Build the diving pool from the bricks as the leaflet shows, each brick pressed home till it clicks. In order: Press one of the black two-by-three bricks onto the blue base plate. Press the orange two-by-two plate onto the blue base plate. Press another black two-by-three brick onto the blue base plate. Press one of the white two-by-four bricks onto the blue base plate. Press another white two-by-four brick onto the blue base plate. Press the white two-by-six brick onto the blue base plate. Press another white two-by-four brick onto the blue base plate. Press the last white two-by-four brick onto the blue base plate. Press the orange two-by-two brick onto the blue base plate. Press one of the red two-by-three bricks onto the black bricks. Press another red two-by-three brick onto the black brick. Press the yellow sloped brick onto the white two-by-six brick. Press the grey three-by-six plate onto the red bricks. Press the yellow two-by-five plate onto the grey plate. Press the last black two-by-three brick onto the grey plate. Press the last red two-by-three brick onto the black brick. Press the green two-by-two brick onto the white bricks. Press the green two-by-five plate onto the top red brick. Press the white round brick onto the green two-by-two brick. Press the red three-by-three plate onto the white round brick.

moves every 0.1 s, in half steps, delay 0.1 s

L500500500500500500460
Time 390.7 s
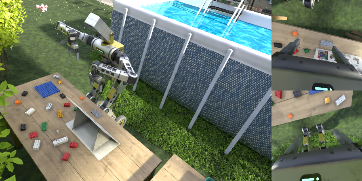C538 R389717616500600500427500568110e348674674 L450746547500600500573500432110e520705537

L500490500500500500460
L500474500500500500463
L500464500
L500464500
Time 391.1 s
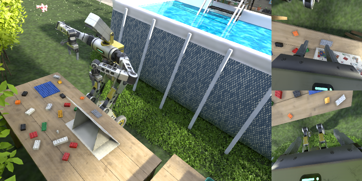C538 R389717616500600500427500568110e348674674 L450741547500600500573500432056e519703537

L500474500
hold
hold
hold
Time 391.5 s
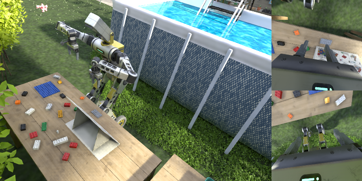C538 R389717616500600500427500568110e348674674 L450738547500600500573500432056e518702537

R500504500 L500504500
R500514500e500514500 L500514500e502512500
R500528500e500530500 L500528500e502528500
R500540500e500540500 L500540500e500540500
R500550500e498544500 L500550500e502546500
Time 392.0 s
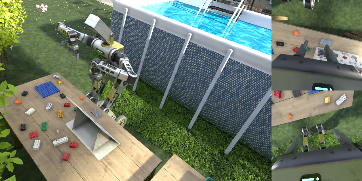C538 R389721616500600500427500568110e348679674 L450742547500600500573500432056e518708537

R500550500e498544500 L500550500e502544500
R500544500e500542500 L500544500e502540500
R500540500e500542500 L500540500e500540500
R500538500e500542500 L500538500e500542500
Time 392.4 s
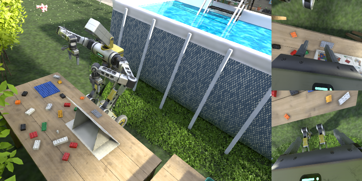C538 R389732616500600500427500568110e348688674 L450753547500600500573500432056e519717537

R498542500e500542500 L500542500e500542500
R500542500e500542500 L500542500e500542500
R500542500e500542500 L500542500e500542500
R500540500e500540500 L500540500e500542500
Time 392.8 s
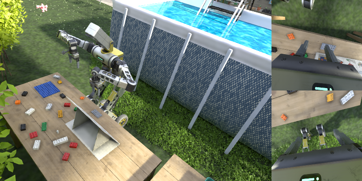C538 R389740616500600500427500568110e348698674 L450762547500600500573500432056e519726537

R500538500e500538500 L500538500e500540500
R500538500e500538500 L500538500e500538500
R500534500e502536500 L500534500e500536500
R500522500e504530501 L500522500e498530500
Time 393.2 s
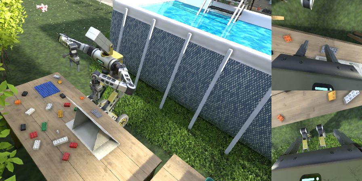C538 R389749616500600500427500568110e348706674 L450770547500600500573500432056e519734537

L500508500
hold
hold
hold
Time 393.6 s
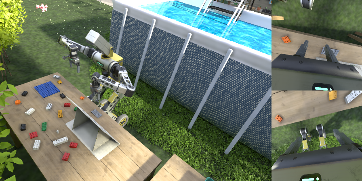C538 R389750616500600500427500568110e348708674 L450772547500600500573500432056e518736537

hold
R495518483500510500460
R489536463500524500460
R482550441500544500460
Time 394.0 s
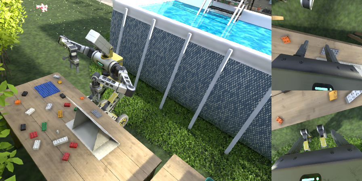C538 R388754612500600500433500574070e348709671 L450772547500600500573500432056e518736537

R477554424500560500482
R472548406500572500500
R468534397500582500500e525500430
R467518393500588502500
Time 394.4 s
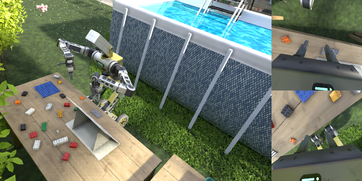C538 R382764593501600501478499598052e351711658 L450772547500600500573500432056e518736537

R467508391498588502500
R467512391498586502500
R468524395498582500500
R476544417498568500500
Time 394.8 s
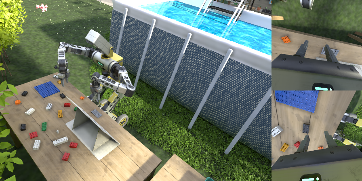C538 R374767570500600501540499592052e360713641 L450772547500600500573500432056e518736537

R483558445498552502500
R490556471500536502500
R497544487500522500500
R499528496498510500500
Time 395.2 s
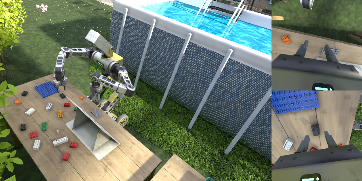C538 R372779563500600501565499576052e363719634 L450772547500600500573500432056e518736537

R500516498
hold
hold
hold
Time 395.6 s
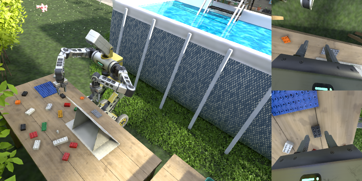C538 R372781563500600500566500575052e363720634 L450772547500600500573500432056e518736537

R500518500
R498538498
R498542498
R500532500500500502500
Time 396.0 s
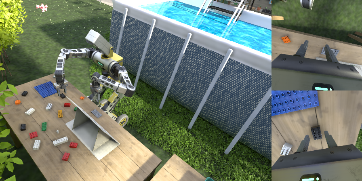C538 R372787562500600500566500575052e362723633 L450772547500600500573500432056e518736537

R500522500
R500514500500500500460
R500506500500500500460
R500500500500500500460
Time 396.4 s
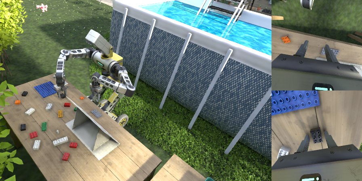C538 R372790562500600500566500575031e362725633 L450772547500600500573500432056e518736537

R500500500500500500490
R500500500500500500490
R500500500500500500490
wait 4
R498476502
R491456506e500470508
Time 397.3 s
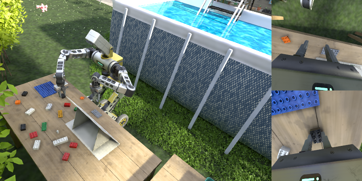C538 R372788562500600500566500575030e362724633 L450772547500600500573500432056e518736537

R465452521500502500500
R437464540500504500500
R415480554500506500500
R409494557
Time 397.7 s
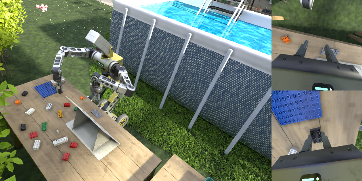C538 R360780570500600499568501574030e357719642 L450772547500600500573500432056e518736537

R418506550502504500500
R434514542
R460524524500502500500
R484530509
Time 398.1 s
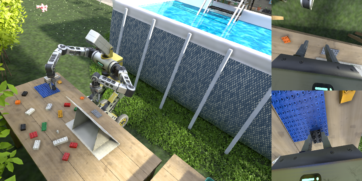C538 R346783579500600500569500572030e351721651 L450772547500600500573500432056e518736537

R498524500
R500514498
hold
R500502500
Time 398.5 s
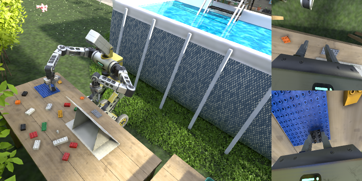C538 R345787579500600500569500572030e350723650 L450772547500600500573500432056e518736537

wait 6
R500502498
hold
R500502500
R500502500
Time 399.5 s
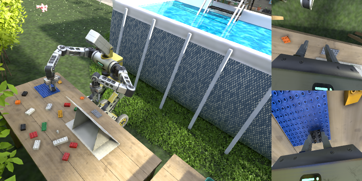C538 R345787579500600500569500572030e350723650 L450772547500600500573500432056e518736537

R500506500
R500514500
R500520500
R500530500
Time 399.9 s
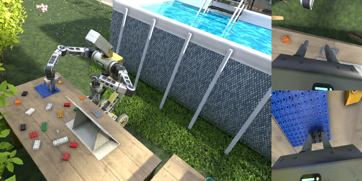C538 R345788579499600500569501572030e350723650 L450772547500600500573500432056e518736537

R500536502500500498500
R500532502
hold
hold
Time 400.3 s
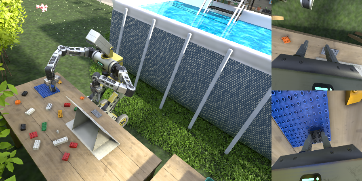C538 R345788579500600499569501572030e350724650 L450772547500600500573500432056e518736537

R500516502 L518492493
R500502502500500498510 L541484488
R500500502 L565486483
R502492500500500500500 L575496483
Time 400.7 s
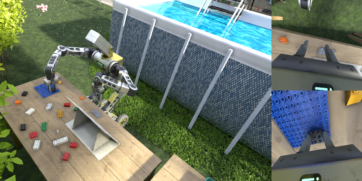C538 R345789579500600499569500572040e350724651 L458770545500600500573500432056e527736540

R504470499 L566508485
R513450497500498500500 L547516489
R551456488500492500500 L524512495
R594474479500484500505e521472476
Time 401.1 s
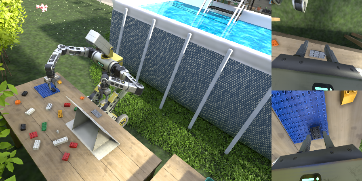C538 R350781578500600499568501574040e351720650 L468772542500600500573500432056e538737546

R620490474500478500500
R626498473502474500500
R628502473502472500500
R630500474500470500500
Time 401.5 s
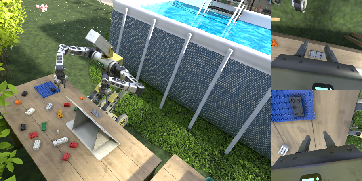C538 R377780572499600500553500585045e358717641 L468772542500600500573500432056e538737546

R630498474500470498500
R626498473500472498500
R614500474500478500500
R598498479500482500500e558494455
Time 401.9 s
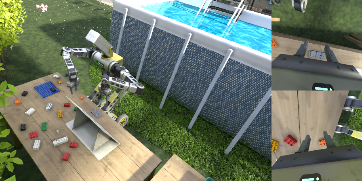C538 R403779566499600500535500594045e370716629 L468772542500600500573500432056e538737546

R575500485500488500500
R549504488498492500500
R524508493
R509508498
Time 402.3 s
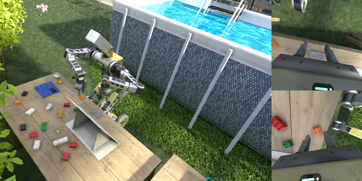C538 R415780563499600500528500596045e377716624 L468772542500600500573500432056e538737546

hold
hold
hold
R498520500
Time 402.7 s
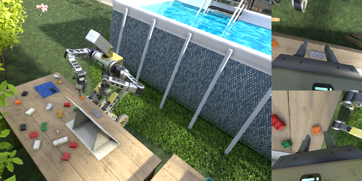C538 R415780563500600500529500596045e377716624 L468772542500600500573500432056e538737546

R500540500
R500542500
R500532500
R500522500
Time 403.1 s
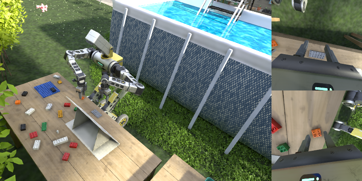C538 R415788563500600500529500596045e377720623 L468772542500600500573500432056e538737546

R500514500
hold
R500502500500500500460
R500500500500500500460
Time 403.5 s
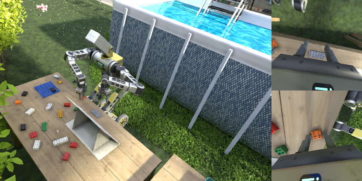C538 R415790563500600500529500596035e377721622 L468772542500600500573500432056e538737546

R500500500500500500465
hold
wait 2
R496472501
R485446503500502500500
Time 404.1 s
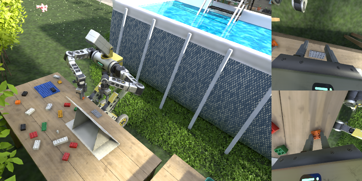C538 R415788563500600500529500596025e376720623 L468772542500600500573500432056e538737546

R450442514500508500500 L500500500
R411456525502512500500
R386476530502516498500
R377492532500518498500
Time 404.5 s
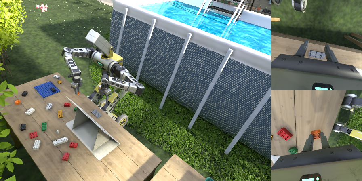C538 R399778568500600500536500593025e367716632 L468772542500600500573500432056e538737546

R372500535500520500500e440498565
R370500536500520502500e448498563
R370500535500522502500e455506558
R370500535502522500500e462510554
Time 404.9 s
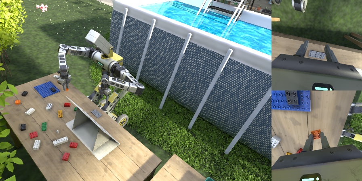C538 R371778575500600499550500586025e355716646 L468772542500600500573500432056e538737546

R370500535502520500500e470510547
R373500533500520500500e475510542
R373500533500520500500
R375502533500518502500
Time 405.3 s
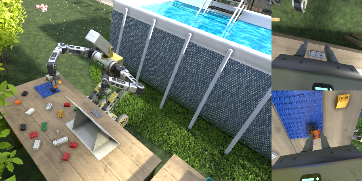C538 R343778583501600500563499578025e349719655 L468772542500600500573500432056e538737546

R390510530500514502500
R412520523500510502500
R448534514500506500500
R481538504500504500500
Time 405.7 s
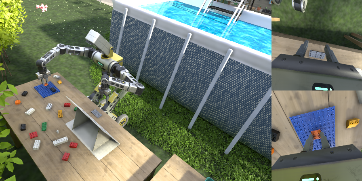C538 R324783589501600500569500572025e347723657 L468772542500600500573500432056e538737546

R498530500
R500514498
hold
hold
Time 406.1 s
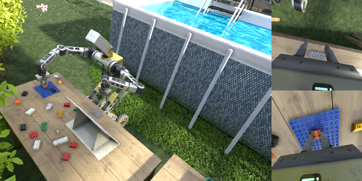C538 R324787589500600500570500572025e347725657 L468772542500600500573500432056e538737546

R502500500
hold
R500500500
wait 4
R500502498
R503502496
R502502498
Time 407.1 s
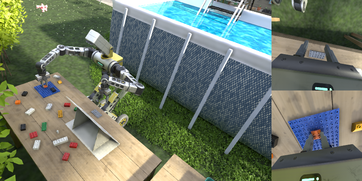C538 R324787588500600500570500572025e347725656 L468772542500600500573500432056e538737546

R500502500
R498504500
R500506500
R500512500
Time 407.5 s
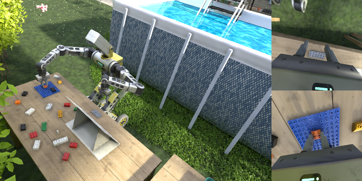C538 R324788588500600500570500572025e347726656 L468772542500600500573500432056e538737546

R500518500
R500526500
R500532500
R500530500
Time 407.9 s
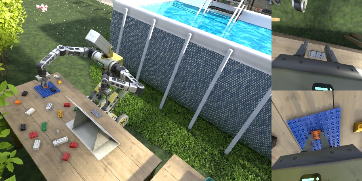C538 R324789588500600500570500572025e347727656 L469772542500600500573500432056e538737546

hold
hold
R500516500
R500502500500500500510
R500500500500500500509
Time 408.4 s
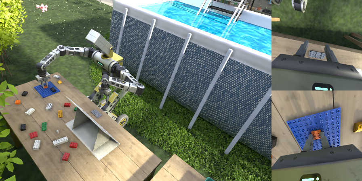C538 R324789588500600500570500572025e347726656 L468772542500600500573500432056e538737546

hold
hold
R500496500
R500478500
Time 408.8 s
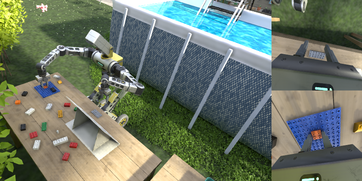C538 R324789588500600500570500572034e347726656 L468772542500600500573500432056e538737546

R500458500
R500442500
R500438500500500500518
R500444500
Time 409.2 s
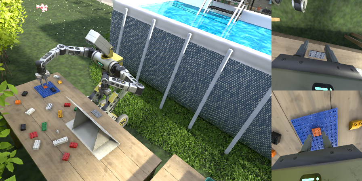C538 R324779588500600500570500572036e348722657 L468772542500600500573500432056e538737546

R500460500502500500500
R500478500
hold
hold
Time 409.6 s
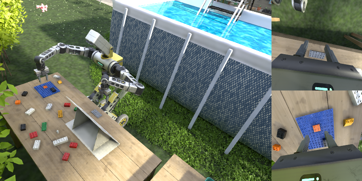C538 R324772588500600500570500572052e349719656 L468772542500600500573500432056e538737546

hold
B500500503
B500500513
B500500528
R502500498 L502500500 B500500543
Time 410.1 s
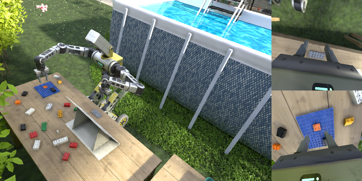C538 R326772585500600500568500573052e349719651 L471772542500600500575500434056e542737549

B500500555
R502500498 L502500500 B500500564
R500500498 B500500570
R500500498 B500500573
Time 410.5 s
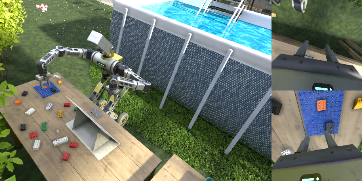C538 R340772562500600500554500584052e352719630 L491772545500600500585500447056e560737565

B500500573
L502500500 B500500569
B500500563
L500500500 B501500554
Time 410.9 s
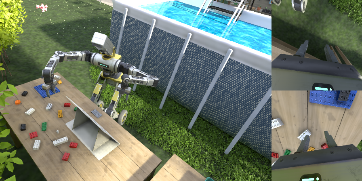C538 R363772537500600500535500594052e360719607 L514772553500600500594500467056e577737587

B501500543
B500500529
R498500502 L498500500 B500500514
R495500503e497492504 L496500497 B505500503
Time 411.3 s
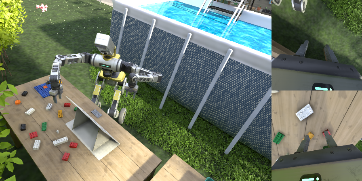C538 R377772526499600500524500597052e364719597 L525772560500600500598500478056e583737598

B516500499
B530500499
B543500500
R500502498 B553500500
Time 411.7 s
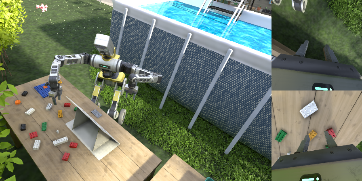C538 R375772518500600500524500597052e361718587 L523772551500600500598500478056e580737586

B559500500
B561500500
B559500500
B553500500
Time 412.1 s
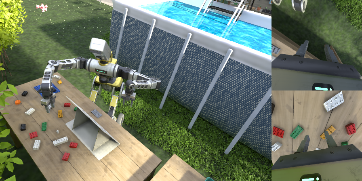C538 R369772493500600500524500597052e356718561 L517772526500600500598500478056e574737561

B544500499
B531500499
B517500500
hold
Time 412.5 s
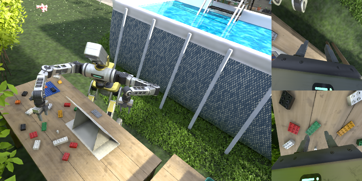C538 R365772476500600500524500597052e352718547 L513772509500600500597500478056e571737546

hold
hold
hold
hold
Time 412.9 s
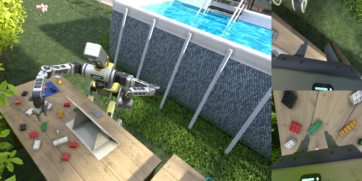C538 R365772477500600500524500597052e353718547 L513772509500600500597500478056e571737547

R484502519500506500500
R463506539500512500500
R443508560500520500500
R432510574500528500500
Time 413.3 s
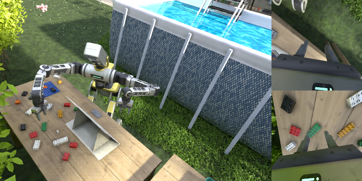C538 R360773482499600500530500595052e344718555 L513772509500600500597500478056e571737547

R421510584500536500500
R416508589500540500500
R416506591500544498500
R416504591502546498500
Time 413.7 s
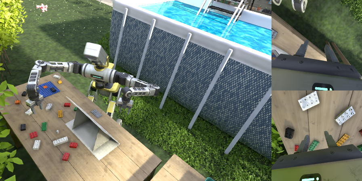C538 R343774500499600499555501584052e330720575 L513772509500600500597500478056e571737547

R416504591502548500500e463514592
R416502591502548500500
R416500591500548500500
R416500591500548500500
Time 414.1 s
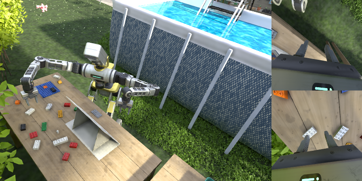C538 R325775520500600500581500559052e323725595 L513772509500600500597500478056e571737547

R416500591500546500500
R416500589502544500500
R416500589502542500500
R419500587502538500500
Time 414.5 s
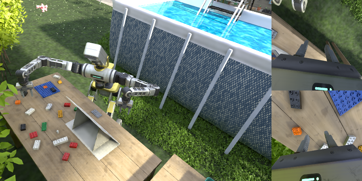C538 R307775540500600500596500528052e322734612 L513772509500600500597500478056e571737547

R427502579500532500500
R440508565500526500500
R458518544502516502500
R476526526502510502500
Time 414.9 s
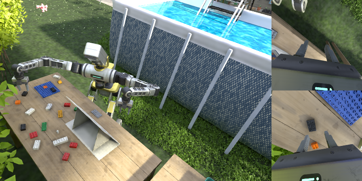C538 R293776556501600499600499506052e323739620 L513772509500600500597500478056e571737547

R490522510
R498514502
hold
hold
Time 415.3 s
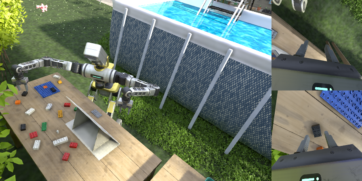C538 R291780558500600500600500503052e323740621 L513772509500600500597500478056e571737547

hold
R500520500
R500540500500500498500
R500542500
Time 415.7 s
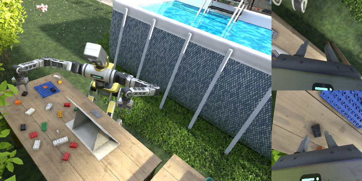C538 R291783558500600500600500503052e323741622 L513772509500600500597500478056e571737547

R500532498
R500520498
R500512500500500500460
R500506500500500500460
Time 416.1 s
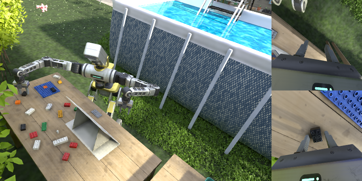C538 R291789558501600500600499503052e323741622 L513772509500600500597500478056e571737547

R500502500500500500460
R500500500500500500490
R500500500500500500490
R500500500500500500490
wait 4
R502478500500498500500
R512456502500492500500
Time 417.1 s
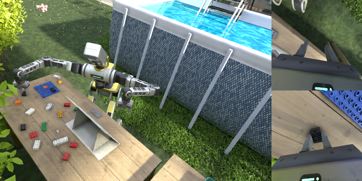C538 R291789558501600500600499503030e323741622 L513772509500600500597500478056e571737547

R541452508500478500500e507514516
R574462517500462500500e509530526
R599478523500448500500
R611494525500440500500
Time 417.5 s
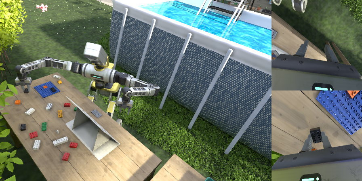C538 R302780560500600500597500524030e325746627 L513772509500600500597500478056e571737547

R613500525500438498500e515512538
R611502525502442498500e513496537
R598508522502454498500e510488531
R578514518500466498500e509486526
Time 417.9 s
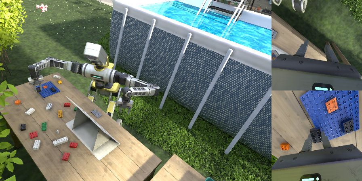C538 R326780565499600500578501562030e328747635 L513772509500600500597500478056e571736547

R547524512501480496500
R520532504500490498500
R504526501
R502514500
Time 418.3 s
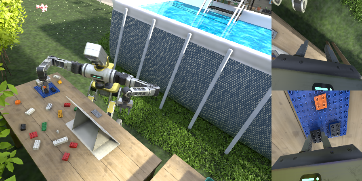C538 R334785567500600500569500572030e329746638 L513772509500600500597500478056e571737547

hold
hold
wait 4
R500502500
R500502498500500498500
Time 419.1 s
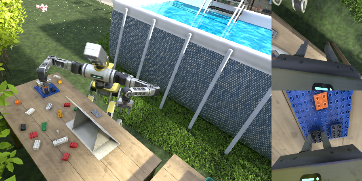C538 R334786567500600500569500572030e330746638 L513772509500600500597500478056e571737547

R500504498
hold
R500504500
R500504500
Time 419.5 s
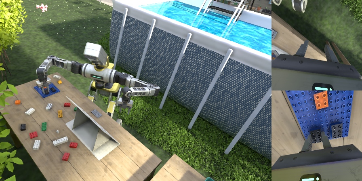C538 R334787567501600500569499572030e329745638 L513772509500600500597500478056e571737547

R500510502
R500516502
R500522502
R500528502
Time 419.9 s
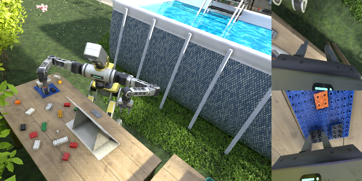C538 R334787567500600500569500572030e329745638 L513772509500600500597500478056e571737547

R500530502
hold
hold
hold
R500532502
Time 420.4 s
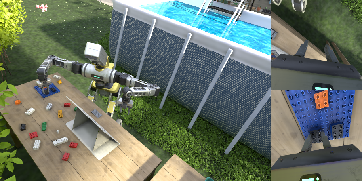C538 R334787567500600499569500572030e330745638 L513772509500600500597500478056e571737547

R500536502
hold
R500534502
hold
hold
R500536502
R500538502
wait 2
R500520502
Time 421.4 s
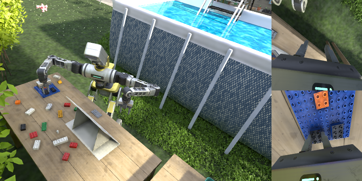C538 R334788567500600500569500572030e330745638 L513772509500600500597500478056e571737547

R500504502
R502500502
hold
R500498500
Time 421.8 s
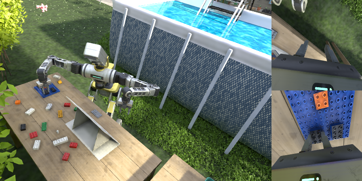C538 R335788567501600500569499572030e330745638 L513772509500600500597500478056e571737547

hold
hold
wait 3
R500498500
hold
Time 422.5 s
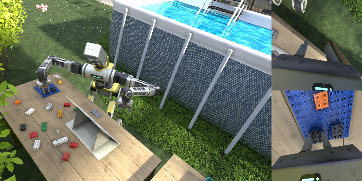C538 R334787567501600500569499572030e330745638 L513772509500600500597500478056e571737547

R502498500
R502500500498500500500
hold
R500502500
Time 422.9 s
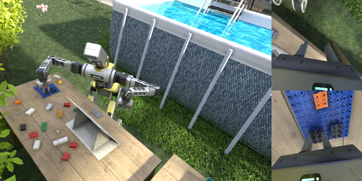C538 R335787567501600499569500572030e330745638 L513772509500600500597500478056e571737547

R500504500
R500506500
R500510500
R500516500
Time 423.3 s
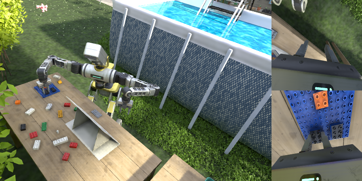C538 R335788567501600499569500572030e330745638 L513772509500600500597500478056e571737547

R500520500e502508500
R500524500
R500522500
hold
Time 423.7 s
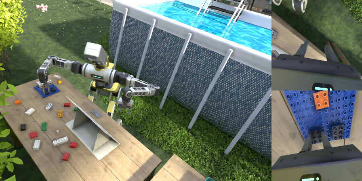C538 R335789567500600499569501572030e330746638 L513772509500600500597500478056e571736547

hold
R500510500
R500502500500500498510
R500500500500500498509
hold
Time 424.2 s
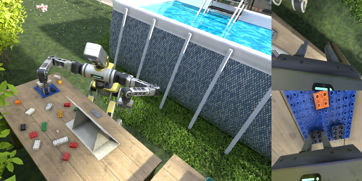C538 R335789567500600499569500572041e330746638 L513772509500600500597500478056e571737547

hold
R500494500
R500474500
R502454492
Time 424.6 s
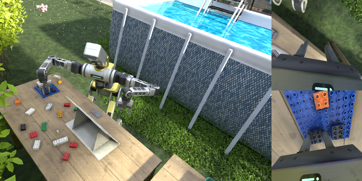C538 R335788567501600500569500572039e330746638 L513772509500600500597500478056e571737547

R513456456496504497500
R524470415493508493512
R531484390490512490500
R535494381488516489500
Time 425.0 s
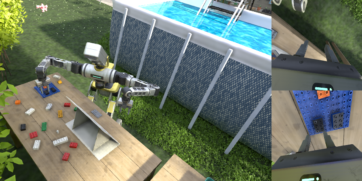C538 R338780555504600496572500569051e324740624 L513772509500600500597500478056e571736547

R536500375486518489500
R536502373484518487500
R535500372482518486500e500470412
R535500372480520488500
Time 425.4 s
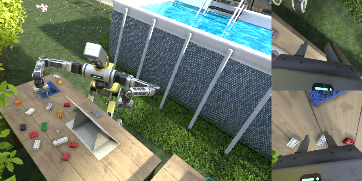C538 R345779528512598485580499559051e322733603 L513772509500600500597500478056e571737547

R533498372478522489500
R535500372478522487500
R533498372478520487500
R531498372478520489500
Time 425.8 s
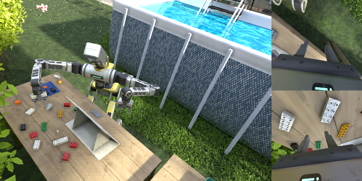C538 R352779500517593469589499546051e325730585 L513772509500600500597500478056e571737547

R531498372477522491500
R531498372477522493500e537496418
R531496372477520493500e543498419
R528496373479520494500e551504419
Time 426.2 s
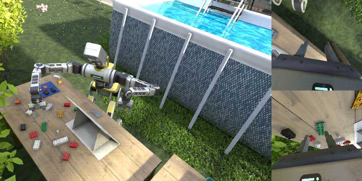C538 R359778473517586452595499532051e332729566 L513772509500600500597500478056e571736547

R528498373480518496500e562510417
R527498377480516498500e570512418
R525496389482514498500
R521498406486512499500
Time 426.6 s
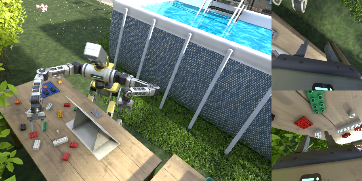C538 R365778446513578439598499520051e347732549 L513772509500600500597500478056e571737547

R515502429490508500500
R508506453494504501500
R501508476
R500508492498502500500
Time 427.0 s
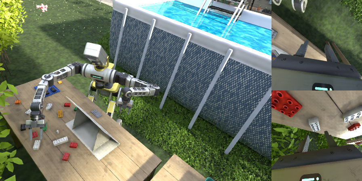C538 R369778433511575434599500516051e358735541 L513772509500600500597500478056e571737547

hold
hold
hold
R498520500
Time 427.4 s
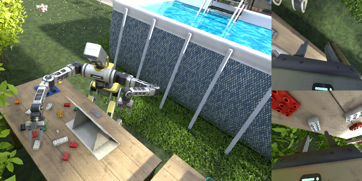C538 R368779432510574434599500515051e358735541 L513772509500600500597500478056e571737547

R498540498
R500544498
R500532498
R500522500
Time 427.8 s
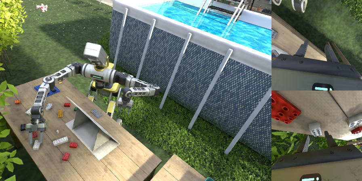C538 R368786432510574434599500515051e358739540 L513772509500600500597500478056e571737547

R500512500500502500460
R500504500500502500460
R500502500500500500462
hold
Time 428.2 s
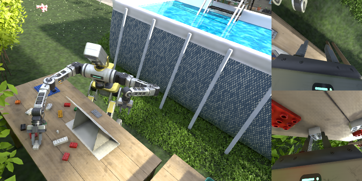C538 R368789432510574434599500514030e359740540 L513772509500600500597500478056e571737547

hold
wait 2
R499476504
R497452514500498500500
R489446543500494500500
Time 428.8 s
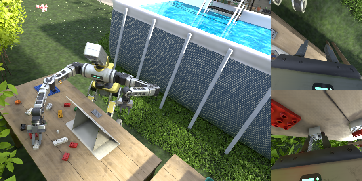C538 R368785433510574434599500515030e356737542 L513772509500600500597500478056e571737547

R480464576500490500500
R473480603500488500500
R469492618500486500500
R466498624502484500500
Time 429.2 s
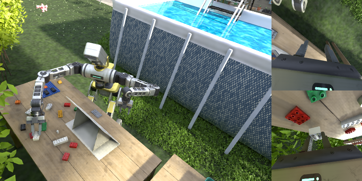C538 R364778450514574434598501522030e337732559 L513772509500600500597500478056e571737547

R464500623502484498500
R464500623500482498500e441506618
R462502623500480500500e453508619
R462502623502480500500e465512621
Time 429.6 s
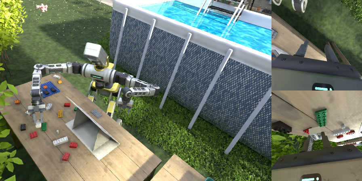C538 R356778477522574436594500533030e324733584 L513772509500600500597500478056e571736547

R460502623502480500500e477514622
R457500622500480500500
R457500622500480498500
R455500621502480498500
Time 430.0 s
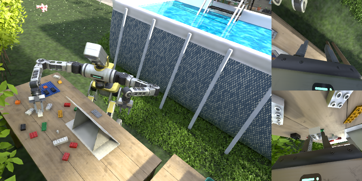C538 R348778503531574440589501546030e322737611 L513772509500600500597500478056e571736547

R453500621502480500500
R451498621500480500500
R449498620500480500500e532520594
R445498617500482500500e534522583
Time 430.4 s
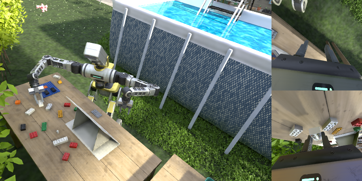C538 R338778529539574445581500558030e327741633 L513772509500600500597500478056e571737547

R445496617500482500500e536522573
R443496617502484500500
R442496613502486500500
R446496601500488498500
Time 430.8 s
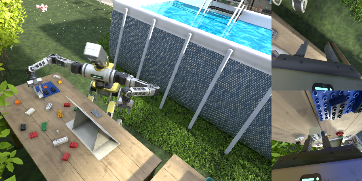C538 R327777554545575450574500567030e335744647 L513772509500600500597500478056e571736547

R455496589500490498500
R467506561500492500500
R481518531e507508507
R492520511
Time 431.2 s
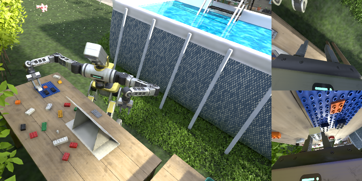C538 R319778570548574453569500572030e338745651 L513772509500600500597500478056e571737547

R497514504
hold
hold
hold
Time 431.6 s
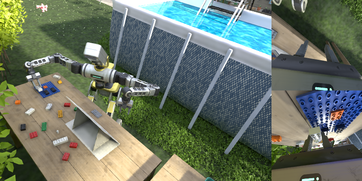C538 R318780571548574454569500572030e338746651 L513772509500600500597500478056e571737547

R500504500
R502510500
R502518500
R500522500
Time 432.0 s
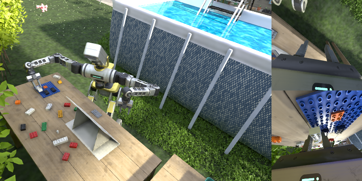C538 R319782571548574453569500572030e338746652 L513772509500600500597500478056e571737547

R500518500
R500510500
hold
hold
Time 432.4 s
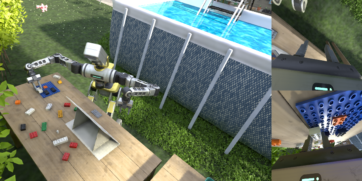C538 R319785571548574453569500572030e339746652 L513772509500600500597500478056e571737547

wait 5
R502502500498502500500
R504504501
hold
R500502500
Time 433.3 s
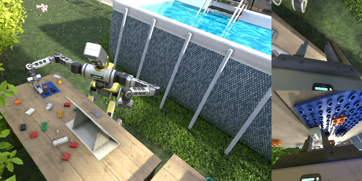C538 R319786571548574452570500571030e339746652 L513772509500600500597500478056e571737547

R500504500
R500506500
R500512500
R500520500
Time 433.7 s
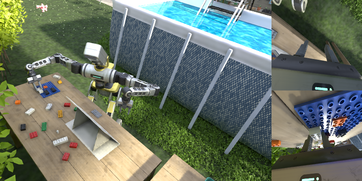C538 R319786571548573452570501572030e339746652 L513772509500600500597500478056e571737547

R500530500502500498500
R500536500
R500534500
hold
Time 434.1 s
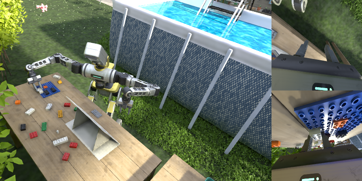C538 R319787571549572451570501572031e339746652 L513772509500600500597500478056e571736547

hold
R500516502
R500504502505502503510e504506503
R500502500
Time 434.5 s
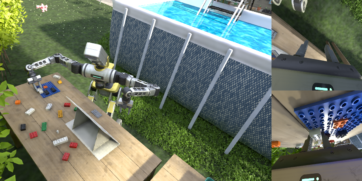C538 R319787571549572452570500572031e339747652 L513772509500600500597500478056e571737547

R498500500
R500498500
R500496500
R500474500
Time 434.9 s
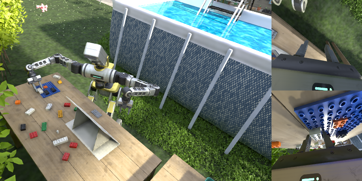C538 R319787571548574453570500571040e339747652 L513772509500600500597500478056e571736547

R502452492502494502500
R508456459506468509500
R514474423512438519511
R517492408515420528500
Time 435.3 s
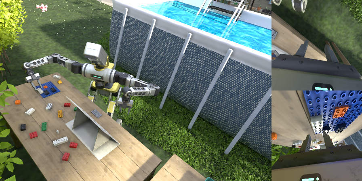C538 R320779563552579468552500586042e331742641 L513772509500600500597500478056e571736547

R514502411512414531500
R511504417506410532500
R507504418499410533500
R505504417493412533500
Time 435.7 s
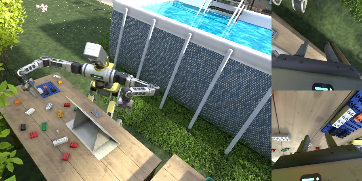C538 R323779544540591505488500599051e322736610 L513772509500600500597500478056e571736547

R503502415489412532500e505480399
R504500411483410531500e510480414
R505498405478412528500e513480425
R506498401477418522500
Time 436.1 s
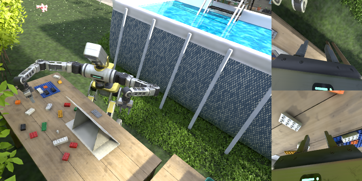C538 R323779525512599511429500571051e323732590 L513772509500600500597500478056e571737547

R508496404478428516500
R508500422482446510500
R507504448487466505500
R503506474
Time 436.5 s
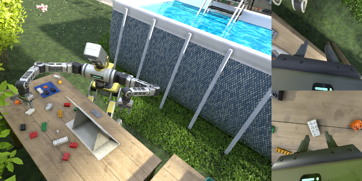C538 R325779508500600501407500536051e326731579 L513772509500600500597500478056e571737547

R502508492498496500500
R500506500
hold
hold
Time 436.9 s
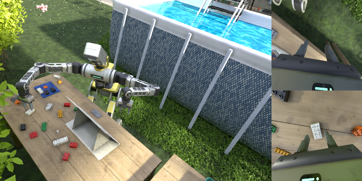C538 R325780507500600500406500534051e326731579 L513772509500600500597500478056e571737547

hold
hold
R500500502
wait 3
R500520500
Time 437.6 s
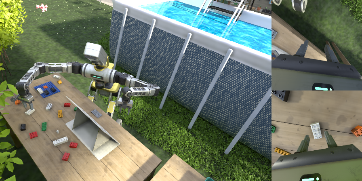C538 R325780507500600500406500534051e326731579 L513772509500600500597500478056e571737547

R500538502
R500542502
R500532500
R500522500
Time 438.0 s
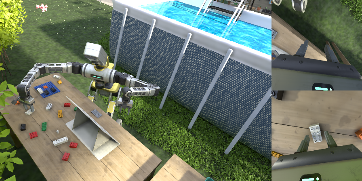C538 R325788507500600500406500534051e326734579 L513772509500600500597500478056e571737547

R500514500500500500460
R500506500500500500460
R500502500500500500460
R500500500500500500490
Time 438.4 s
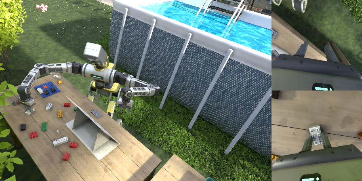C538 R325790507500600500406500534030e326735580 L513772509500600500597500478056e571737547

R500500500500500500490
R500500500500500500490
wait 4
R499474504500506500500
R497448514500516500500
R488442549500538500500
R478454585500562500500
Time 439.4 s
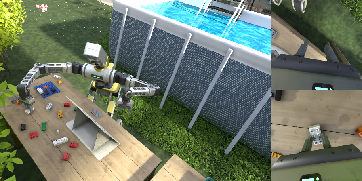C538 R324783510500600500409500542030e325733584 L513772509500600500597500478056e571737547

R473474611500582500500
R471490619500592500500
R469500618500596500500
R470502616500596498500
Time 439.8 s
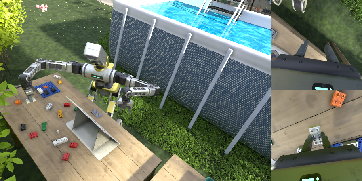C538 R319778533499600499451500587030e321735608 L513772509500600500597500478056e571737547

R473500613502596498500
R472500615502598498500
R471500619500596500500e530528600
R471500621500592500500e537532597
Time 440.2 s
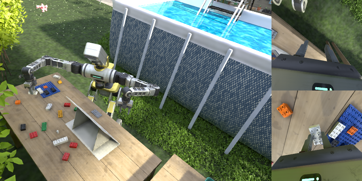C538 R313778558500600500521500598030e326740631 L513772509500600500597500478056e571737547

R473500609500576498500e539518586
R477502593502558498500e538492573
R485510562502534500500e528476551
R492520529500516500500e518478530
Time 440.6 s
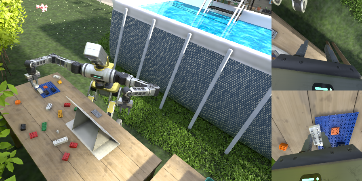C538 R308778581500600500567500575030e334740647 L513772509500600500597500478056e571737547

R496518509500506500500
R498512502
hold
hold
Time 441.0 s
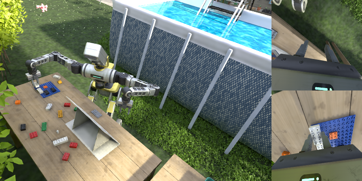C538 R307782583500600500570500572030e335739648 L513772509500600500597500478056e571737547

hold
hold
R502506498
R505512497
R502518498
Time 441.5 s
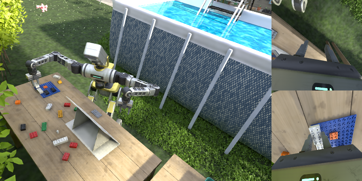C538 R308783582500600500569500572030e335739648 L513772509500600500597500478056e571737547

R500520500
R500516500
R500510500
hold
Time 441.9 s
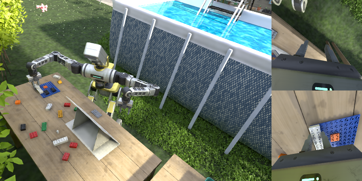C538 R308786582500600500569500572030e336739648 L513772509500600500597500478056e571737547

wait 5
R502500498
R502502498
R500502498
R500504498
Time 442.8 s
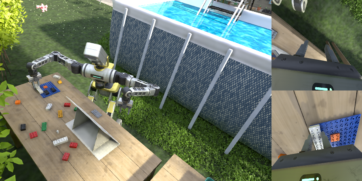C538 R308787582500600500570500572030e336739648 L513772509500600500597500478056e571737547

R500504500
R500504500
R500510500
R500518500
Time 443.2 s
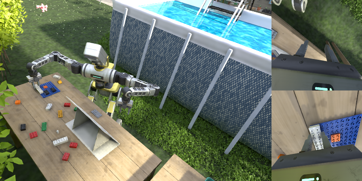C538 R308787582500600500569500572030e336739648 L513772509500600500597500478056e571736547

R500526500
R500532502
R500528502
hold
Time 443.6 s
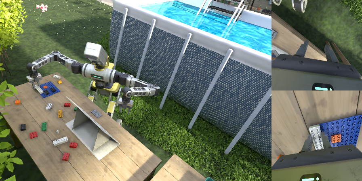C538 R308788582499600499569501572030e336738649 L513772509500600500597500478056e571736547

hold
R500514500
R500502500500500498510
R500500500
hold
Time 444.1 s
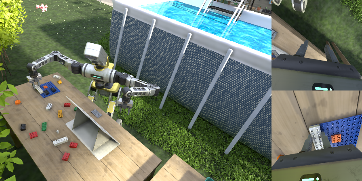C538 R308788582500600500569500572040e336738649 L513772509500600500597500478056e571737547

hold
R500494500
R500472500
R500450492500504500500e491504486
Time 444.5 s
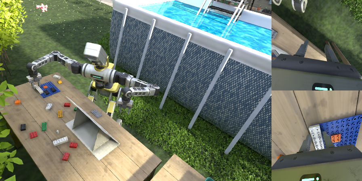C538 R308786582500600499569500572040e336738648 L513772509500600500597500478056e571737547

R499448455500526500500e470502455
R497460418500548500511e457496424
R495470403502558500500e453494409
R497474407502556500500
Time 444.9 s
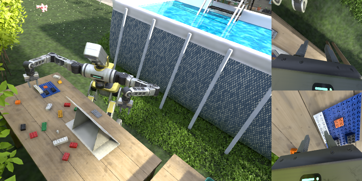C538 R307776568500600500587500549051e328738635 L513772509500600500597500478056e571736547

R498474428500542500500
R499474453500528500500
R499482477
R500494492
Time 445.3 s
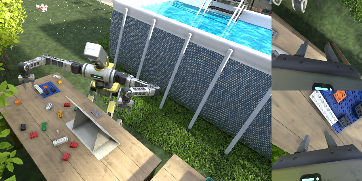C538 R307771556500600501596500528051e324737623 L513772509500600500597500478056e571736547

R500500500498500502500
R500502500
R500500500500500500500
hold
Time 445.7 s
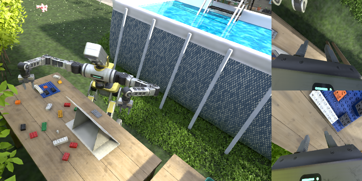C538 R307771556500600500596500528051e324737623 L513772509500600500597500478056e571736547

R500500500
B499500501
B498500509
B497500525
R500500498 L502500500 B496500542
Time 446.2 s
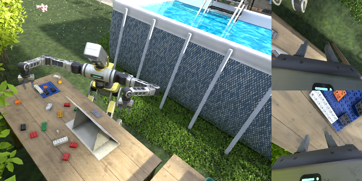C538 R308771554500600500596500529051e323737620 L515772510500600500598500480056e573736551

B495500555
R502500498 B494500564
B494499567
B494499564
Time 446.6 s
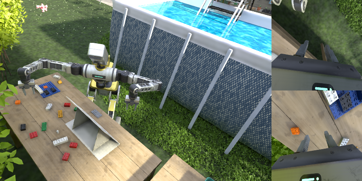C538 R319771532500600500589500545051e323737598 L531772524500600500600500496056e581736576

L500500502 B495500556
B496500544
L500500500 B497500528
R498502502 L498500498 B499500512
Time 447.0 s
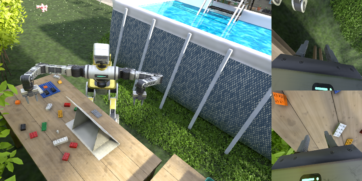C538 R332771514500600500581500559051e325737582 L542772540500600500599500512056e584736596

R498500502 L498500498 B500500510
R498500502 B500500522
R500500498 B499500539
B498500553
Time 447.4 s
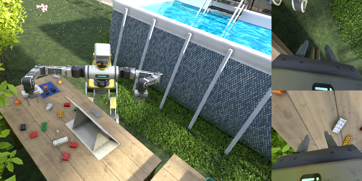C538 R337771508500600500578500563051e327737574 L546772545500600500598500517056e585736605

R502500498 L502500500 B498500563
L502500502 B498500569
B498500571
B498500569
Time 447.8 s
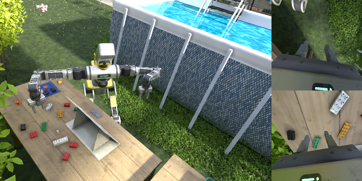C538 R359771489500600500564500577051e337737551 L556772564500600500593500536056e583736632

R500500500 B499500563
B499500553
B499500541
B499500526
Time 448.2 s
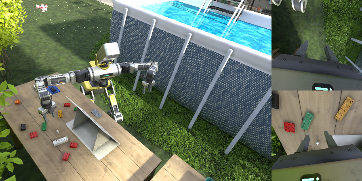C538 R382771474500600500550500587051e348737533 L563772584500600500586500552056e577736654

R498500502 L500500498 B500500511
R496500501 L499500496
hold
L500500500
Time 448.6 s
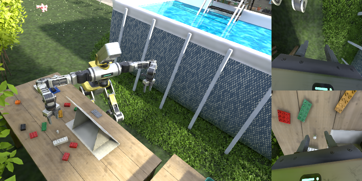C538 R386771472500600500547500588051e349737531 L563772587500600500584500555056e576736655

hold
hold
hold
R502508478500486500500
R507514455500470500500
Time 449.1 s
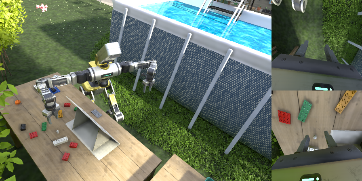C538 R385771472500600500546500589051e350737530 L563772587500600500584500555056e576736655

R518518432500450500500
R529514420500432500500
R543510419500420500500
R556504426498418500500
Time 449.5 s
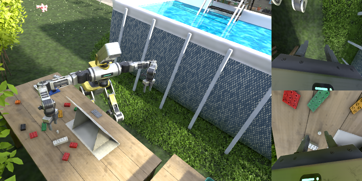C538 R390775457500600501506499600051e360736517 L563772587500600500584500555056e576736656

R564504438498424500500
R561506451498436502500
R545518469498456500500
R526526483500474500500
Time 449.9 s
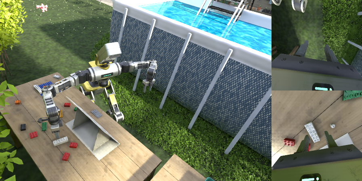C538 R403776445500600500456500590051e372736508 L563772587500600500584500555056e576736656

R509522494500488500500
R502512498
R500506502
hold
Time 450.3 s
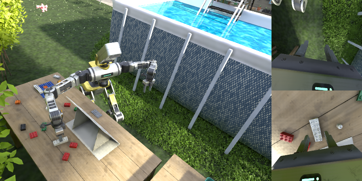C538 R405780443500600500449500586051e373737507 L563772587500600500584500555056e576736656

R500500500
hold
R500502500
R500520500
R500538500
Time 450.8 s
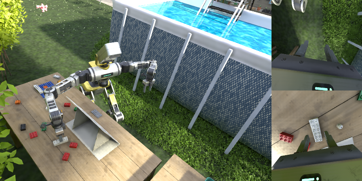C538 R405782443500600500449500586051e373738507 L563772587500600500584500555056e576736656

R500540498
R500532498
R500522500
R500512500500500500460
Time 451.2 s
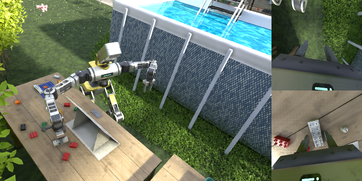C538 R405789443500600500449500586051e373740507 L563772587500600500584500555056e576736656

R500504500500500500460
R500502500500500500460
hold
hold
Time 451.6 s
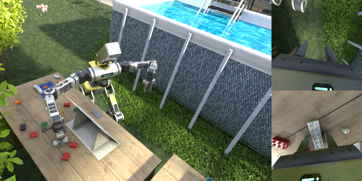C538 R405790443500600500449500586031e373740507 L563772587500600500584500555056e576736656

R500498500500500500469
hold
hold
R500500500
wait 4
R498478502500502500500 L503488517
R493456507500508500500 L505478536
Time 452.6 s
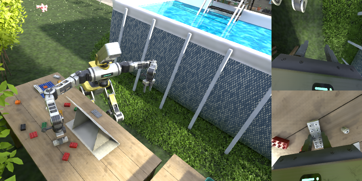C538 R405788443500600500449500586030e373740508 L564771589500600500584500555056e576736657

R469448522500526500500 L509482563
R442458541500546500500 L511492584
R427474565500564500500 L510498590
R425490578500574500500 L508504579
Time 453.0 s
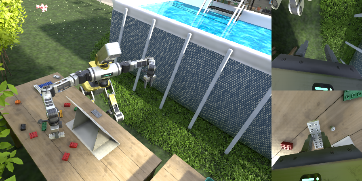C538 R394779452500600499479501598030e362738515 L566768605500600500584500555056e567736673

R433494588502576500500 L508512559
R444486593502576500500 L506518538
R460476586502564500500 L505514517
R472472574500550498500e463502560
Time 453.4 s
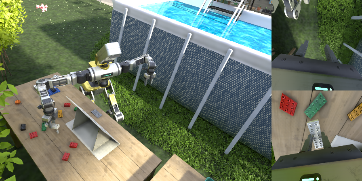C538 R382776471500600500531501595030e348736533 L567771614500600500584500555056e559736683

R484472556500536498500e475508542
R490478541502524500500
R496488522 L500500500
R499496506
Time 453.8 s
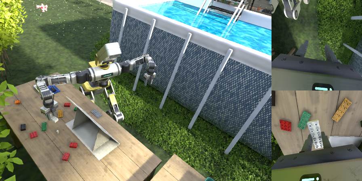C538 R380772480500600500549500587030e345737540 L567771614500600500584500555056e560736683

hold
hold
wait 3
R502500498
hold
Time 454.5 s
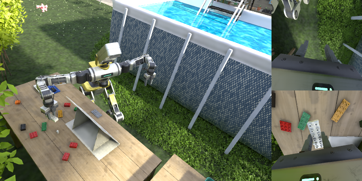C538 R380771480500600500549500587030e345737539 L567771614500600500584500555056e560736683

hold
hold
B500500497
B500500488
B500500476
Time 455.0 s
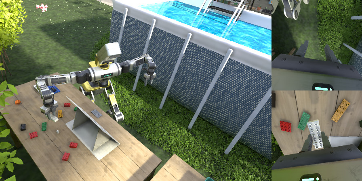C538 R378771481500600500550500587030e344737541 L567772612500600500585500553056e561736681

R498500502 B501500464
L498500498 B501500453
R498500500 B501500443
R498500500500502500500 B501500435
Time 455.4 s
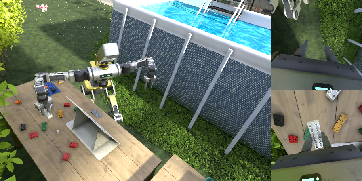C538 R361771492500600500561500579030e336737556 L566772596500600500591500542056e569736666

B501500429
R500500502 B501500425
B501500423
L500500498 B501500423
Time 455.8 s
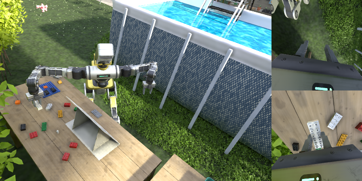C538 R337771515500600500578500563030e327737583 L561772571500600500598500520056e579736638

B501500426
B501500431
B501500438
B500500447
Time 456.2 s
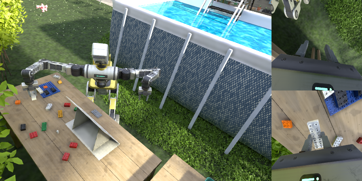C538 R320771541500600500589500545030e324737610 L550772549500600500600500500056e582736610

R500500498 L502500502 B500500457
B500500468
R500500498 B501500480
R500500498 B501500491
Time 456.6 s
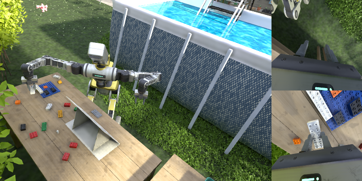C538 R314771554500600500593500536030e325737623 L543771539500600500599500489056e581736597

R500500498500498500500 L502500500 B502500492
B503500482
L498500500 B506499467
R500500502 B509499454
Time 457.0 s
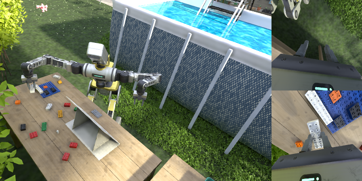C538 R311771561500600500595500532030e325737628 L539772533500600500599500484056e580736589

B511499444
R500500502500502500500 B512500436
B513500430
B514499425
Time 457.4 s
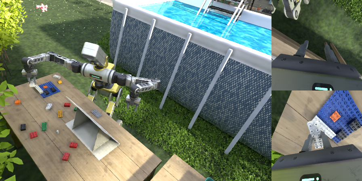C538 R303771583500600500599500513030e330737647 L523772513500600500594500466056e573736561

L498500498 B515499424
B515499425
L500500500 B514499429
B512499434
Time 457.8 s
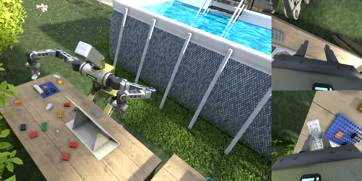C538 R299771611500600500600500490030e340737667 L498772494500600500584500446056e558736529

B510499443
B509499453
L502500500 B507500464
R500500498 B505500476
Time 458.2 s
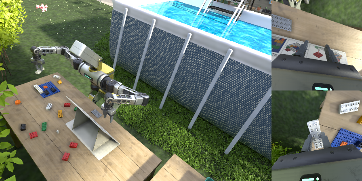C538 R300772630500600500597500476030e349737679 L479771485500600500575500434056e544736510

hold
R499500496500498500500 L502500500
hold
hold
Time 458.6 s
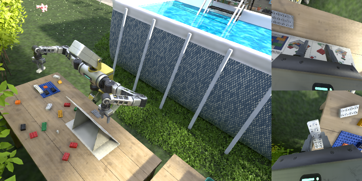C538 R301771631500600500597500475030e350737680 L478772484500600500574500433056e542736509

hold
R507496487500502500500
R515494468500508500500
R529504439500522500500
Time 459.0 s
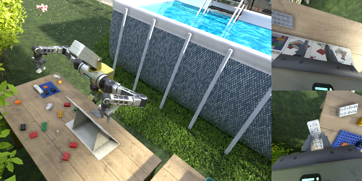C538 R302771628500600500596500472030e348737679 L478771484500600500574500433056e542736509

R541516412500536500500
R548516396500546500500
R549508392498550500500
R544512405498544500500
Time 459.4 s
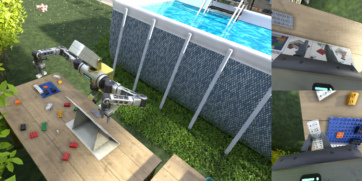C538 R311773607500600500583501444030e340737671 L478771484500600500574500433056e542736509

R536522426500534498500
R521532457500522498500
R507536485498510500500
R500526500
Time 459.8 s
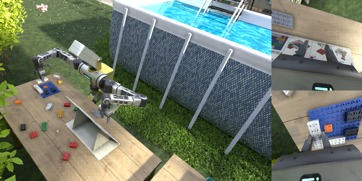C538 R316780597500600500572500431030e335738665 L477772484500600500574500433056e542736509

R500514502
R500506500
hold
hold
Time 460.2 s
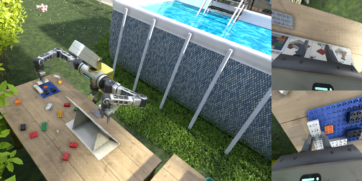C538 R316782597500600500572500431030e336738666 L477771484500600500574500433056e542736509

R498504500
R498510498
R498518498500502500500
R500524500
R500520500
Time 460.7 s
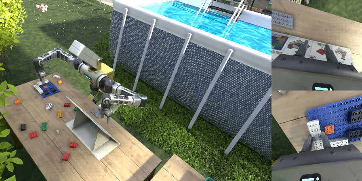C538 R316784597500600500572500430030e336738666 L478772484500600500574500433056e542736509

R498510498
hold
hold
hold
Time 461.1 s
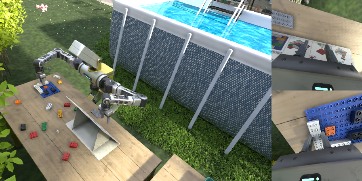C538 R316786596500600500572500430030e336738666 L478771484500600500574500433056e542736509

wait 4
R498502500
hold
R500504500
hold
R500506500
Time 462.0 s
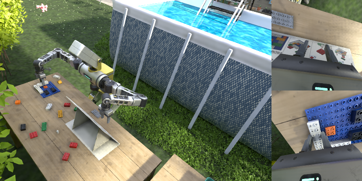C538 R316787596500600500572500430030e336738666 L478772484500600500574500433056e542736509

R500512500
R500518500
R500528500
R500534500
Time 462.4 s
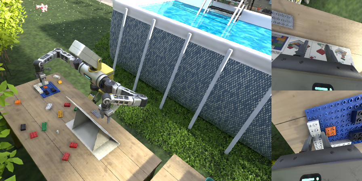C538 R316788596500600499572500430030e336738666 L478772484500600500574500433056e542736509

R500536502
hold
hold
R500514502
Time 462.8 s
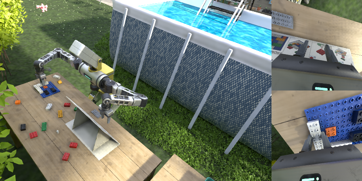C538 R316788596499600499572500430030e336739666 L478772484500600500574500433056e542736509

R500502502502498498510
R502500500
hold
R500498500
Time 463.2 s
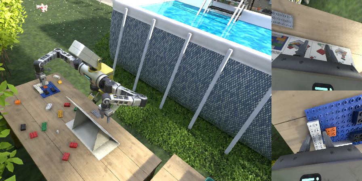C538 R316788596500600500572500431040e336739666 L478772484500600500574500433056e542736509

R500494500
R500474502
R504452509500498500500
R524456544500486500500
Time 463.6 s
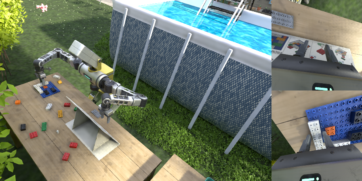C538 R316783597500600500573500431040e336738666 L477771484500600500574500433056e542736509

R544474583500470500540
R558488606500458500540e587494593
R561496609500454498539e604502589
R557498600500456498500e607504575
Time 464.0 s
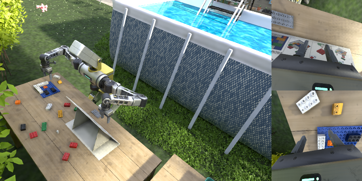C538 R327779617500600500588500453084e354737683 L478772484500600500574500433056e542736509

R547496587502464500500e602502560
R535498567502476500500e580506539
R524504544500486498500
R512508523500494498500
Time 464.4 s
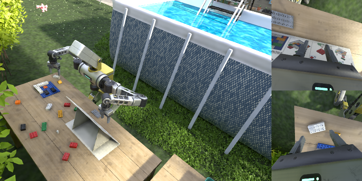C538 R336779632500600500596500472084e372738693 L478771484500600500574500433056e542736509

R505508507
hold
R498502500
hold
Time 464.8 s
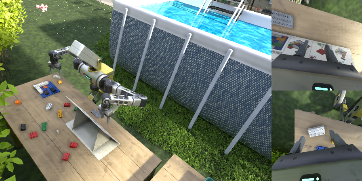C538 R336780633500600500596500472084e373738693 L478771484500600500574500433056e542736509

hold
R500520500
R498540500
R500542500
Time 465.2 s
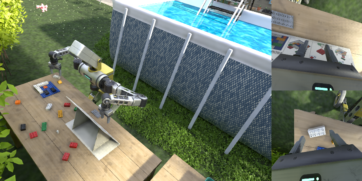C538 R336784633500600500596500472084e374737693 L478771484500600500574500433056e542736509

R500532500
R500522500
R500512500500500500460
R500504498500498500460
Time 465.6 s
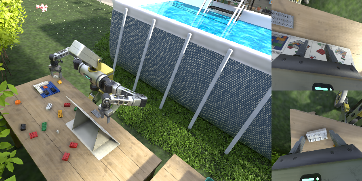C538 R336789633500600500596500472070e374737694 L478771484500600500574500433056e542736509

R500502500500500500460
R500502500500500500490
R500502500500500500490
R500502500500500500490
hold
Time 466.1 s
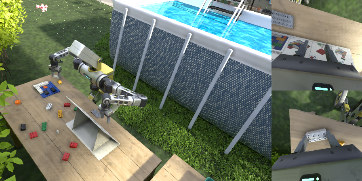C538 R336790633500600500596500473062e374737693 L478772484500600500574500433056e542736509

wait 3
R500480498500502500500
R499458494500506500500e489508496
R492446468500520500500e455510482
R487448442500534500500
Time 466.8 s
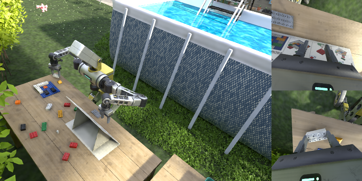C538 R335782630500600500594500466062e370738692 L478771484500600500574500433056e542736509

R484466419500546500500
R483486407500550500500
R484498411500544500500
R486502428500532500500
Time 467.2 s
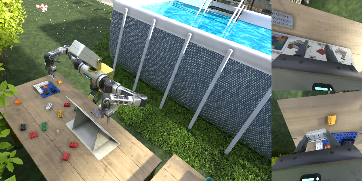C538 R331778611500600501578500437062e349736680 L477772484500600500574500433056e542736509

R490510457498518502500
R495520483498508502500
R499518496
R500512500
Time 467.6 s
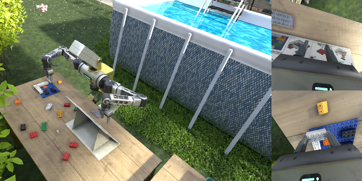C538 R330781606500600500572500431062e344737675 L478771484500600500574500433056e542736509

R500506500
hold
hold
hold
R500504500
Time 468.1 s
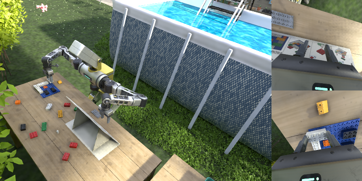C538 R330781606500600500572500431062e344737676 L478771484500600500574500433056e542736509

R498510500500502498500
R500518500
R500522500
R500518500
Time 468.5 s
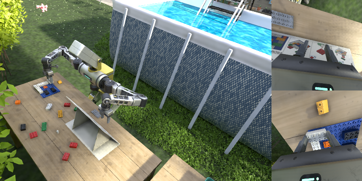C538 R330785605501600500571500430062e344737676 L478771484500600500574500433056e542736509

R498510500
hold
hold
R500500500
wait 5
R500502500
R500502498
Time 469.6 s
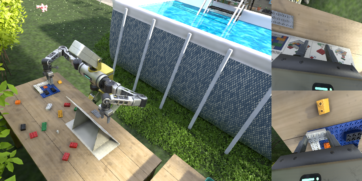C538 R330786605501600500571500430062e344737676 L478771484500600500574500433056e542736509

R500504498
hold
R498504500
R498504500
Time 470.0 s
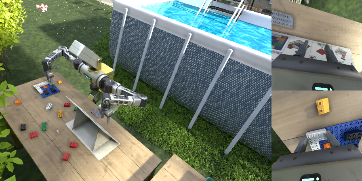C538 R330787605501600500571500430062e344737676 L478771484500600500574500433056e542736509

R500510500
R500516500
R500522500502500500500
R500528500
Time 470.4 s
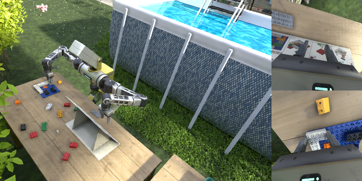C538 R330787605500600500571500430062e344736675 L478772484500600500574500433056e542736509

R500526500
hold
hold
R500512500
R500502502500500500510
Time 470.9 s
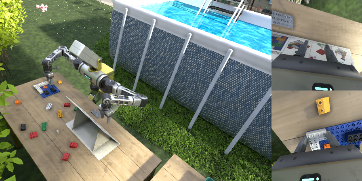C538 R330788605500600501571501430062e344737675 L478772484500600500574500433056e542736509

R500500500
hold
hold
R500494500
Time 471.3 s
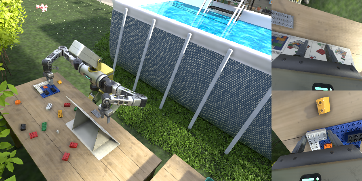C538 R330788605500600501571501430072e344737675 L478771484500600500574500433056e542736509

R500474498
R505454487500496500500
R517458448500488500500
R531476410500478500479
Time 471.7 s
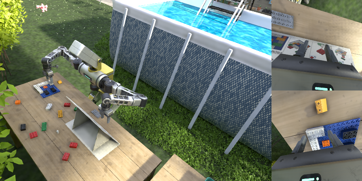C538 R331781600500600500574501433072e340737671 L478771484500600500574500433056e542736509

R538492385500470498500
R542498378500464500500e433504370 Le500500502
R542500376500460500500e445498362
R542500376498458500500
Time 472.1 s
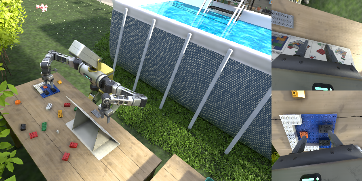C538 R339779575500600501589501454072e325738644 L478771484500600500574500433056e542736509

R542502376498458500500
R542500376498458500500
R542500376498458500500
R542498378498460500500
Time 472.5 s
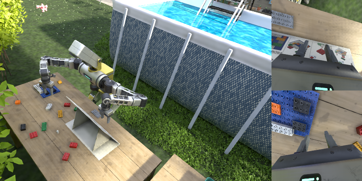C538 R348779548500600501599500484051e322739613 L478771484500600500574500433056e542736509

R537498389498468500500
R530498404498476500500
R523502429498482500500
R516504452498488500500
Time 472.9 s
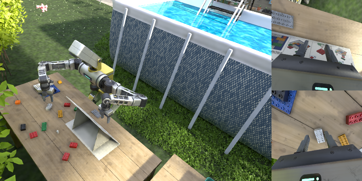C538 R355779528500600501600500503051e328738593 L478772484500600500574500433056e542736509

R507506475
R500508492
R498506500
hold
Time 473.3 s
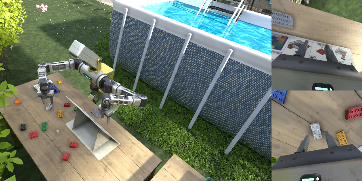C538 R356780524500600500600500506051e329739590 L477771484500600500574500433056e542736509

hold
R498520500
R498540498
R498542498
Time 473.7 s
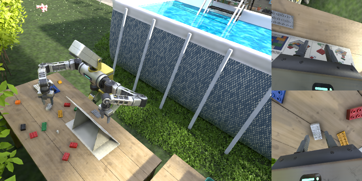C538 R356785524500600500600500505051e329741590 L478771484500600500574500433056e542736509

R498532500
R500522500
R500514500500500500460
R500506500500500500460
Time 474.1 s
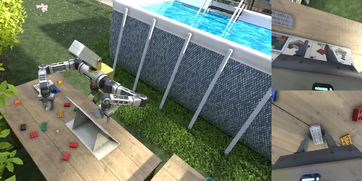C538 R356790524500600500600500505050e329743591 L478771484500600500574500433056e542736509

R500502500500500500460
R500500500500500500490
R500500500500500500490
R500500500500500500490
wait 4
R500476502
R498452510500496500500
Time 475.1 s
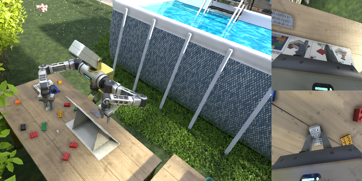C538 R356790524500600500600500505030e329742591 L477772484500600500574500433056e542736509

R492444539500486500500
R485452572500478500500
R480470598500472500500e467486589
R477490612502466500500e472494607
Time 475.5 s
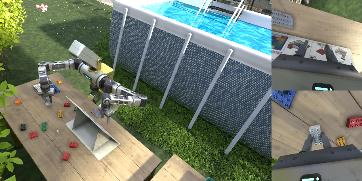C538 R353779535500600499599500517030e325738603 L477772484500600500574500433056e542736509

R476500618502460500500
R475502619502458500500
R475500619502460498500
R475500619502460498500
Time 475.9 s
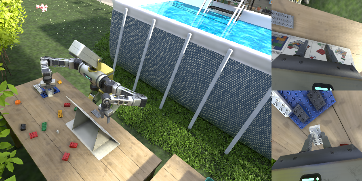C538 R348778560499600500590501545030e322739629 L478772484500600500574500433056e542736509

R476500616500462500500
R479500612500466500500
R481500600502472498500
R483502582502480498500
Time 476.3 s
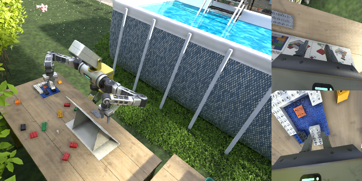C538 R344778584500600499575501566030e330738656 L478771484500600500574500433056e542736509

R489512551502488500500
R495520524
R496518507
R500512502
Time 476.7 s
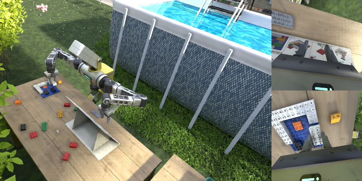C538 R342781594500600500570500572030e335738665 L478772484500600500574500433056e542736509

R500506500
hold
hold
R500500500
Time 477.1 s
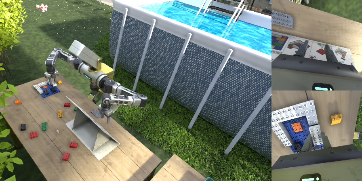C538 R342782594500600500570500572030e335738665 L478771484500600500574500433056e542736509

hold
R500506500
R500512498
R500518498
R500520500
R498516500
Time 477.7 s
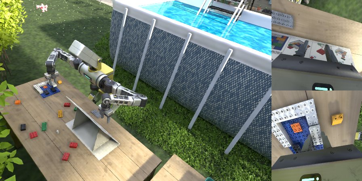C538 R342785594500600500570500572030e335738665 L477772484500600500574500433056e542736509

R498510500
R498504500
hold
hold
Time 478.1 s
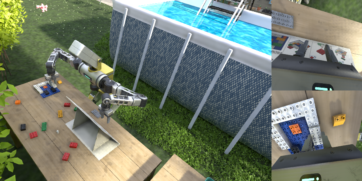C538 R342787594500600500570500572030e335738665 L478771484500600500574500433056e542736509

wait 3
R500502500
R498502500
R498502500
R500502500
R500504500
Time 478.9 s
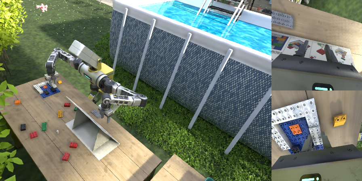C538 R341787594500600500570500572030e335738665 L478771484500600500574500433056e542736509

R500506500
R500510500
R500514500
R500522500500500498500
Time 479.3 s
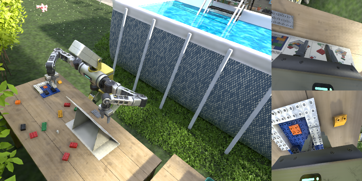C538 R341788594499600500570500572030e336738665 L478771484500600500574500433056e542736509

R500526500
R500524500
hold
hold
R500512500
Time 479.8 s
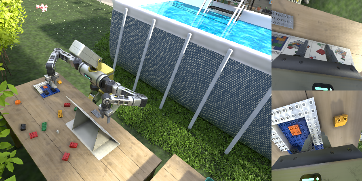C538 R341788594500600500570500572030e336739665 L478772484500600500574500433056e542736509

R500502500500500498510
R500500500
hold
hold
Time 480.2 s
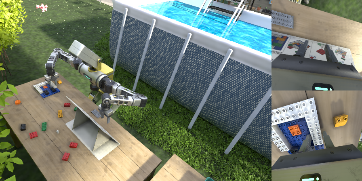C538 R341788594501600501570499572040e335739665 L478771484500600500574500433056e542736509

R500494500
R500474500
R493454493500498500500
R471458461500486500500
R446474428500474500511
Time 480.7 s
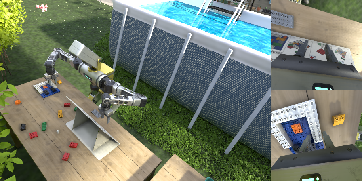C538 R340782592501600500568499573040e333739661 L478771484500600500574500433056e542736509

R429488408500464500500e453504409
R422496402500456502500e462500406
R419500399500452502500
R421502398500448502500
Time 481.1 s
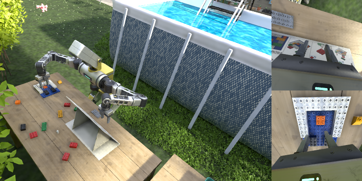C538 R325779573501600500545499589051e324740640 L478772484500600500574500433056e542736509

R421502398498446502500
R421500400498446502500
R419500399500448502500
R422498402500452502500
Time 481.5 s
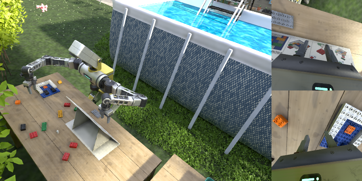C538 R308779551501600500508500600051e322739617 L477771484500600500574500433056e542736509

R430498412500462502500
R440498426498470502500
R452500443497478504500
R465504460499486504500
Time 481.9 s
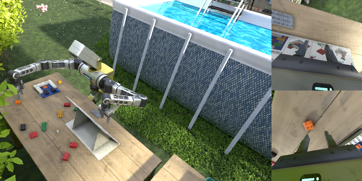C538 R294779534502600500481500598051e327736595 L477771484500600500574500433056e542736509

R480508479
R491508492
R498506500
hold
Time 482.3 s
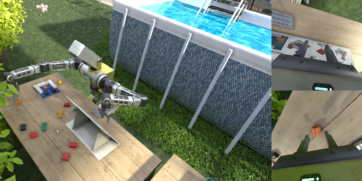C538 R290780530500600500477500597051e330735590 L477771484500600500574500433056e542736509

hold
hold
R500520500
R500540500
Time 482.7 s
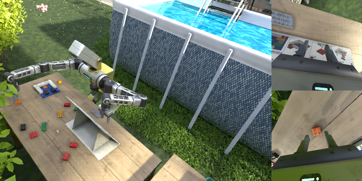C538 R290781530500600500477500597051e329736590 L478771484500600500574500433056e542736509

R498544500
R500532500
R500520500
R500514500500500500460
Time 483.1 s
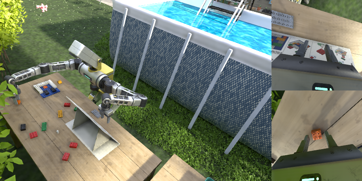C538 R290789530500600500477500597051e329740591 L478771484500600500574500433056e542736509

R500506500500500500460
R500502500500500500469
hold
hold
hold
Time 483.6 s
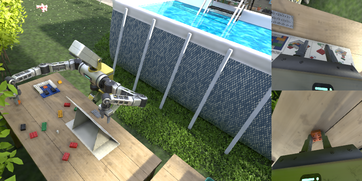C538 R290790530500600500477500597030e329740590 L478772484500600500574500433056e542736509

R502474502
R509448508500496500500
R530444524498492500500
R550460543500488500500
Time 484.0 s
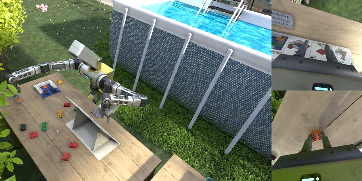C538 R293782532500600500474500597030e327737595 L478772484500600500574500433056e542736509

R564474558500484498500
R576486567500480498500
R587496575500478498500
R595500583500474498500
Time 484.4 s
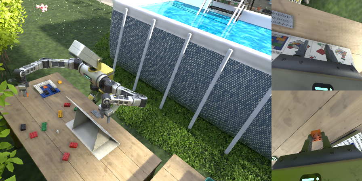C538 R309778546499600499461500592030e322739615 L477771484500600500574500433056e542736509

R601502586502470498500
R602502588502470498500
R602502588500470498500e508496581
R600500588500472498500
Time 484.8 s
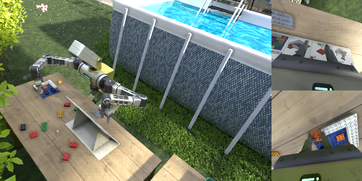C538 R331778564499600499442500582030e323740634 L477772484500600500574500433056e542736509

R599500586500474498500
R590500578502478498500
R576502565502484498500
R551510541502490498500
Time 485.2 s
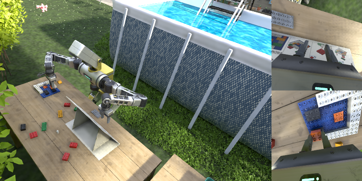C538 R350778580499600500430500571030e326739647 L478771484500600500574500433056e542736509

R526520522
R511520508
R504512503
R500506500
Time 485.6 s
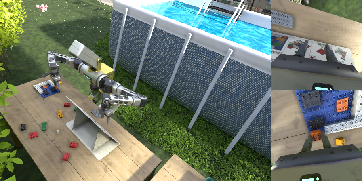C538 R353781583500600500429500570030e327740649 L477771484500600500574500433056e542736509

hold
hold
hold
R498504500
R498510500500498498500
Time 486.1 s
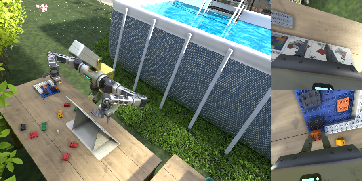C538 R353782583500600500428500570030e327740649 L478771484500600500574500433056e542736509

R500518500
R500522500498500500500
R500516498
R498510498
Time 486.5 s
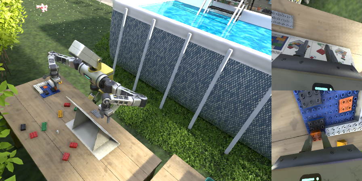C538 R353786583500600500428501569030e327741650 L478771484500600500574500433056e542736509

hold
hold
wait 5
R500502500
R498502500502500500500
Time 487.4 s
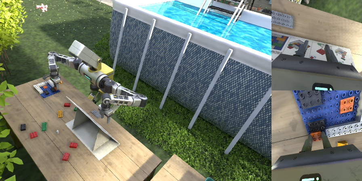C538 R353786583500600500428501569030e327741650 L478771484500600500574500433056e542736509

R500504500
hold
R500504500
R500508500
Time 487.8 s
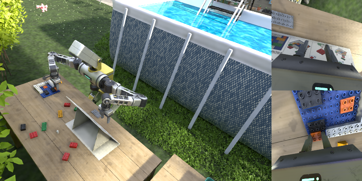C538 R353787583500600501428500569030e327742650 L478771484500600500574500433056e542736509

R500512500
R500518500
R500520500
R500518500
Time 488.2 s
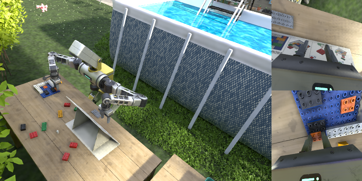C538 R353788583500600500428500569030e327742650 L478771484500600500574500433056e542736509

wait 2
R500508500
R500502500500500500510
R500500500
hold
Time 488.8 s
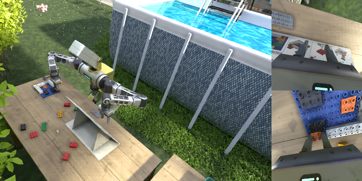C538 R353788583500600500428500570040e327742650 L478772484500600500574500433056e542737509

R500498500
R500494500 L500496500500500500512
R500472498 L504478499500496500500
R500450490 L513456499500490500500
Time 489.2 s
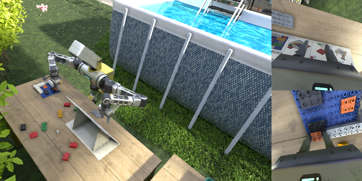C538 R353787583500600500428500569040e327741649 L478771484500600500574500433068e542736509

R497450454e481482443 L538442496500482500500e498502498
R495462415500500500516 L565440493500474500500
R494472399 L592460490500468500500
R493476407 L608478490500466500500e544428621
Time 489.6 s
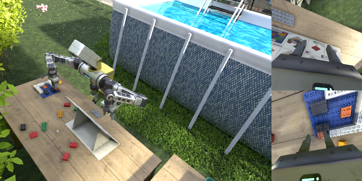C538 R352777571500600500428500569056e322739631 L488759483500600500584500445068e546737515

R495474427e497486426 L613474489500464500500e533404629
R496474450e499476453 L611458486498464498500e512406609
R499482475e500480480 L592448490498470498500e497422575
R500496492 L567448493500478500500e488436547
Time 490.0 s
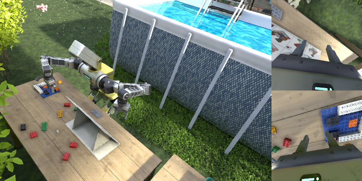C538 R351772557500600500428500570056e322735620 L511752480500600500595500468068e550718537

L546452495500484500500e489458524
L531464496500490500500
L517482497500496498500
hold
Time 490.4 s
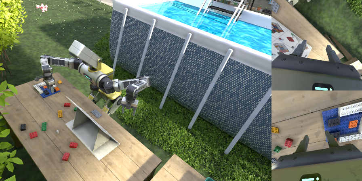C538 R351772556500600500428500569056e322735620 L520743479500600500598500478068e548712541

R500500500
hold
hold
B499500504
B497500510
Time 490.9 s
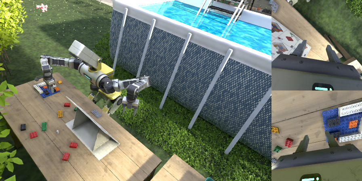C538 R351772556500600500428500569056e322735619 L520743479500600500598500478068e548712541

B495500517
B494500523
L502500500 B492500530
R500500498 B490500536
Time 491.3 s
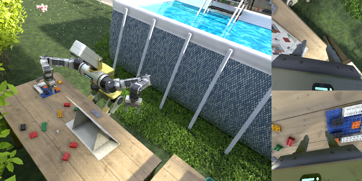C538 R354772553500600500424500565056e322735613 L528743485500600500599500484068e553713550

B488499543
B486499549
B485499554
L502500502 B484499559
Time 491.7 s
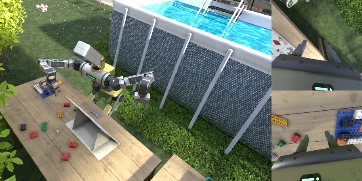C538 R364772545500600500416500554056e324735600 L546743502500600500600500497068e562713570

L500500502500498500500 B482499564
R502500500 B481499569
L502500500 B480499572
B479499576
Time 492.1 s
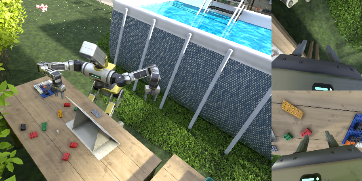C538 R381772536500600500407500537056e331735581 L567743530500600500598500518068e569713601

B478498579
B478498581
B477498582
B477498584
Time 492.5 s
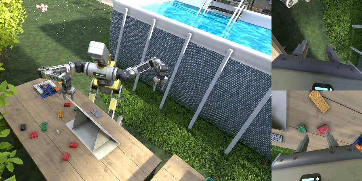C538 R402772530500600500401500514056e343735562 L584743568500600500591500541068e570713639

B477498585
B477498585
B476499585
B477499584
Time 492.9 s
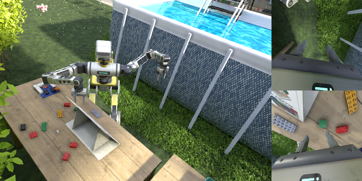C538 R425772529500600500401500488056e361735545 L592743612500600500578500563068e560713677

B477498582
R500500498 B478498579
B479498577
B480499574
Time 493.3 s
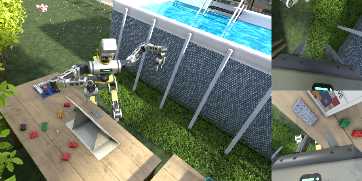C538 R448772534500600500407500464056e381735533 L589743655500600500560500580068e542713710

B481499570
B482499566
B483499561
R498500500 B484499556
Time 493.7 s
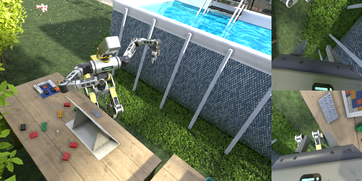C538 R465772542500600500416500446056e399735528 L578743690500600500543500590068e522713733

B486499551
L500500498 B488500545
B489500539
B491500533
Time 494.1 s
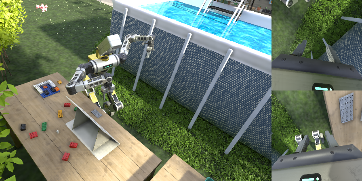C538 R476772550500600500425500434056e412735526 L566743713500600500529500596068e506713747

B493500526
L500500498 B495500519
R498500500 B496500513
L500500498500502500500
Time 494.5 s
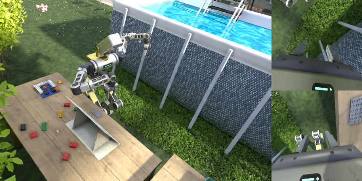C538 R481772554500600500430500429056e418735526 L559743723500600500522500598068e497713752

B502500502
B509500502
B516500505
B523500507
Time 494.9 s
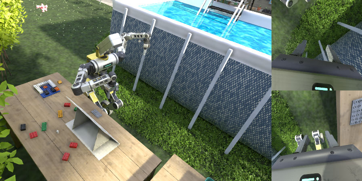C538 R483772553500600500431500428056e421735524 L560743723500600500522500598068e499713750

B530500510
B537500512
B543500513
B548501515
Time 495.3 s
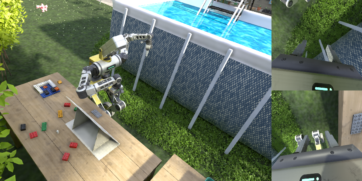C538 R496772545500600500433500426056e437735513 L568743717500600500518500598068e507713742

B553501517
B558501518
B563501519
B566501521
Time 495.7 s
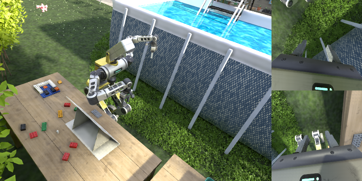C538 R520772533500600500437500423056e463735497 L582743708500600500513500599068e521713729

B569502522
B571502522
B572502522
B572501523
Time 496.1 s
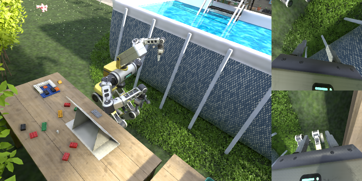C538 R550772518500600500442500419056e496735478 L601743698500600500507500600068e538713714

B572501523
B572501523
B570502522
B568502521
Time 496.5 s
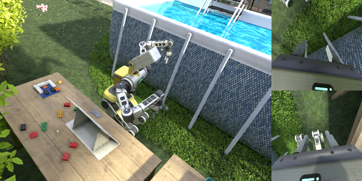C538 R583772505500600500448500415056e531735462 L621743688500600500500500600068e557713700

B565501520
B562501520
B557501518
R500500500 B552501516
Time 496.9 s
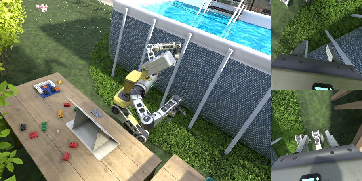C538 R612772496500600500453500412056e563735450 L640743680500600500494500600068e575713689

B547501515
B542500513
B535500511
L500498500 B528500509
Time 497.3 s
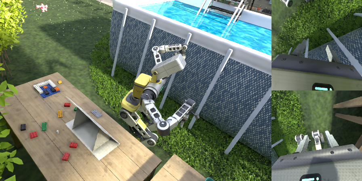C538 R634772490500600500457500410056e584735443 L653743676500600500490500599068e587713682

B521500507
B515500505
B508500502
hold
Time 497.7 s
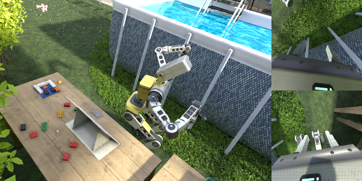C538 R643772488500600500459500409056e593735440 L659743674500600500488500599068e592712680

hold
hold
hold
hold
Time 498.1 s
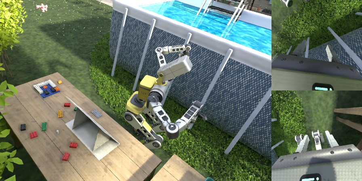C538 R643772488500600500459500409056e592735440 L659743674500600500488500599068e592712680

B501500498
B501500494
B502500490
B503500485
B504500481
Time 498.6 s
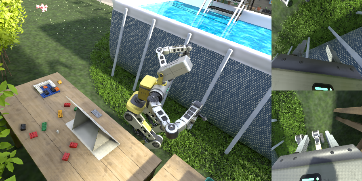C538 R642772487500600500457500410056e590735439 L662743672500600500490500599068e596713679

B505500478
B505500474
L502500498 B506500470
R498500500 B507500466
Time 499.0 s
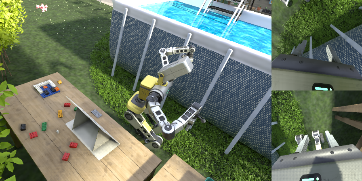C538 R638772481500600500450500413056e582735438 L671743665500600500497500600068e606712676

B508499462
B508499458
B509500455
B510500452
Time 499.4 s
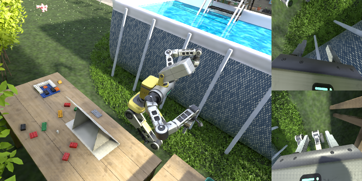C538 R630772473500600500440500420056e569735436 L685743651500600500509500600068e623712670

B510500448
B511499445
B512499442
B512499439
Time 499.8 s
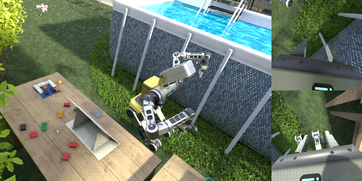C538 R619772463500600500428500430056e552735437 L702743630500600500525500597068e644712658

L500500498 B513499435
R498500500 B513499433
B514499430
B514499428
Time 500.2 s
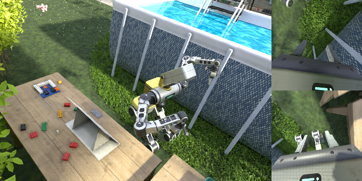C538 R603772454500600500416500446056e532735441 L717743601500600500543500590068e666712640

B515499426
B515499424
B516499421
B516499419
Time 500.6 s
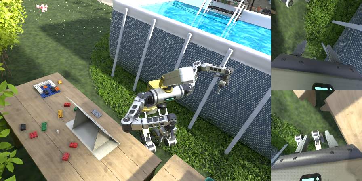C538 R582772447500600500406500466056e510735451 L727743565500600500562500578068e686712614

B517499418
B517499417
B517499416
B517499415
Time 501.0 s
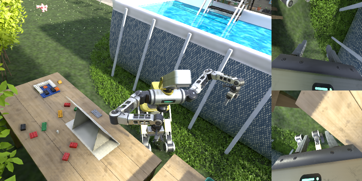C538 R559772445500600500400500490056e490735467 L728743524500600501580500560068e701712581

B517498413
B517498412
B518499412
B518499412
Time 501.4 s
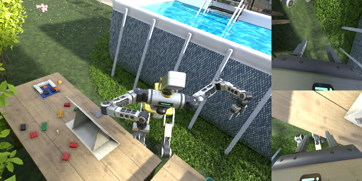C538 R535772450500600500401500516056e474735489 L719743482500600501593500538068e708712544

B518499412
B517498412
B517498412
B518498412
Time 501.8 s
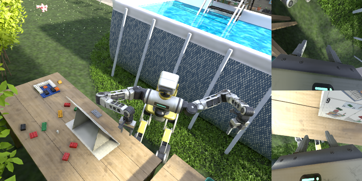C538 R513772461500600500409500542056e464735515 L698743443500600501599500512068e704712506

B518499413
B517499414
L500500500 B517499415
B517499416
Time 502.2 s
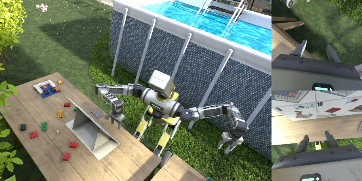C538 R494772477500600500423500564056e461735541 L669743411500600500599500486068e690712471

B517499417
B516498419
B516498421
B515499423
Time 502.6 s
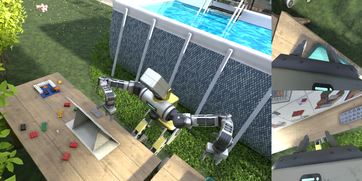C538 R481772496500600500441500581056e465735566 L634743389500600500592500462068e670712442

B515499424
B515499427
B514499429
B513499432
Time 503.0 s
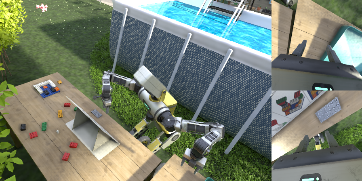C538 R473772516500600500461500592056e473735588 L599743378501600500581500442068e646712421

L502500500 B513499434
B513500437
B512500440
B511500443
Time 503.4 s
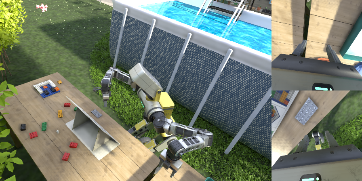C538 R471772534500600500480500598056e484735604 L567743374501600500568500427068e622712407

B511499447
B510499450
B509499453
L502500500 B509500456
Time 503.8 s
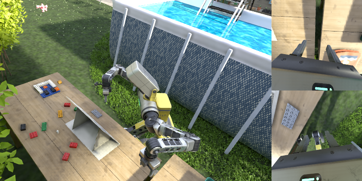C538 R471772549500600500495500600056e495735616 L540743376501600500556500417068e601712400

B508500460
R498500498 B507500464
B506500468
B506500472
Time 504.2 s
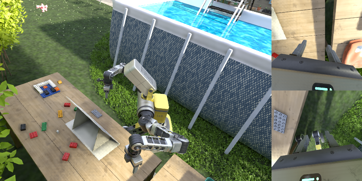C538 R473772559500600500507500600056e504735622 L522743379500600500546500411068e585712397

B505500476
B504500480
B503500484
L502500498 B503500488
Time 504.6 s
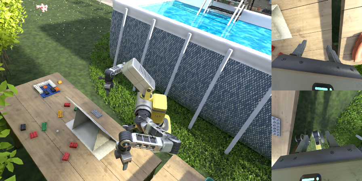C538 R474772565500600500514500599056e509735626 L511743383500600500540500408068e576712396

B502500492
B501500496
hold
hold
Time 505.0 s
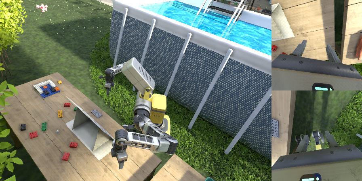C538 R475772567500600500516500599056e511735627 L508743384500600500538500407068e574713396

L479516502500504502500
L452534506499510506500
L422550511496520509500e464494484
L405556515495528513500e453496480
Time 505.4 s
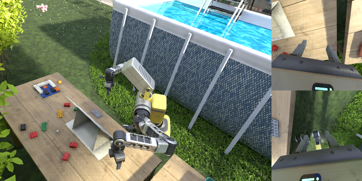C538 R475772567500600500516500599056e511735627 L501748385497600499533500406068e570713393

L390554520494534517500
L379548524496536520500
L375534531498536520500
L372522537500534520500
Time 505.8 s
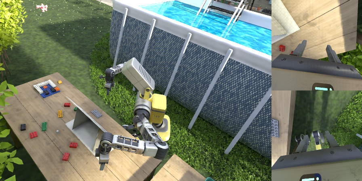C538 R475772567500600500516500599056e511735627 L477758389485599498509500400068e554718386

L373510543501528516500e385566474
L374504546500520512500e364592484
L382502545500510508500e354606505
L393502545e354596527
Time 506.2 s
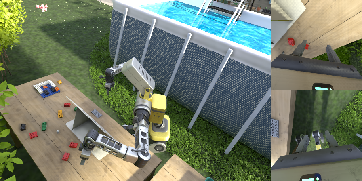C538 R475772567500600500516500599056e511735627 L450761399475597503490500400068e526736384

L395512552e368574544
L395530556e383546553
L415552548
L440570535
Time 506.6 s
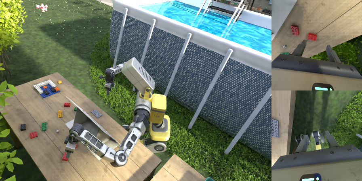C538 R475772567500600500516500599056e511735627 L428765410475597503490501401068e502748394

L467572520
L486560507
L498538502
L500520500
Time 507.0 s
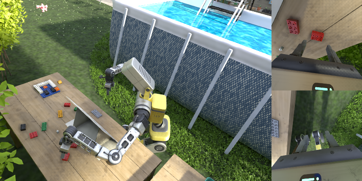C538 R475772567500600500516500599056e511735627 L422778414474597503490500400068e501753395

L500508500
hold
hold
L502520500
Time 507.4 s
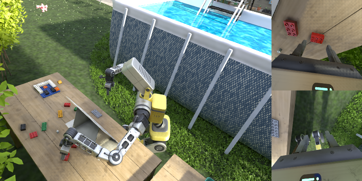C538 R475772567500600500516500599056e511735627 L422780414474597503490500400068e501753395

L502538502
L500542502
L500532500
L500522500
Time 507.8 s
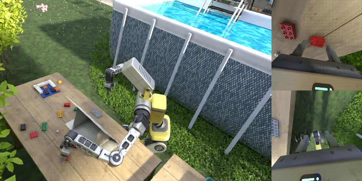C538 R475772567500600500516500599056e511735627 L422787414474597503490500400068e503755395

L500512500500502500460
L500504500500502500460
L500500500500500500460
L500500500500500500490
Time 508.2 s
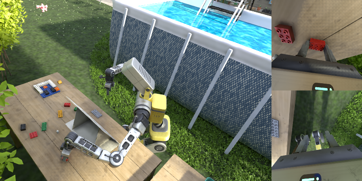C538 R475772567500600500516500599056e511735627 L422790414474597503489500401047e504755394

L500500502500500500490
L500500500500500500490
hold
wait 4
L502472498
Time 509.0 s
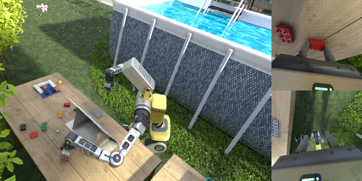C538 R475772567500600500516500599056e511735627 L422790414474597503489500401047e503755394

L509444496
L535428479
L563430460
L589452443
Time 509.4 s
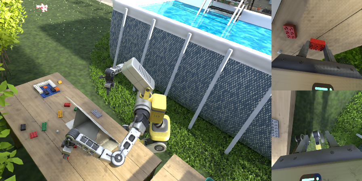C538 R475772567500600500516500599056e511735627 L429776409474596503489500401047e508750391

L601476435
L603472436e634386466
L600454439e622386491
L587440446e595416505
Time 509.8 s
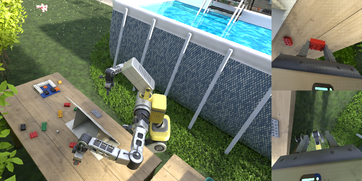C538 R475772567500600500516500599056e511735627 L451769396474596503489500401047e535728383

L566432458
L537420479499500496500
L513412499497500493500
L499432514500500492500
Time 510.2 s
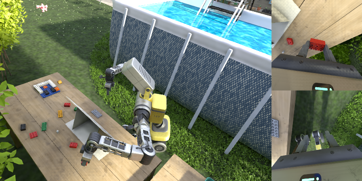C538 R475772567500600500516500599056e511735627 L460752391476597502489500401047e541723384

L496456520500498492500
L498468520499498494500e455520499
L498472520499500496500e479488504
L498470522499500496500e498452510
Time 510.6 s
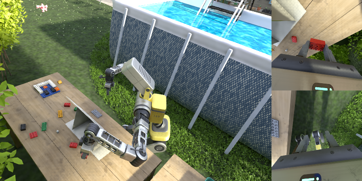C538 R475772567500600500516500599056e511735627 L460743395480598502489500401047e532725384

L495468525501500494500e505430517
L491468555500500492500e500406531
L487470591499500487500e483396543
L485454603499500485500
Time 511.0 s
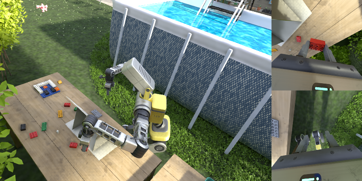C538 R475772567500600500516500599056e510735627 L458736407487599500490499401047e531706391

L487434591501500484500
L491422572501500486500
L493420554500500490500
L495432534499500494500
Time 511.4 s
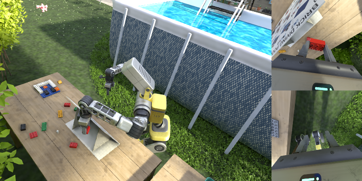C538 R475772567500600500516500599056e511735627 L456721423498600500490500401047e523689404

L498448522499500496500
L500472512e487492514
L501490504500500498500e493502503
hold
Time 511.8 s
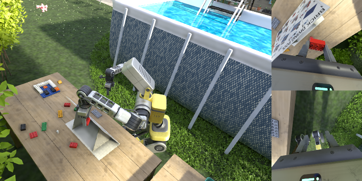C538 R475772567500600500516500599056e511735627 L456714426500600500490500401047e520685409

hold
L500500500
B495500502
B484500506
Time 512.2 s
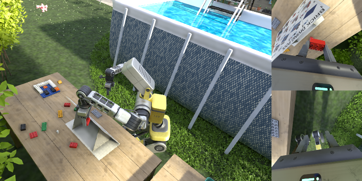C538 R475772567500600500516500599056e511735627 L456714426500600500490500401047e521685409

B471500512
B458499517
B449499520
B442499523
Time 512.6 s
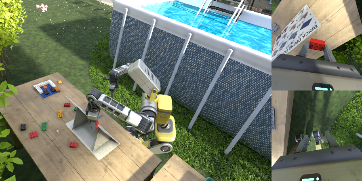C538 R489772561500600500511500599056e522735622 L477714420500600500494500400047e542685405

B438499525
B436498526
R500500500 B438498525
L500500500 B444499523
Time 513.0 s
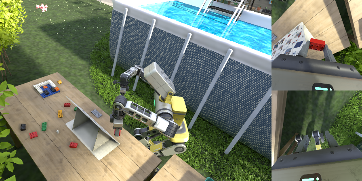C538 R512772553500600500504500600056e541735617 L511714411500600500502500400047e577685401

B452499520
B462499516
L498500502 B473500511
B487500505
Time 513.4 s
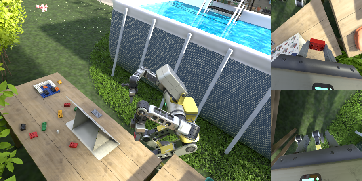C538 R528772549500600500499500600056e553735614 L534714407500600500507500400047e600685400

B497500498
B501500487
B501500475
R502500502 L500500502 B500500462
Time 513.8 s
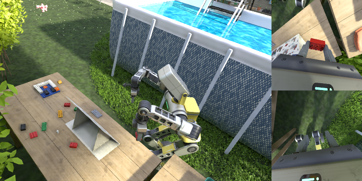C538 R530772552500600500502500600056e557735616 L530714410500600500503500400047e597685401

B499500451
B499500442
B500500435
L498500502 B500500429
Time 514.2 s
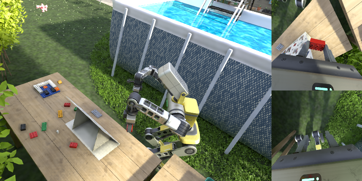C538 R539772567500600500519500598056e576736626 L515714427500600500487500401047e579685407

B500500425
R502500500 B500500423
B500500423
B500500425
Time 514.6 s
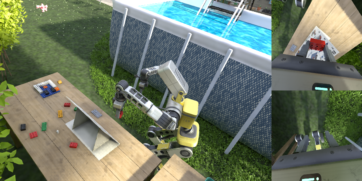C538 R555772585500600500541500591056e605736633 L499714453500600500464500407047e557685420

B500500430
B500500438
B500500446
L500500498 B500500456
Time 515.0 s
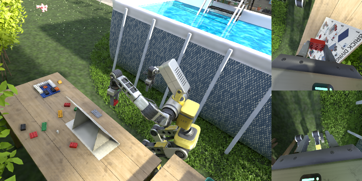C538 R571772596500600500558500582056e629736634 L491714478500600499447500415047e542685434

B500500467
R498498500 L500500498 B500500480
L500500498 B500500492
R498500500 L501500496
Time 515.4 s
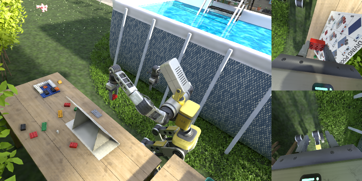C538 R577772599500600500563500578056e637735633 L490714487500600500441500419047e537685439

hold
hold
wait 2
B504500501
B510500502
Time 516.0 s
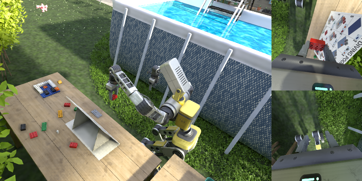C538 R576772599500600500563500578056e637736634 L490714486500600500442500419047e537685439

B518500503
B525500504
B532500505
B539500507
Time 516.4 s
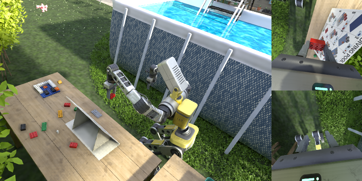C538 R569772604500600500562500578056e627735640 L483714490500600500442500418047e530685444

B545500508
B550501509
B555501509
B560501510
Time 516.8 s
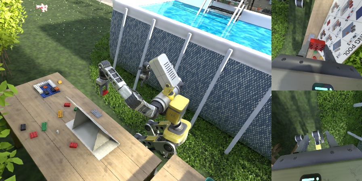C538 R550772615500600500560500580056e607735652 L468714499500600500444500417047e514685454

B564500511
B567500512
B569501512
B571501512
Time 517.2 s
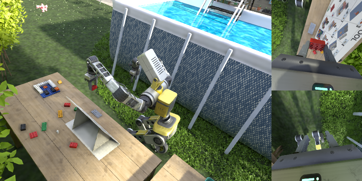C538 R524772629500600500557500582056e578735669 L446714510500600500447500415047e493685468

B572501512
B573501513
B572501513
B571501512
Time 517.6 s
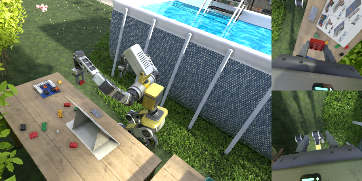C538 R494772644500600500554500584056e547735686 L420714522500600500451500413047e469685482

B569501511
B566501511
B563500511
B559500511
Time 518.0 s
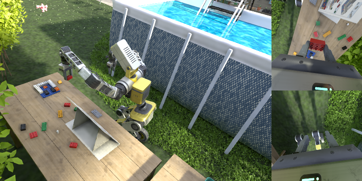C538 R466772656500600500551500586056e518735700 L396714532500600500454500411047e447685494

B554500510
B549501508
B543501507
B537500506
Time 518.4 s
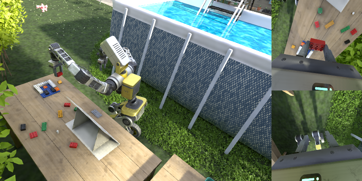C538 R443772666500600500549500587056e495735710 L377714540500600500456500410047e430685502

B530500506
B524500504
B516500503
B509500501
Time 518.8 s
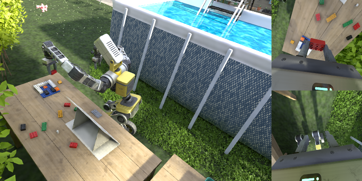C538 R431772670500600500548500588056e484735715 L367714543500600500457500410047e421685506

hold
hold
hold
hold
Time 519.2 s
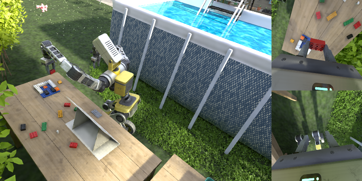C538 R430772671500600500548500588056e483735715 L366714544500600500458500409047e421685506

hold
L496526507502512502500
L494554517502528502500
L488582528503550505500
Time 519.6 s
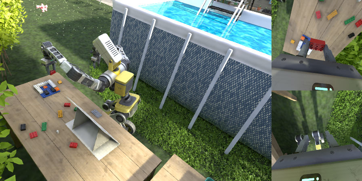C538 R430772671500600500548500588056e483736715 L365719546499600500449500414047e420688504

L484598540507568507500
L480606549511582508500
L476600558511590506500
L465576572511592504500
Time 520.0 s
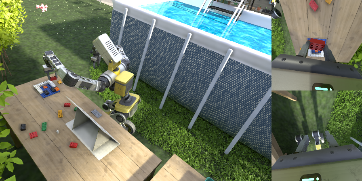C538 R430772671500600500548500588056e483735715 L361741556496600508410500456047e412697501

L454552582513592505500
L446546585514594503500
L443554578515594499500
L453580560513590497500
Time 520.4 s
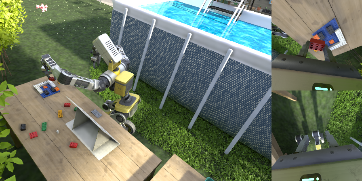C538 R430772671500600500548500588056e483735715 L350753573505598518403501524047e399701514

L468602538513582497500
L482604519509564496500
L492592509507544497500
L498570502502524498500
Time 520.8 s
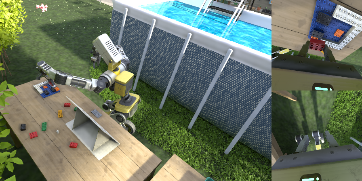C538 R430772671500600500548500588056e483735715 L346774579518597519426500567047e390712521

L500548500
L500528500
L500514500
hold
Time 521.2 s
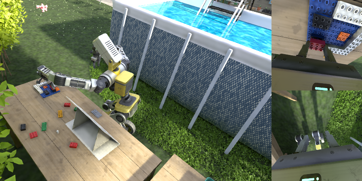C538 R430772671500600500548500588056e483735715 L346781579518597518428500570047e389715522

hold
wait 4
L500502498502500500500
L501502496
hold
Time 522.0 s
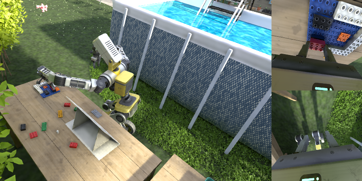C538 R430772671500600500548500588056e483736715 L346782578518596519428500570047e389715521

L500502500
hold
L500506500
L500512500
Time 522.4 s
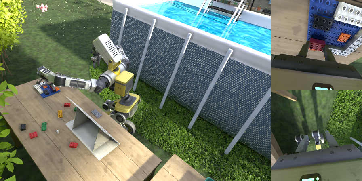C538 R430772671500600500548500588056e483735715 L346782579518596519428500570047e389715521

L500520500
L500530500
L500536498
L500534498
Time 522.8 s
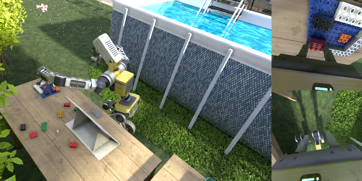C538 R430772671500600500548500588056e483735715 L346783579518596520428499570047e389716521

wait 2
L500518498
L500504498498500500510
L500500500498500500509
hold
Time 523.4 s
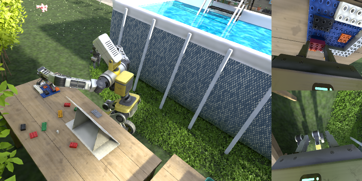C538 R430772671500600500548500588056e483736716 L346783578518596519428500570056e389716521

hold
R502498502500504500495 L500494500
R506488522500518500500e520478504 L500472500
R512476543500538500500e541472510 L500444500
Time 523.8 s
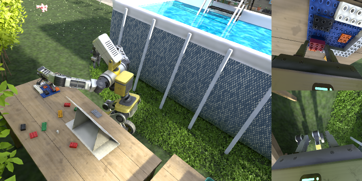C538 R430771672500600500550500587051e485734716 L346782578518597519428500570056e389715521

R520480572500566500500e560486514 L504412499497508504500
R526494591500586500500e572502515 L508390500494518507500
R529500598500594500500e571504511 L520378502492524509500
R526500593500596500500 L536384501490528510500
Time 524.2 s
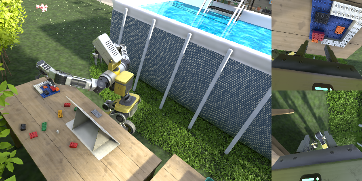C538 R435768688500600500586500550051e499732718 L347762578516598515434499575056e393706522

R523500586502598500500 L566404505489530512500
R523500584502598500500 L587420512491532512500
R523500584500598498500 L578412510491532512500
R523500584500598500500 L556394505493530513500
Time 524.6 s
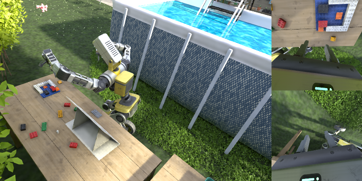C538 R440768707500600500598500480051e509734719 L362741580509599505453500588056e400696520

R525500587502598500500 L538392504494526511500
R527500589502596500500 L526404503496520509500
R526502593500592500500 L518424504497514505500
R525504589500584500500 L512446502497510504500
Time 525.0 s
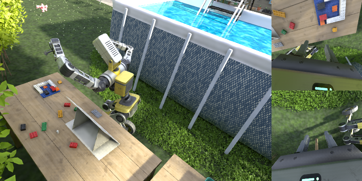C538 R446768726500600500560499420051e515735718 L369719580501600501469500595056e406688523

R520514570502564500500e511496498 L506472501
R513522546502542498500
R506516522502520500500 L500500500
R501508506
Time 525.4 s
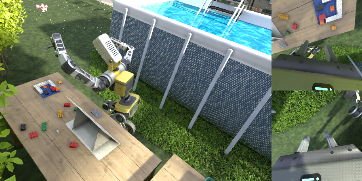C538 R450771739501600500521500402051e516735718 L371714581500600500472500596056e407686525

R500502500500500500500
hold
hold
B500500504
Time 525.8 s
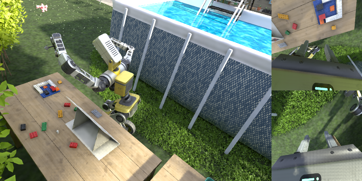C538 R450772739500600500520500402051e516735718 L371714581500600500472500596056e407686525

B501500510
B502500518
L498500500 B502500526
R498500500 L498500498 B503500533
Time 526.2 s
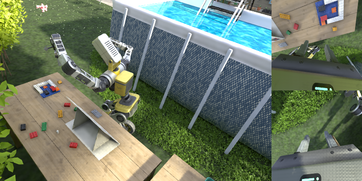C538 R442772737500600500525500403051e509735719 L371714575500600500468500595056e409686521

B504500540
R498500500 B505500547
B505500553
B505501558
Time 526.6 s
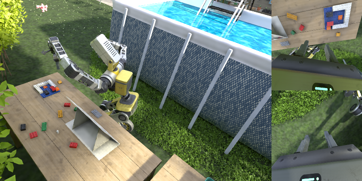C538 R420772730500600500538500408051e489735721 L372714559500600500455500589056e418686511

R498500500 L500500498 B506501564
B507500569
B507500573
R500500500 B507501576
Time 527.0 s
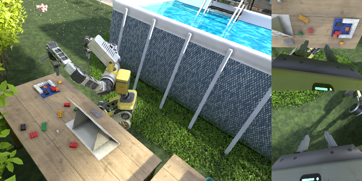C538 R390772713501600500556500417051e460735719 L378714536500600500438500578056e433686498

B507501579
B508500582
B508500583
B508501584
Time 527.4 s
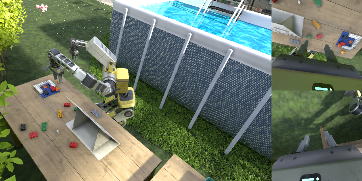C538 R360772686501600500574499433051e426735709 L391714511500600500421500561056e453686488

B508501584
B508501584
B508500583
L502500500 B508500581
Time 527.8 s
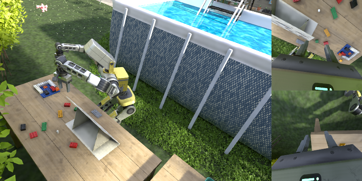C538 R337772651501600500589500454051e395735689 L411714489500600500408500539056e477686482

B507501578
B507501575
L500500500 B507501571
B507500567
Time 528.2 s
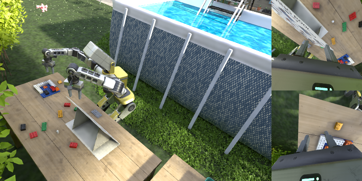C538 R324772615501600500597500475051e372735666 L433714475500600500401500517056e499687483

B506500562
B505500556
R500500502 B504500550
B504500544
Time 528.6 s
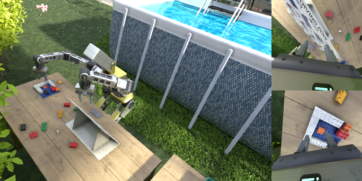C538 R320772587500600500600500492051e358735645 L451714467500600500400500500056e515686486

R500500502 L498500500 B504500537
L498500500 B503500530
B502500523
R502500502 B501500516
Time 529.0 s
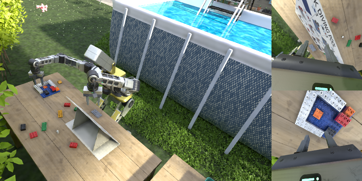C538 R320772571500600500600500502051e352735633 L461714464500600500400500490056e523686490

R499500504 L498500502 B501500508
R500500502 B501500505
B500500509
B499500519
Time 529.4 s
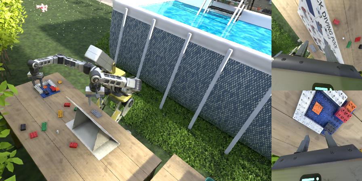C538 R320772567500600500600500504051e351735630 L464714464500600500401500488056e525686491

L502500498 B499500530
R500500498 L502500498 B499500540
B499500549
R500500498 L502500500 B498500556
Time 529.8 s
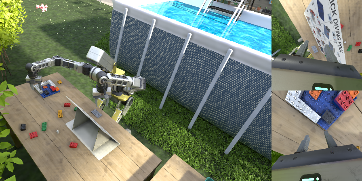C538 R323772550500600500599500516051e347735616 L478714464500600500403500477056e536686497

B498500563
B498500569
R500500498 B498500574
B498500577
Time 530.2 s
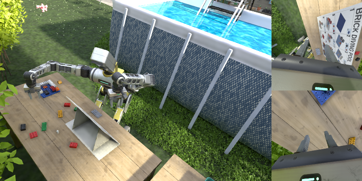C538 R334772521500600501593500536051e344735589 L503714468500600500410500457056e553686512

L502500500 B498500580
B498500581
B498500581
B498500579
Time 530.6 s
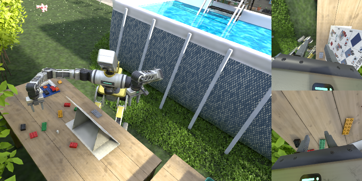C538 R354772489500600501582500557051e347735558 L532714479500600500422500437056e569687534

B498500576
B498500572
B498500567
B498500560
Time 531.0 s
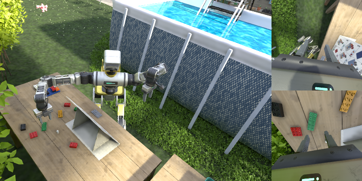C538 R379772466500600501568500574051e357735532 L554714495500600500438500421056e578687557

L498500500 B498500553
R498500502 B498500545
B499500536
B500499526
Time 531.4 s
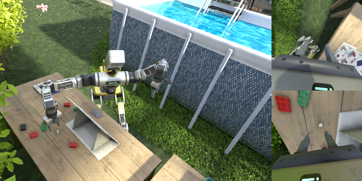C538 R396772455500600501557500582051e366735517 L566714507500600500450500414056e581686572

L498500498 B500499516
R498500502
hold
hold
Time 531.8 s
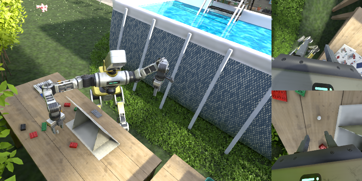C538 R399772453500600501555500584051e367735514 L568714510500600500452500412056e581686575

hold
hold
R523508486496490491500
R549516471490478482500
R576516457485462466500
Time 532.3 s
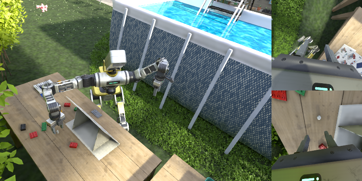C538 R403773451504600498550499587051e368735513 L568714510500600500452500412056e581686575

R594510448481450453500
R598506449484448450500
R589504455489454455500
R564514468495468466500
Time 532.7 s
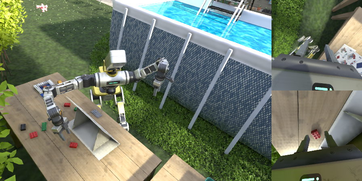C538 R422775440537593494517499598051e373738507 L568714510500600500452500412056e581686575

R536524483496480479500
R516522493
R504512499
R500506500500500500500
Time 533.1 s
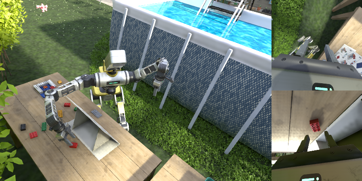C538 R429779437550587498504500600051e376740505 L568714510500600500452500412056e581686575

hold
R500500500
hold
hold
hold
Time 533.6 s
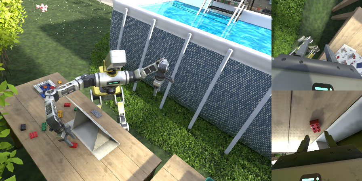C538 R429779437550587498504500600051e376741505 L568714510500600500452500412056e581686575

R500520502
R502540502
R500544502
R500532500500500498500
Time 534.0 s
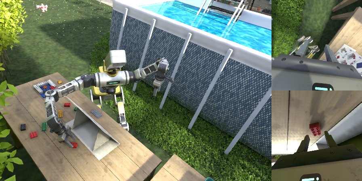C538 R429786437550587498504500600051e375743505 L568714510500600500452500412056e581686575

R500520500
R500512500500500500460
R500506500500500500460
R500502500500500500460
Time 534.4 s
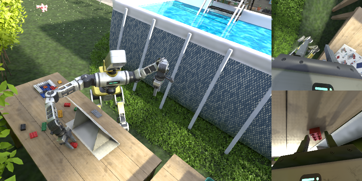C538 R429789437550586498504500600031e375744505 L568714510500600500452500412056e581686575

R498500500500500500469
hold
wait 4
R496472501501500504500 L506524511
R486446507500500512500 L513550525
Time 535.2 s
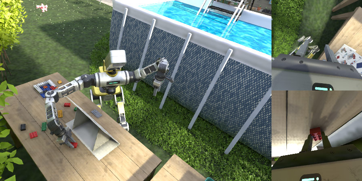C538 R428787437549587498504499600030e375743505 L568716510500600500452500412056e583687576

R452438527500500531500 L524574542
R411450547502500549500 L529588555
R393466555503500556500 L534592570
R395478554502500551500 L540584582
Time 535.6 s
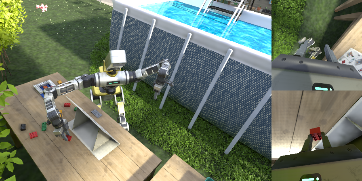C538 R413776445521598499504500600030e371737510 L574734522500600500452500412056e594697589

R415480544502500539500 L546562595
R443480531503500525500 L549538600
R472486517501500513500 L535520577
L519510545
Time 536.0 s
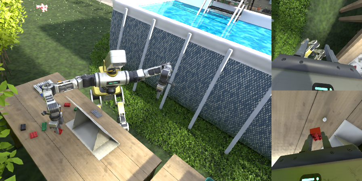C538 R400772453501600500505500600030e367736514 L583744541500600499452499412056e602715606

L512506529
R500502498 L512506529
L512508529
L512506529e502526521
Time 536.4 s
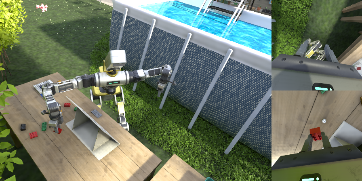C538 R399772453501600500505500600030e367736514 L586745547500600500452500412056e603722610

R500500500 L512506529e496514528
L510508529e494510531
L507512524e494510529
L504516521e495514524
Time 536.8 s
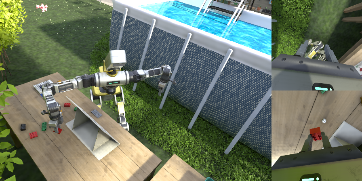C538 R399772453501600500505500600030e367736514 L588747553500600500452500412056e602725616

Re500494500 L502518521e496516522
L502520519e495516524
L502520519e490504527
L502520519e485492534
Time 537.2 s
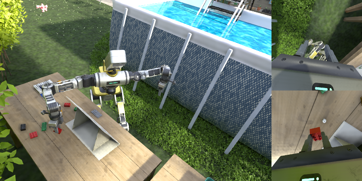C538 R399772453501600500505500600030e367735515 L589752557500600500452500412056e601728621

L502520521e479482543
L502520521
L502522519
L495546515e469468541
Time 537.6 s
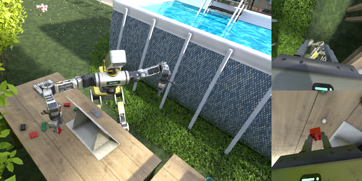C538 R399772453501600500505500600030e367735515 L589756561500600500452500412056e596723629

L485574513
L484574509
L491558502
L498534500
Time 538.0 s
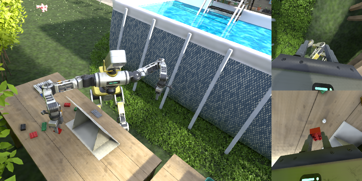C538 R399772453501600500505500600030e367735515 L587770563500600500452500412056e592719634

hold
L500502500
hold
hold
B499500491
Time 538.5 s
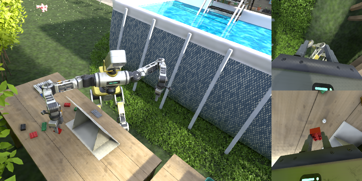C538 R399772453501600500505500600030e367735515 L587772563500600500452500412056e592719635

B498500475
R498500502 B496500458
L498498498 B495500449
R498500502 B495500451
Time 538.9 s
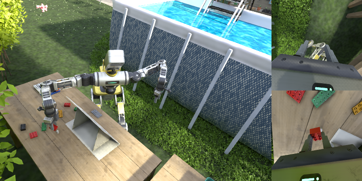C538 R385772463501600500515500599030e359735528 L583772552500600500443500418056e596719623

B496500463
B498500482
R502500498 L502502502 B501500492
B502500488
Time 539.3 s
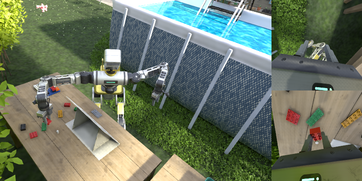C538 R375772471501600500523500597030e354735538 L579772545500600500437500422056e597719615

R502500498 B503500476
R500500502 B504500465
R498500502 L498500498 B506500455
B507500446
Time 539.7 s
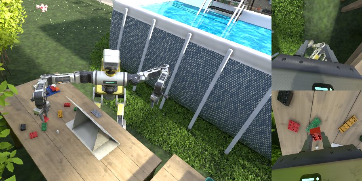C538 R364772480500600500532500595030e350735548 L575772534500600500430500429056e599719601

B508500438
B508499432
B509499427
R500500502 B510499423
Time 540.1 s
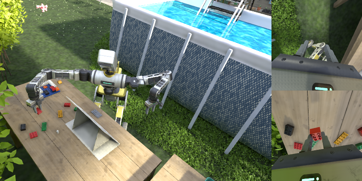C538 R344772500501600500550500586030e344735570 L561772511500600500417500444056e599719572

L500500498 B510500421
R500500500502500500500 B510500420
B509499421
B509499423
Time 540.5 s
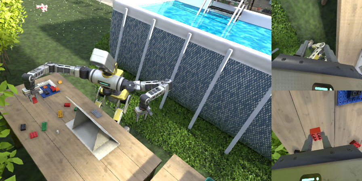C538 R327772530500600500569499572030e343735597 L540772488500600500406500466056e591720538

B509499427
B509500432
B508500439
B506500446
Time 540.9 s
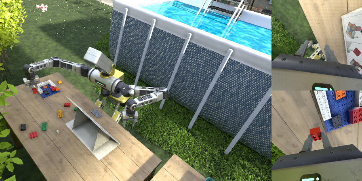C538 R317772558500600500583500556030e347735621 L517772473501600500401501486056e578720512

B505499455
L502500502 B504499465
R500500498 B504500475
B502500485
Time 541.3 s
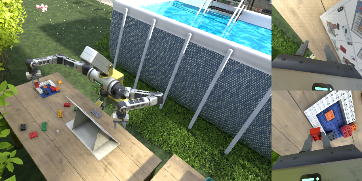C538 R315772574500600500589500547030e352735633 L504772468501600500400501497056e569719499

R501500496 L502500498 B499500498
L502498500 B494500515
B487500534
R500498498 L502500500 B481499549
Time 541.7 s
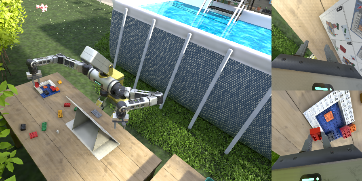C538 R317772569501600500587499550030e351735630 L510772471501600500400501493056e573719505

R500498498500498502500 B477499558
B477499557
B480499549
B487499533
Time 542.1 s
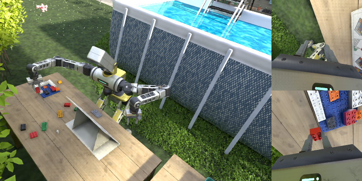C538 R326772551500600500577500564030e350735617 L533772486500600500403500477056e589719531

B495500515
R498502502
L498500500
R500500502 L498500500
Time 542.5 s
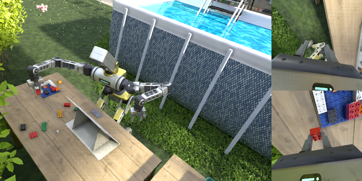C538 R327772549500600500575500566030e350735615 L536772489500600500403500474056e591719535

hold
hold
hold
R504498511496500497500
R509498524491498492500
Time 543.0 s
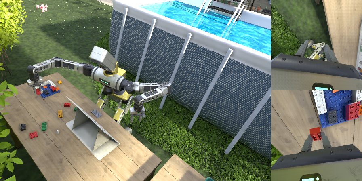C538 R327772549500600500575500566030e350735616 L536772489500600500403500474056e591719534

R519506549475494474500
R527514569459490459500
R528518573454490454500
R526520561461492461500
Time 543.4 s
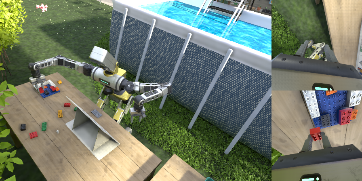C538 R332774560521595479572500570030e356738636 L536772489500600500403500474056e591719534

R515526536476496477500
R505530513490498490500
R502526500
R500516500
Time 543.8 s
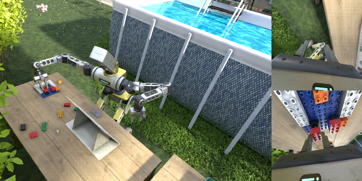C538 R335779567536587465569500572030e360738642 L536772489500600500403500474056e591719535

hold
hold
hold
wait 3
R500500500498500498500
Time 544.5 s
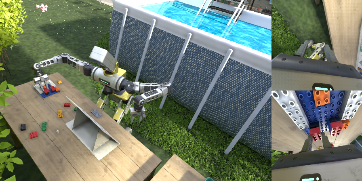C538 R335781567536587465569500572030e360738642 L536772489500600500403500474056e591719535

R500502498
hold
R500502500
R500504500
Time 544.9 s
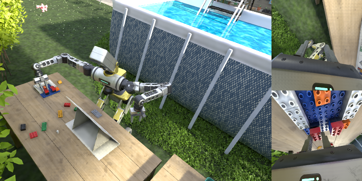C538 R335781567537586465569500572030e360738642 L536772489500600500403500474056e591719535

R500506500
R502512500
R502520500
R502530500
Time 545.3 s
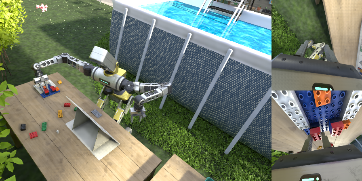C538 R335781567536586464570501572030e360738642 L536772489500600500403500474056e591719535

R502538502
hold
R500528502
hold
hold
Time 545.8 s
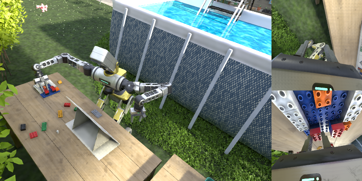C538 R335783567537585463569501572030e360738642 L536772489500600500403500474056e591719534

R500514500
R500502500504500501510
R500500500
hold
hold
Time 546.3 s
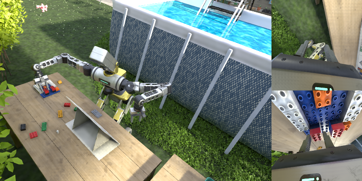C538 R335783567537586464569500572040e360738642 L536772489500600500403500474056e591719535

R500496500
R500476500
R503456507502500500500
R512458539507500507500
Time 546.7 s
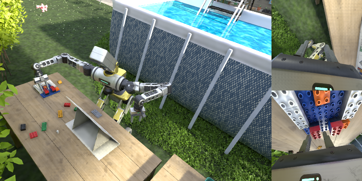C538 R335778567537586465569500572040e360738642 L536772489500600500403500474056e591719535

R525472577513500515511e537504557
R532488605522500523500e553506570
R533498615527498528500e562506574
R535502617528498530500e571502570
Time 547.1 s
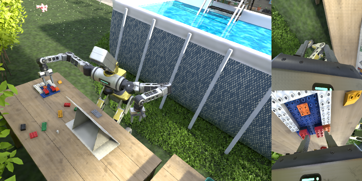C538 R341774587522595478569500572051e371738656 L536772489500600500403500474056e591719534

R533504615528498530500e582482568
R530508602525498526500e584456558
R527510585521498519500e578460547
R517520557514498511500
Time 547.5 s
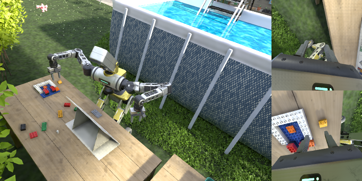C538 R348776609503600496568500573051e388733668 L536772489500600500403500474056e591719534

R508530530507498507500
R502526511504500503500
R502514502
hold
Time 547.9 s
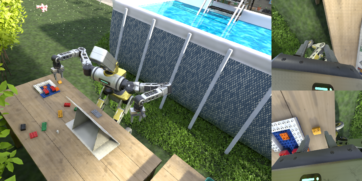C538 R349780613500600500568500573051e393732670 L536772489500600500403500474056e591719534

R500502500
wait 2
R500520500
R500540498
R500542500
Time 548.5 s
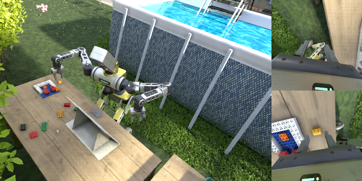C538 R349784613500600500568500573051e393732670 L536772489500600500403500474056e591719535

R500532500
R500522500
R500512500500500500460
R500506500500500500460
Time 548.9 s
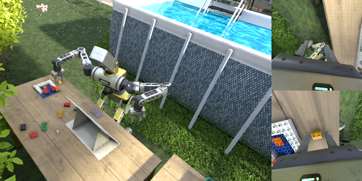C538 R349790613501600500568500573049e393732670 L536772489500600500403500474056e591719535

R500502500500500502466
hold
hold
hold
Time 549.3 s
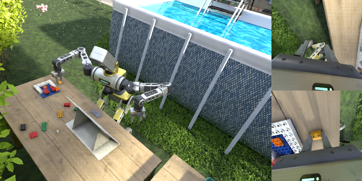C538 R349790613500600500568500573030e393732670 L536772489500600500403500474056e591719535

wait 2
R496476497e498502500
R489450494e487504493
R457442479
R422452461
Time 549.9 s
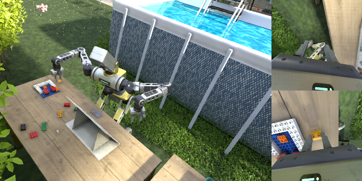C538 R345782611499600500568501573030e389732668 L536772489500600500403500474056e591719534

R400474451500502498500
R390490447
R398498450500502502500
R415502458
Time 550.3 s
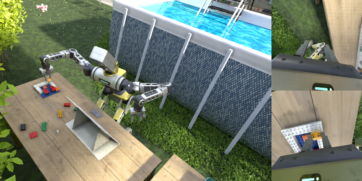C538 R323778600501600500569499572030e370733654 L536772489500600500403500474056e591719535

R444512474
R470522488
R489518496
R496512499
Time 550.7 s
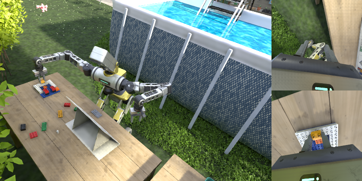C538 R315781597500600500569500572030e365734649 L536772489500600500403500474056e591719535

hold
hold
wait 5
R500502498
hold
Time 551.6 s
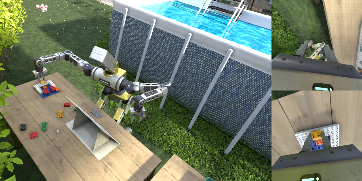C538 R315782597500600500569500572030e365734649 L536772489500600500403500474056e591719534

R500504500
R500504500
R500504500
R500510500
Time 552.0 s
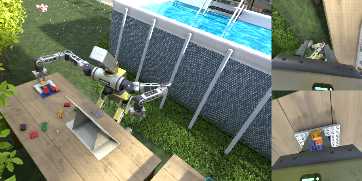C538 R315783596500600500569500572030e365734649 L536772489500600500403500474056e591719534

R500516500
R500522500500500498500
R500526500
R500526500
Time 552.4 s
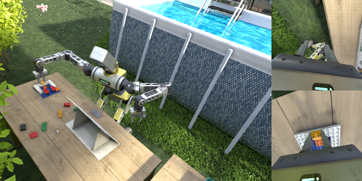C538 R315784597500600500569500572030e365733649 L536772489500600500403500474056e591719534

hold
hold
R502514500
R500502500500500498510
R500500500
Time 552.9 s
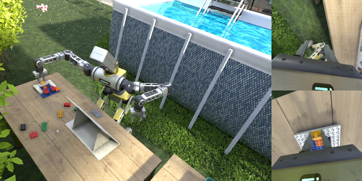C538 R315784597500600500569500572035e365734649 L536772489500600500403500474056e591719534

hold
hold
R502496500
R502474498e498508500
R509454494500496500500
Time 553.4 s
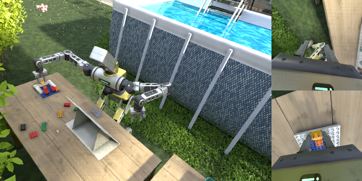C538 R316783597501600500569500572040e365734649 L536772489500600500403500474056e591719534

R542458476500482500500
R578474459500466500521
R599488447500452500500
R606496440500444500500
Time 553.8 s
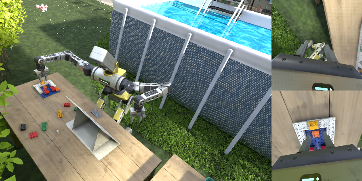C538 R327775590500600500556500583062e365734650 L536772489500600500403500474056e591719534

R611500439500436500500
R613500439500432498500
R613502439500428498500
R613502438500424498500
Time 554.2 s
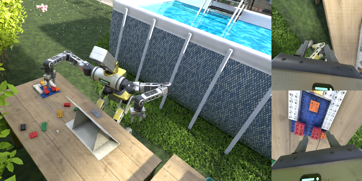C538 R350775577500600500511500599061e362735645 L536772489500600500403500474056e591719534

R613500438500420498500
R613500438498418498500
R613502439498416498500
R611502439500414498500e460514375 Le500502500
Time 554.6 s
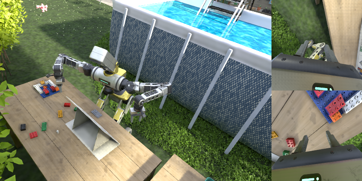C538 R374775564500600500454500589061e353738627 L536772489500600500403500474056e591719534

R611500437500414500500e468508357
R611498439500416500500
R613500439500418498500
R613500439498418498500e520490343
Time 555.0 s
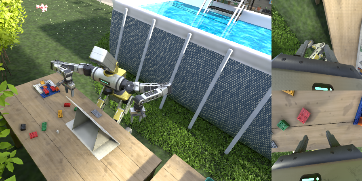C538 R398775550499600501410499543061e349740594 L536772489500600500403500474056e591719534

R613500439498420498500e538472355
R611500439498422498500e552464366
R611502437500426498500e567472371
R611500437500430500500
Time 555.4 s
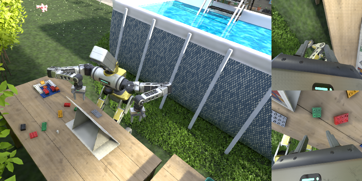C538 R421775537500600500401500485061e360733564 L536772489501600500403501474056e591719534

R611500437498434500500
R608500441498438498500
R597502446498450498500
R581508453498460498500
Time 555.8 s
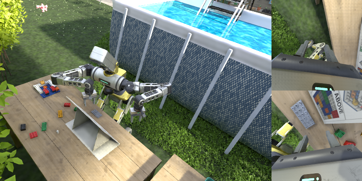C538 R445775524499600500419500441061e379733543 L536772489500600500403500474056e591719534

R556518467500472498500
R531526478500484498500
R512524490498494500500
R503514496498498500500
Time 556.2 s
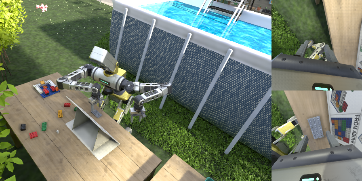C538 R455779518500600501431500427061e387735537 L536772489500600500403500474056e591719534

R500506500
hold
hold
hold
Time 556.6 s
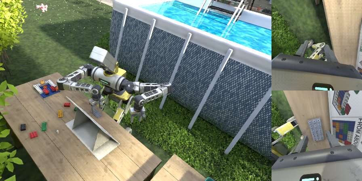C538 R455780518500600500432500427061e387736537 L536772489500600500403500474056e591719534

R500520500
R500540502
R498542502
R498532500
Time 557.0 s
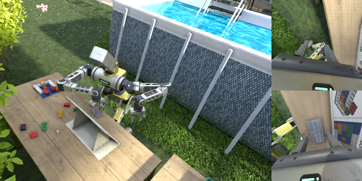C538 R455787518500600500432500427061e386739538 L536772489500600500403500474056e591719534

R500520500
R500512500
R500506500
R500502500500500500460
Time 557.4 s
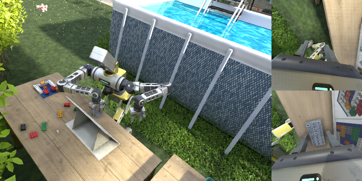C538 R455790518500600500432500427061e386741538 L536772489500600500403500474056e591719534

R500500500500500500460
R500500500500500500460
R500500500500500500490
R500500500500500500490
R500500500500500500490
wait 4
R500474502500502500500
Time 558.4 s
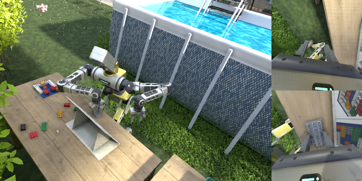C538 R455790518500600500432500427041e386741538 L536772489500600500403500474056e591719534

R493448505500506500500
R472430519500514500500
R446428534500524500500
R420450551500534500500
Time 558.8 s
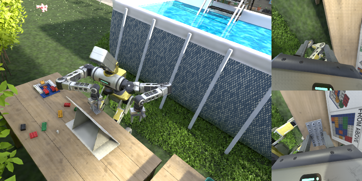C538 R449776522500600499424500435041e381734541 L536772489500600500403500474056e591719534

R402476561502538500500e406474581
R391492563502542500500e403468603
R389498563502546500500e408482618
R389502561502548500500
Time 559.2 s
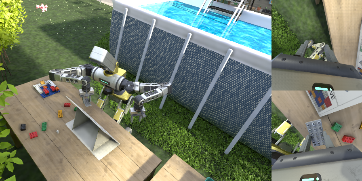C538 R427773535500600500408500461041e361729563 L536772489500600500403500474056e591719535

R387502561502548500500
R386502558502550500500
R386502556500552500500
R385500554500552502500
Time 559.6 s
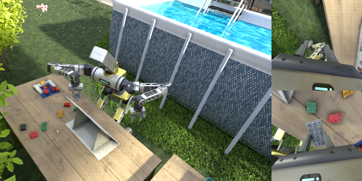C538 R403773548501600499400501497041e349733594 L536772489500600500403500474056e591719535

R383500551502552502500
R382500549502550500500
R382502547502548500500
R380500547502546502500
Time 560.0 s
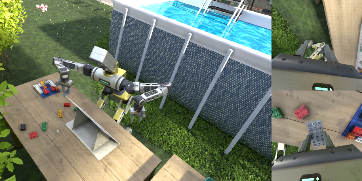C538 R378773559501600500406501534041e352737624 L536772489500600500403500474056e591719535

R379500542500544502500
R379500540500542500500
R384500539502538500500
R395500533502530502500
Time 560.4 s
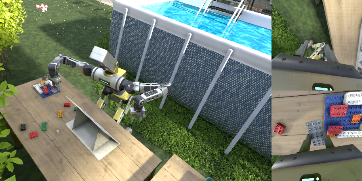C538 R353773569501600500421501561041e357737638 L536772489500600500403500474056e591719535

R411504527500522502500
R442512515500514502500
R472522507
R489520502
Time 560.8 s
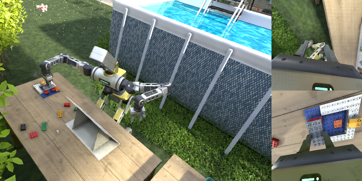C538 R341775573500600500428500569041e359737640 L536772489500600500403500474056e591719535

R496512501
hold
hold
R500500498500502500500
hold
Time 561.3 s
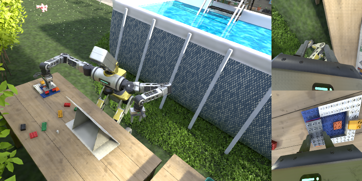C538 R340777573500600500428500569041e359737641 L536772489500600500403500474056e591719534

hold
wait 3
R500502500
hold
R500504500
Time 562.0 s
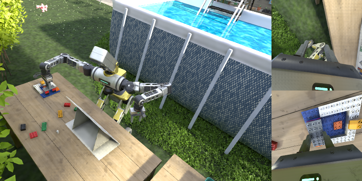C538 R340777573500600500429500570041e359737641 L536772489500600500403500474056e591719534

hold
R500504500
R500504500
R500512500
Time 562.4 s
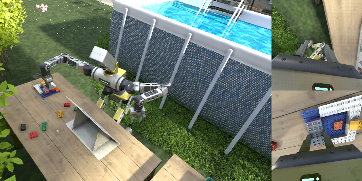C538 R340778573500600500428500570041e359737641 L536772489500600500403500474056e591719534

R500520500
R500530500
R500538500
hold
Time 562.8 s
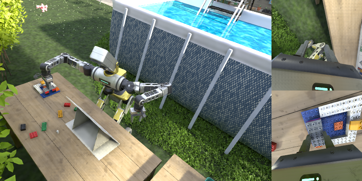C538 R340779573499600499429500570041e359737641 L536772489500600500403500474056e591719534

hold
hold
R500516500
R500504500502498498510
R500500500502498498509
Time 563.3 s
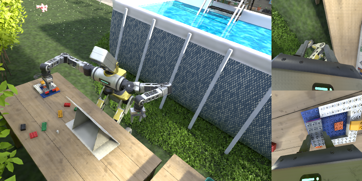C538 R340779572499600500428500570044e359737641 L536772489500600500403500474056e591720534

hold
hold
R502496498500502500500
R508482491500506500500
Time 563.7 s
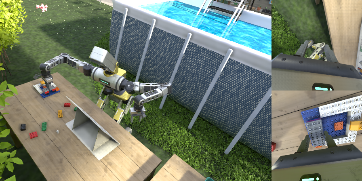C538 R340779572500600500428500570050e359737641 L536772489500600500403500474056e591720534

R517466479500514500500
R535472448500538500500
R555488421500564500500
R565498411500580500500e471500421
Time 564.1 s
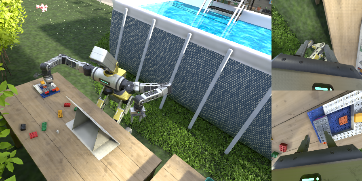C538 R347774562500600500450500587050e354738631 L536772489500600500403500474056e591719534

R565500413500590500500e472494417 Le500494502
R560500416500594500500
R558500418498594500496
R559500420498594500500
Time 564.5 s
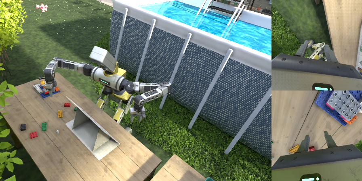C538 R360774544500600500515500599046e349737612 L536772489500600500403500474056e591719535

R559500420500594500500
R560500418500592500500e504490403
R560502416498590500500e509490408
R557506420498580500500e516492411 Le500504498
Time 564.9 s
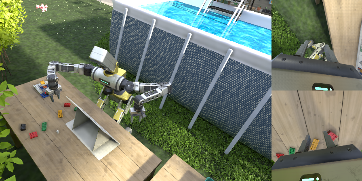C538 R373774526500600501573500568046e349735592 L536772489500600500403500474056e591718535

R551512429498568500500
R534524452500548500500
R517532475500528500500
R506528491498514500500
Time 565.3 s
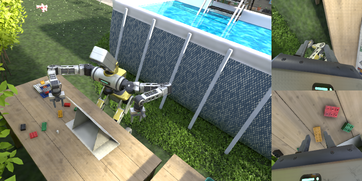C538 R381778515500600501593500536046e352736579 L536772489500600500403500474056e591719534

R502516498
hold
hold
hold
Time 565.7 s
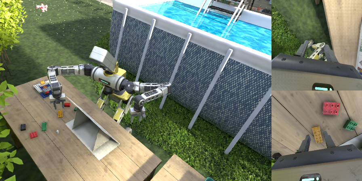C538 R381780514500600500594500534046e352737580 L536772489500600500403500474056e591719534

R500520500
R500540500
R500542500
R500532500
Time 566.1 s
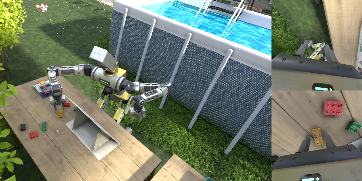C538 R381787514500600500594500534046e352739580 L536772489500600500403500474056e591719534

R500522500
R500514500
hold
R500502500500500500460
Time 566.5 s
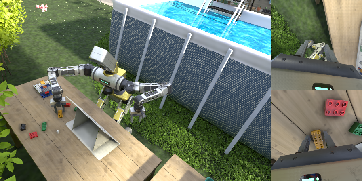C538 R381790514500600500594500534046e352741580 L536772489500600500403500474056e591719534

R500500500500500500460
R500500500500500500462
hold
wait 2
R500474502500506500500
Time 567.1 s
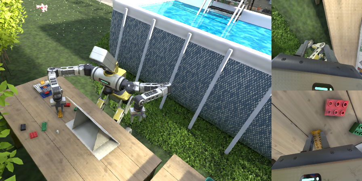C538 R381790514500600500594500534025e352741580 L536772489500600500403500474056e591719534

R496448507500516500500
R487430524500544500500
R475428542502570500500
R465442560502584500500
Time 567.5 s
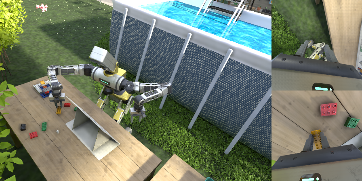C538 R378777519500600500600500504025e351736585 L536772489500600500403500474056e591719534

R461466570500590500500
R458484573500592500500
R461494572500592500500e493496584
R461500570502592500500 Le500500500
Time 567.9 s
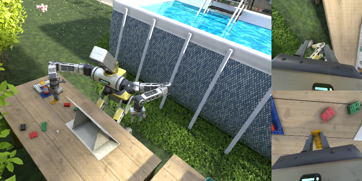C538 R370772535500600499581500441025e349735602 L536772489500600500403500474056e591719534

R462502568502590498500
R462502566500590498500
R462498568500592500500
R461500570502592500500
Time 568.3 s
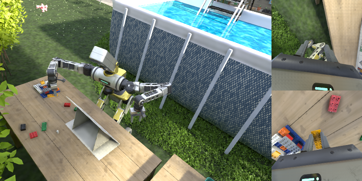C538 R362772550500600499525499403025e350736618 L536772489500600500403500474056e591719535

R461500572502592500500
R458500575500590500500
R455498579500588500500
R455498579502580500500
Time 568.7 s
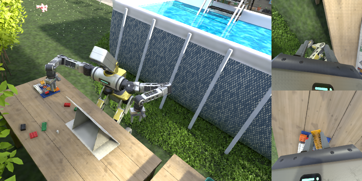C538 R353772566500600499459500409025e356737635 L536772489500600500403500474056e591719534

R459502571502568500500e531508559
R472512547500542500500e523510539
R487520524500518500500
R496518507500506500500
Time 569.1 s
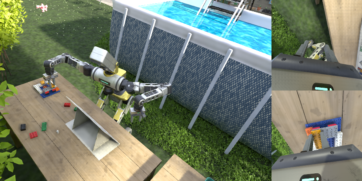C538 R347774577500600500431500428025e362739645 L536772489500600500403500474056e591720534

R500512502
hold
hold
hold
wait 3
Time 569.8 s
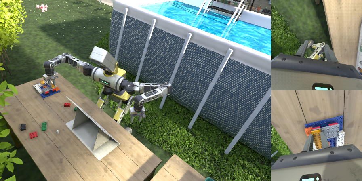C538 R347775577500600500430500428025e362739645 L536772489500600500403500474056e591720534

R498502500
R498502498502500500500
R500504498
hold
R500504502
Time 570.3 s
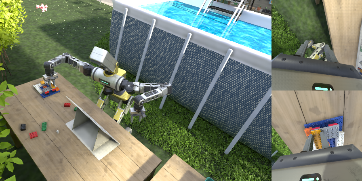C538 R347776577500600501430500428025e362738645 L536772489500600500403500474056e591720534

R500504502
R500510500
R500516500
R500522500
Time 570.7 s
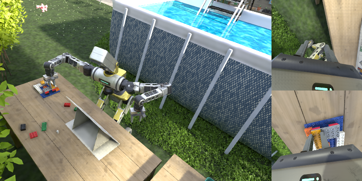C538 R347777577499600500430500428025e362738645 L536772489500600500403500474056e591720534

R500528500
R500524500
hold
R500524500500498498500
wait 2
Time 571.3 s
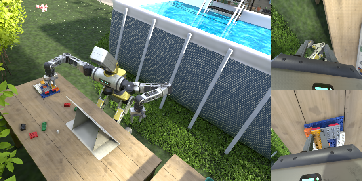C538 R347777577500600500430499428025e362738646 L536772489500600500403500474056e591720534

R500512500
R500502500500498498510
R500500500500498498509
hold
R502498500500500500500
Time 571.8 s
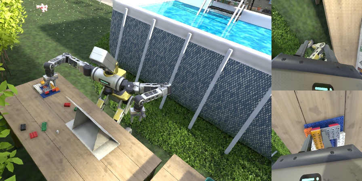C538 R347777577500600500431500428034e362738645 L536772489500600500403500474056e591720534

R500496498
R498480489502498502500
R495466474503494505500
R492472441507482507500
R486488409512472513500e450490396
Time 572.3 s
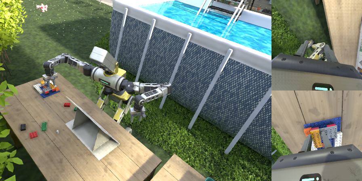C538 R346773573498600502433500426034e357738638 L536772489500600500403500474056e591720534

R482498388514462519500e454486376
R480500381513456525500e467484373
R478500379512452529500e479484375
R476498377510448533534
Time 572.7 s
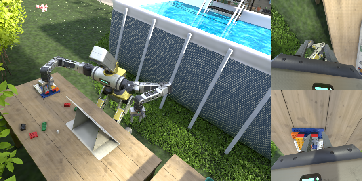C538 R342772549482598509458501409034e349735611 L536772489500600500403500474056e591719534

R477496375507446534500
R477498373505446536500
R478498371501446535500
R478496371497448532500
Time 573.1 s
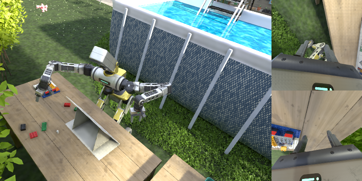C538 R337771522456590502496501400068e350733589 L536772489500600500403500474056e591719534

R478496371494452529500
R479500373492456529500
R483514392493464523500
R489526414494472517500e516508460
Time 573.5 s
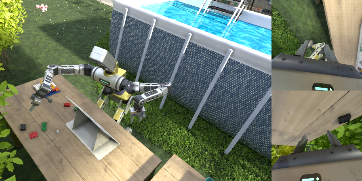C538 R333771495441578482529500404068e354734574 L536772489500600500403500474056e591719534

R492522421494484509500
R492512419
R494508419
R495506425
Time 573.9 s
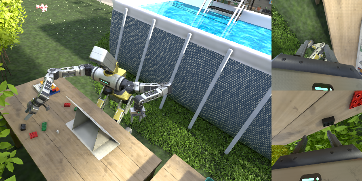C538 R331775477438575475538500407068e361736561 L536772489500600500403500474056e591719534

R497512446
R496520469
R495520487
R497512495
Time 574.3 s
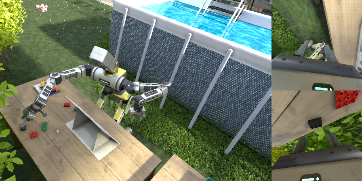C538 R330778467438575475538500407068e367737553 L536772489500600500403500474056e591719534

hold
hold
hold
R498520500
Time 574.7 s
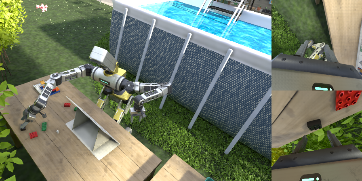C538 R330779467438574474538500408068e367738553 L536772489500600500403500474056e591719534

R498540500
R500544500
R500532500500498502500
R500522500
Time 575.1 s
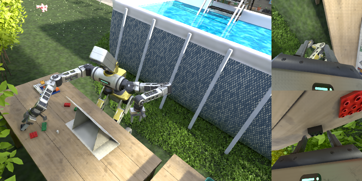C538 R330787467438574474538500408068e367741553 L536772489500600500403500474056e591719534

R498514500500500500460
R500504500500500500460
R502502500500500500460
R500500500500500500490
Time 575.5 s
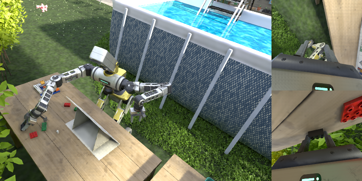C538 R330789467438574474539500408046e367742553 L536772489500600500403500474056e591719534

R500500500500500498490
R500500500500500498490
hold
hold
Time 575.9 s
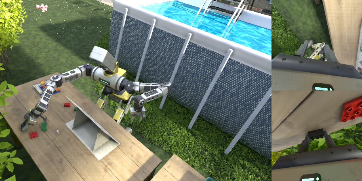C538 R330789467439575474539500408046e368742553 L536772489500600500403500474056e591719534

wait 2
R500474502
R500446508500498500500
R502424531500496500500
R502424560500492500500
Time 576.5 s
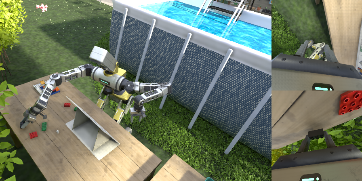C538 R330779470439574473540500408046e364738556 L536772489500600500403500474056e591719534

R501444592500488500500
R501470615500488500500
R501488625500486500500
R502496627502484498500e460498633
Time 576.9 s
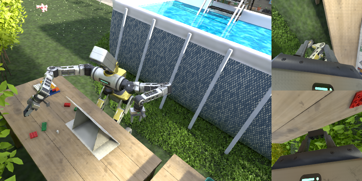C538 R331770492441574467549500413046e352735581 L536772489500600500403500474056e591719534

R504502628502484498500e474502636
R504504628502484498500e489504641 Le500502500
R504504628500484500500
R504502628500484500500
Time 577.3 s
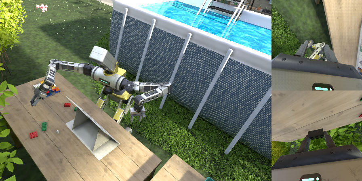C538 R332770519445574460559500419046e349736612 L536772489500600500403500474056e591719534

R504500628502486498500
R504500628502486498500
R503502625500486500500
R503500623500486500500e587524634
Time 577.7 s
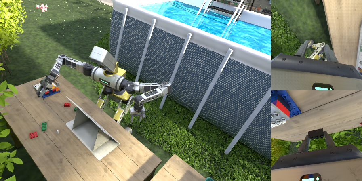C538 R333770546450574455567500426046e360739643 L536772489500600500403500474056e591719534

R504500609500490500500e588526608
R502502590500492498500
R500512557
R500522529
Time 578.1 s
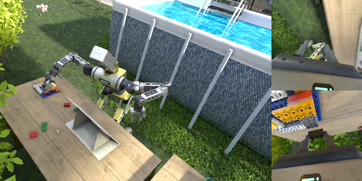C538 R334771566453574452572500430046e377743661 L536772489500600500403500474056e591719534

R500520510
R499512504
hold
hold
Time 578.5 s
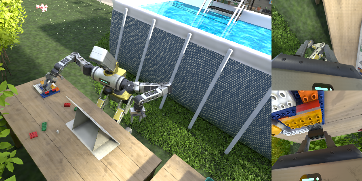C538 R334774567453574452572500430046e379743662 L536772489500600500403500474056e591719535

R500500500
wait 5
R498502498
R496502497500500502500
R498502498
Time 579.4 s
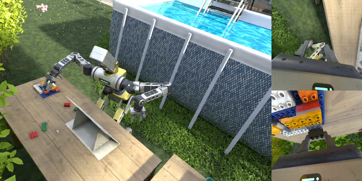C538 R334774567453574452571500430046e378743662 L536772489500600500403500474056e591719535

R500502500
R500504500
R500504500
R500508500
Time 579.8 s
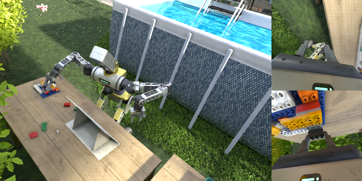C538 R334775566453574452571500430046e378743662 L536772489500600500403500474056e591719535

R500514500
R500520500
R500526500
hold
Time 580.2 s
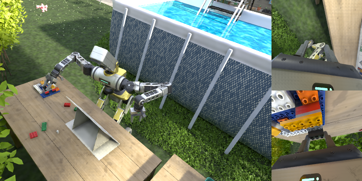C538 R334776566452573451571500430046e379743663 L536772489500600500403500474056e591719534

hold
R500524500
R500528500
hold
hold
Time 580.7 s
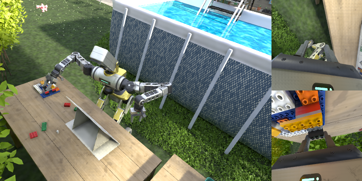C538 R334776566451572451571500430046e379743663 L536772489500600500403500474056e591719534

R500532500
R500534500
hold
hold
R500536500
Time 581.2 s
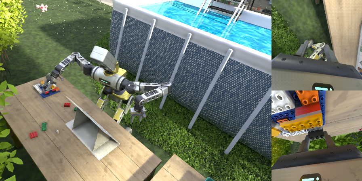C538 R334776566451571450572501430047e380743663 L536772489500600500403500474056e591719535

R500538500
R500538500506500493500
hold
hold
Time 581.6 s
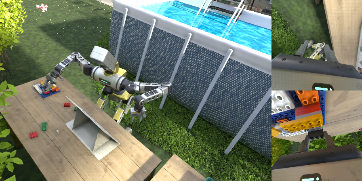C538 R334776566451571450572501430046e380743663 L536772489500600500403500474056e591719535

R500520500 L496480499
R502506500506500493510 L496464499
R502502500506500493509 L498472500
hold
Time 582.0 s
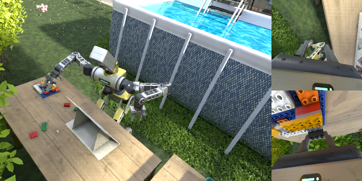C538 R334776566452573451572500430055e379743663 L536767489500600500403500474056e591719534

L500500500
R500496500
R500474500e495506495
R507452495502502498500e484508489
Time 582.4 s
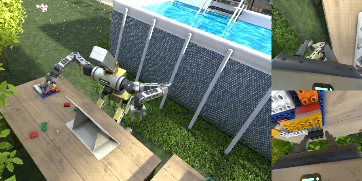C538 R334774566453574452571500430055e378743662 L536767489500600500403500474056e591719534

R540456476508510491500
R576474457516522483496
R599492445521534476500
R608504441525540468500
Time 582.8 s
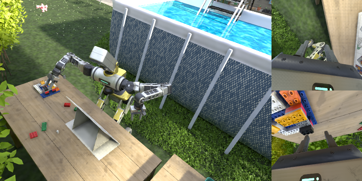C538 R348767558456583466560499420051e363739646 L536767489500600500403500474056e591720534

R613508439524544462500
R617506438523548458500e443468323
R619506439519548457500
R615508438514544460500
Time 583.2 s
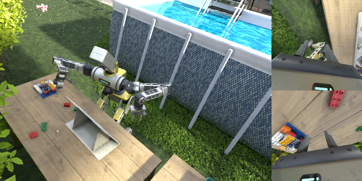C538 R372768545477597493530500405051e349732609 L536767489500600500403500474056e591720534

R599524445507536465500
R578540457504528470500
R546550475502520480500
R521548488500512488500
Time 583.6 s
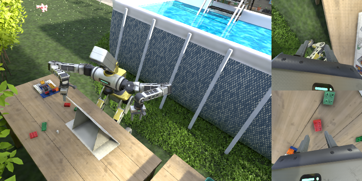C538 R389776536497600501509501400051e349734593 L536767489500600500403500474056e591720534

R505532497499506494500
R500516500
hold
R500502500
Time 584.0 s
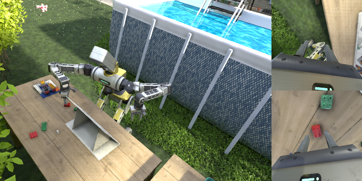C538 R390780535500600500506500400051e349736593 L536767489500600500403500474056e591720534

hold
hold
R500520500
R498540500
R498542500
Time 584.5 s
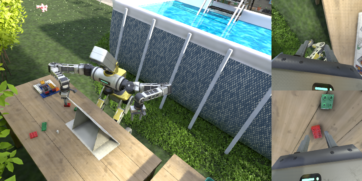C538 R390785535500600500506500400051e349738594 L536767489500600500403500474056e591720534

R500532500
R502520500
R500512500500500500460
R500506500500500500460
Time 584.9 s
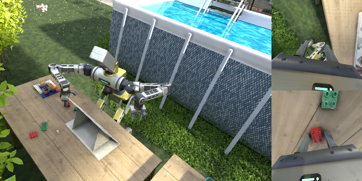C538 R390790535500600500506500400047e349740594 L536767489500600500403500474056e591720534

R500502500500500500460
R500502500500500500490
R500502500500500500490
R500502500500500500490
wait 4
R498472502500502500500
R493442503500508500500e498472508
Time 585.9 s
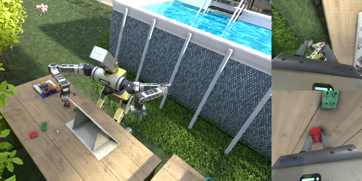C538 R390789535500600501506501400030e349739594 L536767489500600500403500474056e591720534

R473416513500520500500
R449408528500530500500
R419424547500540500500
R397450556500548500500
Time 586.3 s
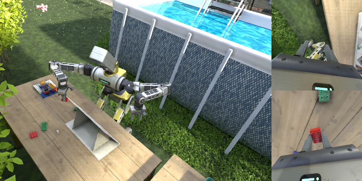C538 R382772540500600500489500401030e349733604 L536767489500600500403500474056e591719534

R385476562500552500500
R382492566500552500500
R382500568502550500500
R382500566502546502500
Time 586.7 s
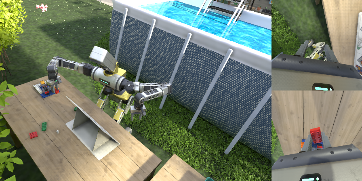C538 R357767554501600499452500412030e352735624 L536767489500600500403500474056e591719534

R394500558502538502500
R411502547500528502500
R441512531500516502500
R468520516502508502500
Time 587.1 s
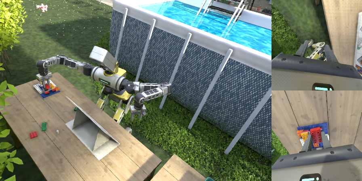C538 R337767565500600499432500427030e354737632 L536767489500600500403500474056e591719534

R489518506
R498512502500500500500
hold
R500502498
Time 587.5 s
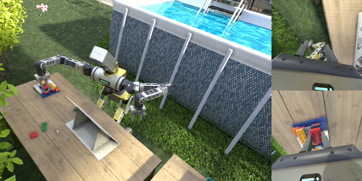C538 R334770567500600500430500428030e355737633 L536767489500600500403500474056e591719534

hold
hold
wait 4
R500502500500502500500
hold
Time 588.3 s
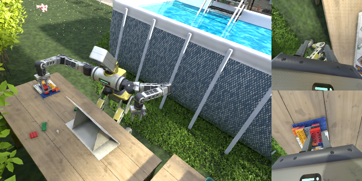C538 R334770567500600500430500429030e355737632 L536767489500600500403500474056e591719534

R500504502
R500504500
R500506500
R500512500
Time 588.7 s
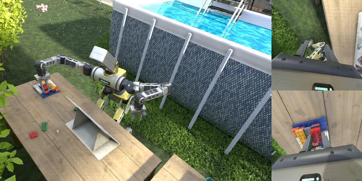C538 R334771567500600500430500429030e355737633 L536767489500600500403500474056e591719534

R500520500
R500528500
R500536500
R500532500
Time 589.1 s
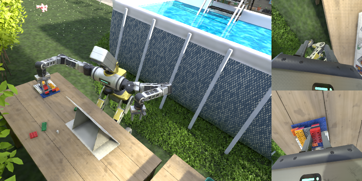C538 R334772567499600499430499429031e355737633 L536768489500600500403500474056e591719534

hold
hold
R500516500 L496480499
R500504500502500498510 L496464499
R500500500 L498472500
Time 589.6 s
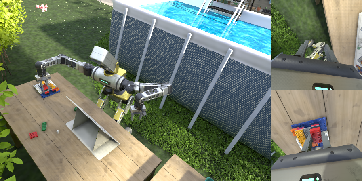C538 R334772567499600500430499429030e355737633 L536765489500600500403500474056e591720533

hold
hold
R500494500
R502474498
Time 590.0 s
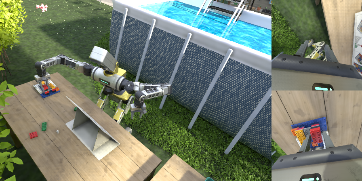C538 R334772567500600500430500429040e355737633 L536763489500600500403500474056e591720533

R511454494500498500500
R546460475500492500500
R583478456500488500511
R603492444500482500500
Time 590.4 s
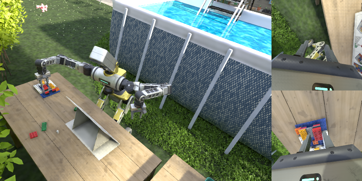C538 R341765563500600500433500426040e353736628 L536763489500600500403500474056e591720533

R610498441500478498500e487488446
R615500440500476498500e485482434
R615500440500476500500e486484421
R615502440500474498500e490484408
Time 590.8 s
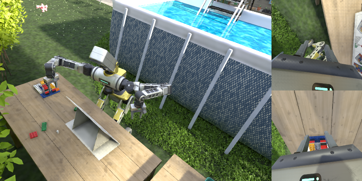C538 R364764550499600500445500416051e349733614 L536763489500600500403500474056e591720533

R615502440500474498500e496480401
R615500440498474498500e506476393
R615502440498474498500e516466391
R613510439500476500500e525468389
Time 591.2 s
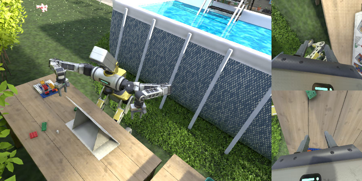C538 R389764537500600500462500407051e350728591 L536763489500600500403500474056e591720533

R606520442500478500500e533480390
R585542454500480498500
R558562467498486498500
R530562482498490498500
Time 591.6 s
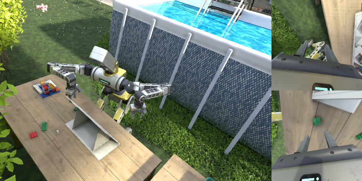C538 R409771526500600501477501403051e356727571 L536763489500600500403500474056e591720533

R514550493498494500500
R504532499
R500516500
R498506500
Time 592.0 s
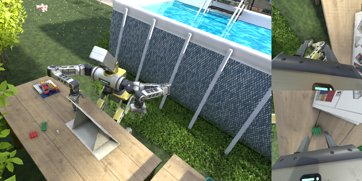C538 R412780524500600500481500402051e356731570 L536763489500600500403500474056e591720533

hold
hold
R498520500
R498540500
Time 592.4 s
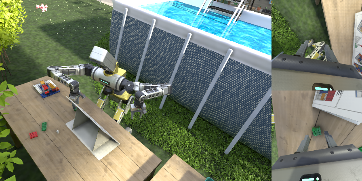C538 R412781524500600500481500402051e356732570 L536763489500600500403500474056e591720533

R498542500
R500532500
R500522500500498500500
R500512500500498500460
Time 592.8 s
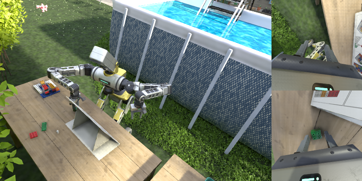C538 R412789524500600500481500402051e356735570 L536763489500600500403500474056e591720533

R500504500500500500460
R500502500500500500460
R500500500500500500490
R500500500500500500490
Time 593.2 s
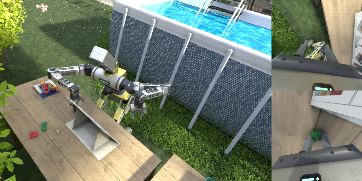C538 R412790524500600500481500402030e356736570 L536763489500600500403500474056e591720533

R500500500500500500490
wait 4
R500472500
R495442503500502500500
R480414510500506500500
R459400522500510500500
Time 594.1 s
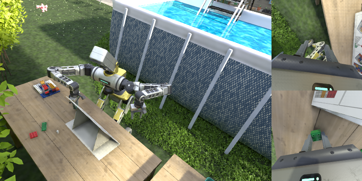C538 R410779525500600500479500402030e355731572 L536763489500600500403500474056e591720533

R431408537500514500500
R408430550502514500500
R392458559502516500500
R385478562500516500500
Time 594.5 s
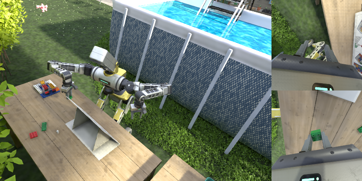C538 R392763535500600500469500405030e350727591 L536763489500600500403500474056e591720533

R382492566500516500500
R382498566502518500500
R382502566502518500500
R381502563502518502500
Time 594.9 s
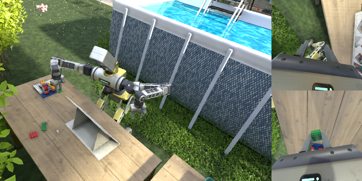C538 R367762550501600500457500410030e350732615 L536763489500600500403500474056e591720533

R380502565502520502500
R380502565500520502500
R380502565500518502500
R381502563502518502500
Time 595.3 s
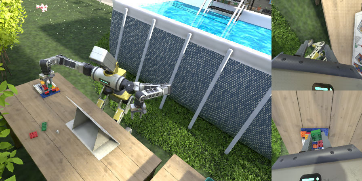C538 R341762564501600499445500416030e354736629 L536763489500600500403500474056e591720533

R379502563502516502500
R379504563502516502500
R383518562502516502500
R392538557502514502500
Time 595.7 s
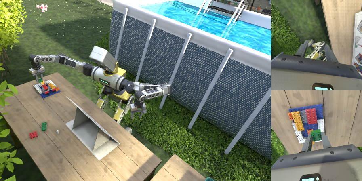C538 R317763578501600500435500424030e355736632 L536763489500600500403500474056e591720533

R420562543502512502500
R448576526502508502500
R473570511500506502500
R491554502
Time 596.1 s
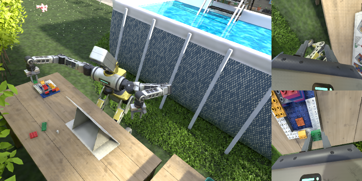C538 R304777585500600500430500428030e355737634 L536763489500600500403500474056e591720533

R500532500
R500516500
hold
hold
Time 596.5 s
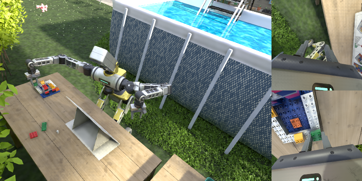C538 R304782585500600500430500429030e356737635 L536763489500600500403500474056e591720533

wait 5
R500502500502500500500
hold
R500504500
R500504500
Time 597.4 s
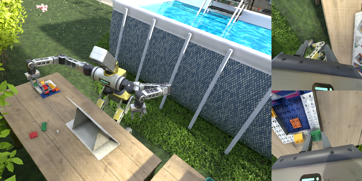C538 R304782585500600501430500429030e356738634 L536763489500600500403500474056e591720533

R500506500
R500512500
R500520500
R500528500
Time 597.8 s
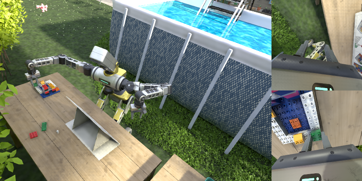C538 R304783585499600500430500429030e356738635 L536763489500600500403500474056e591720533

R500532500
R500534500
hold
hold
R500516500
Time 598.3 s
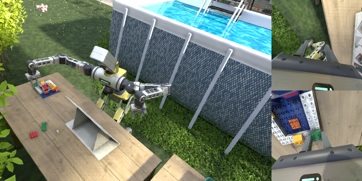C538 R304783585499600500430499429030e356738635 L536763489500600500403500474056e591720533

R500502500500500498510
R500500500500500498509
hold
hold
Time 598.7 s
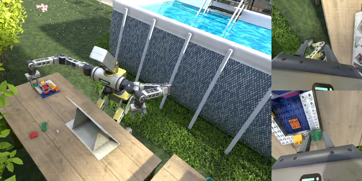C538 R304783585500600500430500429039e356738634 L536763489500600500403500474056e591720533

R500494500
R503472496500498500500
R508452483500492500500
R529460447500476500500
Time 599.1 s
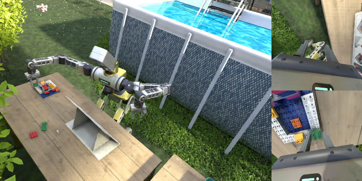C538 R305778583500600500432500427039e355737633 L536763489500600500403500474056e591720533

R549480410500456500512
R561494390500440500500
R565498383500432500500
R565500381500424500500
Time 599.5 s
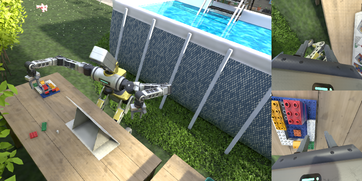C538 R317775561499600500466500406051e351738622 L536763489500600500403500474056e591720533

R565500381500418500500e486498418
R565500383500414498500e492494412
R565500381500412498500
R565502381498408500500
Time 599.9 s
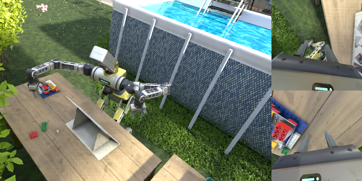C538 R331775536500600501529501404051e348737603 L536763489500600500403500474056e591720533

R565500383498408500500
R565500383500408500500
R565500381500408500500
R565500381498412500500
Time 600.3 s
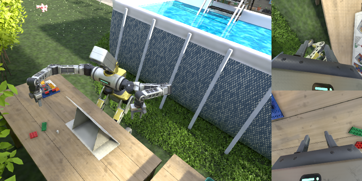C538 R344775510500600501583500445051e352736579 L536763489500600500403500474056e591720533

R565500381498414500500
R565500381498420500500
R563502384498426500500
R555504401500440502500
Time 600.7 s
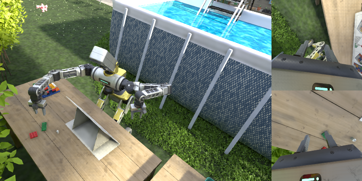C538 R358775484501600501600499501051e366734554 L536763489500600500403500474056e591720533

R546506416500454502500
R531518439498466500500
R518534463498476500500
R505534485498486502500
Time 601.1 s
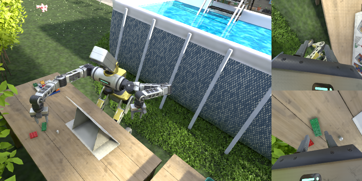C538 R365779471501600501596499529051e383733540 L536763489500600500403500474056e591720533

R503522495
R498508500500500500500
hold
R500500498
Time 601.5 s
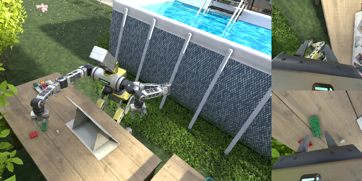C538 R366782470500600500595500531051e384734539 L536763489500600500403500474056e591720533

hold
hold
R500502500
R500520500
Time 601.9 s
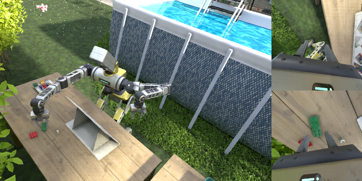C538 R366782470500600500595500531051e384734539 L536763489500600500403500474056e591720533

R502538498
R500540498
R500532500
R500522500
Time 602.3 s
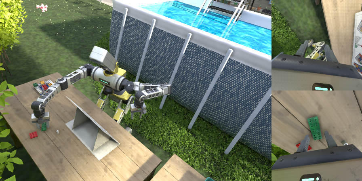C538 R366790470500600500595500531051e383738539 L536763489500600500403500474056e591720533

R500512500
R500504500
R500502500500500500460
R500500500500500500460
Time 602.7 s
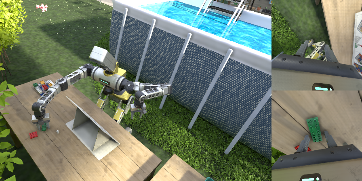C538 R366792470500600500595500531047e383739539 L536763489500600500403500474056e591720533

R500500500500500500460
R500500500500500500490
R500500500500500500490
R500500500500500500490
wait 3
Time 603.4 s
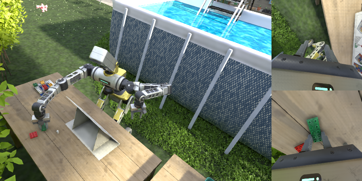C538 R366792470500600500595500531031e383739539 L536763489500600500403500474056e591720533

hold
R500474500
R504446501500498500500
R513418507500494500500
R516410520500490500500
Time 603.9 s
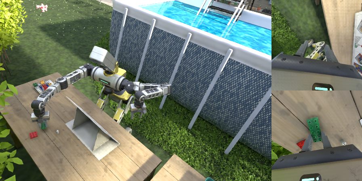C538 R367781470500600500594500533031e383734540 L536763489500600500403500474056e591720533

R507418544500490500500
R492436568500490500500
R480452588500488498500
R470466604500486498500e417490597
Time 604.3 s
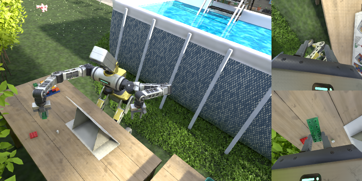C538 R366767483499600499591501540031e368730553 L536763489500600500403500474056e591720533

R462480615502484498500e424486609
R459492618502484498500
R457500618502484498500
R453502617500482498500
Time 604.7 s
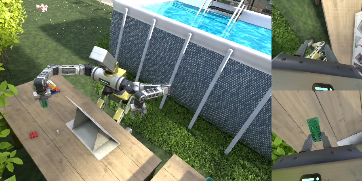C538 R358764508500600499586501551031e354729577 L536763489500600500403500474056e591720533

R451502617502482498500
R451502617502482500500
R451502617500484500500
R451502617500484498500
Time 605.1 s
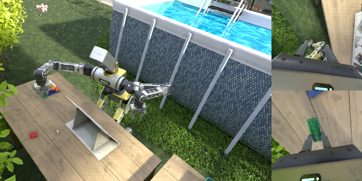C538 R348764533500600499579501562031e349732602 L536763489500600500403500474056e591720533

R452500615502486498500
R453498611502486500500
R454498603502488500500
R459500590500492500500
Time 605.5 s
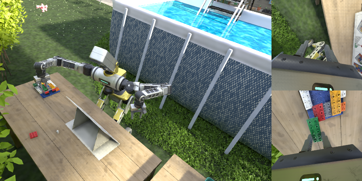C538 R338764557500600500572500569031e351735623 L536763489500600500403500474056e591720533

R472506566500494500500
R484516538
R493520513
R497516504502500500500
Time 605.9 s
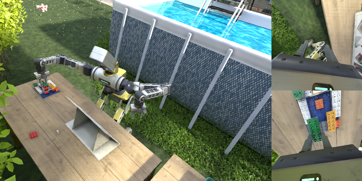C538 R334766567500600500570500571031e354737631 L536763489500600500403500474056e591720533

R500508500
R500504500
hold
hold
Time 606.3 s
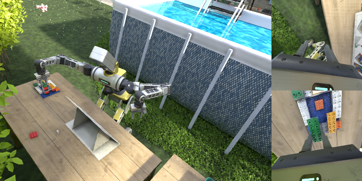C538 R334768567500600500570500571031e354737632 L536763489500600500403500474056e591720533

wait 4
R500500498
R501502496
hold
hold
R502502500
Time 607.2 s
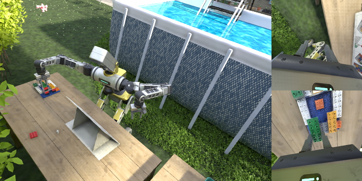C538 R334768566500600500570500571031e354737631 L536763489500600500403500474056e591720533

R502506500
R500512500
R500520500
R500528500
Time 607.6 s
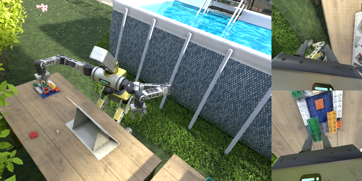C538 R335769566499600500570500571031e355737632 L536763489500600500403500474056e591720533

R500534500
hold
hold
hold
R500516500
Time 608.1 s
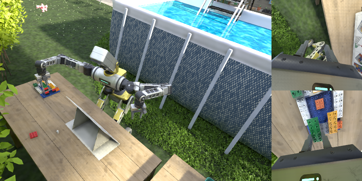C538 R335769566499600499570501571031e355737632 L536763489500600500403500474056e591720533

R500502500502500498510
R500500500502500498509
hold
hold
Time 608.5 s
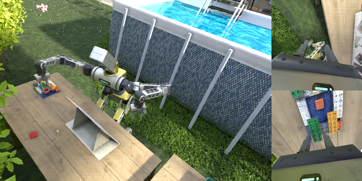C538 R335769566500600501570500571040e354737632 L536763489500600500403500474056e591720533

R500494500
R501476494
R506458479498500500500
R522466443
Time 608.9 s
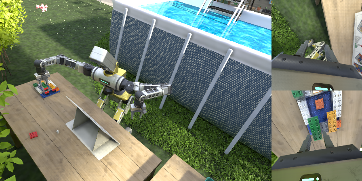C538 R335765564500600500570500571040e353736629 L536763489500600500403500474056e591720533

R537482408496500497500
R548496387495500495500
R553500382495500495500e486484407
R557500381495498495500
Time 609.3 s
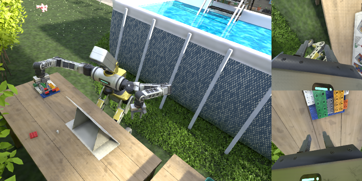C538 R344762542503600497570500571040e349734610 L536763489500600500403500474056e591720533

R559498382493498494496
R561502382493500493500
R563500384493500493500
R564500387493498494500
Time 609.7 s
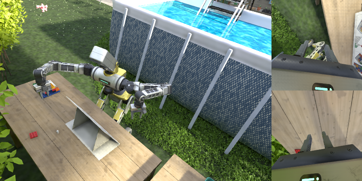C538 R357762516508599493569499572036e350732588 L536763489500600500403500474056e591720533

R566500387491498494500
R570500388493500493500
R572500390493500493500
R574500391493500494500
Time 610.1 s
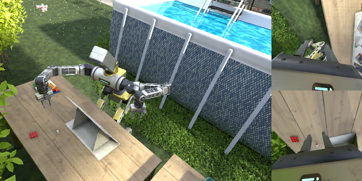C538 R372762492513599489569499573036e358731566 L536763489500600500403500474056e591720533

R575502393493500494500
R577512395493498494500
R571528404493498496500
R556550426495500497500
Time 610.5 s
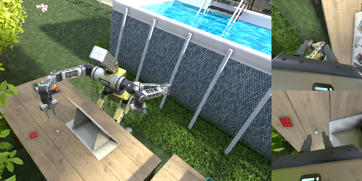C538 R388765470517597485568499573036e373730547 L536763489500600500403500474056e591720533

R539566449495500497500
R518566473
R506552489
R500532498498500500500
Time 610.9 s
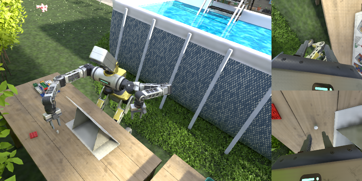C538 R393778462518597483568500573036e378736543 L536763489500600500403500474056e591720533

R500516500
hold
hold
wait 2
R500522500
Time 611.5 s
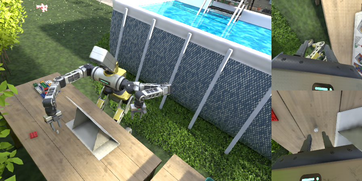C538 R394780462519597482568500573036e378737543 L536763489500600500403500474056e591720533

R500540498
R498544498
R500532500
R500522500
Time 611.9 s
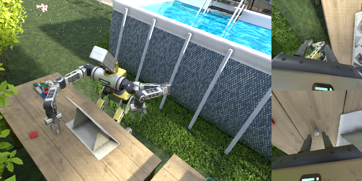C538 R393787462519597482568500573036e377741544 L536763489500600500403500474056e591720533

R500512500500500500464
R500506500
hold
hold
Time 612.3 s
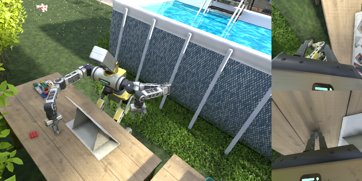C538 R393789462519597482568500573014e377742544 L536763489500600500403500474056e591720533

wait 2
R500474502500502498500
R497444504500506500500
R487414516500512500500
R475404532500520500500
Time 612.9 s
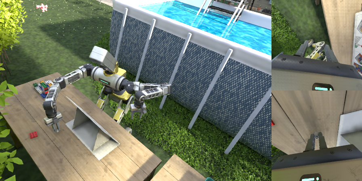C538 R393782463518597482570500571014e376737545 L536763489500600500403500474056e591720533

R458410557500526500500
R443428578500530500500
R432452594500532498500
R426474603502536498500
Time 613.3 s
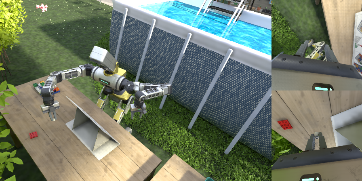C538 R383764477514596477583501555014e362731560 L536763489500600500403500474056e591720533

R423490605502538498500e439498606
R423498605502538500500
R421502606502540500500
R421502606502542500500
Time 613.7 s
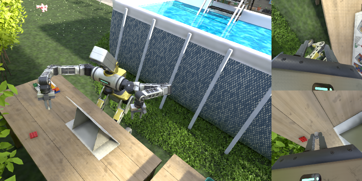C538 R367762499508596475595500530014e351732584 L536763489500600500403500474056e591720533

R423502607500542498500
R423500605500542500500
R421500606502542500500
R423500607502542500500
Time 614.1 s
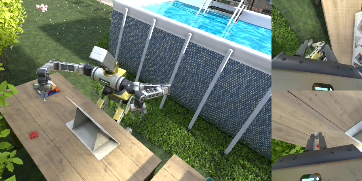C538 R350762522499596473600500498014e349734607 L536763489500600500403500474056e591720533

R423500607500540500500
R423500605500540500500
R423500607502540500500
R423500607502538500500
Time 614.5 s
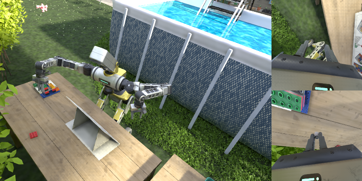C538 R334762546492596475595500468014e353736627 L536763489500600500403500474056e591720533

R423500607500536500500
R423502607500536500500
R425506605500532500500
R428516600502528500500
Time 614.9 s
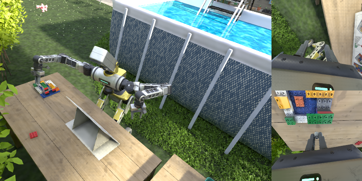C538 R318762569486597478583500444014e359737640 L536763489500600500403500474056e591720533

R443538576502524500500e519508535
R463556552500520500500e519510528 Le502506498
R483556525500512502500
R494546509
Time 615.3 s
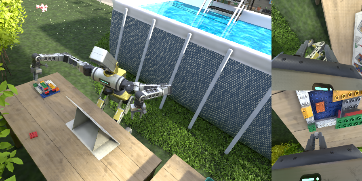C538 R307771584483597481572499431014e363738647 L536763489500600500403500474056e591721533

R500532500500502500500
R500516498
R500504498500500500500
hold
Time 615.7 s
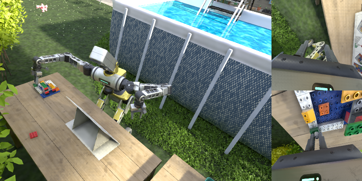C538 R307777584482597481571500430014e364738648 L536763489500600500403500474056e591721533

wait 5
R502502500
hold
R500504500
R500504500
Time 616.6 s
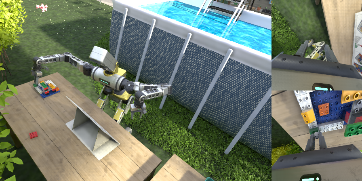C538 R307777584482597481572500430014e364738648 L536763489500600500403500474056e591721533

R500504500
R500510500
R500520500
R500524500
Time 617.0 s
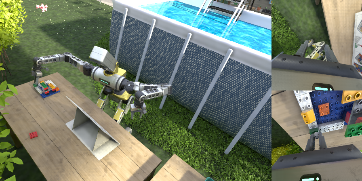C538 R307778584482596481571500430014e364738648 L536763489500600500403500474056e591721533

R502528500
hold
R502528502
hold
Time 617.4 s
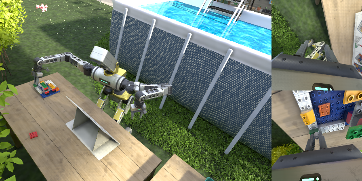C538 R307779584480596480571500430015e365738649 L536763489500600500403500474056e591721533

hold
R502512500
R502502500505500495510
R502500500503500496509
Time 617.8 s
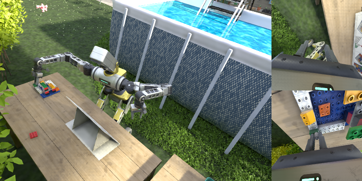C538 R307779584481596481571500430014e364738648 L536763489500600500403500474056e591721533

hold
hold
R498494500
R498474500
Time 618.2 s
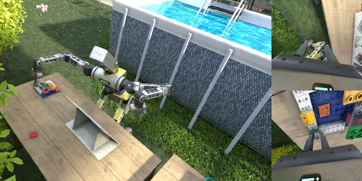C538 R307779584482597481571500430023e364738648 L536763489500600500403500474056e591721533

R504452493
R519454457500502502500
R535470417497504504540
R545488393497504504540
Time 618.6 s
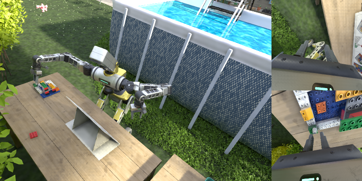C538 R310771578481596481571500429023e361737643 L536763489500600500403500474056e591721533

R548496385495506505533
R551500382493506505500
R551500384493506507500
R549500383494508507500
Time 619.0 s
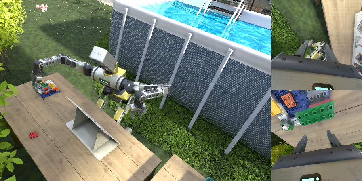C538 R320770553477595478568500426067e353737629 L536763489500600500403500474056e591721533

R549500381494508507500e476494407
R551500382493508507500e481490402
R549498383493508507500e488492401
R549498383493508507500 Le501494506
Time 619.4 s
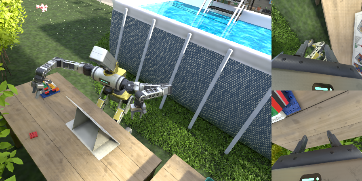C538 R330770528470592476563500422067e349736608 L536763489500600500403500474056e591721533

R549498383494508507500
R551500384494508507500
R551500384494506507500
R551500384494506507500
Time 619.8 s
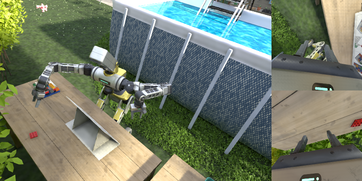C538 R341769502464590474558500419067e351734583 L536763489500600500403500474056e591719533

R548504387494506507500
R539524410495504505500
R529540430495502503500
R518534424498502502500
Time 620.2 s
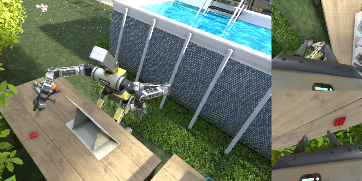C538 R350772481459587473555500416067e359736564 L536763489500600500403500474056e591719533

R515518409
R514506405
R510504410
R508510430
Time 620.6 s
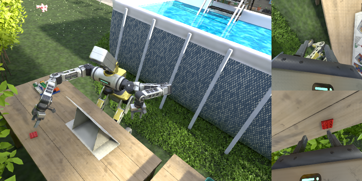C538 R353776462459587474554500416067e375736546 L536763489500600500403500474056e591719533

R505522456
R500522480
R500516492
hold
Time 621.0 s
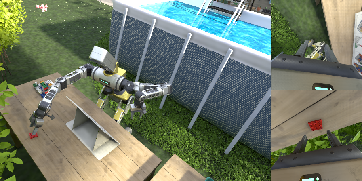C538 R354780453459587473554500416067e383737540 L536763489500600500403500474056e591719533

hold
hold
R500520498
R501540496500498502500
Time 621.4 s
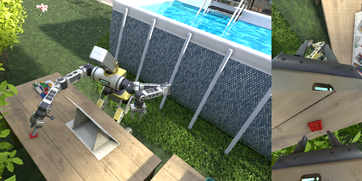C538 R354781453458587473554500416067e383738540 L536763489500600500403500474056e591719533

R500544498
R498532500500500500500
R500522500
R500512498
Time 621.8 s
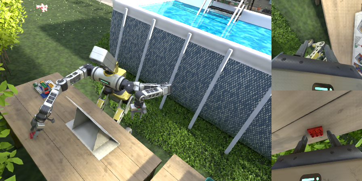C538 R354789453458587473555500416067e383742540 L536763489500600500403500474056e591719533

hold
R500502500500500500460
R500500500500500500460
R500500502500500500460
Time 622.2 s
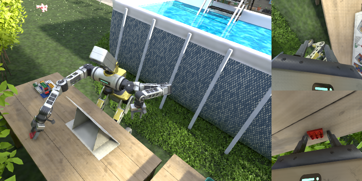C538 R354790453458587473555500416053e383742539 L536763489500600500403500474056e591719533

R500500502500500500490
R500500500500500500490
R500500500500500500490
hold
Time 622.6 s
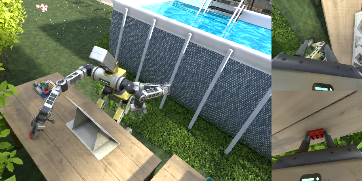C538 R354790453458587473555500416047e383742540 L536763489500600500403500474056e591719533

hold
hold
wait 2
R499476504
R498452512
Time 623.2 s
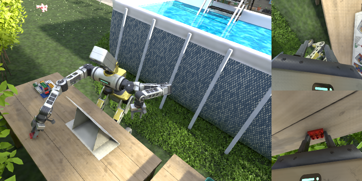C538 R354790453458587473555500416047e382741540 L536763489500600500403500474056e591719533

R495452536
R491470563
R489480585
R486482605
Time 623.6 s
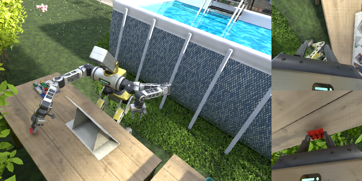C538 R352781463458586472555500417047e368738552 L536763489500600500403500474056e591719533

R485482613
R485474603
R487456581
R488432557
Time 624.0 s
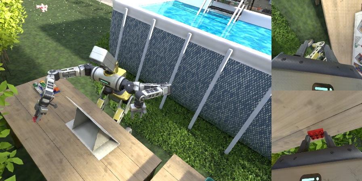C538 R350776485458586472555500417047e355737571 L536763489500600500403500474056e591719533

R481424551500496500500
R467438573500494500500e474476574
R453462601500494498500e471486602
R448484612502494498500
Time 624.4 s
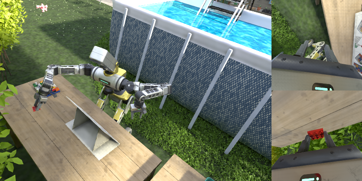C538 R344762499459586471557500418047e350732587 L536763489500600500403500474056e591719533

R448496614502492500500
R448500616500492500500
R447502618500492500500
R448500616500492500500
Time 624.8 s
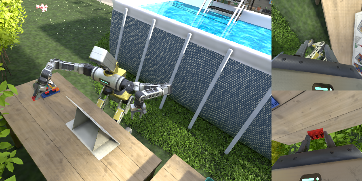C538 R333761524461586469562500422047e349735614 L536763489500600500403500474056e591720533

R448500614502492500500
R448500616502492500500
R448502616500494500500
R448500616500494500500
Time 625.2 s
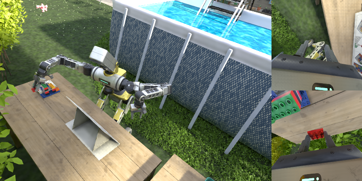C538 R322761550462586467567500426047e357737638 L536763489500600500403500474056e591720533

R448500616500494500500e547512579
R448502614500494498500e548516563
R452510604502494500500e542516552
R463530582502494500500
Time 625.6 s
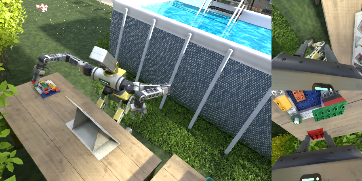C538 R312761574465587464570499429047e368740652 L536763489500600500403500474056e591720533

R474546556
R488548528500498500500
R496540507
R500524500
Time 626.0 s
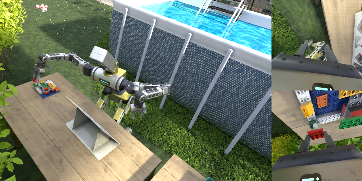C538 R307770585465587464572500431047e372741657 L536763489500600500403500474056e591720533

R500510500
hold
hold
R500500498
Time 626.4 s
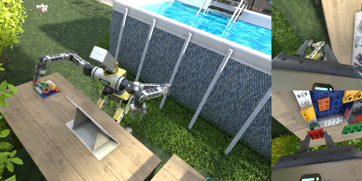C538 R307773585465587464572500430047e373741657 L536763489500600500403500474056e591720533

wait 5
R498500500
R498502498
hold
R500504500
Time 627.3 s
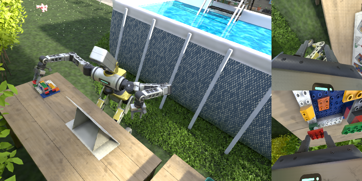C538 R307773584465587464572500431047e372741657 L536763489500600500403500474056e591720533

R500504500
R500506500
R500510500
R500516500
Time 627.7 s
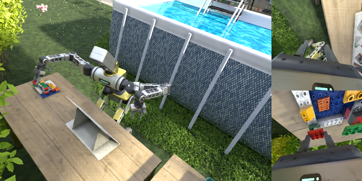C538 R307774584465586464572500431047e373741657 L536763489500600500403500474056e591720533

R500522500
R500526502
hold
hold
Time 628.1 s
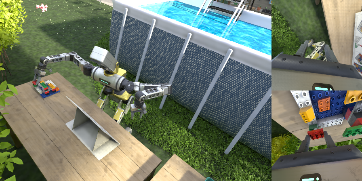C538 R307774584464585463572500430047e373740658 L536763489500600500403500474056e591720533

R500514502
R500504502505498495510
R500500500503498496509
R500500500
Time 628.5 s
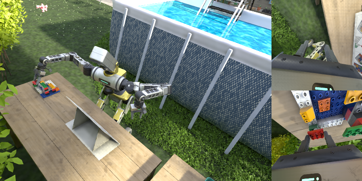C538 R307775584466587464573500431056e373740658 L536763489500600500403500474056e591720533

hold
R500494500
R500474502e493506493
R500450508505502497500
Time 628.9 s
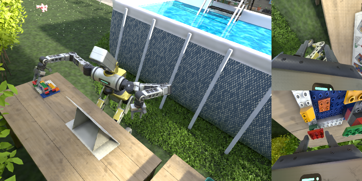C538 R307772584466587464573500431056e372741657 L536763489500600500403500474056e591720533

R499434535515502489500
R498432569523500478504
R499450602531498470500
R500470616536500466500
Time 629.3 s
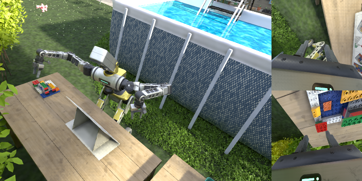C538 R307759598479595477572500431060e368738653 L536763489500600500403500474056e591720533

R500478588528500475500
R500480551517500485500
R499480535512500490500e494480489
R500480531510500492500e495470493
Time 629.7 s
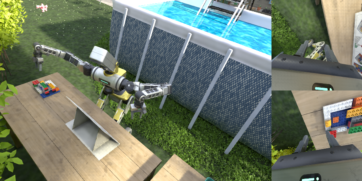C538 R307754612492599492572500431060e365735649 L536763489500600500403500474056e591720533

R500478531510500492500e501462496
R500474529510500492500e505452497
R500468529510500492500e507444495
R499472522507500493500e504452493
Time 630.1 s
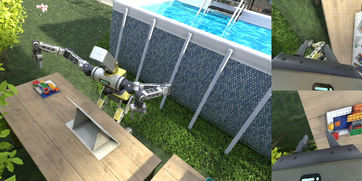C538 R307749618499600499572500431060e366726648 L536763489500600500403500474056e591720533

R500486510e503476496
R500496502
hold
hold
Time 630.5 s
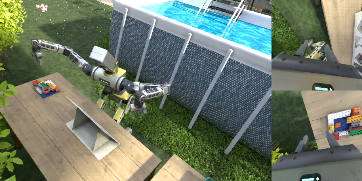C538 R307747620500600500572500431060e366722648 L536763489500600500403500474056e591720533

hold
hold
hold
hold
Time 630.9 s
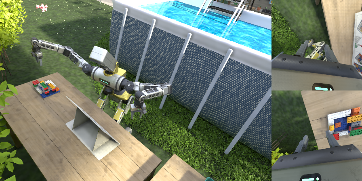C538 R307747620500600500572500431060e366722648 L536763489500600500403500474056e591720533

hold
hold
hold
hold
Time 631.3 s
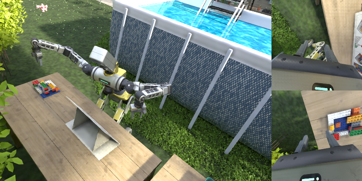C538 R307747619500600500572500431060e366722648 L536763489500600500403500474056e591720533

done
